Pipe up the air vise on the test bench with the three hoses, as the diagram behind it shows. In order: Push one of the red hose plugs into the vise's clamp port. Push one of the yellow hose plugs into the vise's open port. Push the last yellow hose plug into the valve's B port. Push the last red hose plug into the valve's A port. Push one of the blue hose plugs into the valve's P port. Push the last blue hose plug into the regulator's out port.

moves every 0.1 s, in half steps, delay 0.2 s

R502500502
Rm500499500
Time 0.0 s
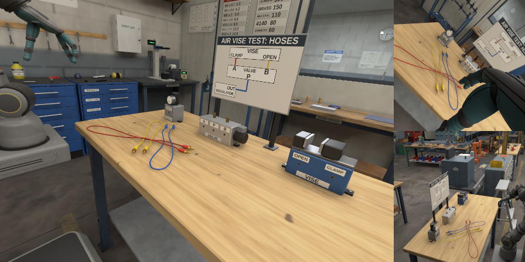C521 R404508386500600500569500573080t513490603i518589604m503590605e322488395

Ri498500500m500484499
Ri496500500m500463488
Ri496500500m501453468
Ri497500500m502465463
Rm501485474
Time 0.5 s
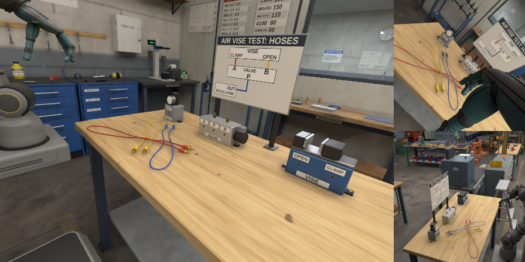C521 R404508386500600500569500573068t513490603i514589604m504552592e322488395

hold
Rm500499494
hold
R504498501499508504500t500506501i500495501
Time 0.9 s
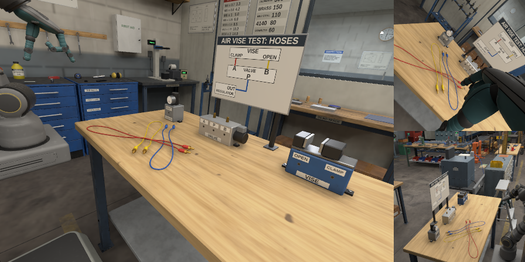C521 R404508386500600500569500573060t513489603i513589604m505537566e322488395

R507494503499520508500t500509500i500490498
R513494507497538516500t500512495i500488493m500500499
R522496510498552522500t500513488i500487486
R534504515499562526500t500511487i500489489
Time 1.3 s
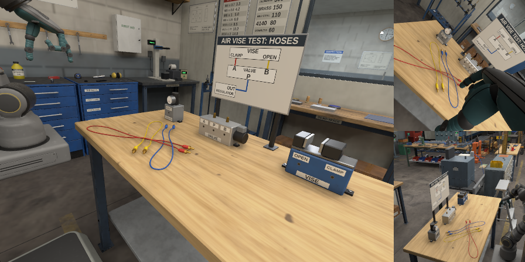C521 R404508386496600500575503566045t513499603i513577602m505536563e322488397

R543512520503566527500t500510491i500490494
R552522524505568525500t501511496i501490499
R560530528508568524500t501509499i501495500
R569540531510568520500t500504500i500496500
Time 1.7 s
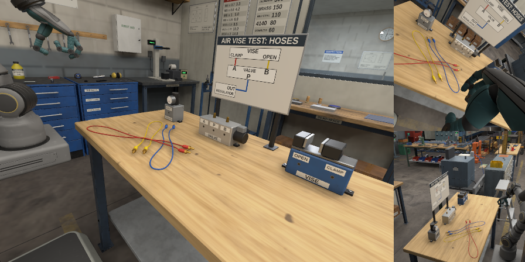C521 R410509389482598504592515536024t513513591i513563592m505536562e327484403

R577548535513568519500t500501500i500498500
R582556538513570517500
R586560541514570513500t500501500
R589566543517570509500t500501499i500497499
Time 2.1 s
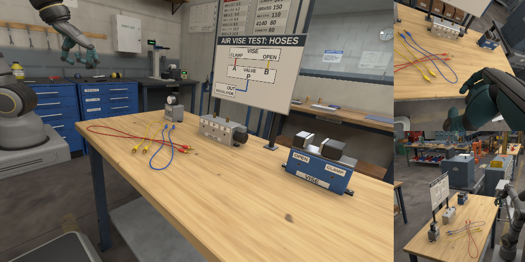C521 R421516395475595519597526500017t514518591i514559592m505536562e335482407

R593572546517570507500t500505498i501494498m500500498
R595576548518570503500t500501500i500501500m501500500
R597580549516572501500m500500501
R596582551515572497500
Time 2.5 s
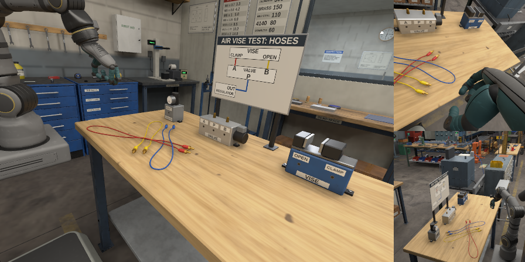C521 R436527402481591536588532466012t514521590i515556591m505536561e345481410

R596586551514572492500
R596588551510572490500
R594588550509572487500
R590584550507570485500
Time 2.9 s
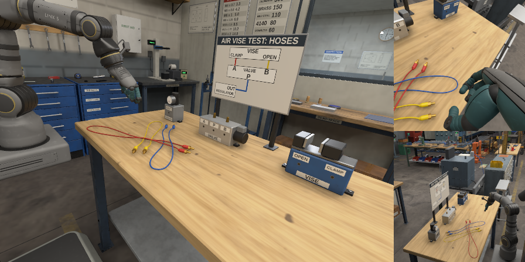C521 R452541411500588548569535436015t514520591i514559591m505536563e355481413

R584582549505568485500
R579578545501566484500
R575576545499566484500
R571576542495566483500
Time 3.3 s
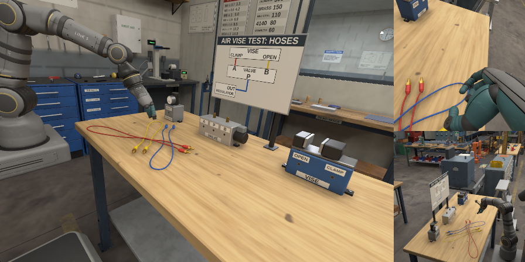C521 R467555418525586545542533415015t514520591i514560591m505536563e367484418

R567576541493568482500
R562572538491570482500
R556568535487572481500
R549562530485572483500
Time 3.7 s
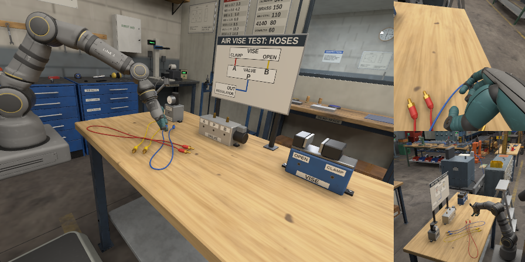C521 R479567424546584529510528404015t514520591i514560591m505536563e380492430

R540558524483572484500
R529550520484564489500
R518538514485552491500
R509524508491534494500
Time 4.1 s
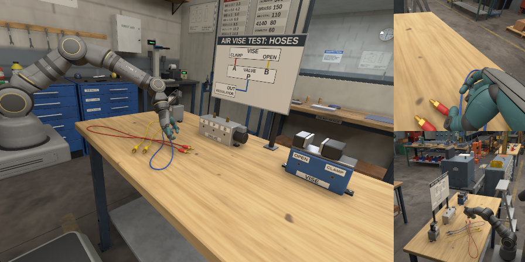C521 R486577428559581500473520406015t514520591i514560591m505536563e391508444

R504512501494518497500
hold
hold
hold
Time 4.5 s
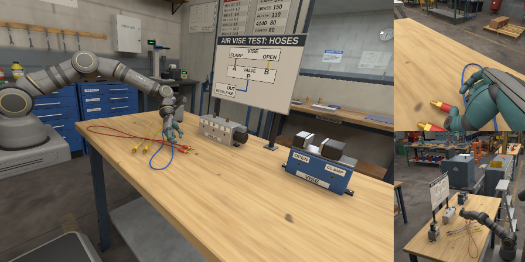C521 R488580428560579487460516410015t514520591i514560591m505536563e395516446

R509506494500498500500
R521516488498494500500
R530530479498490502500
R534540480496488501500
R525540484498490502500
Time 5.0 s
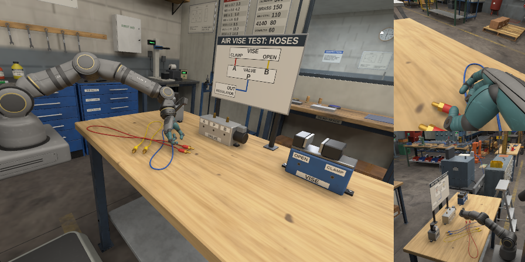C521 R490582427560579488462516409015t514520591i514560591m505536563e397518446

R514536492498492500500
R505526497
R500518498
hold
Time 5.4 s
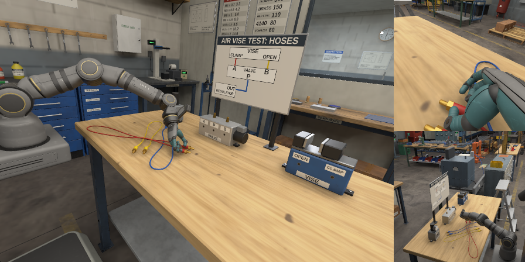C521 R493588425560579490466514407015t514520591i514560591m505536563e399522445

R500506498
hold
R500500500
hold
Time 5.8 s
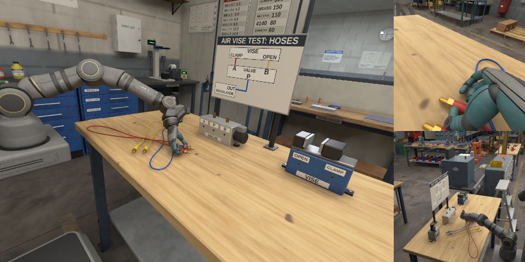C521 R493590425561579490467514407015t514520591i514560591m505536563e399523445

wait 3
R500502500
R500504500
R500506500
R500506500
R500508500
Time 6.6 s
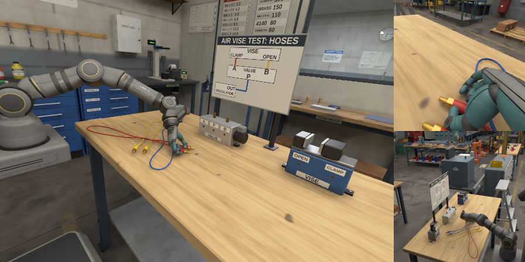C521 R493591425561579490467514407015t514520591i514560591m505536563e399523445

R500508500
R500508500
R500508500
R500500500
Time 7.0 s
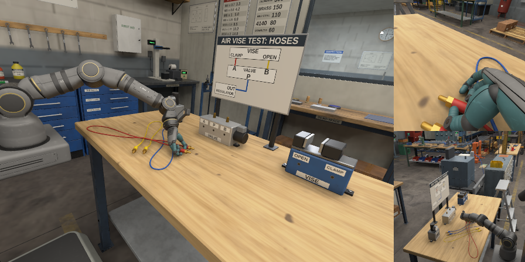C521 R493592425561579490467514407015t514519591i514559591m505536563e400523445

hold
Rm501501500
hold
hold
hold
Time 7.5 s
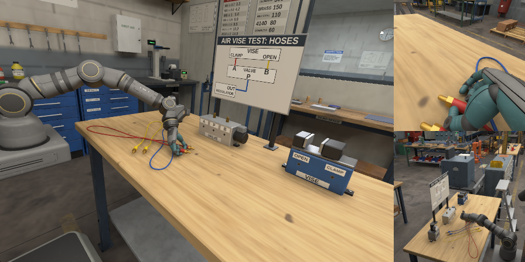C521 R493591425561579490467514407016t514519591i514559591m505537563e400523445

R500502500i499500501m499500500
R500504500
hold
hold
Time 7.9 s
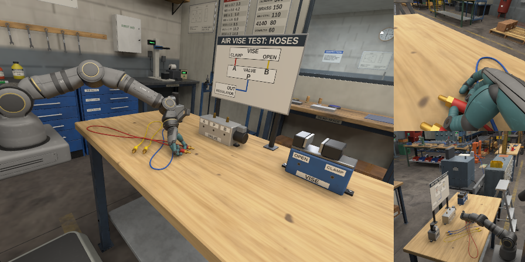C521 R493591425561579490467514407016t514519591i514559592m505537563e400523445

Rt500503500i500497500
Rt501505500i501495500
R502506500t500501500
Rt500499500i501495500
Ri500495500
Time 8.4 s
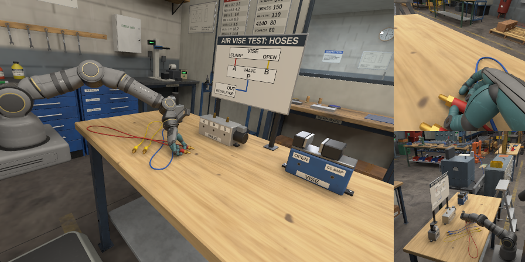C521 R493592425561579490467514407012t514522591i515556591m505537562e400523446

hold
Ri500496501
Ri501496501
Ri501495501
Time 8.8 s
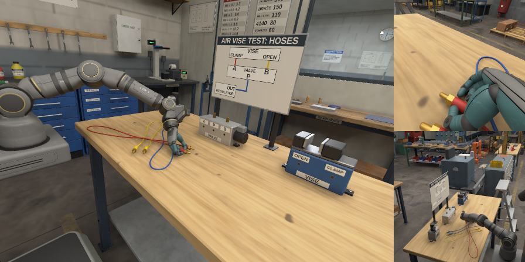C521 R493592424561579490467514407011t514520591i515550591m505537562e400524445

Ri501495500
Rt500501499i500499499
Rt501510497i501493495m500499499
Rt501518493i502486490m500500497
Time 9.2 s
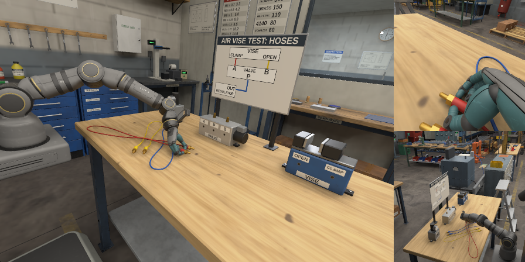C521 R493592425561579490467514407009t514520591i516545592m505537562e400524445

Rt501520491i503485488
R500500500t502521489i504483486
R500494500i504481484m500500498
R500484500m500500498
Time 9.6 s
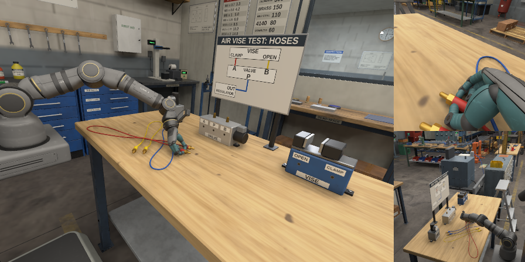C521 R493592425561579490467514407005t515524591i516546592m505538560e400524445

R500464500m500500498
R500442498t501515491i504483485m500500498
R500424498t500510494i503486489m500500498
R500416500t500506496i502489492m500500498
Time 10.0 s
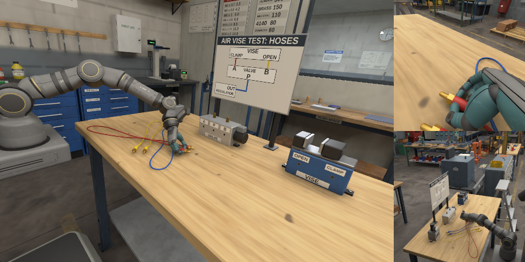C521 R493589425561579490466514407004t515525591i516547593m505538558e399521445

R500420500m500500498
R500432500m500500498
R500456500
Rt501507495i501488491m500500498
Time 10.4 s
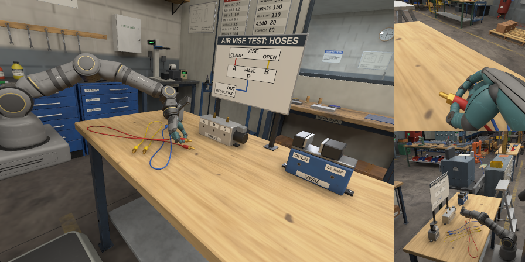C521 R493576425561579490467514407005t514525591i517547593m505538555e397516444

Rt501509494i501486489
Rt501512493i502484488
Rt502514492i504482486
Rt502516491i504481484
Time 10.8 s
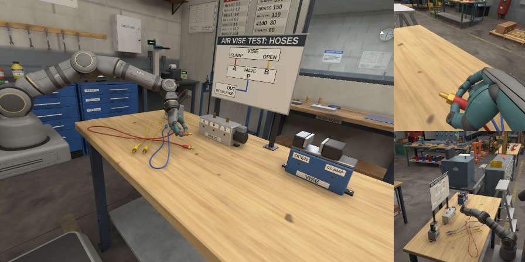C521 R493572425561579490467514407005t514525591i516547592m505538553e396515444

Rt503518489i505479482
B500496500
B501489500
B502480499
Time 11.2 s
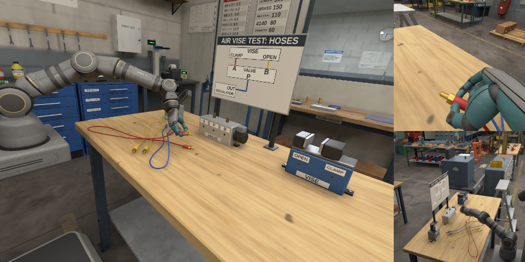C521 R493572425561579490467514407004t514525590i515547592m505538553e396515443

B502471499
B502464499
Rt502515491i505480484 B503457499
Rt501511494i504484488m500500499 B504450499
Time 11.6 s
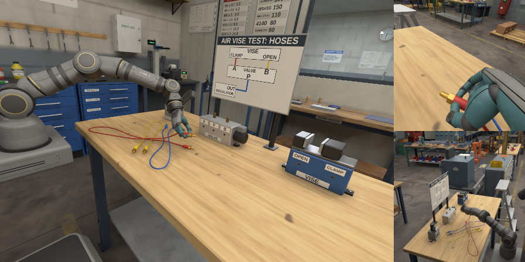C521 R500572419561579490466514407004t515526591i515547593m505538553e405515437

Rt500506496i503487491 B504444498
Rt500505497i503488492 B504438498
B505434498
B505430499
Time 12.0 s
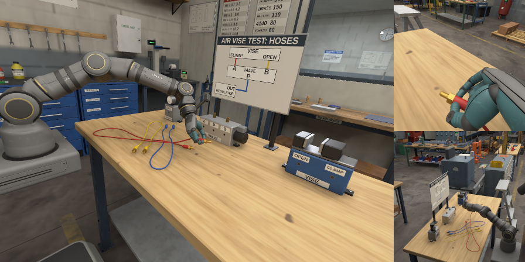C521 R516572405561579490466514407004t514526591i515547593m505538552e421515423

B505427498
B505424498
B506422498
B506422498
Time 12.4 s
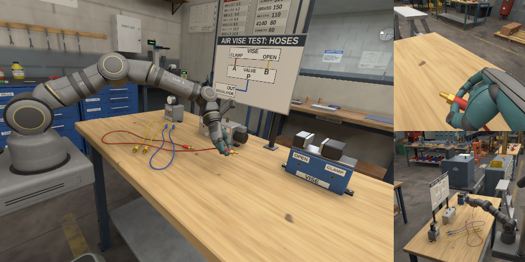C521 R538572387561579490466514407004t514525591i515547592m505538552e444515404

B506422498
B505423498
B505425498
B505429498
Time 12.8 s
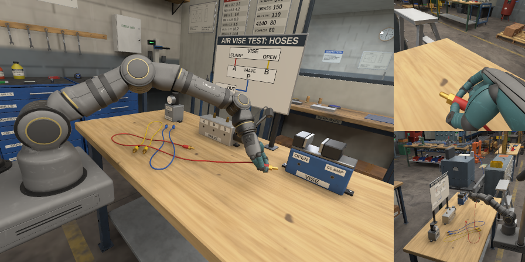C521 R562572366560579489465514407004t514525591i515547592m505538552e468515384

B505433498
B505437498
B504442498
B504448498
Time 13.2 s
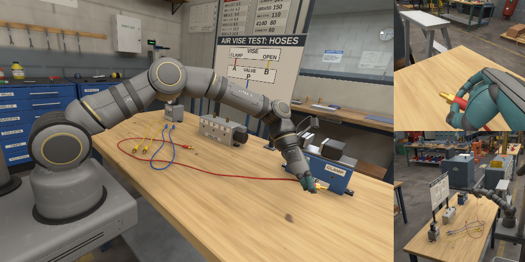C521 R584572347560579489465514408004t514525591i515547592m505538552e489515366

B503455499
B503462499
B502470499
B501477499
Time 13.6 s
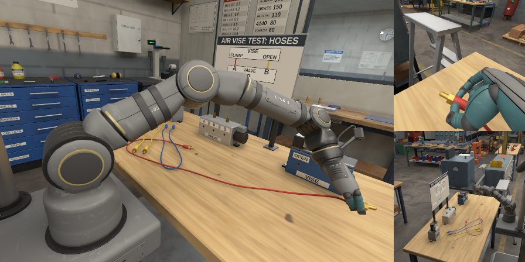C521 R599572333560579489464514408005t514525591i515547592m505538552e504515353

B501485500
hold
hold
hold
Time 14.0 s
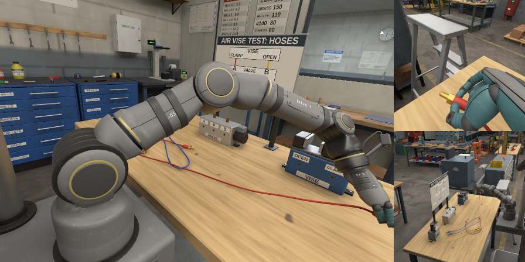C521 R605572327560579489464514408005t514525591i515547592m505538552e509515349

hold
hold
hold
R500498502500488500500
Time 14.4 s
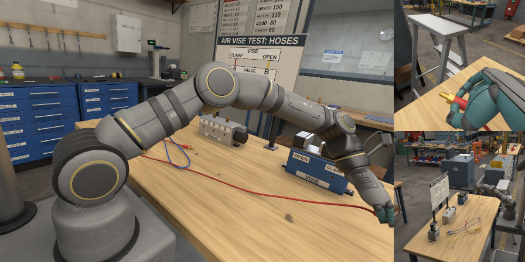C521 R605572327560579489464514408005t514525591i515547592m505538552e509515349

R499498508502472502500
R494500523502454502500
R489504541503442505500
R484512562503436505500
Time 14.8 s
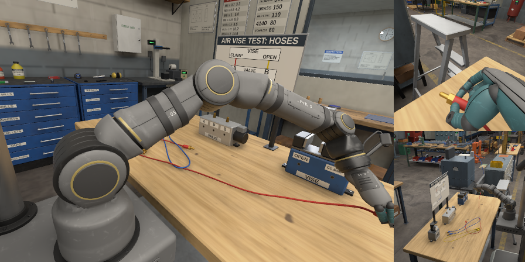C521 R605572328561579494472514405005t514525591i515547592m505538552e506511349

R483516580501432504500t499507496i503487491m500500501
R483520594501432504500t500509495i504485489
R485522603501430504500t500508495i503486489
R489524606501432506500t500505497i503488492
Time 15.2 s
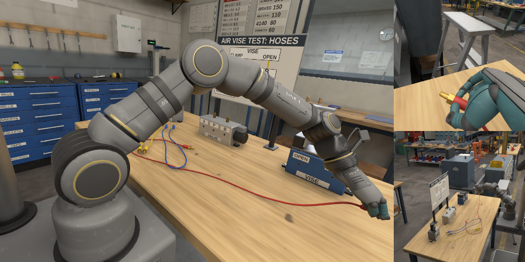C521 R603574339557581516507515401004t514525591i515547592m505538552e500503349

R495524605501432506500t500507496i503487491
R502524598499432506500t500509495i503485489
R511522585499432504500t501511493i504484487
R516516563499442504500t501514492i504482485
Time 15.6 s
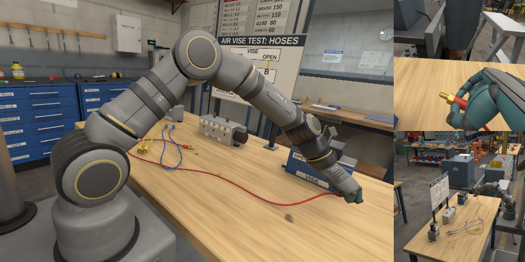C521 R601578357544582536543516411005t514525591i515547592m505538553e499502347

R518510541500454502500t501516491i504481484
R513504520502472502500t502518490i505479482
hold
R502500502t502518489
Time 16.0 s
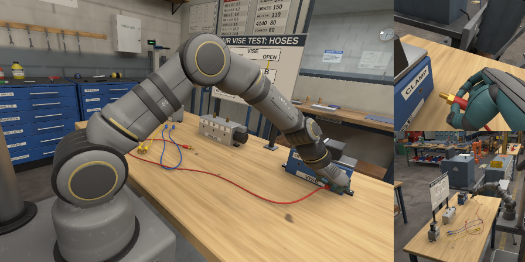C521 R603581368529583547568517429004t513525591i516547592m505538553e503503343

hold
hold
hold
R509500509500506500500
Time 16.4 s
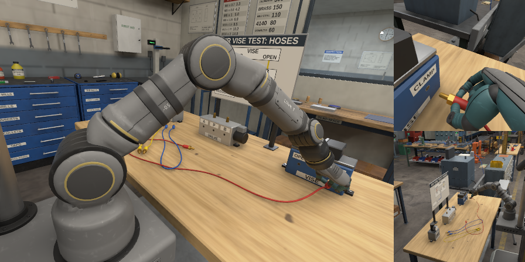C521 R603581368526583549571518432004t513525591i516547592m505538553e503503342

R515500519500510500500
R519500523500510500500
R517500519
hold
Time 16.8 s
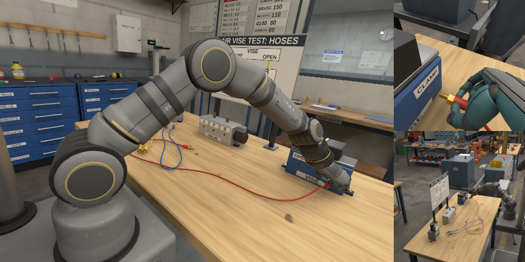C521 R605581370528583548568518429004t513525591i515547592m505538553e504505344

R505498505
hold
Rt501514492i504482485m500500499
R500500500t501509494i503485489
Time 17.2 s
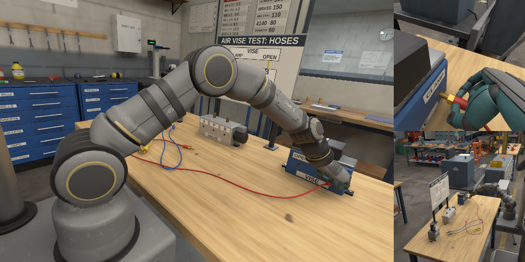C521 R606581372529583548567518428004t513525591i515547592m505538553e505507344

Rt501505496i503488492
R502500500i502488492
R504500503
R505500505
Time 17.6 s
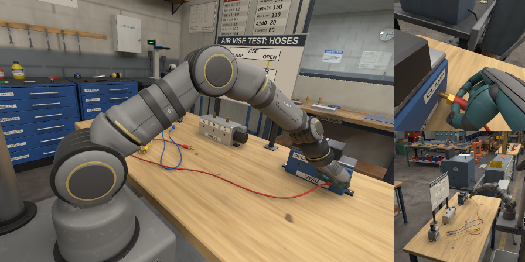C521 R606581372529583548567518428004t514525591i515547592m505538552e505507345

R505500507
R507498507
R509498509
hold
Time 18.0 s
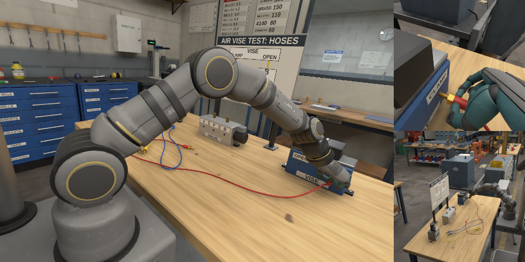C521 R607581373529583548567518428005t514525591i517547592m505538552e506508345

R505498505
Rt501508495i502486490m500500501
Rt501510494i502484488
Rt502512493i503483486
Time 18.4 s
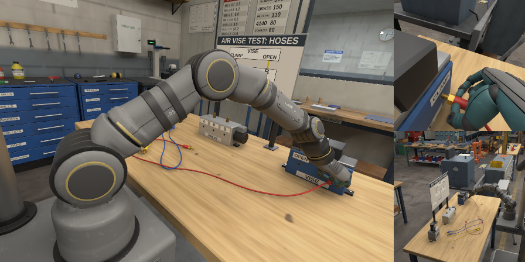C521 R608581373529583548567518428004t513525591i516547592m505538552e506508345

Rt503515492i504481485
R502500502498502500500t504520488i505478480
R503500505495506503500t504522486i506476477
R507498507493512507500t504523485i506476476
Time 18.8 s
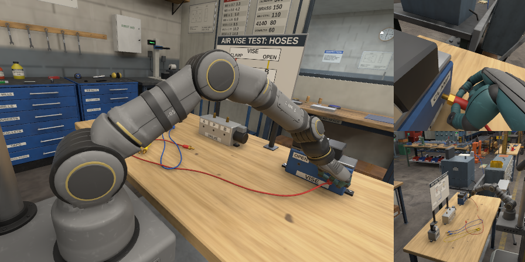C521 R608581373529583548567518428004t513525591i516547592m505538553e506509345

R508498513495516507500t505523485
R509498518497518504500
R513500522498520502500
R513502522498522500500
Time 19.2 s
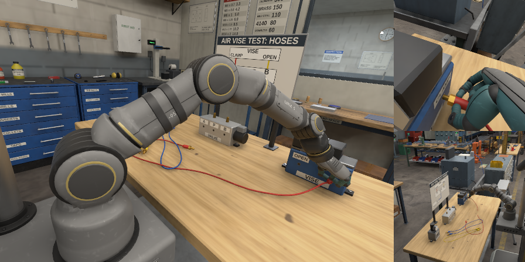C521 R608581374530585543561518423004t512526591i516547592m505538553e507511348

R514500525500522500500
R516500529500520498500t506523484i506476478
R517500531502520498500
R515500535500518498500
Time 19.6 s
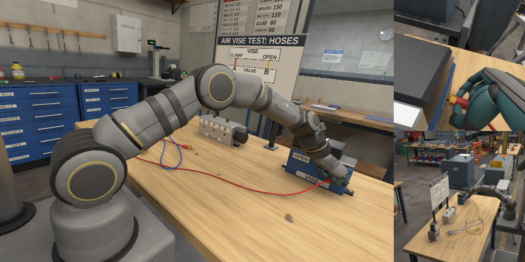C521 R609581375534586538551517416003t509527590i515548593m505538553e508516351

R513500532500514500500
hold
hold
R508502524502498498500
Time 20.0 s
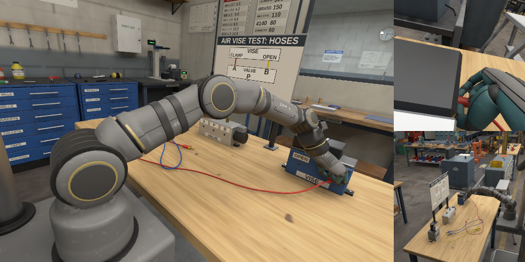C521 R610581377538586534543517411002t507529589i515550593m505538553e509521353

hold
hold
hold
R506502515502488498500
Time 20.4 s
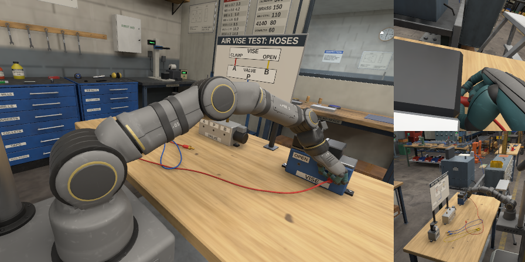C521 R610581377538586534543517411002t507529589i515550593m505538553e509521353

R505502507500476498500
R502502500500468500500
R499504496500466500500
R499504496500476500500
R498502498500486500500
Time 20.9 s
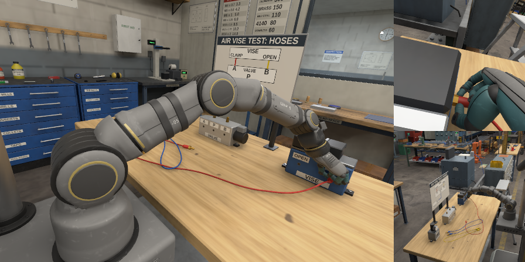C521 R610581377534586539553517417003t509528590i515549593m505538553e508516351

hold
hold
hold
R498502498
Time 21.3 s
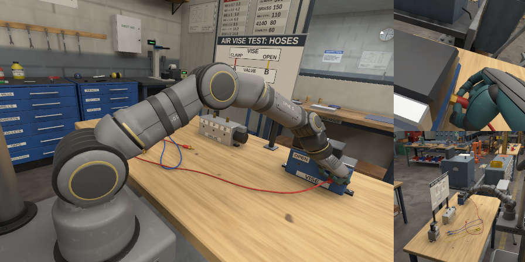C521 R610581376531586542560517421003t511528590i515549593m505538553e508514349

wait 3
Rt504519489i504479485
R500502498t501507497i501492496
Rt500499500i500501500
R500502500t500499500
Rt500498500i500502500
Rt500498500i500502500
Rt500495499i499506499m500500501
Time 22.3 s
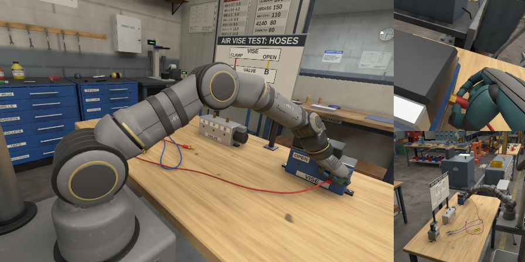C521 R610581376531586542560517421006t512526591i515550593m505538553e508514349

Rt501491500i499511499m500499505
Rt502495500i499508499m500500505
Rt502499500i499504500m500500504
R498496498m500499506
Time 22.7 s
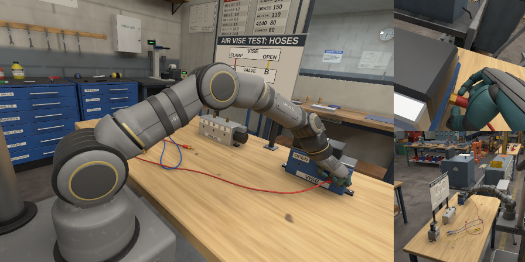C521 R610581376531586542560517421016t512519591i514558592m505537555e508514349

R497486495i500499500m500499506
R489470490500492502500e491472478
R482452485496476501500m500501505e486452461
R473438479493458503500m500500501e478436446
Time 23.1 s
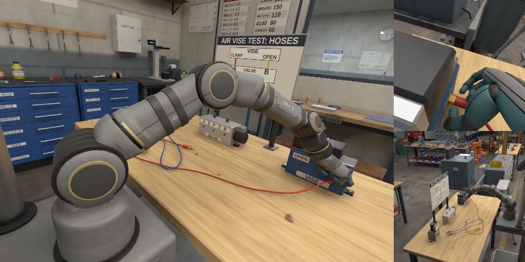C521 R609580376531586542560517421016t513519590i514560592m505536561e507512348

R463432480489444502500e470430436
R452432484488436502500
R441434488486432502500m500500499
R432436495486430500500
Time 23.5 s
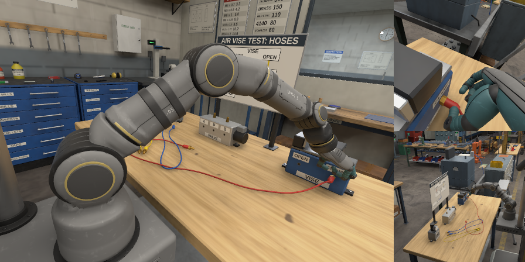C521 R604571373520588544576515436016t514519590i514559592m505536563e503502339

R423442500486430500500
R416446505486430498500
R407452509486430496500
R400454514486430496500
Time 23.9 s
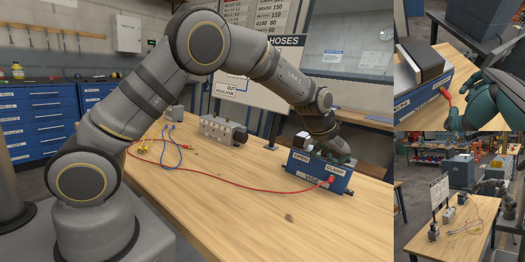C521 R593561372503591541594511469016t514519590i514559592m505537563e495492328

R394458519487430494500
R387462524487430494500
R382468528489430492500
R378472531489430492500
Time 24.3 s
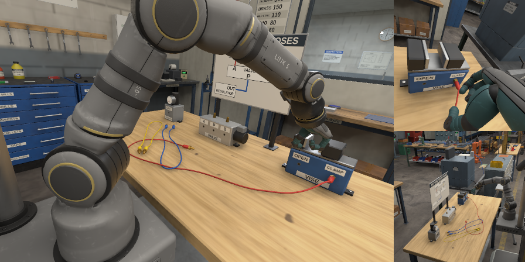C521 R576554374492594533600506506016t514519590i514559592m505537563e484486322

R373476534491430491500
R370480538491430491500
R368484541494430489500
R365486543496430489500
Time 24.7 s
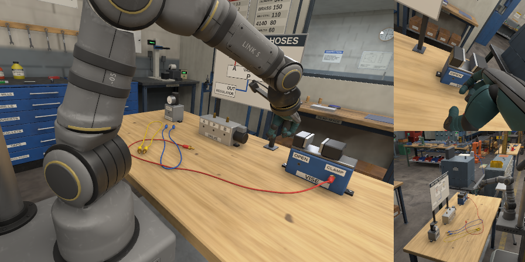C521 R556549378487597522590502544016t514519590i514559592m505537563e469481323

R363488545496430489500
R363492547498430488500e406508529
R361496548500430488500e414512519
R362500549502430488500e422514508
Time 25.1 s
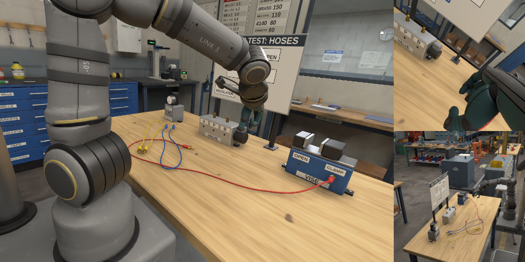C521 R534547385487598513566499575016t514519590i514559592m505537563e453481329

R362504551502430488500e434514495
R364508551504430488500e447512487
R368510552506430489500e460508483
R372514552506430489500e475506480
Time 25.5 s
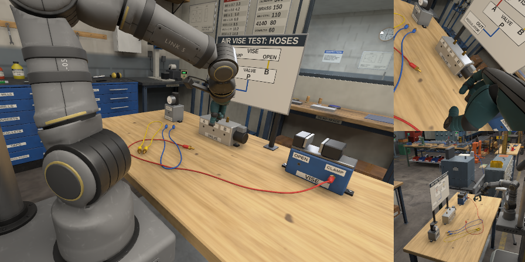C521 R511548393491599508533495594016t514519590i514559592m505537563e441484330

R376518553508430489500e489502480
R380524554508430489500e507496481
R386526553509430491500e522492487
R392530552511430492500
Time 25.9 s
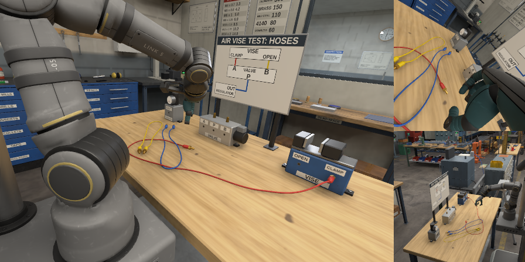C521 R490550401495599509494491599016t514519590i514559592m505537563e437484326

R401534549511430494500
R409538548513430494500
R420542546513430494500
R428546545515432496500
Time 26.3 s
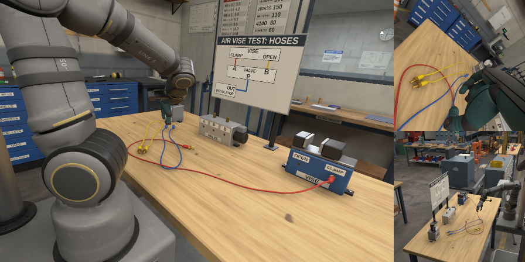C521 R472555410496599513455487588016t514519590i514559592m505537563e446482326

R438548545515432496500
R449550542516432499500
R461554542516430501500
R474558538516432503500
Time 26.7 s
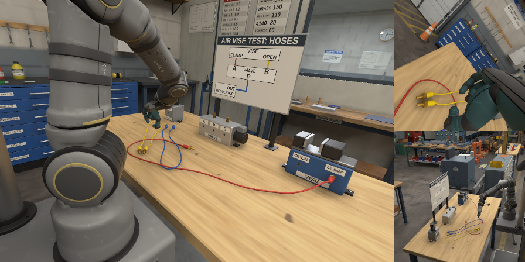C521 R460563417493598518424483563016t514519590i514559592m505537563e470482331

R486564536516432503500
R497564530514438504500
R504556523512448504500
R508540513508464503500
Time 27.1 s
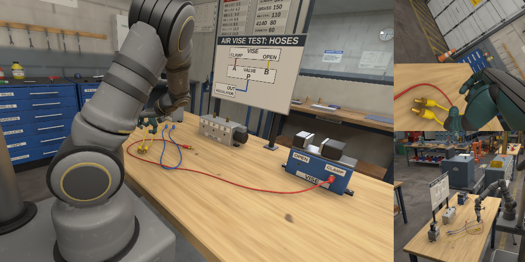C521 R455573424484596523406478527016t514519590i514559592m505537563e490494344

hold
hold
hold
hold
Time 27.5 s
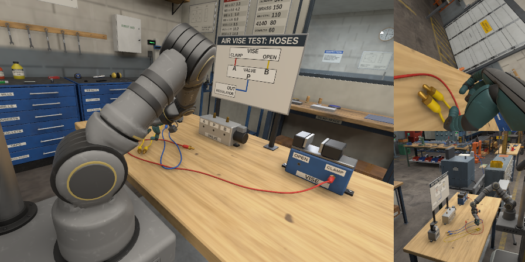C521 R456579426478595523403476507016t514519590i514559592m505537563e495500350

hold
hold
R502498498
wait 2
R505510495500490500500
R506524491500480500500
R508542489500470500500
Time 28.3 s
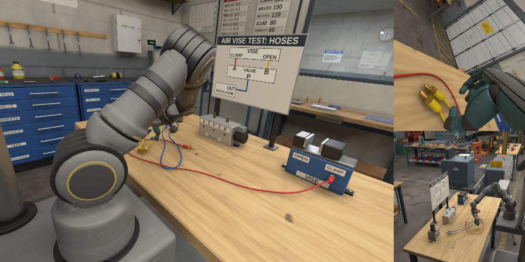C521 R456579426478595523403476507016t514519590i514559592m505537563e495500350

R508552489498466500500
R506552491498472500500
R505544495500482500500
R503532496500492500500
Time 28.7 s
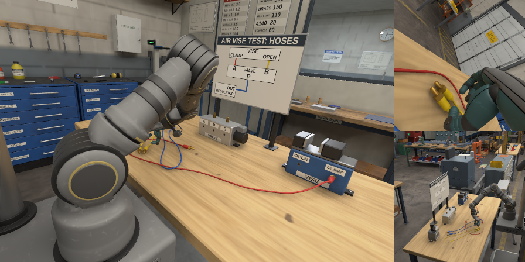C521 R457585424475595519403476492016t514519590i514559592m505537563e498507355

R502520498
hold
R500504500
hold
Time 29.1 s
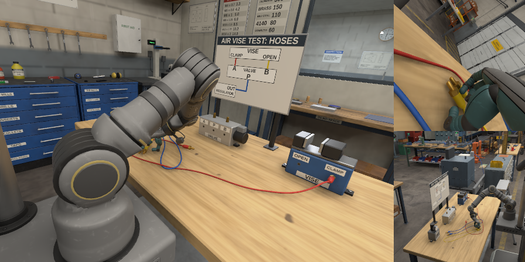C521 R457591424473595517404476486016t514519590i514559592m505537563e499510357

hold
Rt501503500
Rt501505500
R502504498
hold
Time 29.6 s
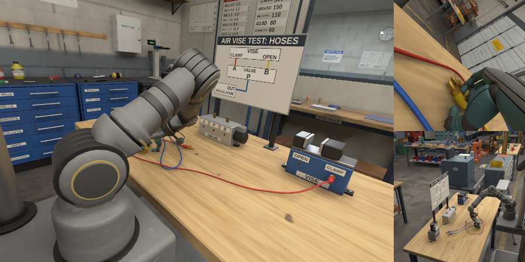C521 R457591424474595517404476486013t514522590i514559592m505537563e499510357

R502502498
Rt500501500
Rt500502500
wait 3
Rt501501500
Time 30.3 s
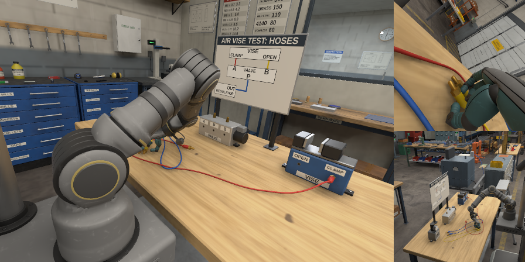C521 R457591424474595517404476486009t515526590i514560591m505537563e499510357

hold
Rt500500501
Rt500500499i501496499m500500499
Rm500500498
Rt500501499m500500498
Rt500502499i500497499m500500498
R500500500i500497499
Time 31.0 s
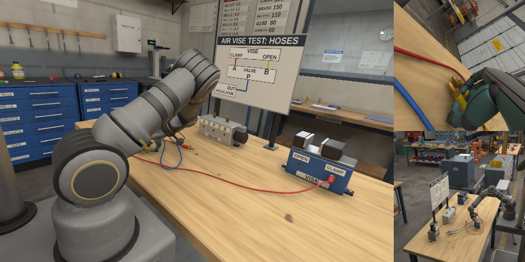C521 R457592424474595517404476486007t514527589i515556591m505537561e499510357

Rt500503499i500497499m500500499
Rt501503499i501497499m500500499
Rt501504499i501496499m500500499
Rm500500498
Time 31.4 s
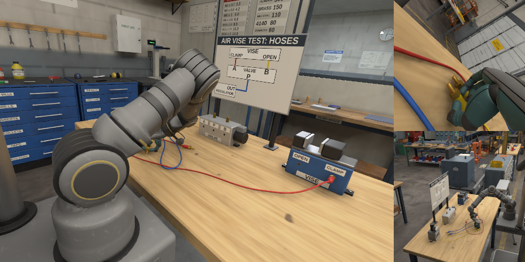C521 R457592424474595517404476486003t515529589i515554590m505537559e499510357

Rt500505499i500495499
R502492498t501506498i501494499
R500484498i501493498
R500466500t501508497i501492497
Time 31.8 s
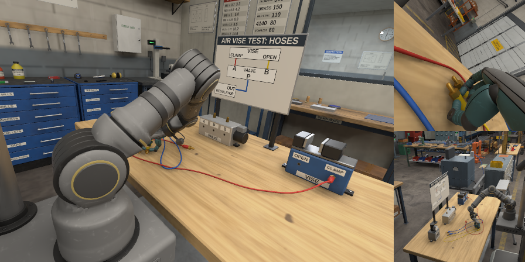C521 R457591424474595517404476486002t515530589i515553591m505537558e499510357

R500452500t501509496i501491496m500500499
R502444500t501510495m500500498
R502446498m500500497
R500460498i502491496
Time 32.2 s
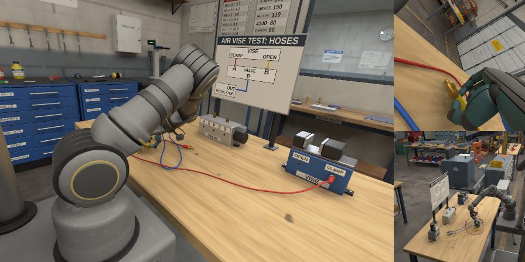C521 R457585424474595517404476486002t515530590i515553591m505537557e498507355

Rm500500498
hold
hold
Rm500501499
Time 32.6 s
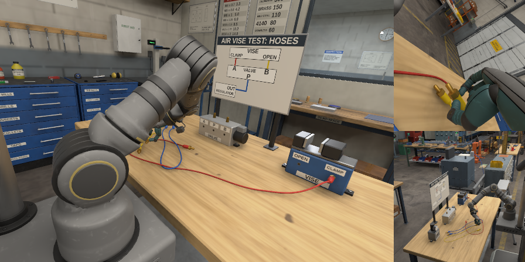C521 R457580424474595517404476486002t515530590i516553591m505537554e497504354

hold
R502494500501506496500
R500484498501518492500
R502472498501532484500
R503464494499548480500
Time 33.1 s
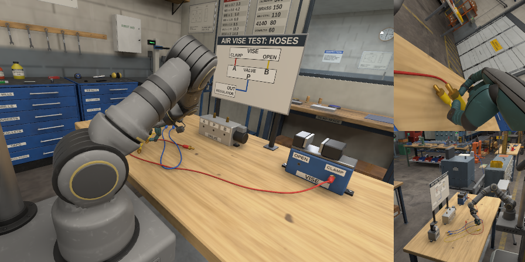C521 R457580424476595518403478489003t515530590i516553591m505538553e496503353

R507460493498556475500
R511460492496562473500
R518460491494564473500t501511494i501490495
R524464492492566474500t501513492i501488493
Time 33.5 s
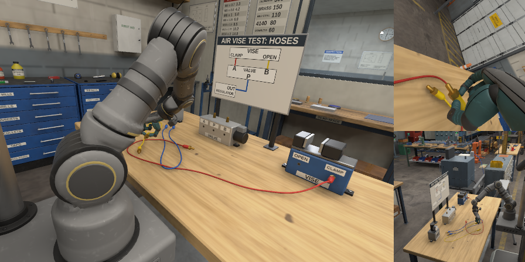C521 R459574423494597521402490517003t515530590i516553591m505538553e487492343

R528466490492566476500t502515491i503486492
R532470491489566478500t501513492i502488493
R536472488487564480500t501510495i502491496m500500499
R540474488485564481500
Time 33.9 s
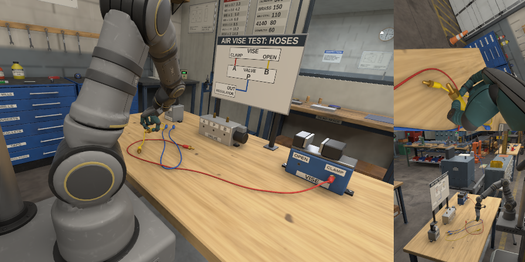C521 R463568422515598515415505553003t515530590i515553591m505538553e471483335

R547476487484566485500
R551480486486568488500
R555484485485568490500
R559486485487570492500
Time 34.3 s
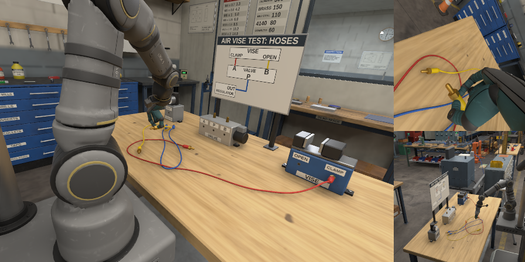C521 R470564419527596498441518578003t515530590i515553591m505538552e463481331

R559490483487570494500
R564492482488570496500
R566496480490570498500
R568498481492570499500
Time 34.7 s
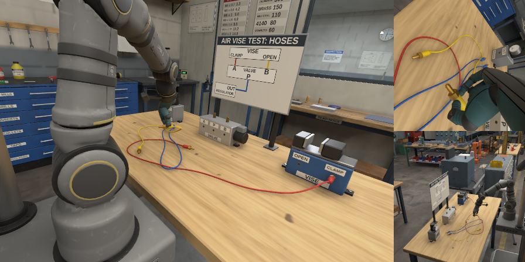C521 R480562416526594481475526593003t515530590i515553591m505538552e462481330

R570502481496570499500
R568506479498570500500
R568510479500570500500
R569512477502570498500
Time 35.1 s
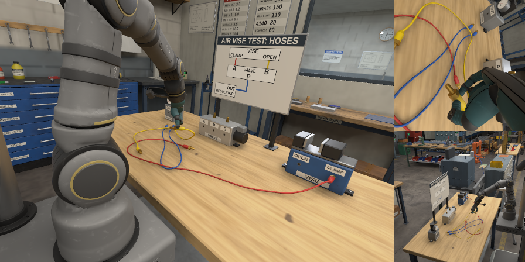C521 R491563412516594469513529595003t515530590i515553591m505538552e464482331

R568514479505570497500
R566518478507570495500
R562520478509570493500
R560522477509570491500
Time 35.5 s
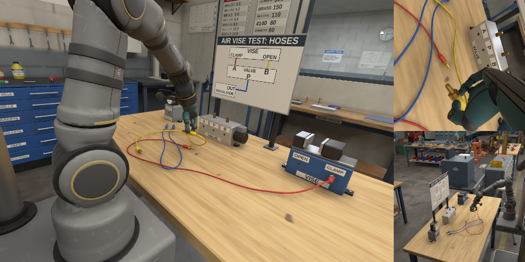C521 R501565409504594466549527583003t515530590i515553591m505538552e467482333

R558526479510570489500
R554528480510568487500
R550532482510568485500
R545532483511568484500
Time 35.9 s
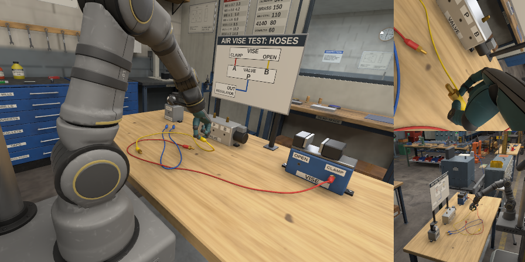C521 R510569405497596471578520559003t515530590i515553591m505538552e470483335

R543536485509568481500
R539538486507566479500
R532542487504566476500
R528544490502566474500
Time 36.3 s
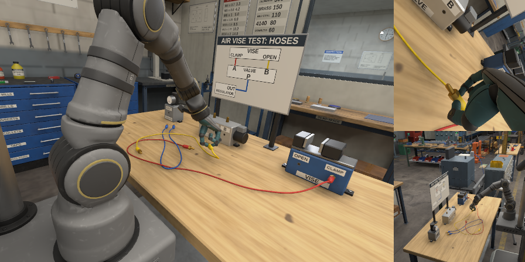C521 R517575403496597477596510525003t515530590i515553591m505538552e473485340

R522546491500566474500
R517548495498566473500
R511548496498560477500
R507548497497548481500
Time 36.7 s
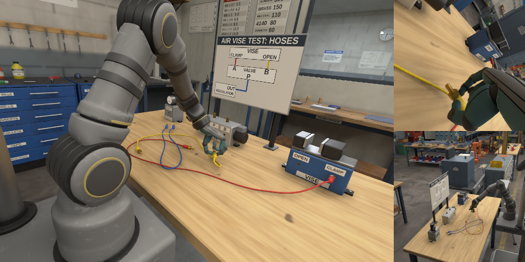C521 R521583401502598478599495489003t515530590i515553591m505538552e478491351

R504542499498532488500t502511494i501490495
R502532498t502510494e516528527
R500520500
R500510498500502500500i502491495
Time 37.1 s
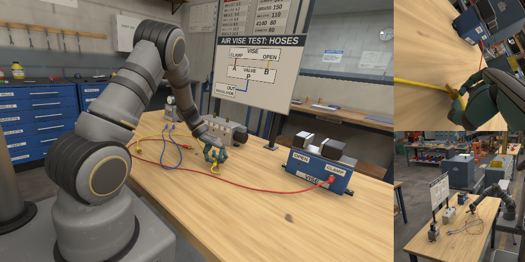C521 R522590401505597476593487467003t515530590i515553591m505538552e481498359

hold
hold
hold
R502498500t500506497i500494498
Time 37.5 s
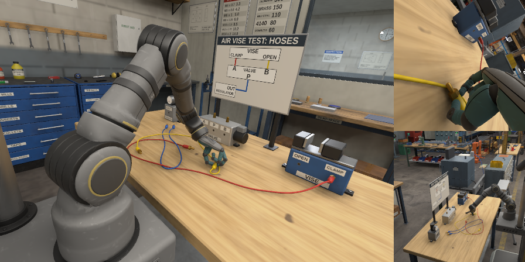C521 R522591401505597476593486466003t516530590i515553591m505538552e482499359

R502496500t500501500i500499500
Rt500499500i500501500
Rt500498500i500502500
Rt500497500i500503500
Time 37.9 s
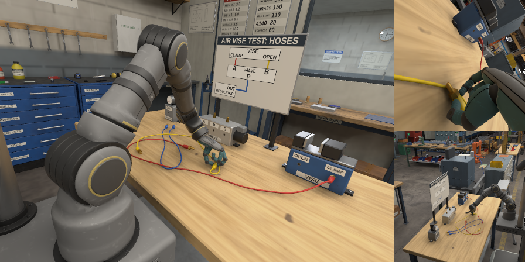C521 R522591401505597476593486466004t515529590i515553591m505538552e482499359

Rt500496500i500503500m500500501
Rt499492500i499505500m500499505
Rm500498506
Rm500499506
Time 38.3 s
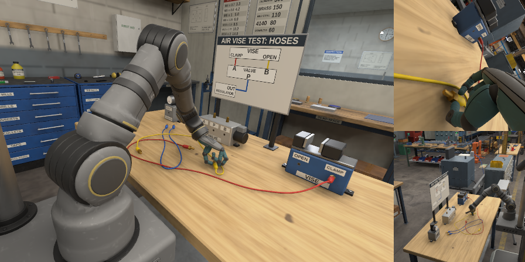C521 R522591401505597476593486466010t515524590i515557591m505537554e482499359

Rm500500505
R502496498m500501504
R502482498504498503500
R503466496511496510500
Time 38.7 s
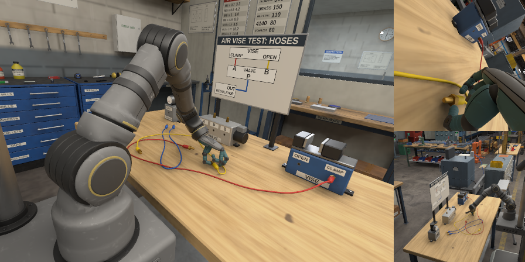C521 R522591401505597476593486466015t514520590i514560592m505536561e482499359

R505442495522490524500m500500501
R508426491535484536500
R510414489541482545500
R510414485543480547500
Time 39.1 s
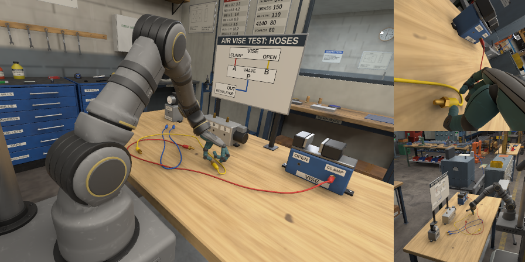C521 R522583401496599485595499469015t514520590i514560592m505537562e480492351

R512416486545482550500
R515422484547482548500
R517430481550482542500
R518444479553480533500
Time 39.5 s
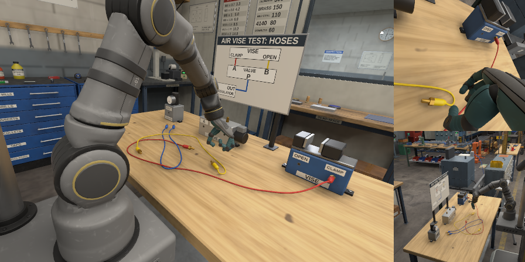C521 R523570399470595508593531483015t514520590i514560592m505537562e475485336

R516472476555478513500
R513502480556478495500
R508532485550480480500
R506546489543484472500
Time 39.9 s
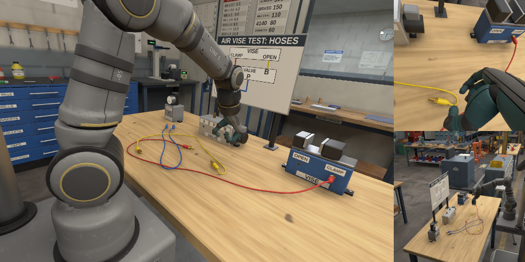C521 R525563397456584531590544506015t514520590i514560592m505537562e470482328

R503548492533488473500
R503544496524492478500
R502536498519494483500
R502532500514494488500
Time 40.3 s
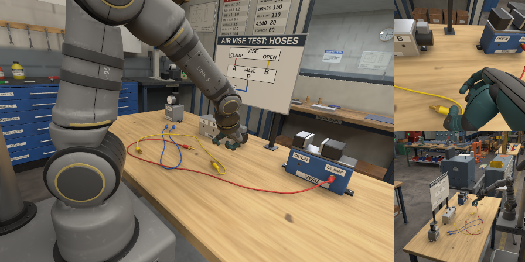C521 R526570396465582546594528521015t514520590i514560592m505537562e467481326

R500528500512496490500
R500526500509496491500
R500524502509496491500
R500524500509496491500
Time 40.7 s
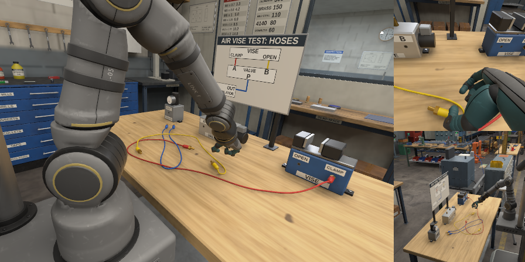C521 R526575396469580551595520526015t514520590i514560592m505537562e470482327

R500520500507496493500
R502514498505498495500
R502508500
R502502500502500498500
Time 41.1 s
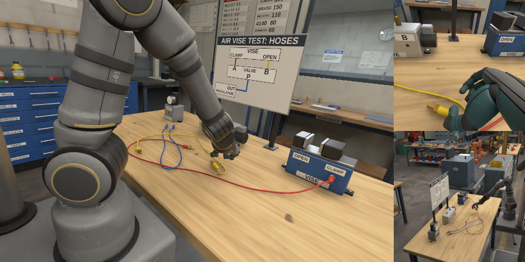C521 R526579396471579554595515528015t514520590i514560592m505537562e473483327

hold
hold
hold
R502486500500496500500
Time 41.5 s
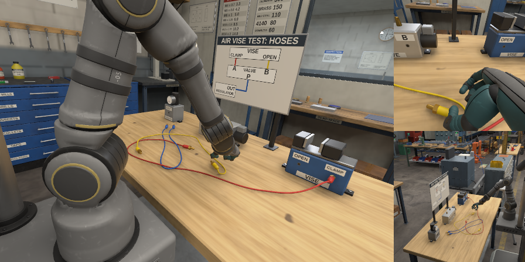C521 R526579396472579554595514528015t514520590i514560592m505537562e474483327

R502478500500490500500
R506488503500480500500
R505510505500472500500e542510491
R507520505500476500500
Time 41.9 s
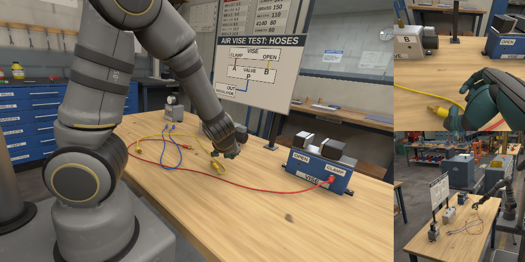C521 R526577396470579553593514533015t514520590i514560592m505537562e473482326

R506514503500484500500
hold
hold
hold
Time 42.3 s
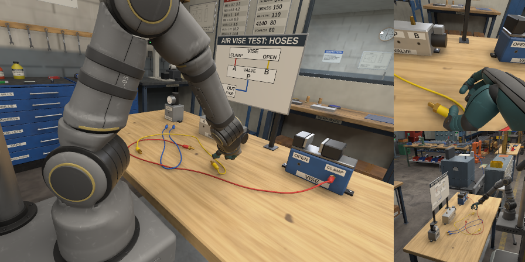C521 R527579397464579549589514543015t514520590i514560592m505537562e479484325

hold
R500484498
R500474498
R502486500500498500500
R502510502500496500500
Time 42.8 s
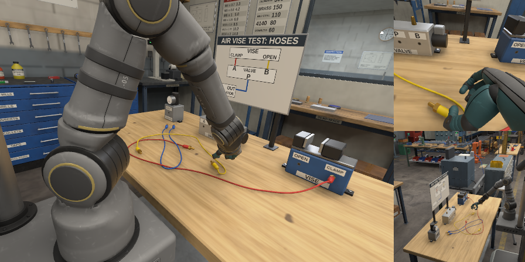C521 R527578396464579549589514543015t514520590i514560592m505537562e477483325

R502520502
R502516500
hold
hold
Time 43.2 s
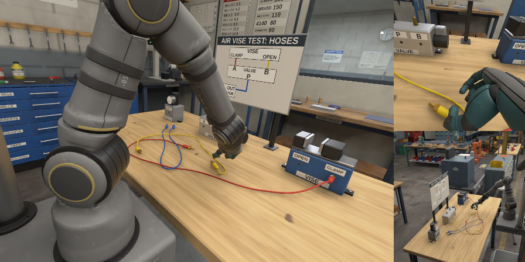C521 R527579397463579549588514545015t514520590i514560592m505537562e479484325

hold
R502484498
R500472498500502500500
R500484500502504500500
R496510501502506500500
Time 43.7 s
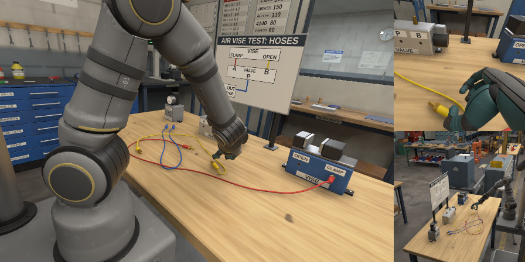C521 R527578396463579549588514545015t514520590i514560592m505537562e478484325

R498522502
R500516500500504500500
R500506500
hold
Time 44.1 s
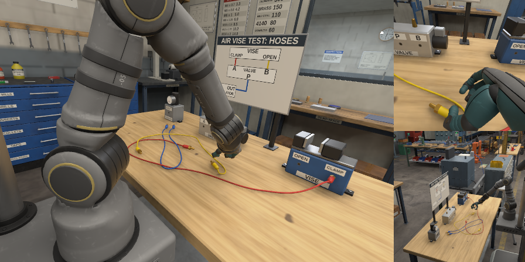C521 R526579397465579550590514542015t514520590i514560592m505537562e478484325

hold
hold
R492508511505502493500
R483520519509502483500
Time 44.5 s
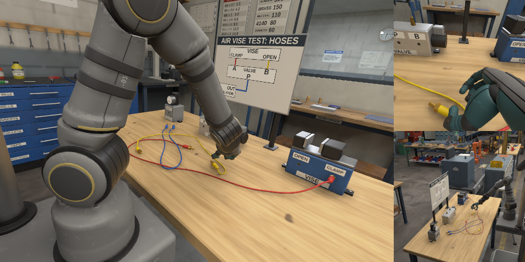C521 R526579397465579550590513542015t514520590i514560592m505537562e478484325

R473536528514504474500
R474548526514506466500
R483552518511508467500
R495550507507508471500
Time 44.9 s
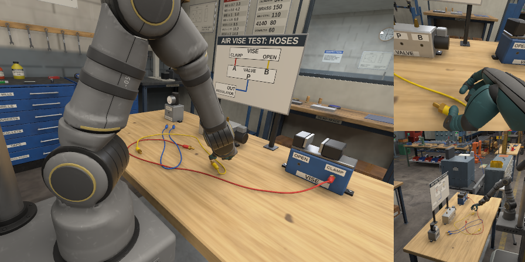C521 R523583400472579555591503541015t514520590i514560592m505537562e481485328

R500538500
R502528498502502490500
hold
R500508500
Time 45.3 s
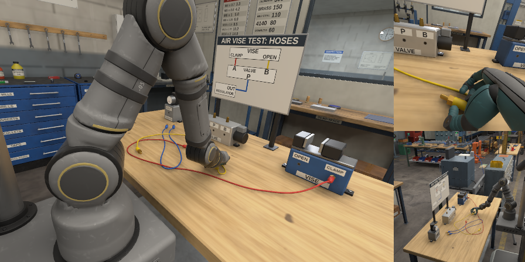C521 R522590402486579559592488538015t514520590i514560592m505537562e486488334

hold
hold
hold
Rt499499501
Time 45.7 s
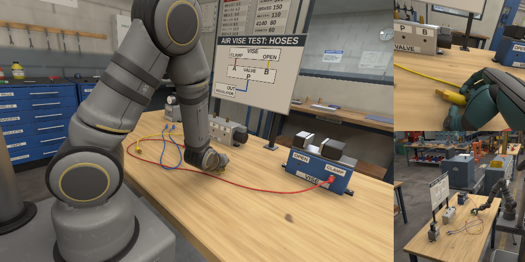C521 R522592402487579559592487538015t515520590i514560592m505537562e487489334

R499498504
R497496506
R494496509t499498501
R492496509e490498513
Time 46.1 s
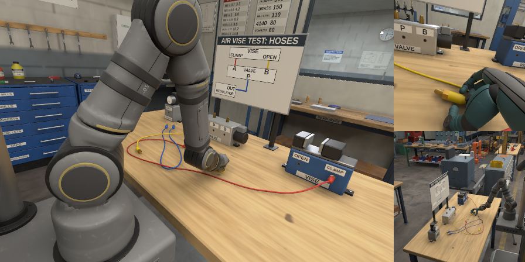C521 R522592402486579559592487538015t514520590i514560592m505537562e487489334

R495500507t500499500e492498515
R497502504t500500499
R500506500
R502508500t500501500
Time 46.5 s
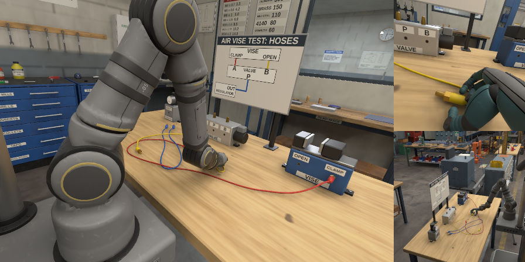C521 R521591403486579559592487538017t514519591i514560592m505537562e486488336

R502508500
R502500500
R502498502
hold
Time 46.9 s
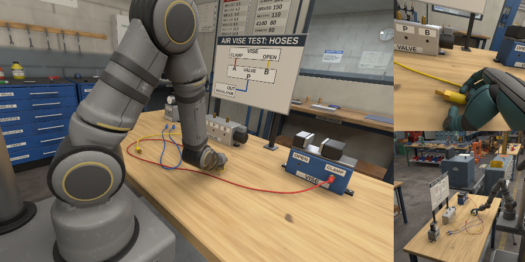C521 R521592403486579559592487538016t515519590i514560592m505537562e486488336

hold
hold
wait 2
R500502500t499500500
hold
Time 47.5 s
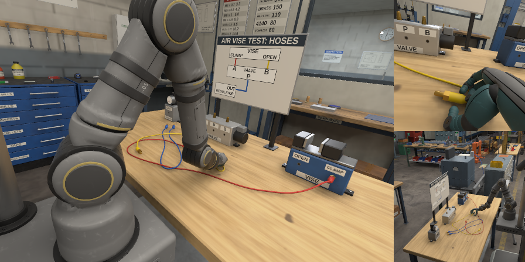C521 R521591403486579559592487538016t514520591i514560592m505537562e485488336

hold
hold
hold
R500498502t499499501e492498509
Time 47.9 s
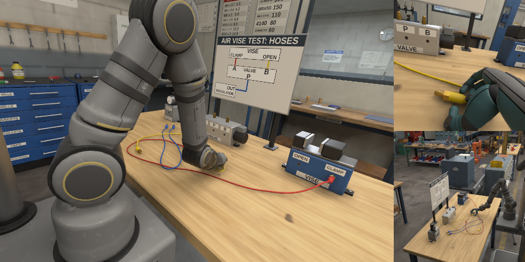C521 R520592403486579559592487538015t514520590i514560592m505537562e486488336

R495496505e484496514
R493496507e478496521
R493498507t500499500e478498521
R495502503
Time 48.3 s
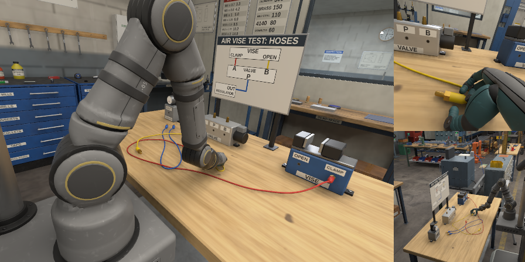C521 R520591404486579559592487538016t513519591i514560592m505537562e484488338

R500504502
R500506500
R502508500
R502500500
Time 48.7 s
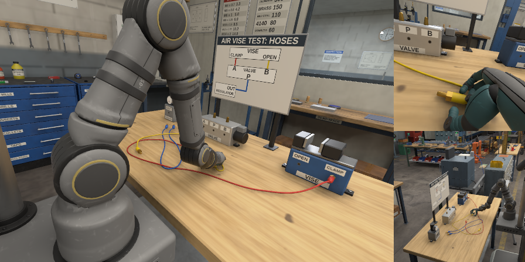C521 R519591404486579559592487538016t514519591i514560592m505537562e482488340

hold
Rt500501500
hold
hold
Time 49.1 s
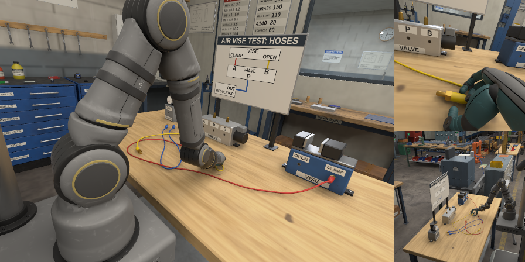C521 R519591404486579559592487538016t514519591i514560592m505537562e482488340

R500500500m500500501
hold
hold
R500502500t500499500
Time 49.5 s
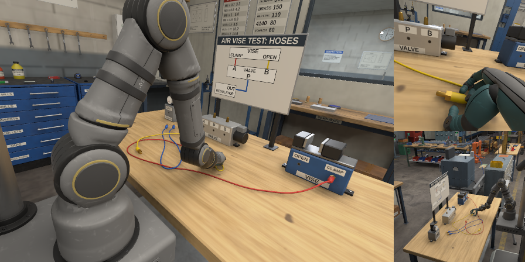C521 R519591404486579559592487538015t514520591i514560592m505536563e482488340

hold
hold
Rt500501500i500499500
Rt501505500i501495500
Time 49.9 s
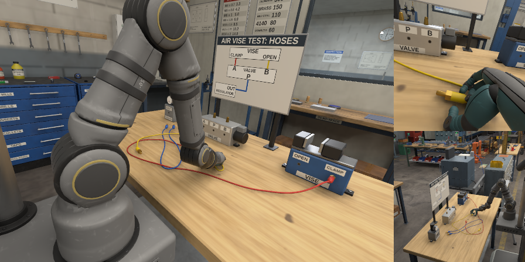C521 R519591404487579559592487538016t514519591i514560592m505536563e482488340

hold
Ri500499500
Rt500502500i500502500
hold
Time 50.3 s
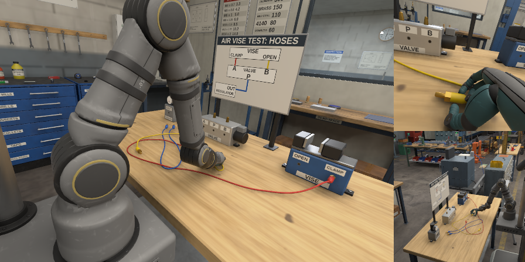C521 R519591404487579559592487538010t515524591i515556592m505536563e482488340

Rt500502500i500501500
Rt500502500
Rt500503500
hold
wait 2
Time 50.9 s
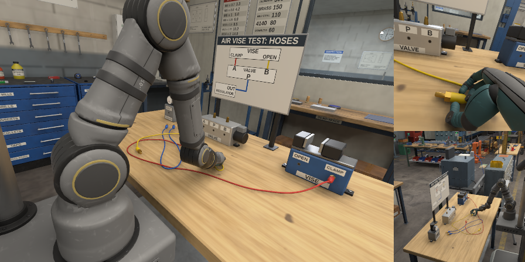C521 R519591404486579559592487538007t515528591i514558592m505536563e482488340

Rt500501500
Rt500497500i500499500m500500499
Rt500502497i501493497
Rt501511493i502486493m500500497
Rt502519489i503481489
Ri503484491m500500497
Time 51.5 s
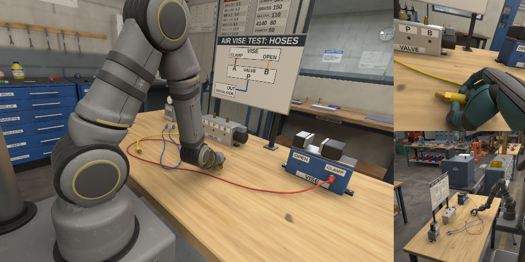C521 R519592404486579559592487538004t515528589i515554590m505536561e482488340

Rt502514493i502486494m500500497
R502494500t501510495i500490496
R502488500t501507496i500493497m500500497
R502474500
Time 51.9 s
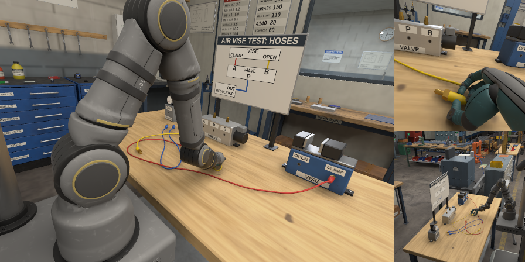C521 R519592404486579559592487538002t515530590i516553591m505536558e482488340

R500458500m500500498
R500446500t501509496i501491496m500500498
R500444500
R502456500
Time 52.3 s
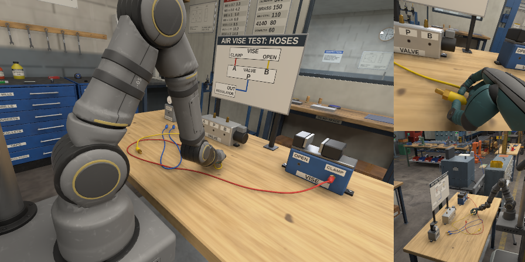C521 R519587404486579559592487538002t515530589i516553591m505537555e478485337

R502474500m500501499
hold
hold
hold
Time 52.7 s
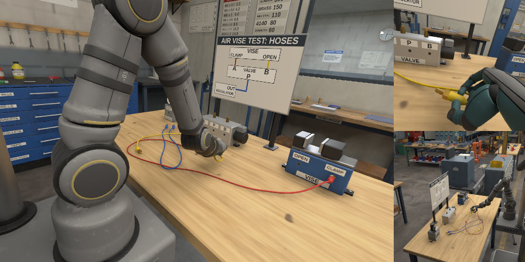C521 R519581404486579559592487538002t515530590i515552591m505537553e473483333

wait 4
R502484500496506510500
R504468501493514519500
R508456499490518525500
R509458495490518525500
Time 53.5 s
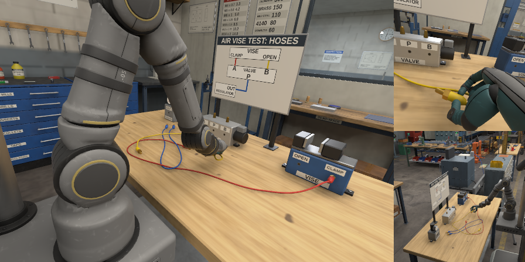C521 R519579405485580559593491536002t515530590i515552591m505538553e471482332

R511466496493514521500
R513474494493512517500
R513478496496510514500
R511482496496510512500
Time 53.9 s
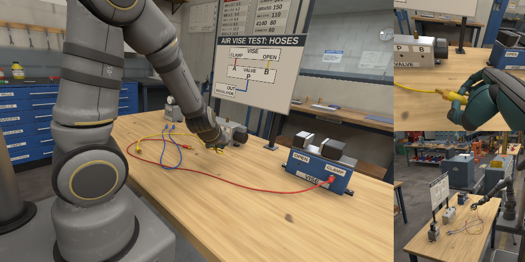C521 R520573404480580556596505528002t515530590i515552591m505538553e466481328

R511484498496508510500
R509488497496508510500
R511488496498508510500
R511486496498508510500
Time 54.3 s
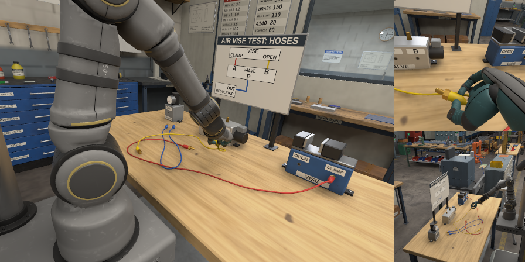C521 R522570403478580556597511523002t515530590i515552591m505538553e465481327

R513484494498508512500
R515482494496510514500
R524478490495514517500
R535474483494520523500
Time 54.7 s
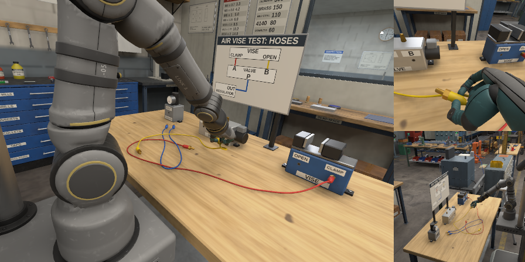C521 R524567403475579556597517518002t515530590i515552591m505538553e464481326

R557468475495530532500
R581464464496538540500
R605468454496546540500
R620476446498550536500
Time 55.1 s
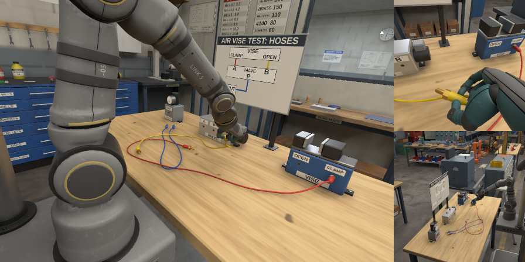C521 R531562400471576558594533504002t515530590i515552591m505538553e466481327

R626490445500552526500t501512494i501489494
R628504446499552516500t502514492i502487493
R626520449496552501500t502516491i503485492
R623536455491552491500t502517489i504483490
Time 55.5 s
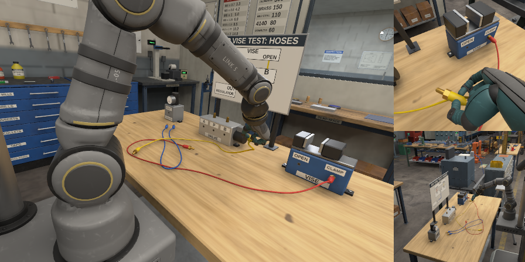C521 R551560391475572565585549478002t515530590i515553591m505538553e476483329

R615552466487552480500t502519488i504481488
R603564474482552475500t503520486i505480486
R585574487478548470500t503521486
R565576498475544470500
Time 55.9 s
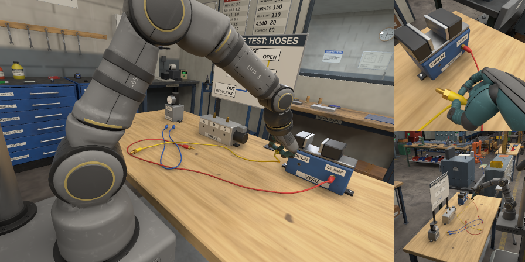C521 R571567384499577564577541451002t515530590i515553591m505538553e485488336

R543568507476536472500
R526554512479530476500
R515534510486518484500
hold
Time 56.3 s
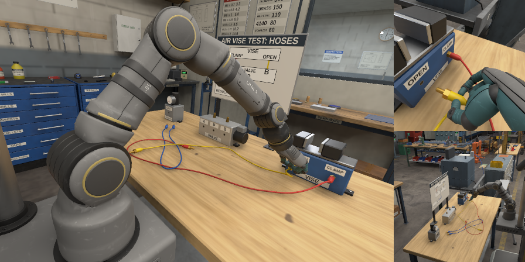C521 R581579384524583551569522431002t515530590i515553591m505538553e486496352

Rt502517489i504483489m500501499
Rt501513492i503486492m500501498
Rt500510495i502490495
hold
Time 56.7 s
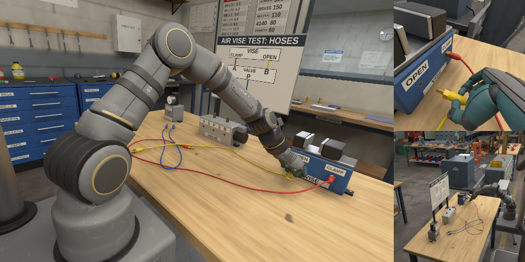C521 R582581384529583547567517427002t515530590i515553591m505538552e485499357

R505498507500498500500m500500501
R517498519500492498500
R524498526500490498500
R526498525
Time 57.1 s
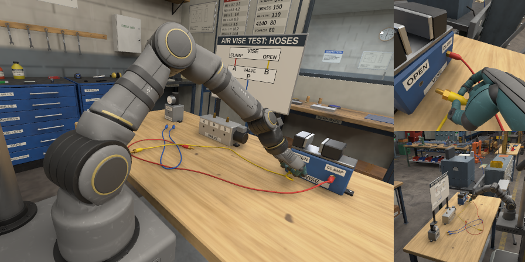C521 R582581385529583547567517428002t515530591i515553592m505538552e486499357

R518498517
R511498508
hold
hold
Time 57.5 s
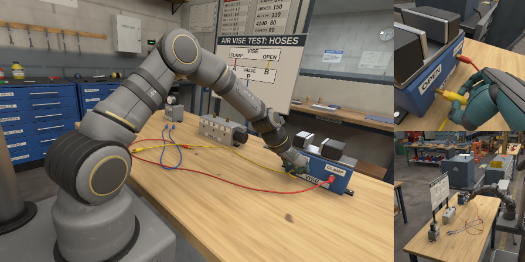C521 R586581389528583548570517430002t515530591i515553592m505539552e488501358

R500500500
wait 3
R504500501
R506498501
hold
R506498501
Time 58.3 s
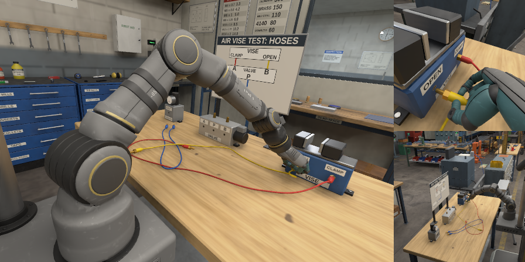C521 R586581389528583548570517431002t515530591i515553592m505539552e489501358

R506500503
R507500505
R507500507
R509498508
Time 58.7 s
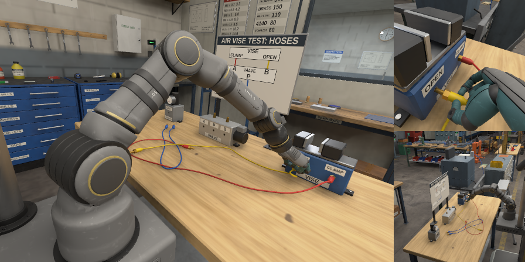C521 R587581389528583548570517431002t515530591i515553592m505539552e490502358

hold
Rt502511494i502489494m500499500
Rt503513492i503487492
Rt503515491i503485491
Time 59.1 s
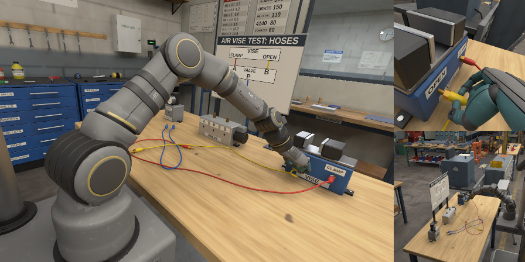C521 R588581390528583548570517430002t514530590i515553592m505538552e490503358

Rt503517489i503483489
Rt503519488i501481488
R501500504500504502500t505524482i504477483
R503500507497514504500t506525481i505476481
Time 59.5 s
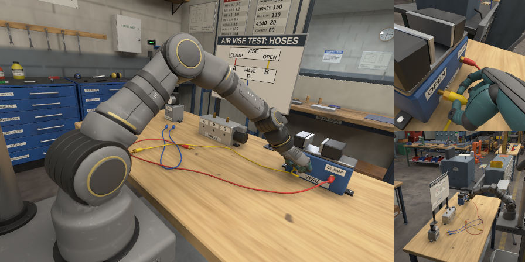C521 R588581390528583548570517430002t513530590i516553591m505538552e490503358

R506500513497522506500i506475481
R509500518497526504500
R513500522498528502500
R514502525500528500500
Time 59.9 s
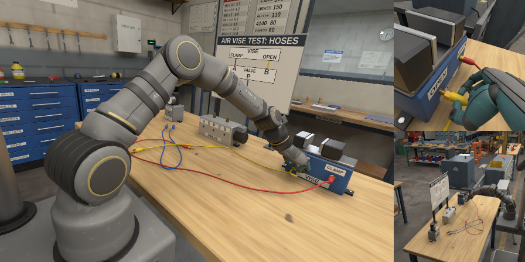C521 R588581391530584545564517425002t513531590i515552592m505538552e490505361

R516500525500528500500
R520502529500526500500
R521500532500524500500
R523500534500520498500
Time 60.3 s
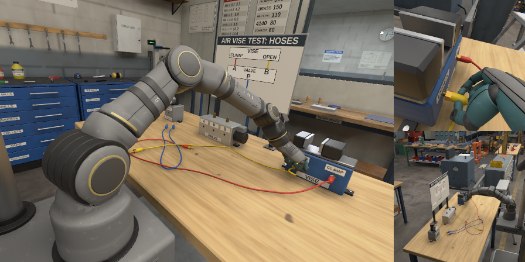C521 R589581393536585539551517416001t511532590i515553592m505538552e491511365

R519500531502514498500
hold
R516500529
hold
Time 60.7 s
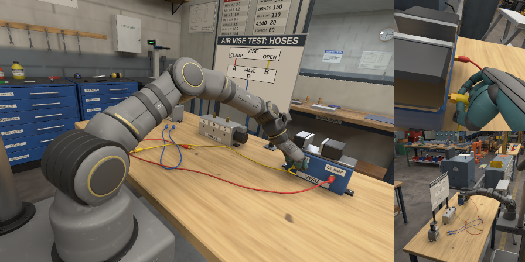C521 R591581394540585534541517410000t508533589i515553592m505538552e493515367

hold
hold
R518498525500488498500
R523494522500480498500
hold
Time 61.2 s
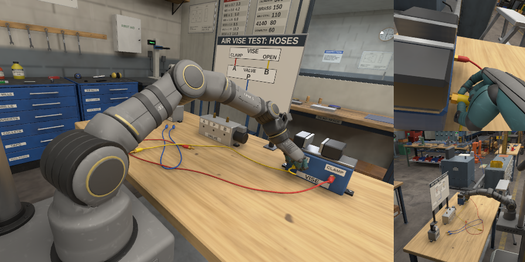C521 R591581395541585534540517410000t506533589i515553592m505539552e494516367

R521494520502488498500
hold
hold
hold
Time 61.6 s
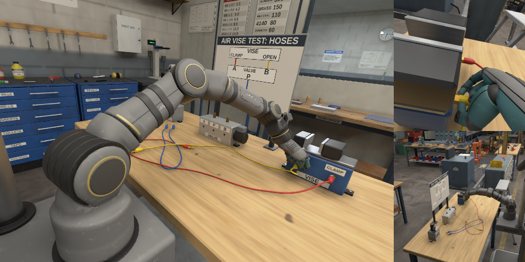C521 R592581395538585537547517413000t506533589i515553593m505538552e494515366

R506498511502488498500
R501500506502480498500
R496504499500474498500
R492506497500474498500
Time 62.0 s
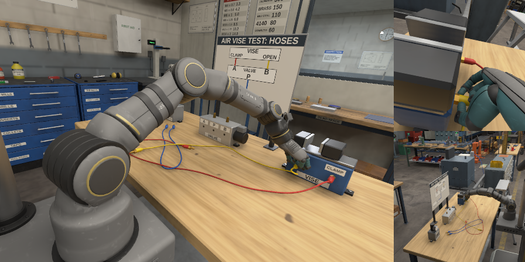C521 R592581395536585539551517415000t506533589i515553593m505538552e494513365

R494506497500480500500
hold
hold
hold
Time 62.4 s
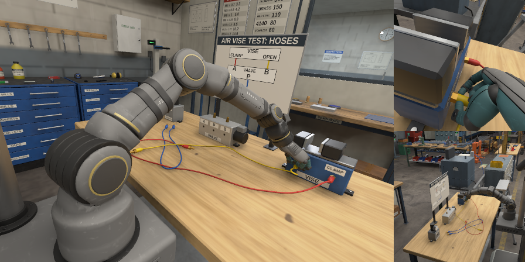C521 R592581395532584543560517422000t510532590i515552592m505538552e493509363

R498502502t508524481
hold
Rt504513492i503486492
R500502502t501500500i500499500
Rt500499500i500501500
Rt500498500i500501500
Rt500498500i500501500
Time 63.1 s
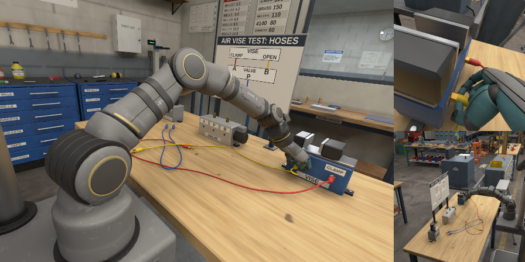C521 R592581395531585543561517422002t510531590i515554592m505538552e493509363

Rt500497500i499502500
Rt501489501i499508499m500499504
Rt502490502i499508499
Rt503493500i500504499m500499509
Ri500499500
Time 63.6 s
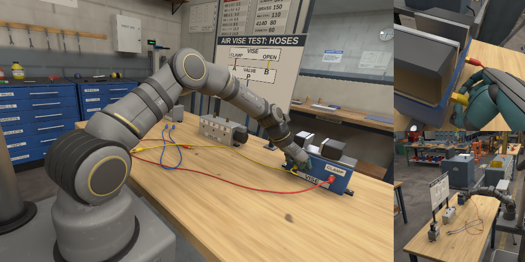C521 R591581395531585543561517422012t511523591i514559592m505537554e493509363

Ri500497500m500500507
R498496498t501500500m500501507
R495484495m500501508
R490448488m500502508
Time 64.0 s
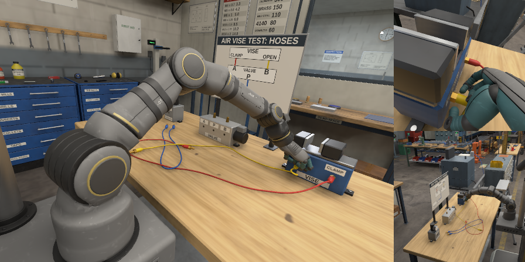C521 R591580395531585543561517422016t513519590i514560592m505535559e493509363

R484414483m500502505
R483400481m500501498
R484412483m500500496
R492444489m500499496
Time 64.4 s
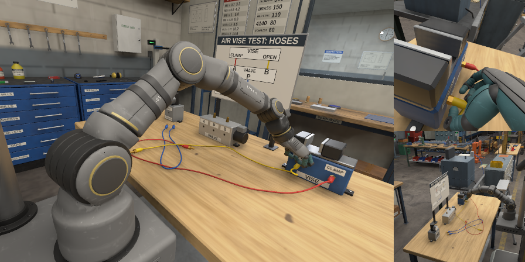C521 R589572393531584543561517422016t514520591i514559592m505537568e489503359

hold
hold
R500498500m500500499
hold
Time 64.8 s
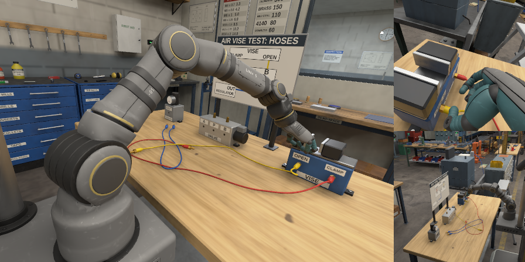C521 R588563391531585543561517422016t514520591i514559592m505536563e487499357

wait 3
B500506500
B500517500
B499531500
B499543500
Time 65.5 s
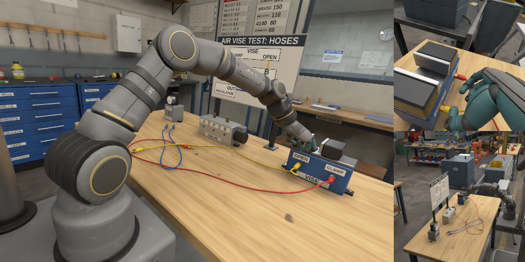C521 R587563393531585543561518422016t514520591i514559592m505537563e485499359

B499554500
B499562500
B499567500
B499570500
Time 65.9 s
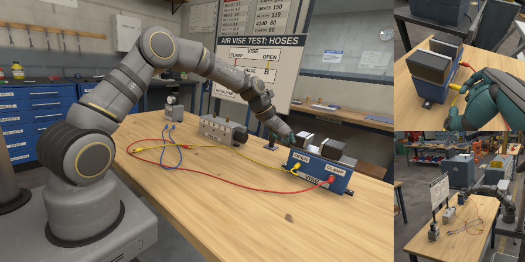C521 R572563407531585543561517422016t514520591i514559592m505537563e471499372

B499570500
B499568500
B499562500
B499555500
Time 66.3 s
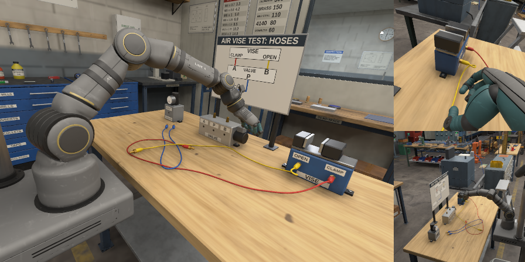C521 R549563429531585543561517422016t514520591i514559592m505537563e451499392

B499545500
B499534500
B500521500
hold
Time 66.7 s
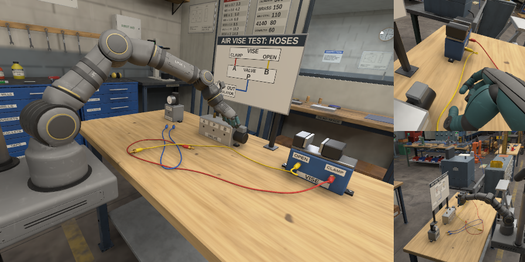C521 R538563440531585543561517422016t514520591i514559592m505537563e437499405

hold
hold
hold
hold
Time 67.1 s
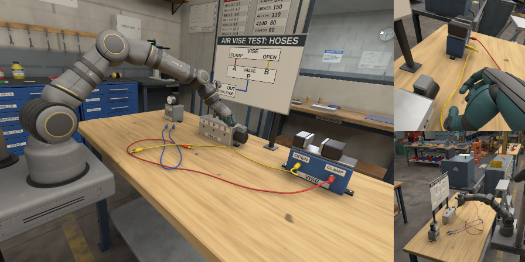C521 R537563441531585543561517422016t514520591i514559592m505537563e436499406

hold
hold
R500484498500486500500
R498466498500472498500
R493446495500452498500
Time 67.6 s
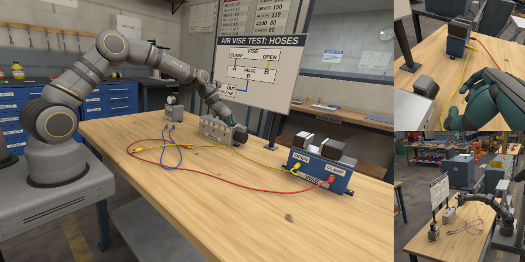C521 R536562441531585544561517423016t514520591i514559592m505537563e436499406

R483438493502440498500
R473436490502432498500
R465438488502428498500
R455446489502430498500
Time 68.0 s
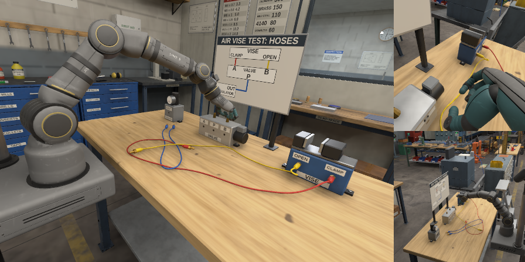C521 R534554441517584552582517445016t514520591i514559592m505537563e434492396

R449452490502430498500
R441460488502432498500
R437468488502432498500
R429474487502430500500
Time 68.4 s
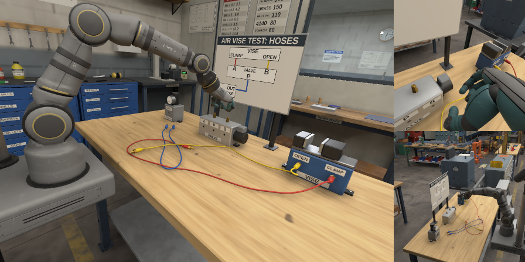C521 R525545439497583555597517480016t514520591i514559592m505537563e431486383

R423482486502428500500
R415486486502426500500
R411494486502426500500
R407500485502426500500
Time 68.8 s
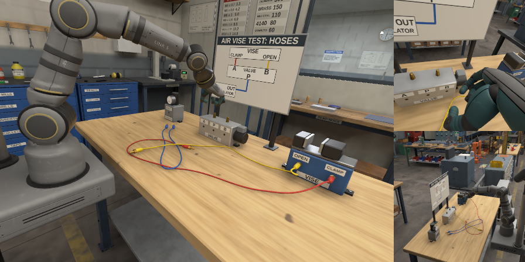C521 R512542436476583551597516519016t514520591i514559592m505537563e427484377

R405508485504426501500
R403514484504426503500
R403520484504426503500
R403528484502426502500
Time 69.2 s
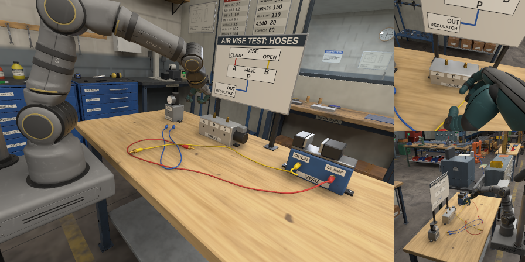C521 R496542434458582539581515556016t514520591i514559592m505537563e424483374

R405534485502426502500
R405540485499426504500
R409544485499428504500
R413550488499428504500
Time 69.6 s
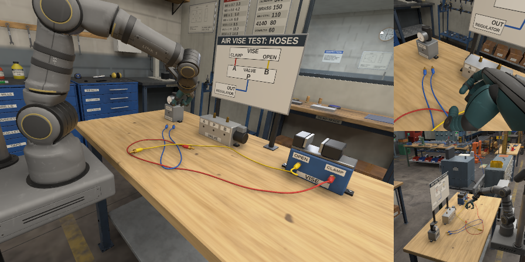C521 R480547431446582520552514584016t514520591i514559592m505537563e424483374

R417556489501428504500
R423562490501426504500
R429566491501426504500
R436570492499428504500
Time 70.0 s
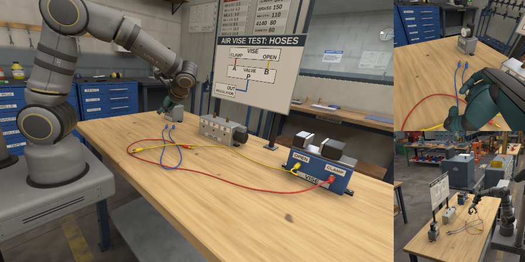C521 R466556428441581497514514598016t514520591i514559592m505537563e427484375

R444574495500428502500
R454580497500428502500
R464582496500430502500
R474574498500440502500
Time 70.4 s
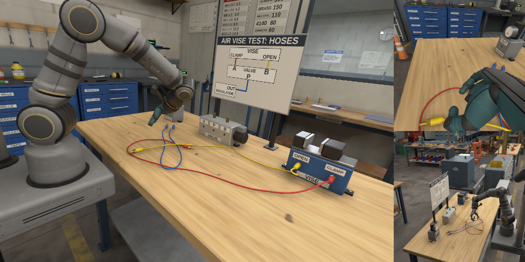C521 R456568426446580473473514595016t514520591i514559592m505537563e435487379

R484560499500454502500
R492538501500472500500
R498518500500486500500
hold
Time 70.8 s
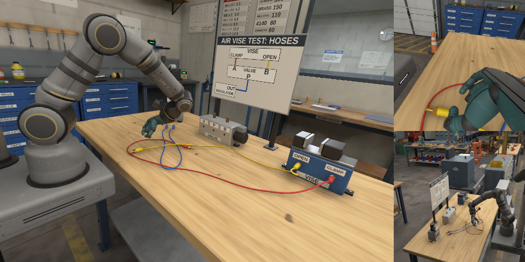C521 R453579425455579458446514583016t514520591i514559592m505537563e443492384

hold
hold
R489510492500492500500
R478522484500484500500
R467540478500476500500
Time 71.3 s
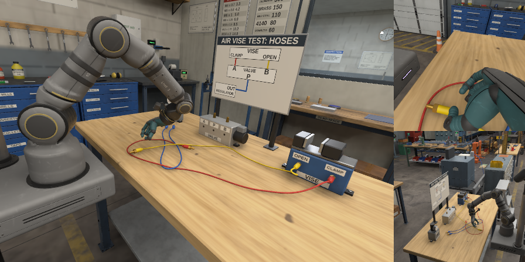C521 R453579425457579457445514582016t514520591i514559592m505537563e443493384

R465550476500474500500
R473552481500476500500
R482548489500480500500
R493536495
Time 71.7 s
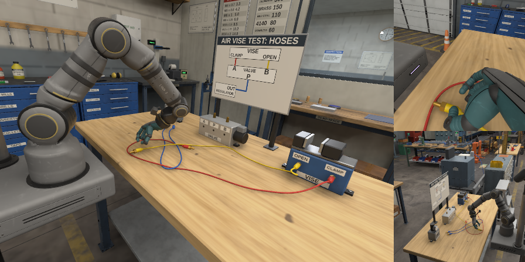C521 R448586422462579452435514574016t514520591i514559592m505537563e444494386

R498524498500494500500
R500512498
hold
hold
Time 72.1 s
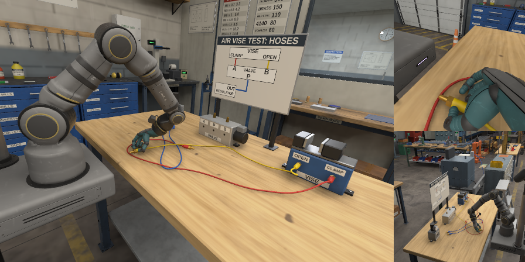C521 R446591421465579450430514570015t514520591i514559591m505537562e447496387

Rt500503500i500498501
R502504500t501505500i501496501
Rt500500499i500496501
Rt500499500i500496501
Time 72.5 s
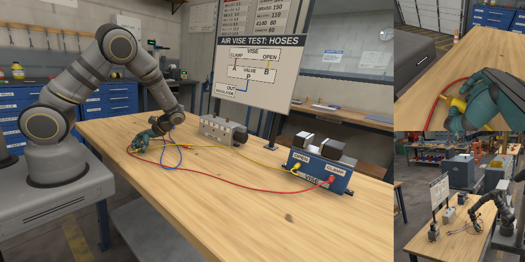C521 R446592421465579450429513570013t514521591i515557591m505537562e447496387

R502504498i500496501
Ri500496500
Ri500496501
Ri500496501
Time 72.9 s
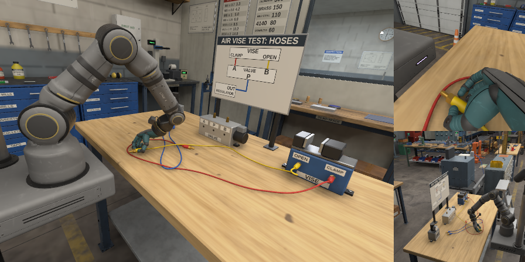C521 R446592421466579450429513570011t514520591i515551591m505537562e447497387

Ri500496501
Ri501496501
Ri501496501
Rt500506498i500497498
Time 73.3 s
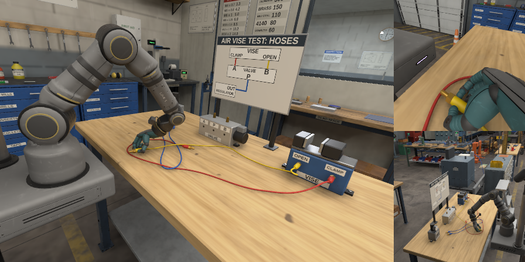C521 R446592421466579450429514570009t514520591i516546591m505537562e447497387

Rt501515494i502491493m500500498
Rt502522490i503485487m500500497
R502500500t502522488i504483485
R502494500t502520488m500500497
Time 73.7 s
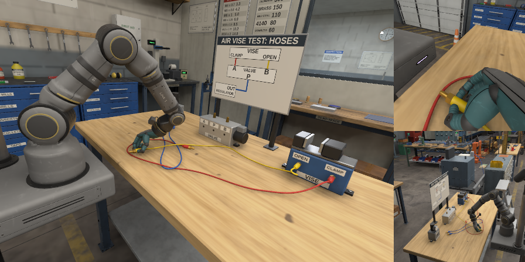C521 R446592420466579450429514570005t515523591i516546591m505538561e447497387

R500484500
R500468500i504481485m500500498
R500452500t501514493i504483488m500500498
R500444500t500510494i503485489m500500498
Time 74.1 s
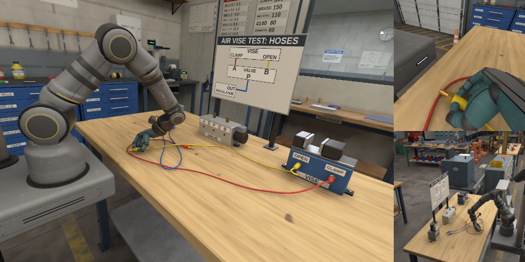C521 R446590421466579450430514570003t515526590i516547592m505538558e446496387

R500444500m500500498
R500460500t500506497i503488492m500500498
Rt500504498i502489493m500500498
Rm500500498
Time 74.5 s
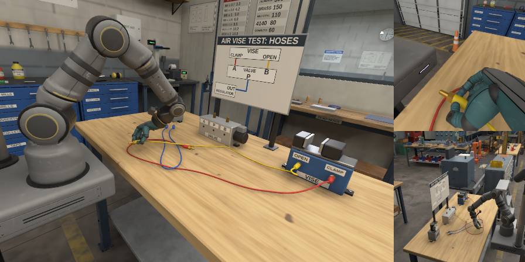C521 R446582421466579450430514570004t515526590i515547592m505538555e441492385

Rt500505497m500500498
hold
hold
R513480480500508500500
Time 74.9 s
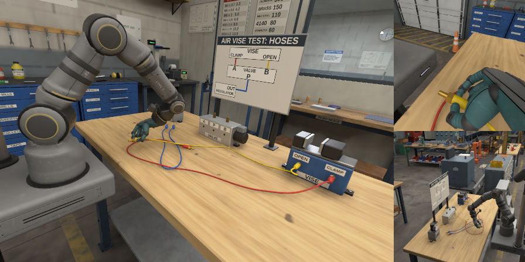C521 R446581421466579450430514570004t514525590i517547592m506538553e441492385

R527460460500518500500
R545434434500530498500
R556418418500540498500
R565406409500548498500
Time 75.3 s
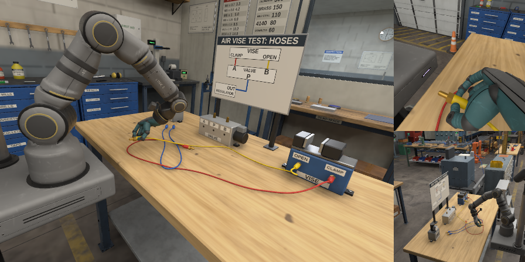C521 R449576416462579452435514575004t514525590i517547592m506538553e438489381

R572402408500554498500t502508496i502487491
R575402413500560498500t502510495i502485489
R578404417500564498500t502512493i503484487
R581410428500568498500t502514492i504483486
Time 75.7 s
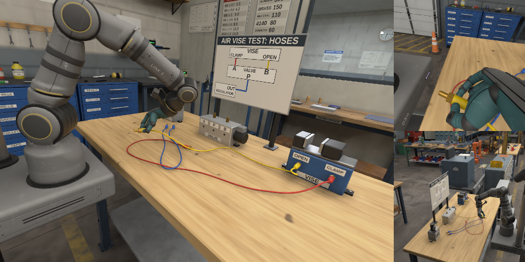C521 R460560402451580466460514591004t515525590i515547592m506538553e430485374

R581420440498570498500t502516491i505481484
R578432456498570498500t502517491i505480483
R576444470498570498500
R572456483498570498500
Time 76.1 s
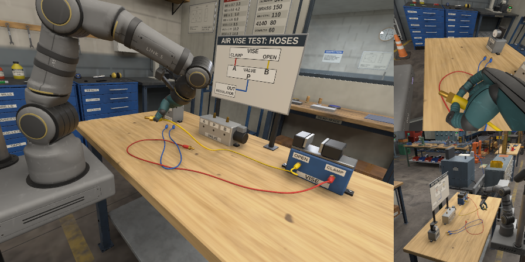C521 R473547392443581487498515599004t514526590i516547592m506538553e428484370

R569466497498572498500
R565478511498572498500
R564488520498572498500t503515492i505482485
R562498530499572496500t503517490i505480483
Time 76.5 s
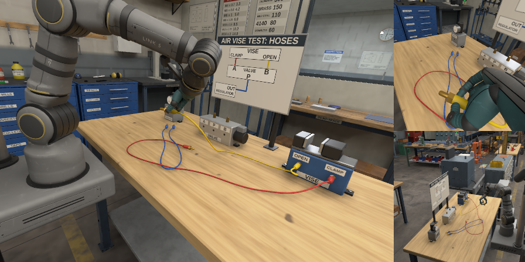C521 R484540391443582509537516591004t514526590i516547592m506538553e427484368

R558506540496572497500t503517491
R557514548496572497500
R554524555496572497500
R553532561496572497500
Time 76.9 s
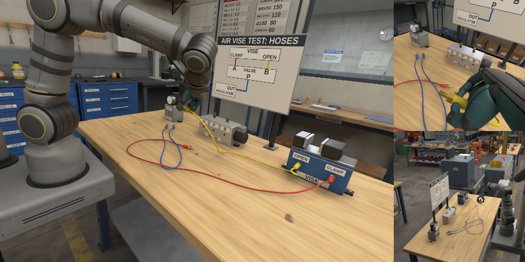C521 R496541398454583532574517565004t514526590i516547592m506538553e424483369

R550540569496572497500
R549546575496572497500
R548552577496572497500
R544556576496570499500
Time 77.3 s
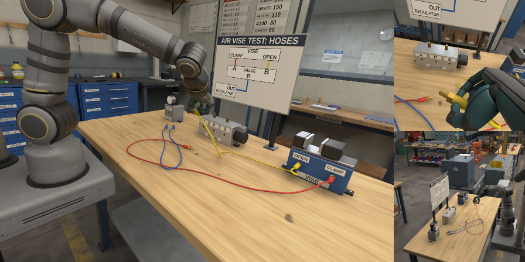C521 R504546408468584544592517535004t514526590i516547592m506538553e420482371

R541558573496566499500
R536554567496558499500
R531548560496550497500
R526544551498542498500
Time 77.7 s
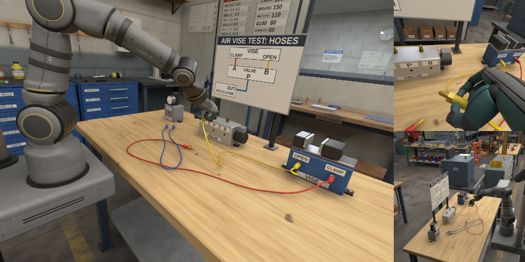C521 R511556419486585551598518498004t514526590i516547592m506538553e422482374

R523540546498538500500
R524540542500538500500t503515492i505481484
R524542542500538500500t502511495i504484488m500500499
R525546545500542500500t501506497i503488491
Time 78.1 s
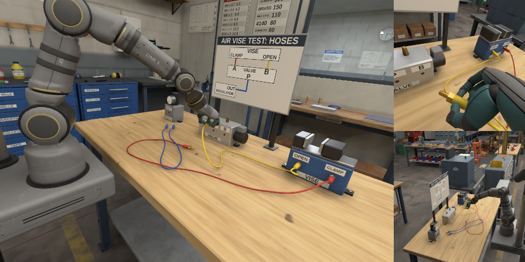C521 R516563427498586552595517475004t514526590i516547592m506538553e427484379

R529552547498548502500t501504498i503489492
R534564552498558502500t501506497i503488491
R540570555498564502500t501509496i503487490e523564619
R536566550498558500500t501511494i504485488
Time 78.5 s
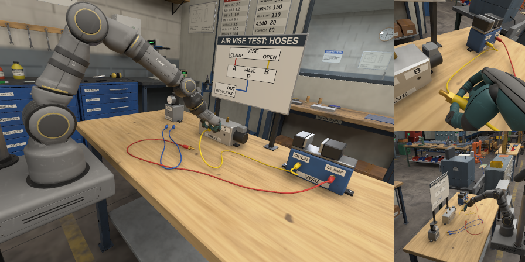C521 R520571435510586550586518452005t515525591i516547591m506538552e430489393

R528554539498548500500t501514493i504483486m500500501
R517534523498530500500t502516492i505482485
Rt502518491i505481483
R504504503t502516492i505482485
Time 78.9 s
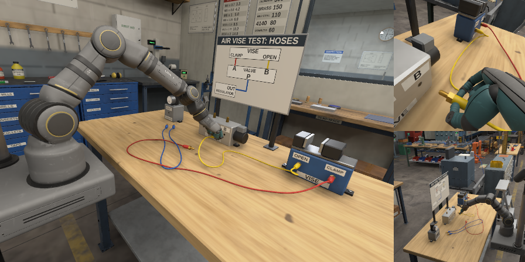C521 R526581442523587544568517429004t514525590i516546591m506538553e433499408

Rt502511495i504485488m500500499
Rt502506497i503488491
Rt501505498i502490493
R504500503
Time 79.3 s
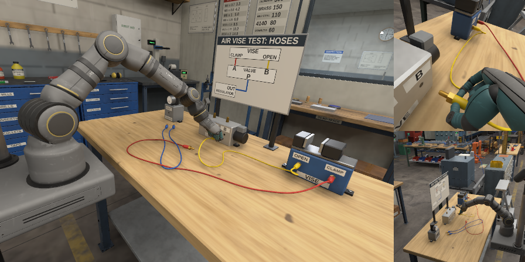C521 R526581442524587543567517428004t515525590i516546591m506538552e434500409

R516502515i502489492
R526504525502498500500
R530502529
R525502522
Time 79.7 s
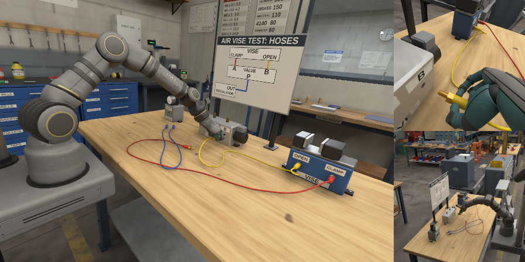C521 R528582444524587543567517428005t514525591i517547591m506538552e435502410

hold
R507500505
hold
hold
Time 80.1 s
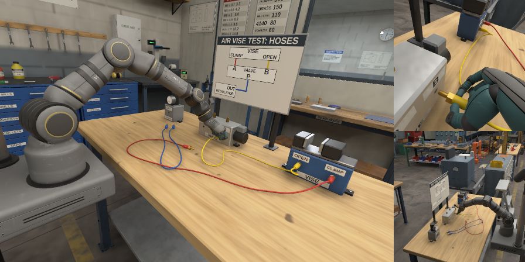C521 R531582447524587544568518428005t514525591i517547591m506538552e438504410

hold
R502500500
R504500503
R505500505
R507500505
R509498506
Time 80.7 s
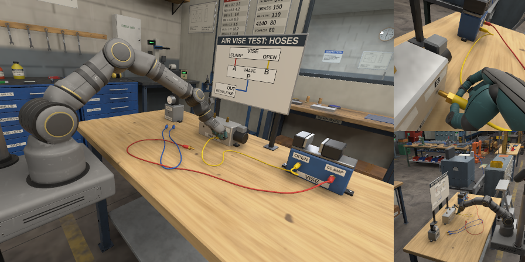C521 R532582448524587544568518428005t514525591i517547591m506538552e438505411

R509498506
R507498505
hold
Rt503507497m500500501
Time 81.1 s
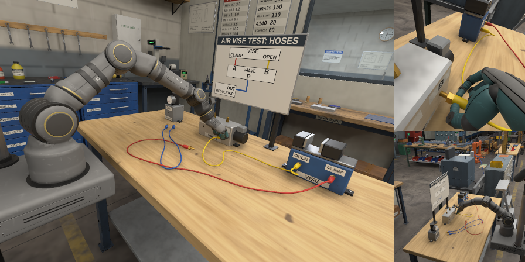C521 R533582448524587544567518428005t514525591i517546591m506538552e439506411

R502500502t503509495i502487490
Rt503512494i502485489
Rt503514493i503484487
R502500502t504519489i505480482
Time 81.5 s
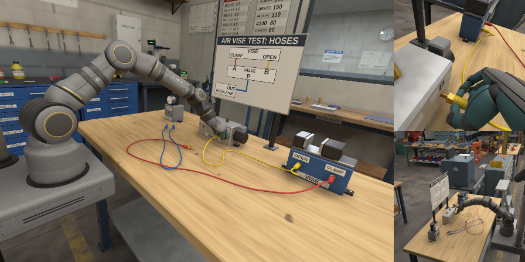C521 R533582449524586544568518428004t514525591i516546591m506538553e439506411

R503500505500506498500t505523486i506478479
R507498509500510498500
R510498514498516498500t505525485i507475478
R514498516500518500500
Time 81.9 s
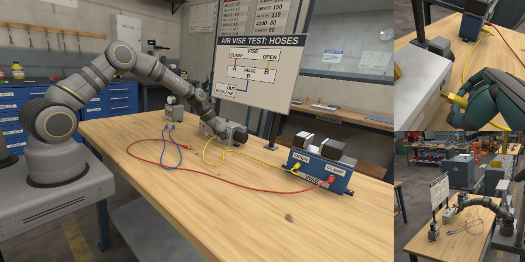C521 R533582449525586544566518427004t514526590i516546591m506538553e439506412

R515498521500520500500
R513500520500522500500
R515500523500522500500
R516500525500520500500
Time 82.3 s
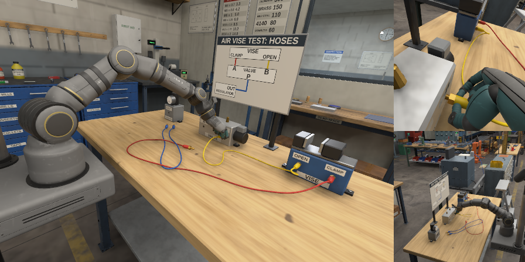C521 R534582450530587540558517420003t511527590i516547591m506538553e440511415

R518500527500520500500t507524483i506475479
R518500529500518498500
hold
R511502522
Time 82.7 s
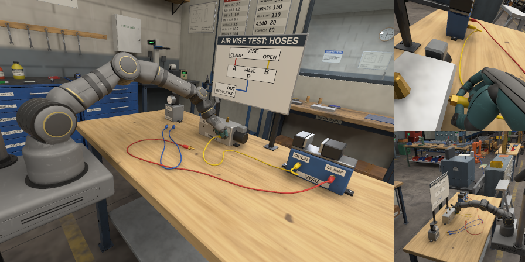C521 R536582452534587536547517414002t507528589i516547592m506538552e442516417

hold
hold
hold
R508502513502488500500
R505502505502478500500
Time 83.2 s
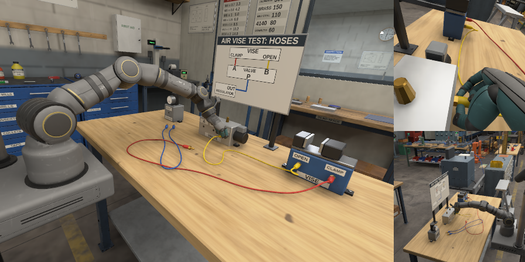C521 R536581452536587535545517412001t507529589i515547592m506539552e442517418

R500504498500468500500
R497504491500466500500
R497502491500474500500
hold
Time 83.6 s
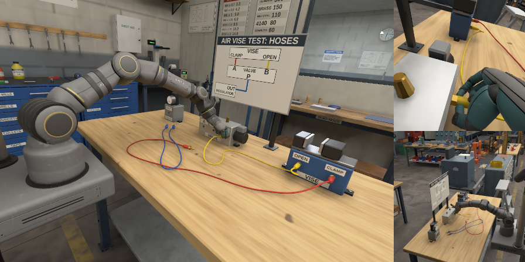C521 R535582452531586540556517419002t509528590i516547592m506538553e441512415

hold
hold
hold
R500502498t503513493i503485491
R502502500t499500500i500499500
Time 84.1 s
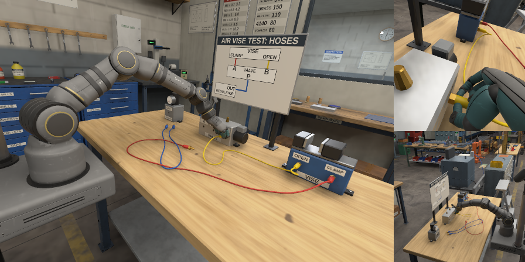C521 R535582451528586541561517423002t511528590i516547592m506538553e440510414

Rt500499500i500501500
Rt500499499
Rt500498499i500501499
Rt500497499i500502499
Rt501493500i499509499m500499504
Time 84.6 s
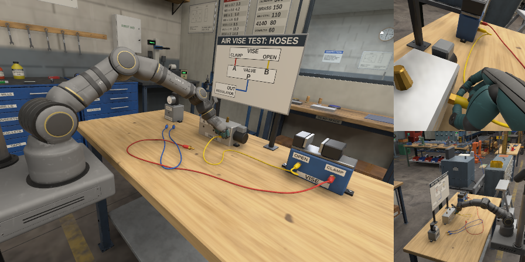C521 R535582451528586542561517423005t510526590i515549593m506538553e440510414

Rt503490500i499511499m500498506
Rt503495501i499508500m500500505
Rt502500500i499503500m500500505
R500496498m499501506
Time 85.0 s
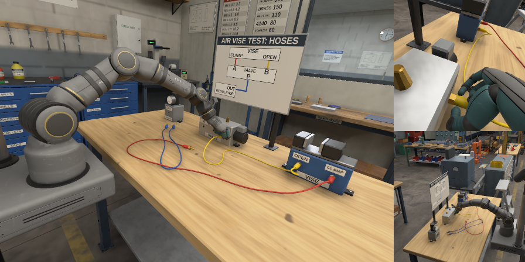C521 R535582451528586542561517423017t512517590i515558591m506536556e440510414

R497486495m499501506
R493478493498492502500m499500506
R491470491493478507500m500500506
R490468488486462514500m500500501
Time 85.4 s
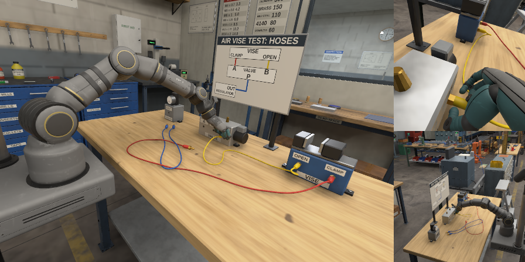C521 R535581451528587542561517423017t513519590i514560591m505537562e440509413

R488470488479448519500m500500499
R482476489474440520500
R478480488473438518500m500500498
R472484487471436516500
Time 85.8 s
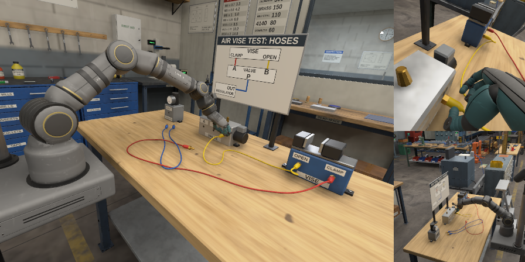C521 R532576449513591538575516436017t513519590i514560591m505537564e441504407

R468488487471436514500
R463488488469436513500
R458492487468436511500
R454494486466436507500
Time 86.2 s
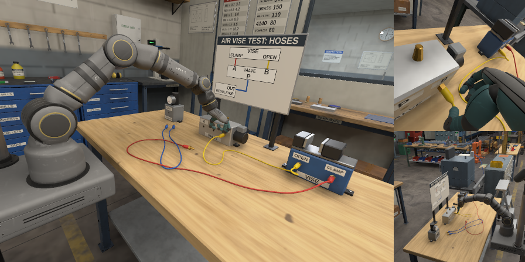C521 R527574447493597524592515464017t513519590i514560591m505537562e442500402

R452496486467436503500
R450500486465436501500
R449502488466438499500
R447504487466438497500
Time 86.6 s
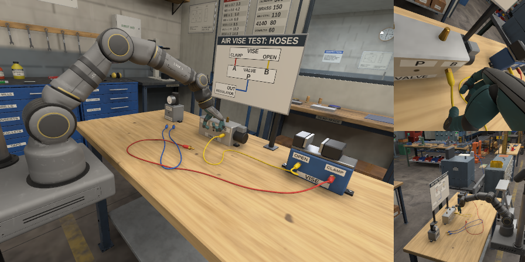C521 R519573444485599501599515496017t513519590i514560591m505537562e439496399

R447506487467438493500
R448508485467436491500
R447508487468436487500
R449510488470436485500
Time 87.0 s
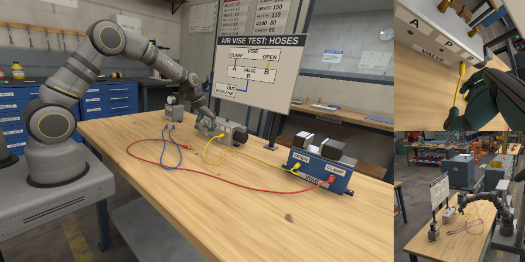C521 R511574441491597478595515528017t513519590i514560591m505537562e434492396

R451512488470438483500
R455514489473438481500
R459514489475438480500
R465514490478438476500
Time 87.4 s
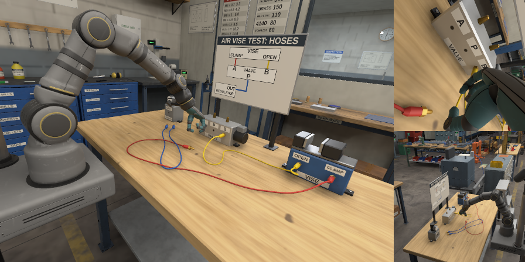C521 R503575439511592462581514558017t513519590i514560591m505537562e427488393

R471514489480438474500
R477514492482442475500
R483514493485450477500
R488512496489460482500
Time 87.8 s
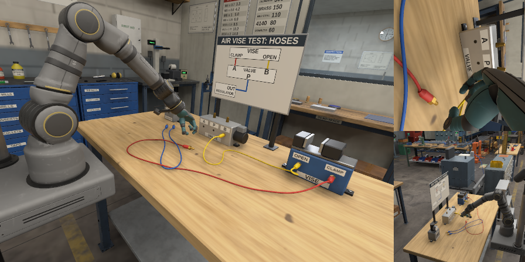C521 R498577437538583459558514580017t513519590i514560591m505537562e422485391

R494508497492470487500
R498504498495480491500
hold
hold
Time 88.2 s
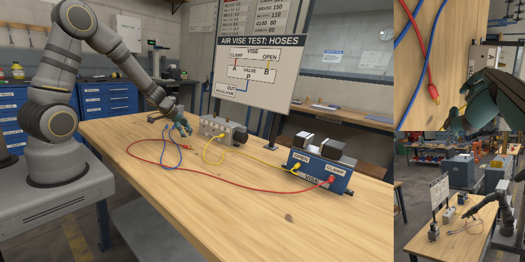C521 R497579436554576464540514591017t513519590i514560591m505537562e420485390

hold
hold
R504514499
R506530499
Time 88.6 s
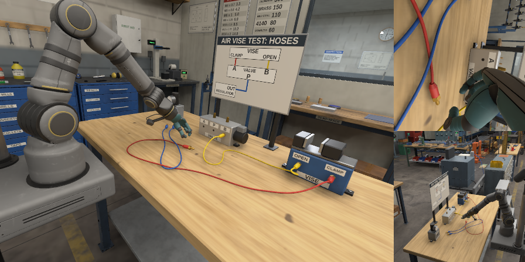C521 R497579436557575466537514592017t513519590i514560591m505537562e420485390

R509548497
R509556497
R507552497
R502542498
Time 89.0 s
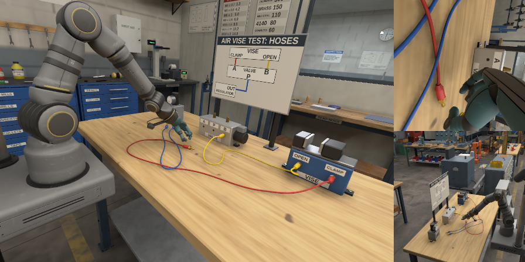C521 R498585436557575465537514592017t513519590i514560591m505537562e423487393

R502528500
R500518500
R502510500
hold
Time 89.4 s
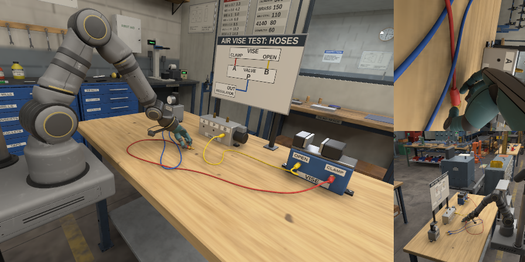C521 R498591436557575465537514592017t513519590i514560591m505537562e427489396

hold
hold
Rt501504501i500495501
R500500498
Rt501504500i501495500
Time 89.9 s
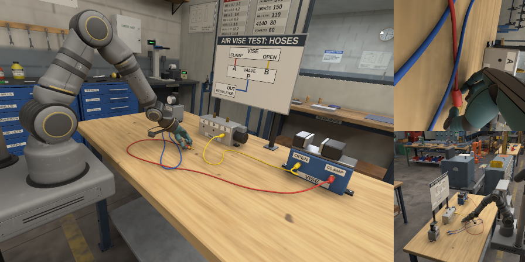C521 R498591436557575466537514592017t513519590i514559591m505537562e427489396

R500498498t501503500i501495500
Ri500495500
Rt500502500i500495500
Rt500503500i501495500
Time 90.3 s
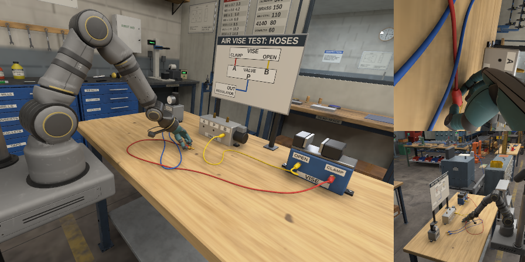C521 R498591436557575466537514592009t515524591i515553592m505537562e427489396

Rt500503500i501495500
Rt500502498i501496498
Rt501511494i502489493m500500498
Rt502518489i504483487m500500497
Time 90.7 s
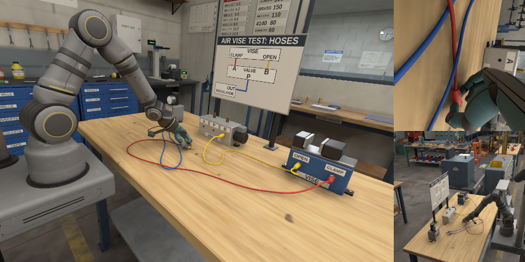C521 R498591436557575466537514592005t515525591i516549592m505537562e427489396

Rt503521488i504481486
Rt503522487i505479485m500500497
Ri505479485
R500492500m500500497
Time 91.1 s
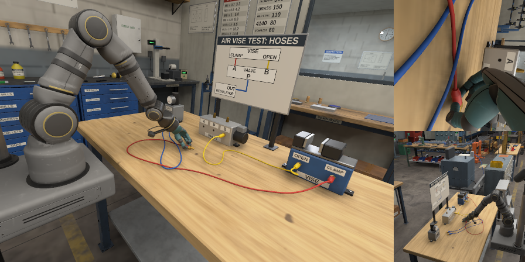C521 R498591436557575466537514592004t515526591i515549592m505537559e427489396

R500484500t502523485
R500466500
R502454498m501500498
R500448500
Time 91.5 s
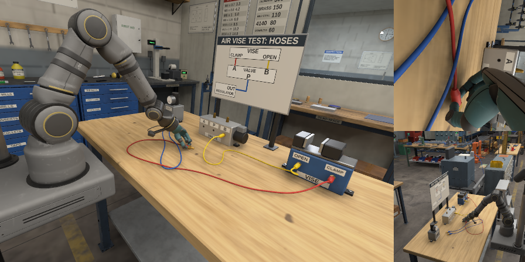C521 R498589436557575466537514592004t516526591i515549592m505537556e426488395

R502450500
R500466500i505479484m500501498
hold
hold
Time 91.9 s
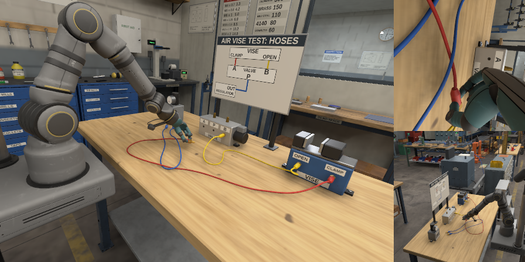C521 R498582436557575466537514592004t516526591i515549592m506537554e421485391

hold
hold
R502494500498498502500
R502486500494496501500
R502478500491494503500
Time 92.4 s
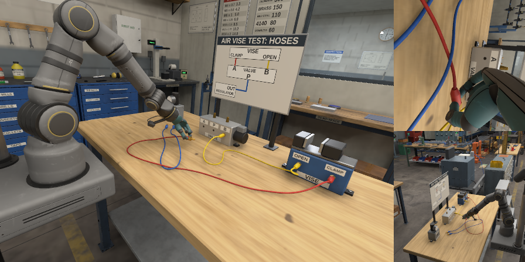C521 R498580436557575466537514592004t516526591i515549593m506538553e421485391

R502474500489492504500
R502472502489490504500
R502470502487488506500
R501466504485486506500
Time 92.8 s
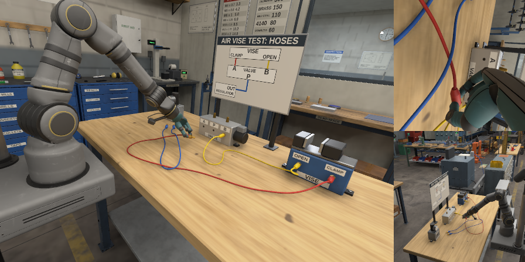C521 R498577436557574464534519592004t516526591i515549593m506538553e419484389

R501462506483484505500
R500456510479478507500
R501446516474472508500
R502432527468464509500
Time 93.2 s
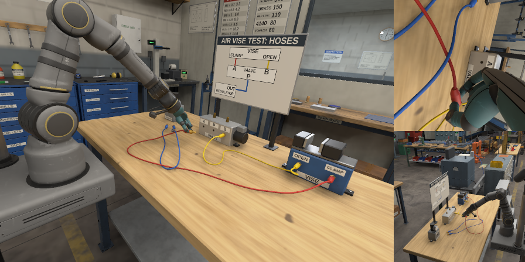C521 R498571437557573462526527593004t516526591i515549593m506538553e420483386

R500424538464456508500
R502420553467446505500
R502426565473438504500
R507442572488432502500
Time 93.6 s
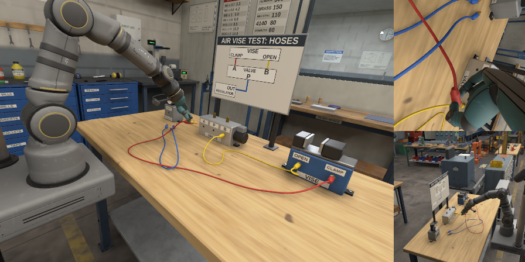C521 R499560441562568462506544589004t516526591i515549593m506538553e421483384

R508462574503432505500
R510486566519436509500
R511504558528442513500
R513524547535448520500
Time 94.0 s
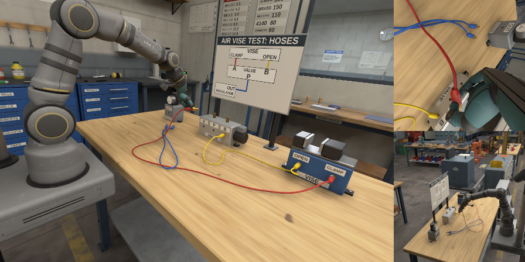C521 R499551453571568482473550583004t516526591i515549593m506538553e425485385

R516538539541452525500
R518552529544454531500
R519560523543458533500
R516560515537464532500
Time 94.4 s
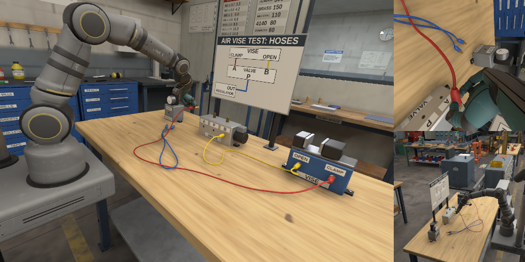C521 R501556462563576516445530578004t516526591i515549593m506538553e436488383

R513552508530472527500
R508534503519482517500
hold
hold
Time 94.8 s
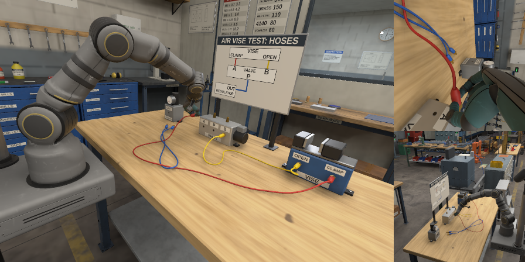C521 R503565466544579542428503569004t516526591i515549593m506538553e450497380

hold
hold
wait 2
R500502498
hold
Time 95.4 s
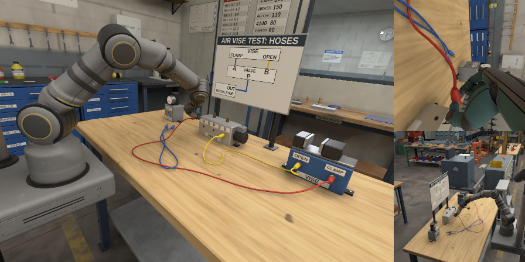C521 R503566466541579546426500567004t516526591i515549593m506538553e451498380

hold
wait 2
R502514502498498500500
R505530505
R511550510
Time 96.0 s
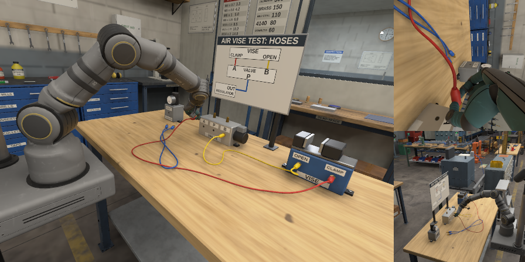C521 R503567466541579546426500567004t516526591i515549593m506538553e451498380

R516558515500498500500
R521560522
R524554524
R524536524
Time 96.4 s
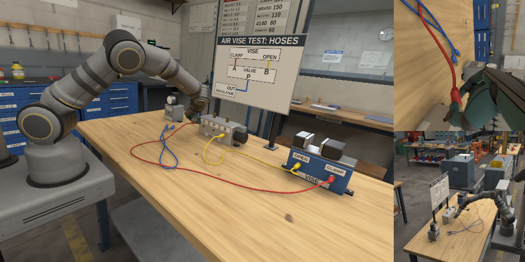C521 R504574468541579546425500566004t516526591i515549593m506538553e456504382

R519518519t501522485i505479483
R512504512
R505500505
hold
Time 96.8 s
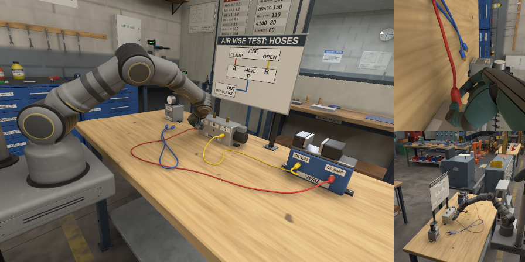C521 R508580472540579546425500566004t516526591i515549593m506538553e459509385

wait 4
R500498500
R500496500
hold
hold
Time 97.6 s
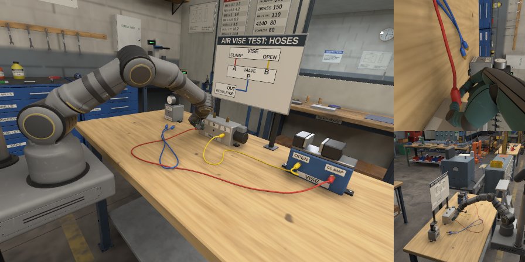C521 R508580472540579546425500566004t516526591i515549593m506538553e459509385

hold
R504500503
R506500503
R507500505
R507498505
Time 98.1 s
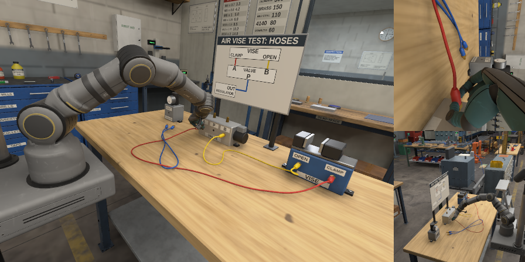C521 R509580472540579546425500566004t516526591i515549593m506538553e459509385

R507498507
R509498508
hold
hold
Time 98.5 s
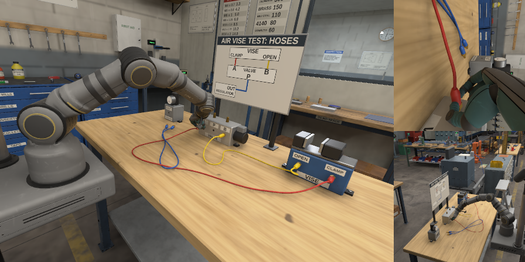C521 R510580473540579546425500566004t516526591i515549593m506538553e460511387

R502500500
R502500500
hold
hold
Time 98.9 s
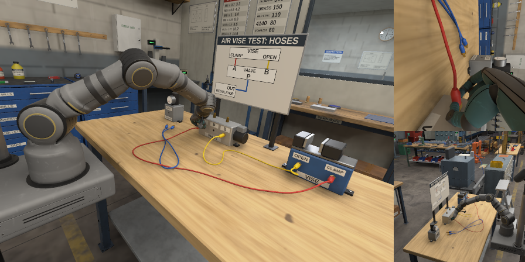C521 R510580473540579546425500566004t516526591i515549593m506538553e460511387

R504500503502502498500t502525482i506476479
R505500505t502526481i506476478
R509500508502500498500t502526480
R511500508502494498500i506475477
R513500510502490500500
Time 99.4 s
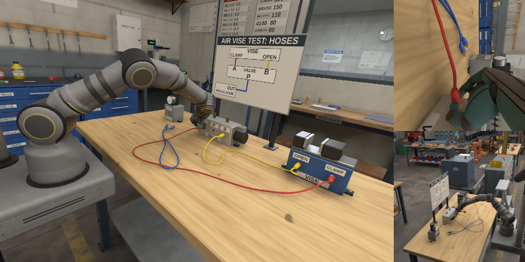C521 R510580474541579546425500567004t516526591i515549592m506538553e460511387

R513498508500488500500
R511498508
hold
hold
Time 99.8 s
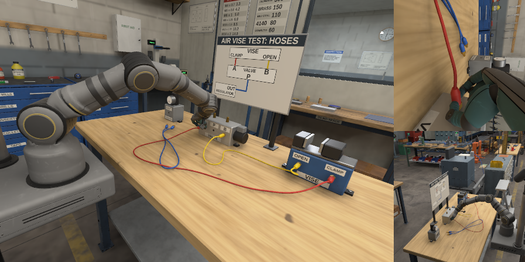C521 R511580475539578549422500563004t517527591i516549592m506538553e462514388

hold
R511502508500498500500
R513502508500496500500
R515502510500494500500
R516502511500492500500
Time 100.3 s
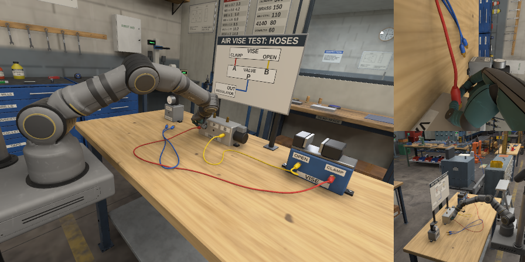C521 R512580475538578549421500561004t517527591i516549592m506538553e462515389

R516502511500492500500
R516502511500490498500
hold
Rt501526481i506475479
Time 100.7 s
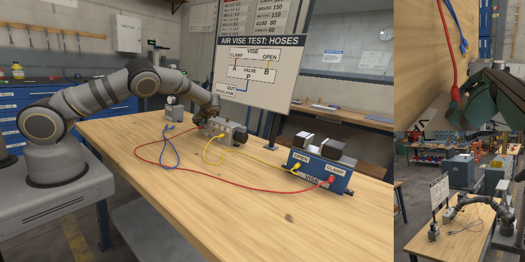C521 R512580476536579551418500558004t518527591i516549592m506538553e463518391

hold
hold
hold
R509502506502508500500
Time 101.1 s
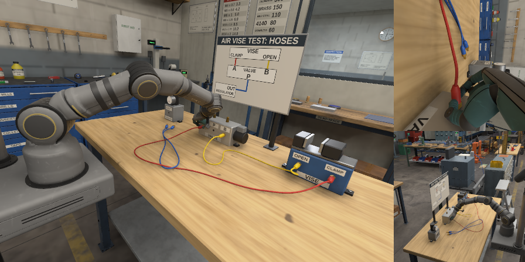C521 R512580476535578551417500556003t519527591i515550592m506538553e463519391

R504500503502514500500
R500500500502520500500
R495500495500520500500
hold
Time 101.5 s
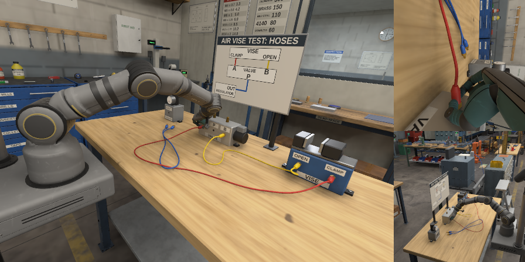C521 R512580476537578550419500559004t518527591i515549592m506538553e462516390

hold
hold
hold
Rt501522486i505480485
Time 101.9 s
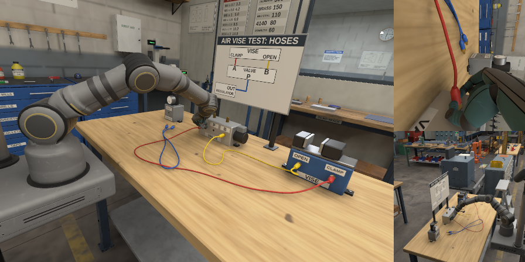C521 R512580476541578548424500565004t517527592i515549592m506538553e461514388

R500500498t500508496i501492496
Rt500499500i500501500
Rt500498500
Rt500498500i500502500
Rt501497500i500502500
Rt500495499i499505499m500500501
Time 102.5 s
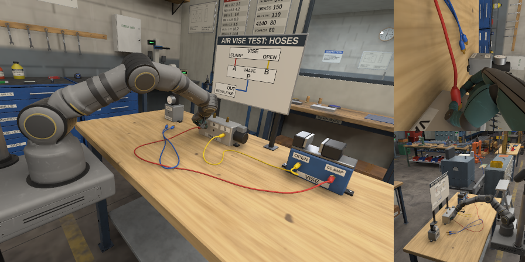C521 R512580476541578547424500565006t517525592i515551593m506538553e461514388

Rt498493500i499510499m500499505
Rt497496499i499507499m500498506
Rm500499506
R498492498m500500505
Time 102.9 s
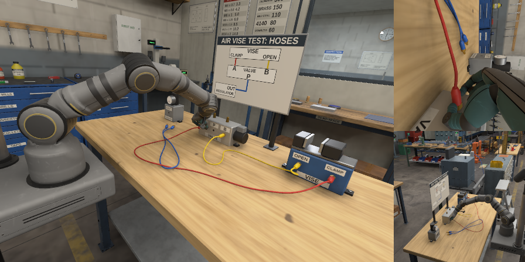C521 R512580476541578547424500565015t516519591i514558592m506537556e461514388

R495484495t499500500
R488464488497508504500
R477440482491522507500
R465420476486538512500
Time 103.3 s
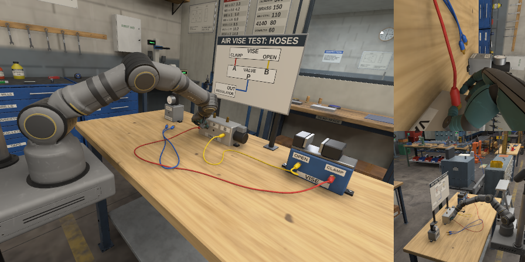C521 R512579475541578547424500565016t514519590i514560591m506536562e460512388

R457410475481552517500
R453410476480560521500
R453416480480564525500
R452424484481564527500
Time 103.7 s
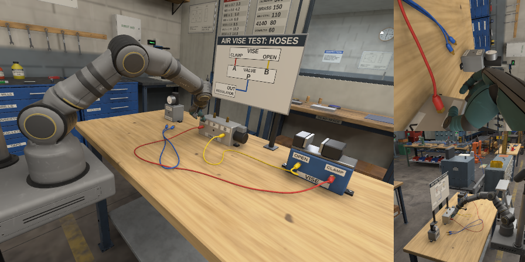C521 R506567471543584532439501579016t514519591i514560591m506536562e449498386

R451432488483564528500
R451440492487564530500
R450448496489564531500
R452456498493566531500
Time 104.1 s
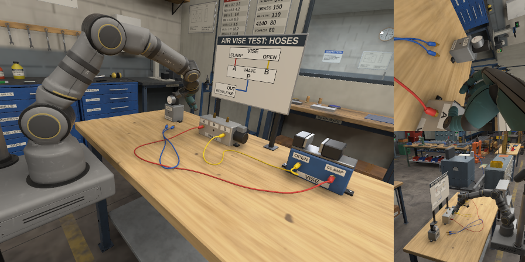C521 R498555468538592508471504596016t514519591i514560591m506536562e435489388

R453464501495566532500
R455472503499566532500
R456480507501564533500
R458488509503564533500
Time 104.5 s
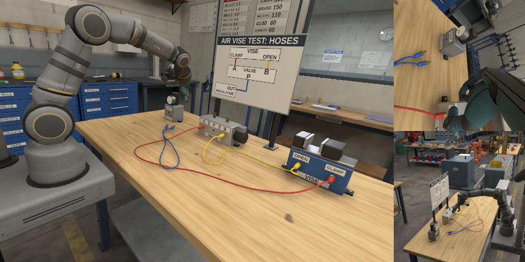C521 R490548467521598493506506600016t514519591i514560591m506536562e427486388

R460496512505564531500
R461502514509566530500
R463510516512566528500
R467516517516564529500
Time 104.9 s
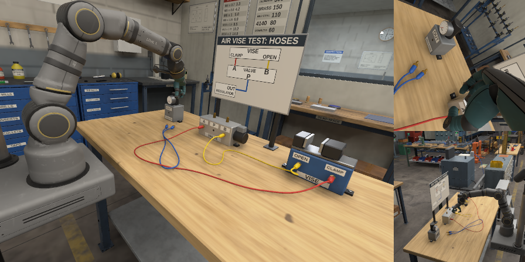C521 R482546468500600491540508591016t514519591i514560591m506536562e423485389

R471522518516564527500
R472530520518564525500
R476536522521566524500
R480540523523566522500
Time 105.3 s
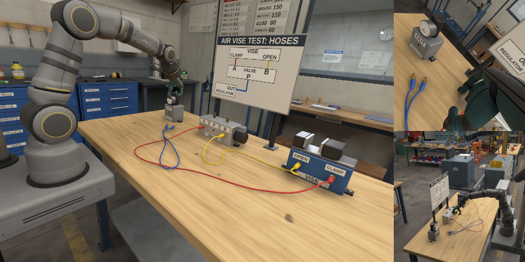C521 R476549472483599502569510572016t514519591i514560591m506536562e421484389

R484546524525564520500
R488552526526564516500
R492560527526564514500
R498564528526564512500
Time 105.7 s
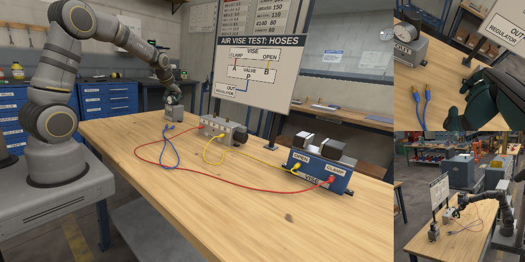C521 R472555476476594522589513544016t514519591i514560591m506536562e419485391

R501568529527562510500
R505570529529562507500
R509576530530562505500
R514572529528556502500
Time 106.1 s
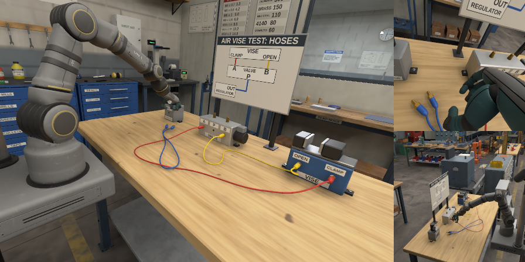C521 R472566481481588543598515512016t514519591i514560591m506536562e416487398

R514564525522548502500
R513544518516534499500
R509524509510520500500
hold
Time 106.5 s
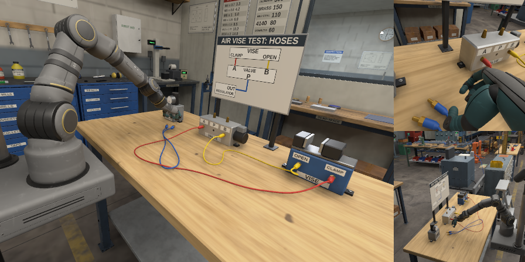C521 R474577487495581559597517484016t514519591i514560591m506536562e408494411

hold
hold
hold
R504510511500502500500
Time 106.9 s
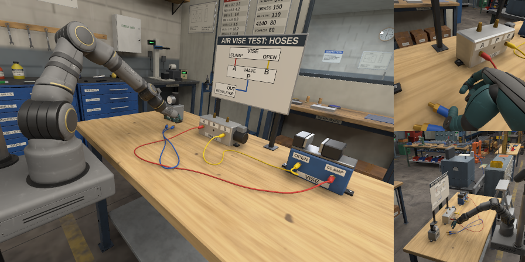C521 R475579488499579562596517479016t514519591i514560591m506536562e407496412

R508524524500504500500
R511540534500506500500
R510552536500508500500
R508552526
R506548515500504500500
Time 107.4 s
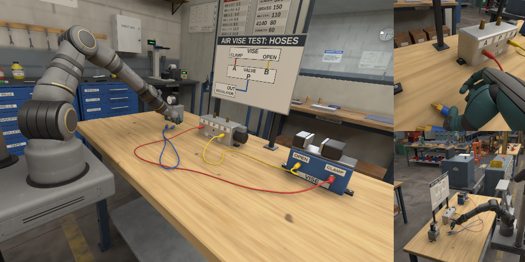C521 R476583491501579562596517477016t514519591i514560591m506536562e407501418

R503534505
R502524500
hold
hold
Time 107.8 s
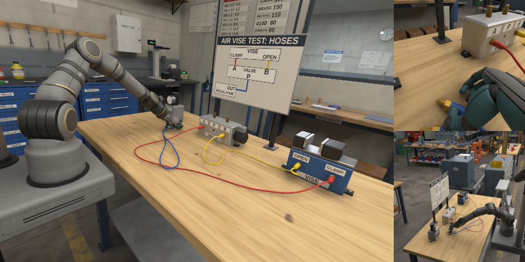C521 R476591494502579562595517475016t514519591i514560591m506536562e407506422

Rt499501500
hold
Ri500500501
hold
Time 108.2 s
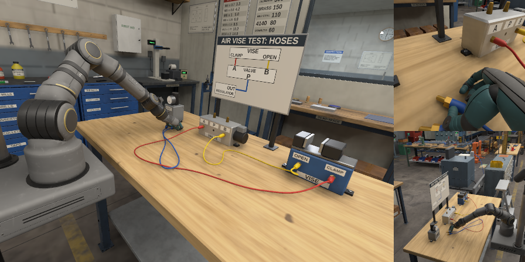C521 R476591494502579562595517475016t515519591i514559591m506536562e407506422

R502504500t499505500i500495501
Rt500505500
R500506500i501495500
Rt499503500i501495500
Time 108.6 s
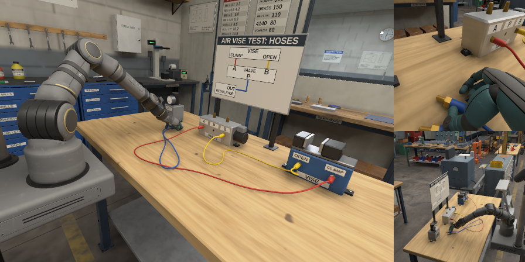C521 R477591494502579562595517475013t515520591i514557592m506536562e407506422

Rt499501500i501495500
Rt498497500i500495500
Ri500495500
Ri501495500
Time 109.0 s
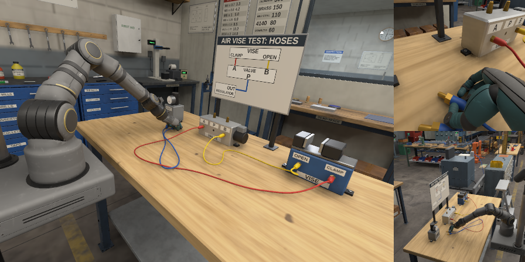C521 R476592494502579562595518475008t516523591i515551592m506537561e407506422

Ri500495500
Ri500495500
Rt500510497i501494496m500500499
Rt502518492i503488490m500500498
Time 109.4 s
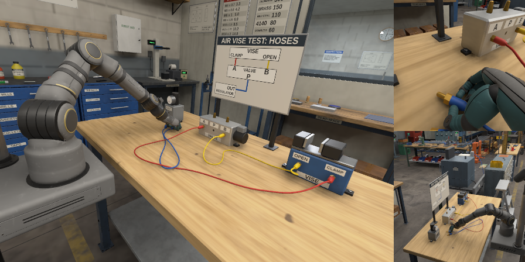C521 R476592494502579562595517475008t514520591i516545592m506536562e407506423

Rt502521490i504486487m500500497
Rt502520489i504483486
R504496499t502520488i505481484m500500497
R504490499
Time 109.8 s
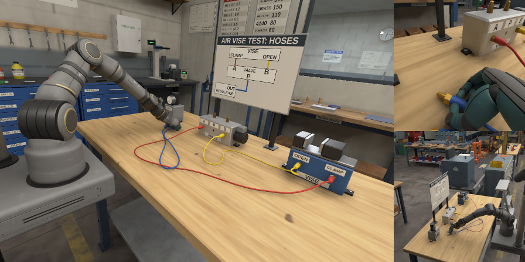C521 R476592494502579562595517475004t515525591i516546592m506537559e407506423

R504476499m500500497
R502458500t501515491i504483486
R500446498t500510494i503486489m500500497
R500442498t500506496i502489492
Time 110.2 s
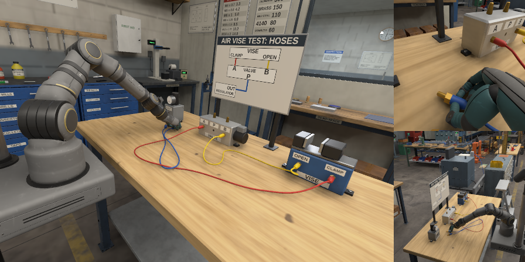C521 R477590494502579562595517475003t515526591i515547593m506537556e407505421

R500452498i502489492m500500498
Rm500501498
hold
R502496500
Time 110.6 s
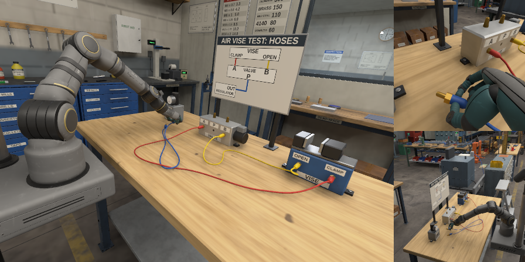C521 R476581494502579562595517475004t514525591i517547592m506537554e407500417

R502498500
hold
R502494498500502502500
R505472495501506508500
R510444485503514517500
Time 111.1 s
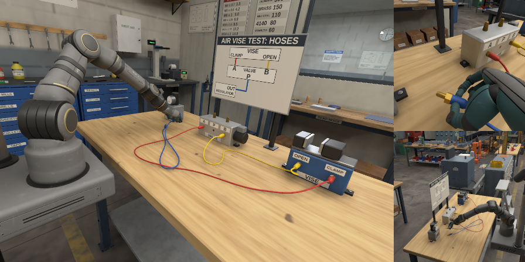C521 R476581494502579561595517475004t514525591i517547592m506538552e408500417

R528422462506522527500
R547416437506530535500
R567432412506532535500
R580456395505534529500
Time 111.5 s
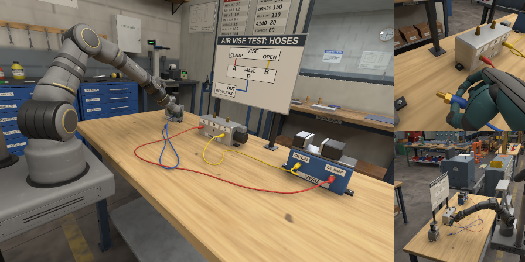C521 R480570490499577563589529465004t514525591i517547592m506538552e413494410

R585486388501532518500t502506496
R589508387498530510500
R589528391492530501500
R592542397487530494500
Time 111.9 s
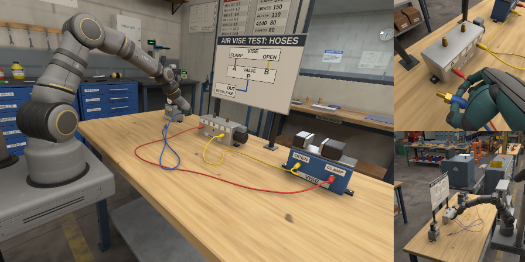C521 R493566473501576565577541451004t515525591i517547592m506538552e419490402

R590558409478532486500
R587568427473534481500
R570566455471532479500t500507496i501488491
R550554482473526481500t501510495i502486490
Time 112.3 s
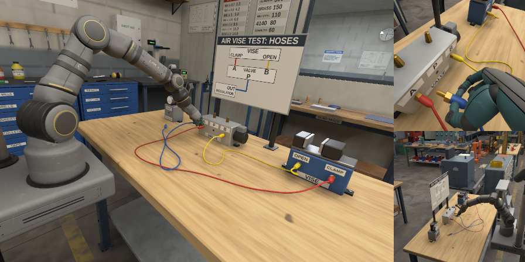C521 R508574457515581556568532434004t516525591i517547592m506538552e422494407

R527532498480518487500t501512494i503484488
Rt501511494i503485489
Rt500507496i502489492
R502500498500500498500t500506497
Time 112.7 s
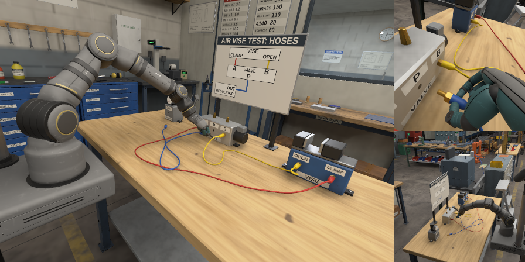C521 R515581454529586542562517423004t516525591i515547592m506538552e423503417

hold
hold
hold
R513500510495496507500
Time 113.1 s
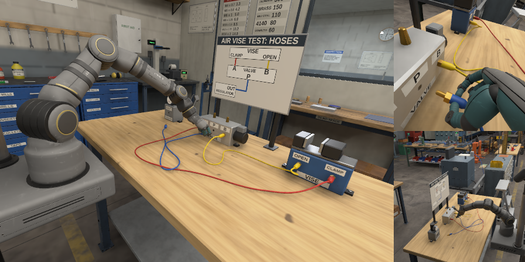C521 R515581454529586542562517423005t515525591i518547592m506538552e422503417

R523500522490494513500
R530500525490494513500
R525500522494496509500
hold
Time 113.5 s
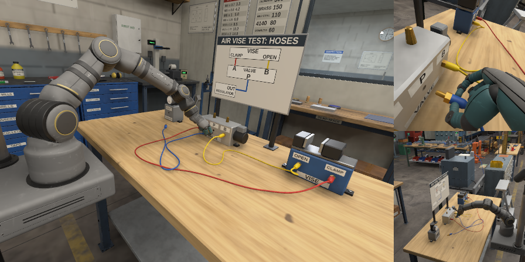C521 R517582456524589540563517424005t515525591i518547592m506538552e427505418

hold
hold
hold
R504500499
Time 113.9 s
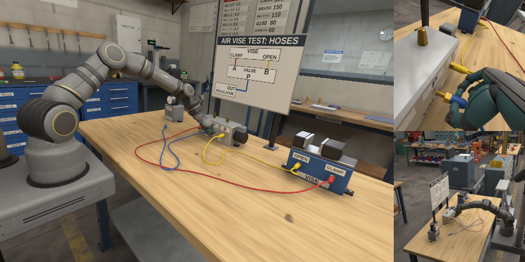C521 R519582458522589539563517424005t515525591i518547592m506538552e429507418

R506500501
R506500501
R506500503
R506500503
R505498505
R507498505
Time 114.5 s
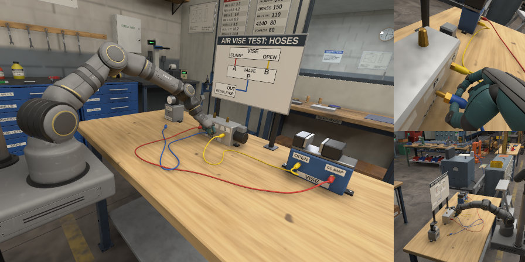C521 R520582458522589539563517424005t515525591i518547592m506538552e430508419

R509498508
hold
hold
Rt503509495i501487490
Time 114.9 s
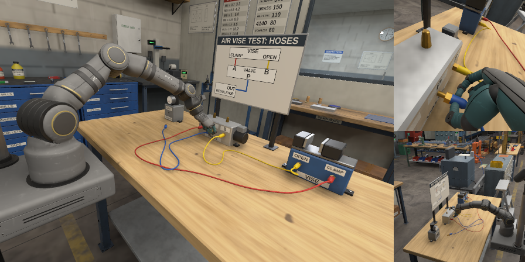C521 R521581459522589539563517424004t515525591i518547592m506538552e431509419

Rt503511494i501485489
Rt503514493i502483488
Rt504516491i504482486
R504500499t504521487i505479481
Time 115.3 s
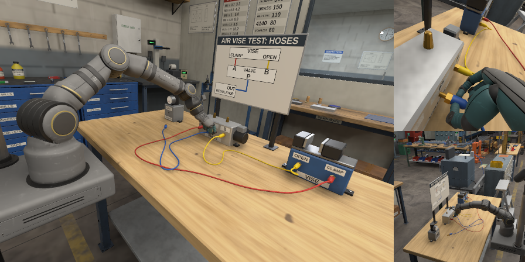C521 R521581460522589539563518424004t514525591i516546592m506538552e431509419

R506500503498504502500t505524485i506477479
R509500508498508502500i506477478
R514500512498514502500
R518500515500520500500
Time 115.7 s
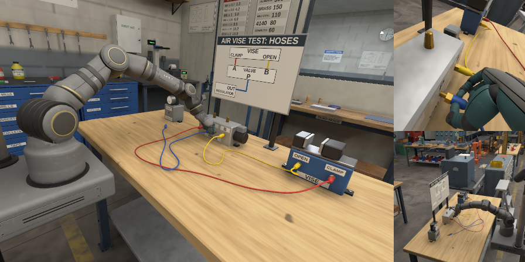C521 R521581460522589539563517424004t515525591i516546592m506538552e431510419

R518500515500522500500
R519500517500524500500
R521500520500522500500
R522500524500522500500t505523484i506477479
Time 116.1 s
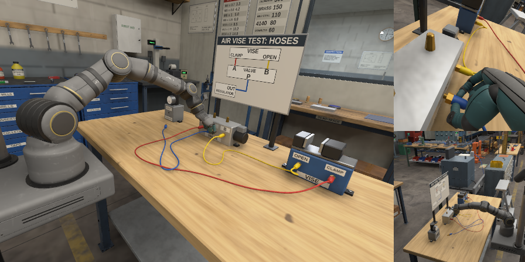C521 R522581462526590536555517418004t513526591i516547592m506538552e433515422

R521500524500522500500
R519498523502520500500
R517498521502514498500
hold
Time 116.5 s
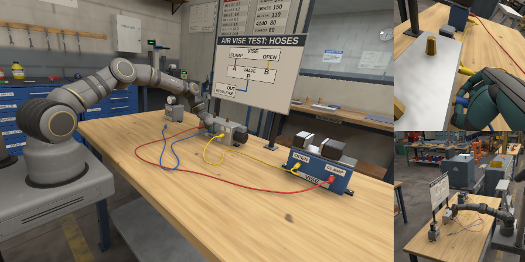C521 R524581463530590532544517412001t507529589i515547592m506538552e437522423

hold
hold
R509500508500488500500
R504502501500476500500
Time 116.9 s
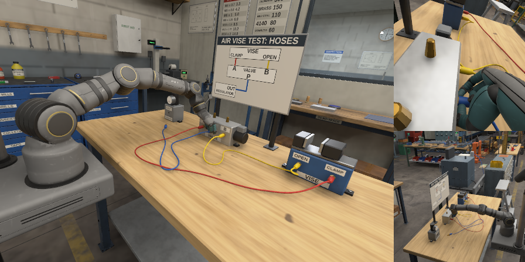C521 R524581464532590530539517409001t505530588i515548592m506538552e438524423

R501502494500466500500
R496502489500464500500
R498502489500474500500
R499502492500484500500
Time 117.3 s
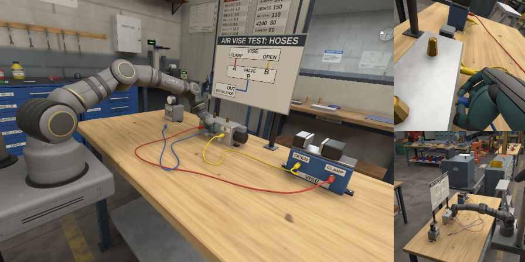C521 R524581463528590534549517415001t508529589i515548592m506538552e435517422

hold
hold
hold
Rt505518490i504480486
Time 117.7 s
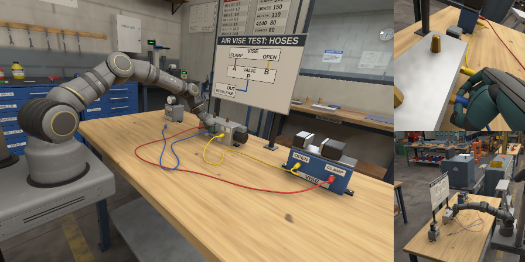C521 R523582463525590537557517420002t510528590i516548592m506538552e434514421

R503500496t501506497i501492496
Rt500499500i499500500
R502502498i500501500
Rt500499499i500501499
Rt500498499i500502499
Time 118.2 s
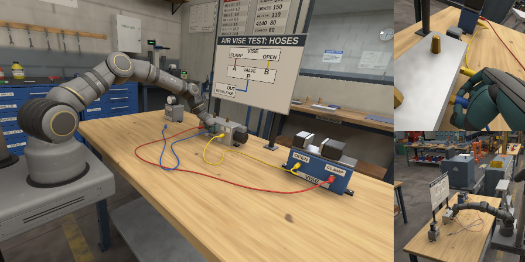C521 R524581463525590537557517420004t510526590i515549593m506538552e434514421

Rt501495499i500506499m500500502
Rt502490500i499512499m500499505
Rt504490501i499508500
Rt503497501m499500505
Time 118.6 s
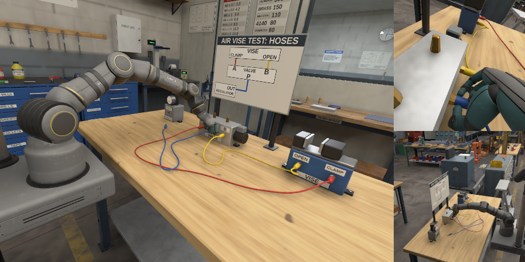C521 R524582463525590537557517420013t511521589i515556591m506537554e434514421

R498494498t502502501m499500503
R497486495m500500503
R483470481m500500504
R462448459m500500504
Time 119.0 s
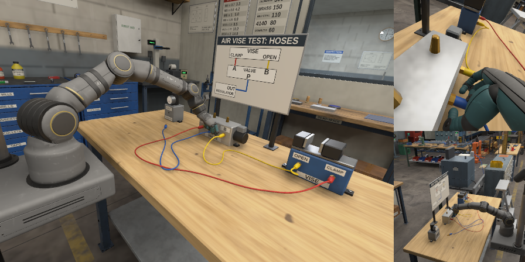C521 R523581462525590537557517420017t513518591i514560592m505537559e433514421

R446440445
R442446442m500500501
R455464454
R474482474
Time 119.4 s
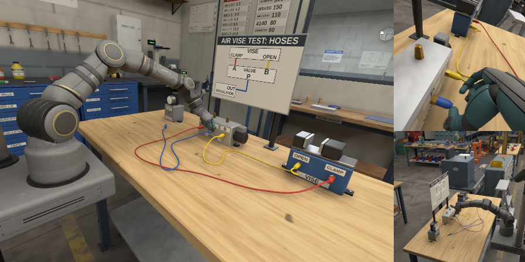C521 R516573455525589537557517420016t514519591i514560592m505537563e426503416

hold
hold
hold
hold
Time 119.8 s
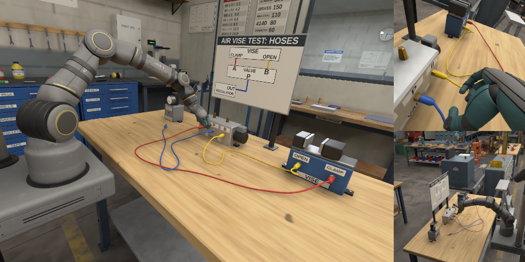C521 R513571452525590537557517420016t514519591i514560592m505537563e423499414

B500506500
B500516500
B500530500
B501542500
B501553500
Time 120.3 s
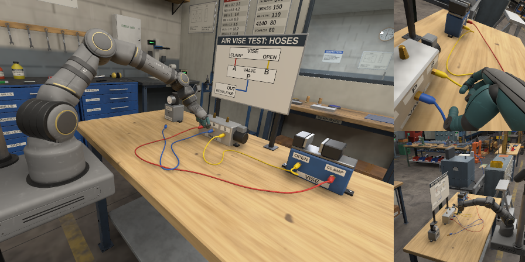C521 R511571454524590537557517420016t514519591i514560592m505537563e419499417

B501560500
B501566499
B501570499
B501572500
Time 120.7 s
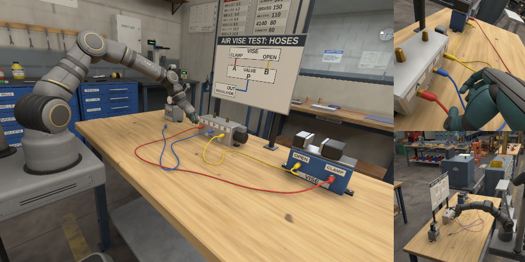C521 R496571470525590537557517420016t514519591i514560592m505537563e403499434

B501571500
B501567500
B501561499
B501553500
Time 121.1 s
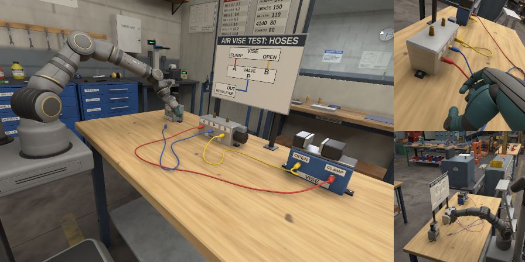C521 R476571490525590537557517420016t514519591i514560592m505537563e383499454

B501543500
B500531500
B500518500
hold
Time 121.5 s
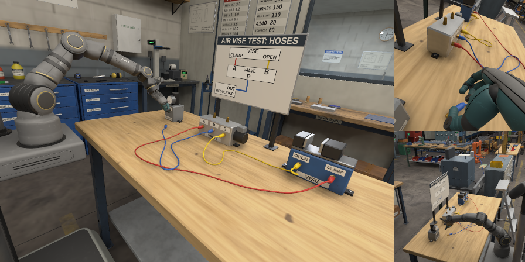C521 R462571505525590537557517420016t514519591i514560592m505537563e371499467

hold
hold
hold
hold
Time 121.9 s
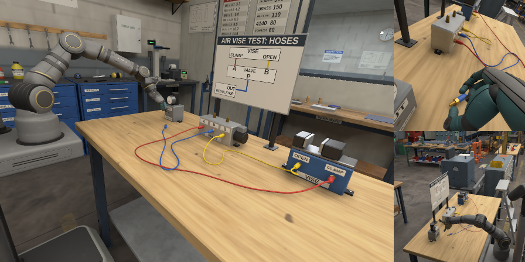C521 R460571506525590537557517420016t514519591i514560592m505537563e370499468

hold
hold
R503482496509492506500
R503462492520484511500
R508442485533474521500
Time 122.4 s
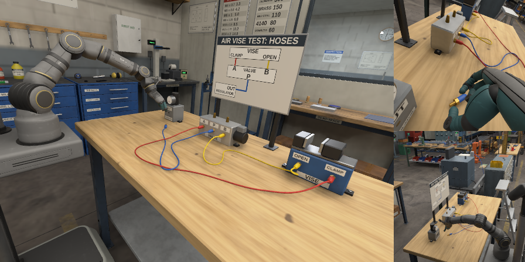C521 R460571507525590537557517420016t514519591i514560592m505537563e370499468

R511432480540466527500
R517432472544460531500
R520438465541454533500
R524454453536448528500
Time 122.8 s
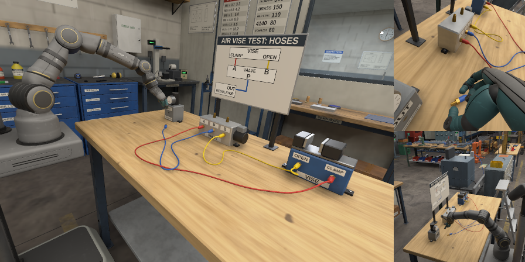C521 R460562505508584554564537433016t514519591i514560592m505537563e374491455

R527474446527440521500
R527504444518438503500
R527532446509438483500
R521558455503442466500
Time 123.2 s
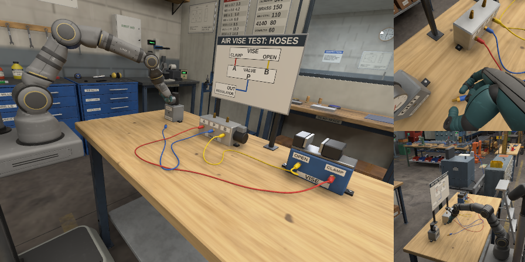C521 R463555498478571567572558462016t514519591i514560592m505537563e383490445

R516572466501448454500
R508578477502456452500
R504578486504464452500
R501572492505470456500
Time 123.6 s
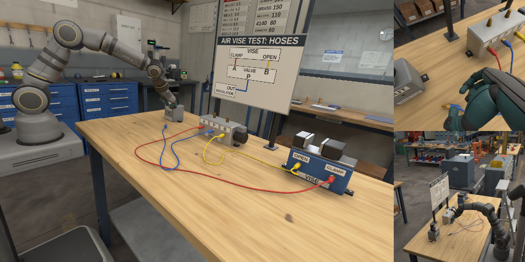C521 R466564491470574561589544490016t514519591i514560592m505537563e386491440

R501566496506474462500
R500552498505480470500
R500538498503486480500
R500520500502492488500
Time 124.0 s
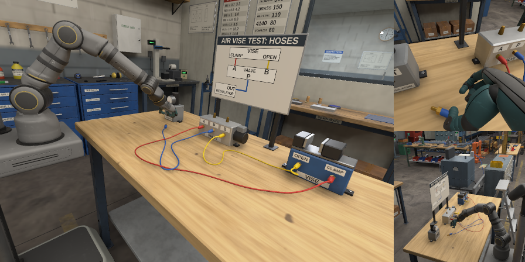C521 R467576490478578558597521507016t514519591i514560592m505537563e390492434

hold
R500502502
hold
hold
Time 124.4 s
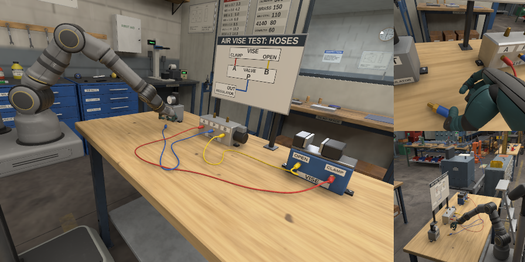C521 R467579490481579558598514512016t514519591i514560592m505537563e392493432

hold
R498510512500502500500
R496524524
R494540536500504500500
R494552538500504500500
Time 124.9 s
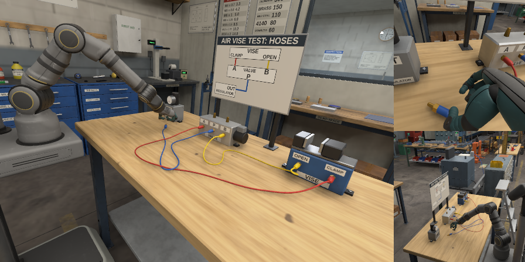C521 R467580490482579558598514512016t514519591i514560592m505537563e393494432

R495552530500504500500
R497546518
R501534506
R502524500
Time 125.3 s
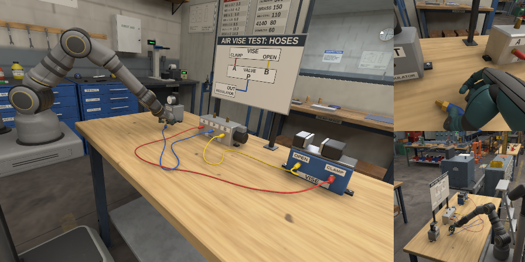C521 R466588496483579559598514510016t514519591i514560592m505537563e399498431

hold
hold
hold
hold
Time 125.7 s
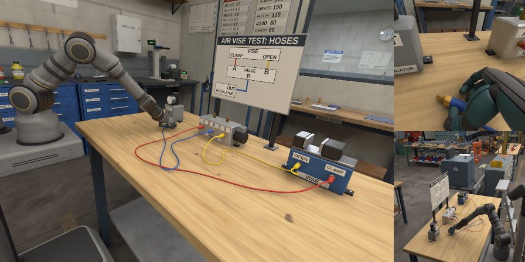C521 R466592496483579559599514510016t514519591i514559591m505537563e401501428

Rt501505500i500495501
R500504500
Ri500495500
Rt500498500i501495500
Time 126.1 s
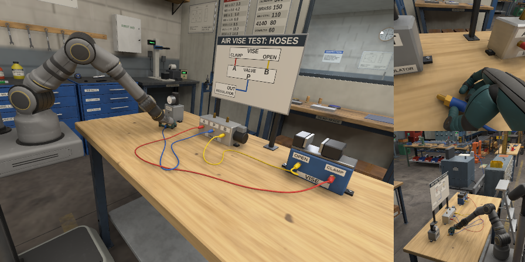C521 R466592496483579559599514510013t514521591i515557592m505537563e401501428

Ri500495500
Ri500495500
Ri500495500
Ri501496500
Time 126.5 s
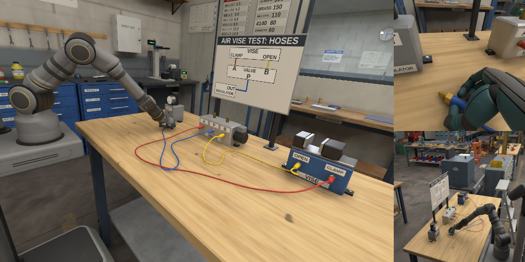C521 R466592496483579559599514510010t514520591i515550591m505537562e401501428

Ri501496500
Ri501496500
Rt500501499i499500500
Rt501510497i501494496m500500499
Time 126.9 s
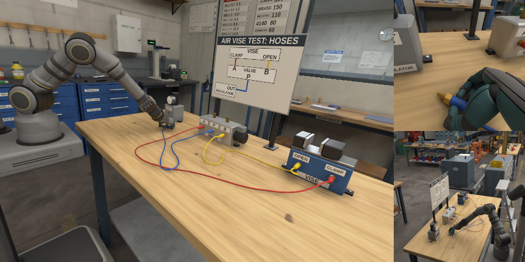C521 R466592496483579559599514510009t514520591i516546591m505537562e402501428

Rt502519492i503487490m500500497
Rt502523489i504482486
R500496500t502519490i504483487m500500497
R500490500t501514493i504486489m500500497
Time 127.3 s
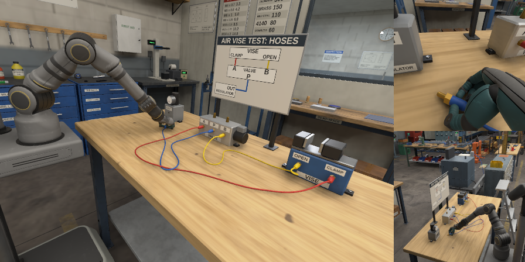C521 R466592496483579559599514510005t515523591i516545591m505538561e401501428

R502478502t501515492i504484487
R502460502t500510494i503486489m500500497
R500446502t500506496i503489492
R500440500m500500498
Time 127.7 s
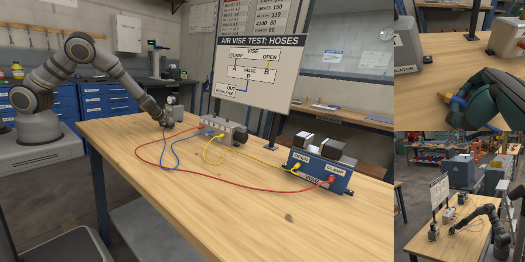C521 R466590496483579559599514510004t515525591i515546592m505538558e399499431

R500450500m500500498
Rm500500498
R500486500
R500496500
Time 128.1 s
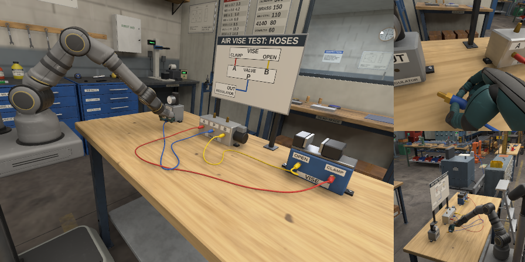C521 R466581496483579559599514510004t515525591i515547592m505538555e393494435

hold
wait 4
R502502500
hold
hold
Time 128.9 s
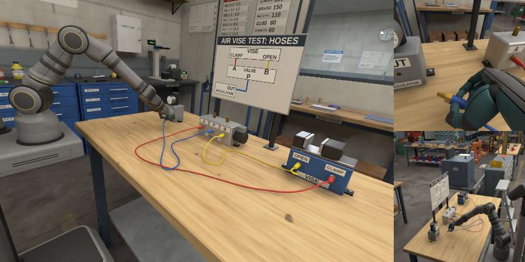C521 R466581496483579559599514510004t515525591i515547592m505538554e393494435

R500500500t499505497m500500499
hold
hold
R491476493500506500500
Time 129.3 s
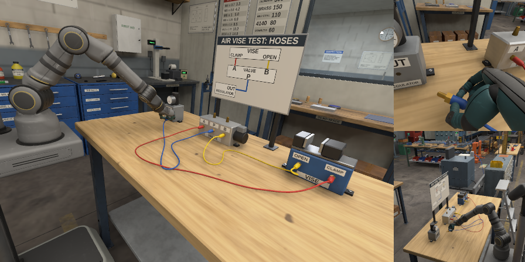C521 R466581496483579559599514510004t514525591i515547592m505538553e393494435

R480450485500512500500
R465418476498520500500
R456402473498524502500
R453404476498526502500t500506497i503488491
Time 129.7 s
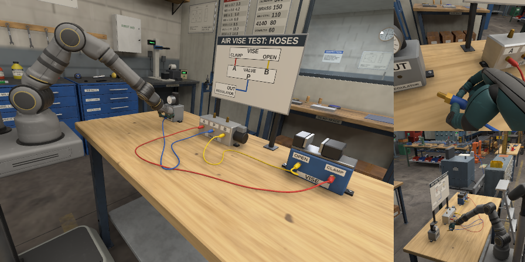C521 R464575495486579559599514504004t514525591i515547592m505538553e387490435

R454416481500526502500t500509496i503486489
R459434487500524502500t501511494i504484487
R465448492498522502500t501514493i504483486
R470460497498520502500t502516491i504481483
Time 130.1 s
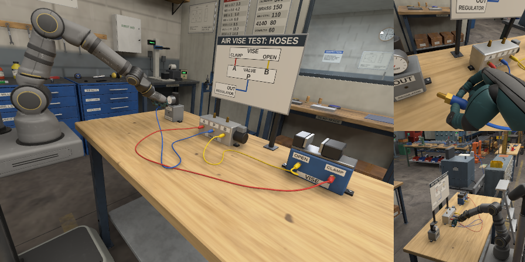C521 R456560491494579560598514490004t513525591i516546592m505538553e370483434

R471468502498520502500t502518490i505480482
R473474504500520502500t502514492i504482485
R474478508500520502500t501509495i503486489m500501498
R474484512500522502500t501505497i502489492m500501499
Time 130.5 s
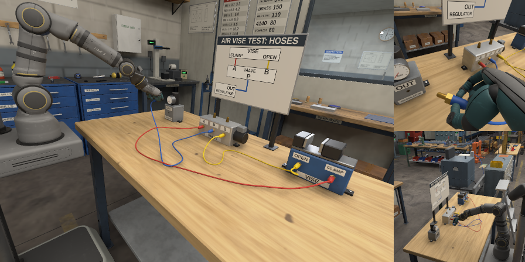C521 R451554491500580560597515479004t513525591i516546592m505538553e363481431

R475488516498524502500
R476496525498526502500
R479506531498530502500
R483526544500536502500
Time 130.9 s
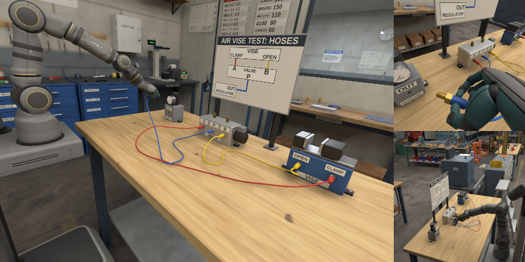C521 R447552493507581559593516467005t513525591i517546592m505538552e360481430

R491548557500540502500
R503574569500542502500
R516592576500542502500
R530606576500540502500
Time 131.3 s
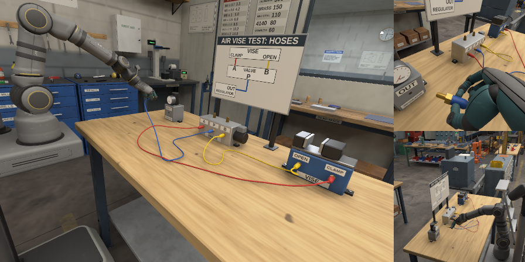C521 R445559502518581556584517449005t513525591i517546592m505538552e364482438

R539608571500536502500t502506496i502488490m500499501
R541594559500528500500t502509496i502486489
R534574544500520500500t502511494i503484487
R523544524t502513493i504483486
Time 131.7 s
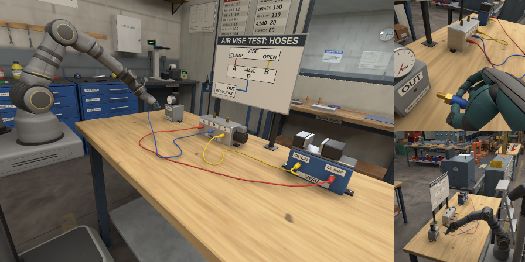C521 R451576513528582550571517432004t514525591i516546592m505538553e372492458

Rt503516492i505481484
Rt502512494i504484487m500501499
Rt501507497i503487491
Rt501505497i503489492
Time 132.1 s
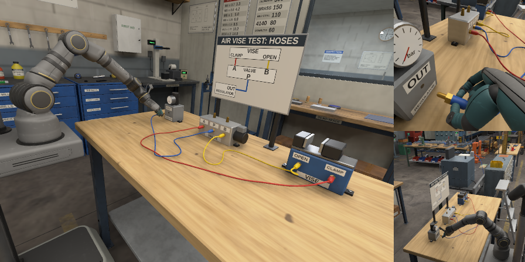C521 R454581516531582549568517429004t514525591i516546592m505538553e375497463

hold
hold
hold
R502498500
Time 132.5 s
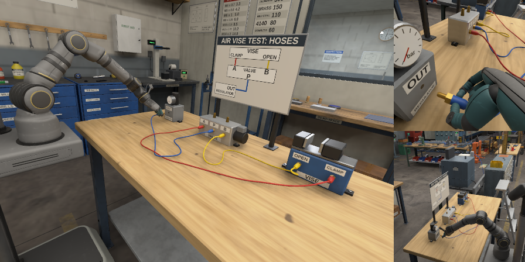C521 R454581516531582549568517429005t514525591i515546592m505538552e375497463

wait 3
R513498510500504502500
R525498522497508504500
R528500527
R525500522
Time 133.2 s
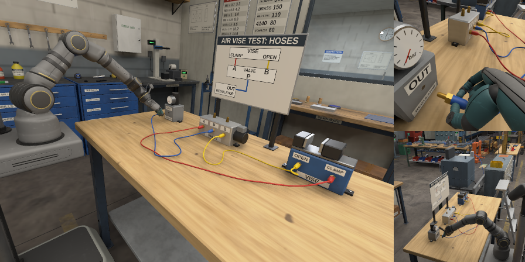C521 R455581518531582548567517428005t514525591i515546592m505538552e376498464

R514500512
hold
hold
hold
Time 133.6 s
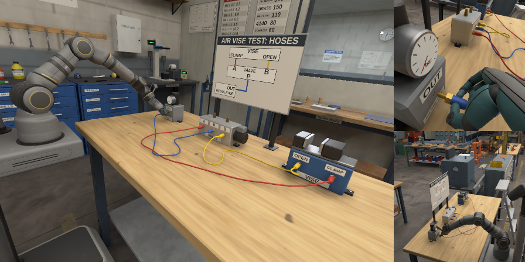C521 R458581521531583547565517426005t514525591i515546592m505538552e379501466

R502500500
R504500503
R507500505
R507498507
R509498507
R509498507
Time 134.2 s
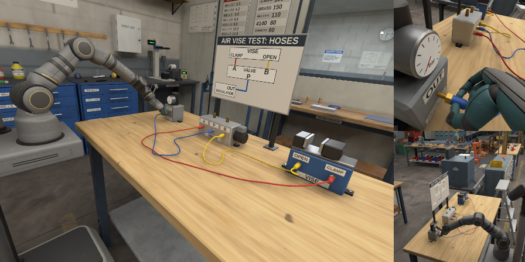C521 R459581522531583547565517426005t514525591i515546592m505538552e379502467

hold
hold
Rt501507497i503486490m500499501
Rt502510495i504485488
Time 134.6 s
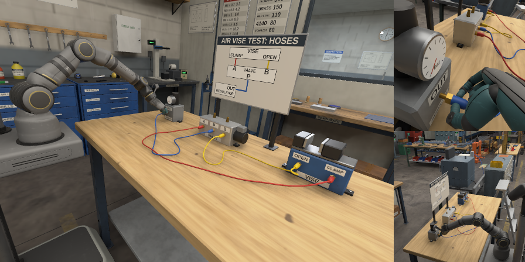C521 R460581522531583547565517426005t514525591i515547592m505538552e380503467

Rt502512494i504483486
Rt503514493i505482485
R504500503502502500500t503521488i506477478
R507500505502504498500t504522487i507477477
R509500509503508496500t504525485i507474475
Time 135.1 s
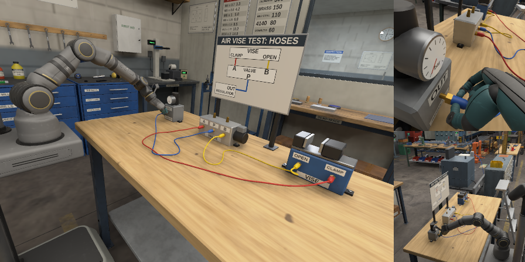C521 R460581522531583547565517426004t514525591i516546591m505537553e380503467

R512500514502512498500
R515498519502518498500
R517500519500520500500
R515498519500522500500
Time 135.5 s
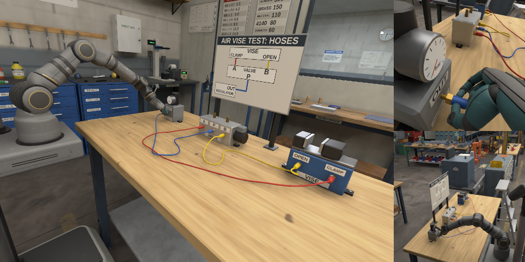C521 R461581524534582546562517424004t512526591i515547592m505537553e380505469

R517498523500522500500
R518498525502522500500t508524483i506474478
R522498528502522498500
R520498527502518498500
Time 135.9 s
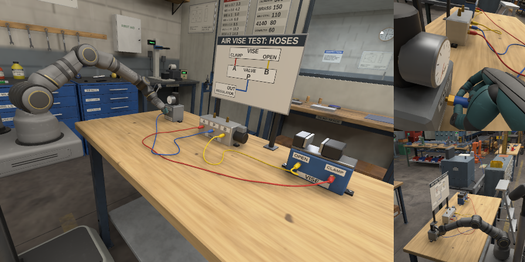C521 R462581525539582541552517416002t508527590i515547592m505538553e382510472

R515498521
hold
R515500519i507473476
hold
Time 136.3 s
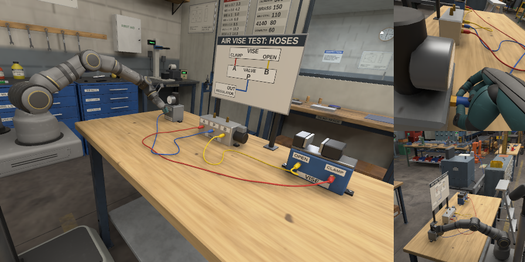C521 R463581526543582537543517412001t506529589i515548593m505539552e383514474

hold
R510502512500488500500
R506502503500476500500
R501502496500466500500
R497502491500466500500
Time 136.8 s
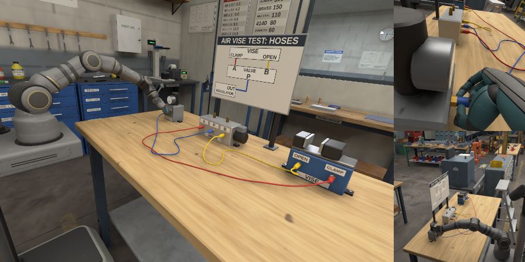C521 R463581526542582538545517413001t506529589i515548593m505539552e383512473

R497502491500474500500
hold
R499500496t508521484i507474478
Rt506518488i505477483m500501499
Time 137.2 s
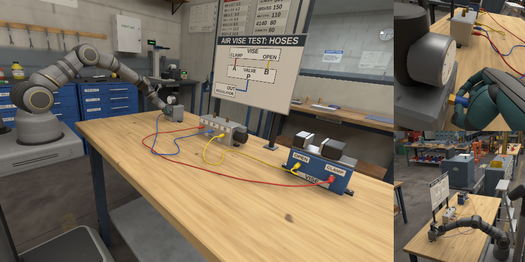C521 R462581525536582545560517422002t510528590i515548593m505538553e381507470

Rt505515491i504480486
Rt505518488i505478483
R500500498t503510495i502487493
Rt500501500i500499500m500499501
R502500500t500499500i500501500
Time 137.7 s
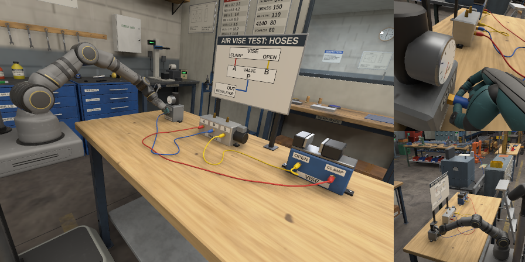C521 R462581525535582545561517422003t510527591i516547593m505538552e381506470

Rt500499499i499502499
Rt500499499i499502499
Rt500498499i499502499
Rt502493500i499509499m500499503
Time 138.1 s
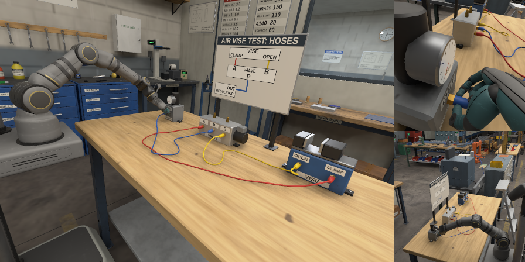C521 R462581525535582545561517422006t510525590i515550593m505537553e381507470

Rt503490500i499511499m500500505
Rt503495500i499507499m500500506
Rt502500500m500498504
R500500498m500499505
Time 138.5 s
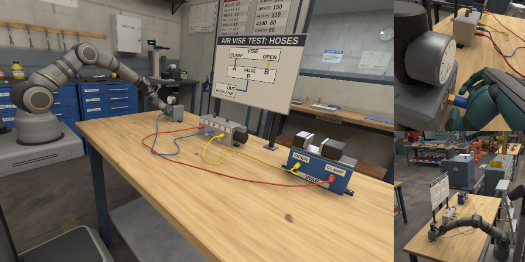C521 R462581525535582546561517422019t512517590i514560592m505537557e381506470

R498492498t501502500m500499505
R495482493
R488462486m500501505
R477442476m500502502
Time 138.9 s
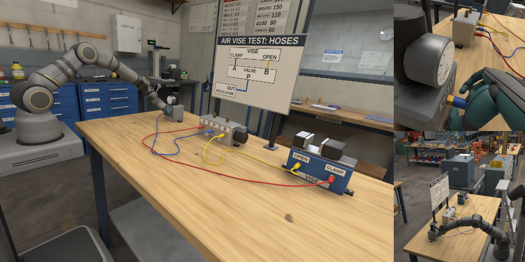C521 R462580525535582545561517422016t514519590i514560591m505535562e381506469

R463426464m500501500
R451420452
R443418440m500500499
R439422438
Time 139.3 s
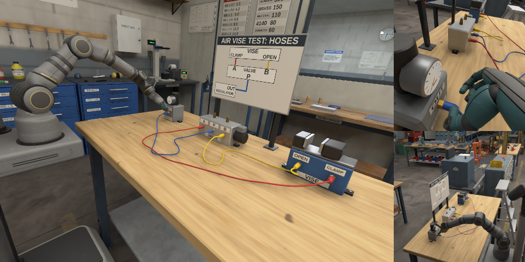C521 R457570520535582546561517423016t514519590i514560591m505537563e375497463

R448434445
R458448457
R476468474
hold
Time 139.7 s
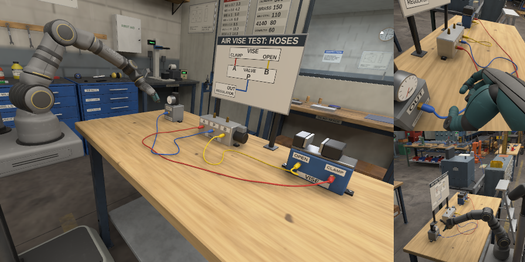C521 R448558511535582546561517423016t514519590i514560591m506537563e368488452

hold
hold
hold
hold
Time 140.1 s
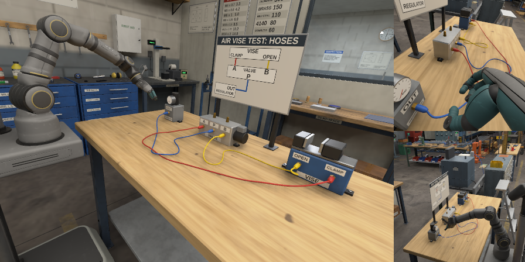C521 R446556509535582546561517423016t514519590i514560591m506537563e367487450

hold
hold
hold
hold
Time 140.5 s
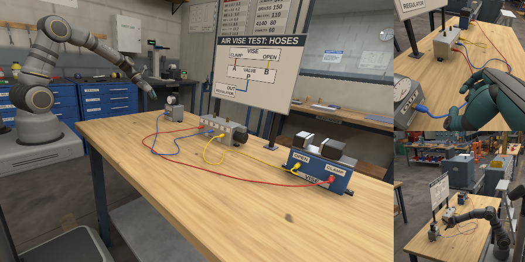C521 R446556509535582546561517422016t514519590i514560591m506537563e367487450

hold
hold
hold
hold
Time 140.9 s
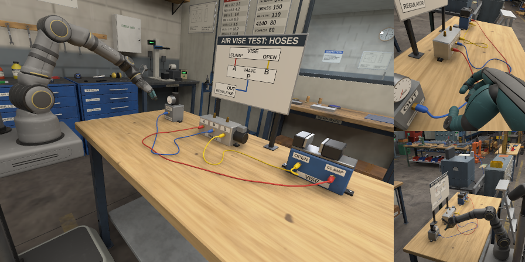C521 R446556509535582546561517422016t514519590i514560591m506537563e367487450

done
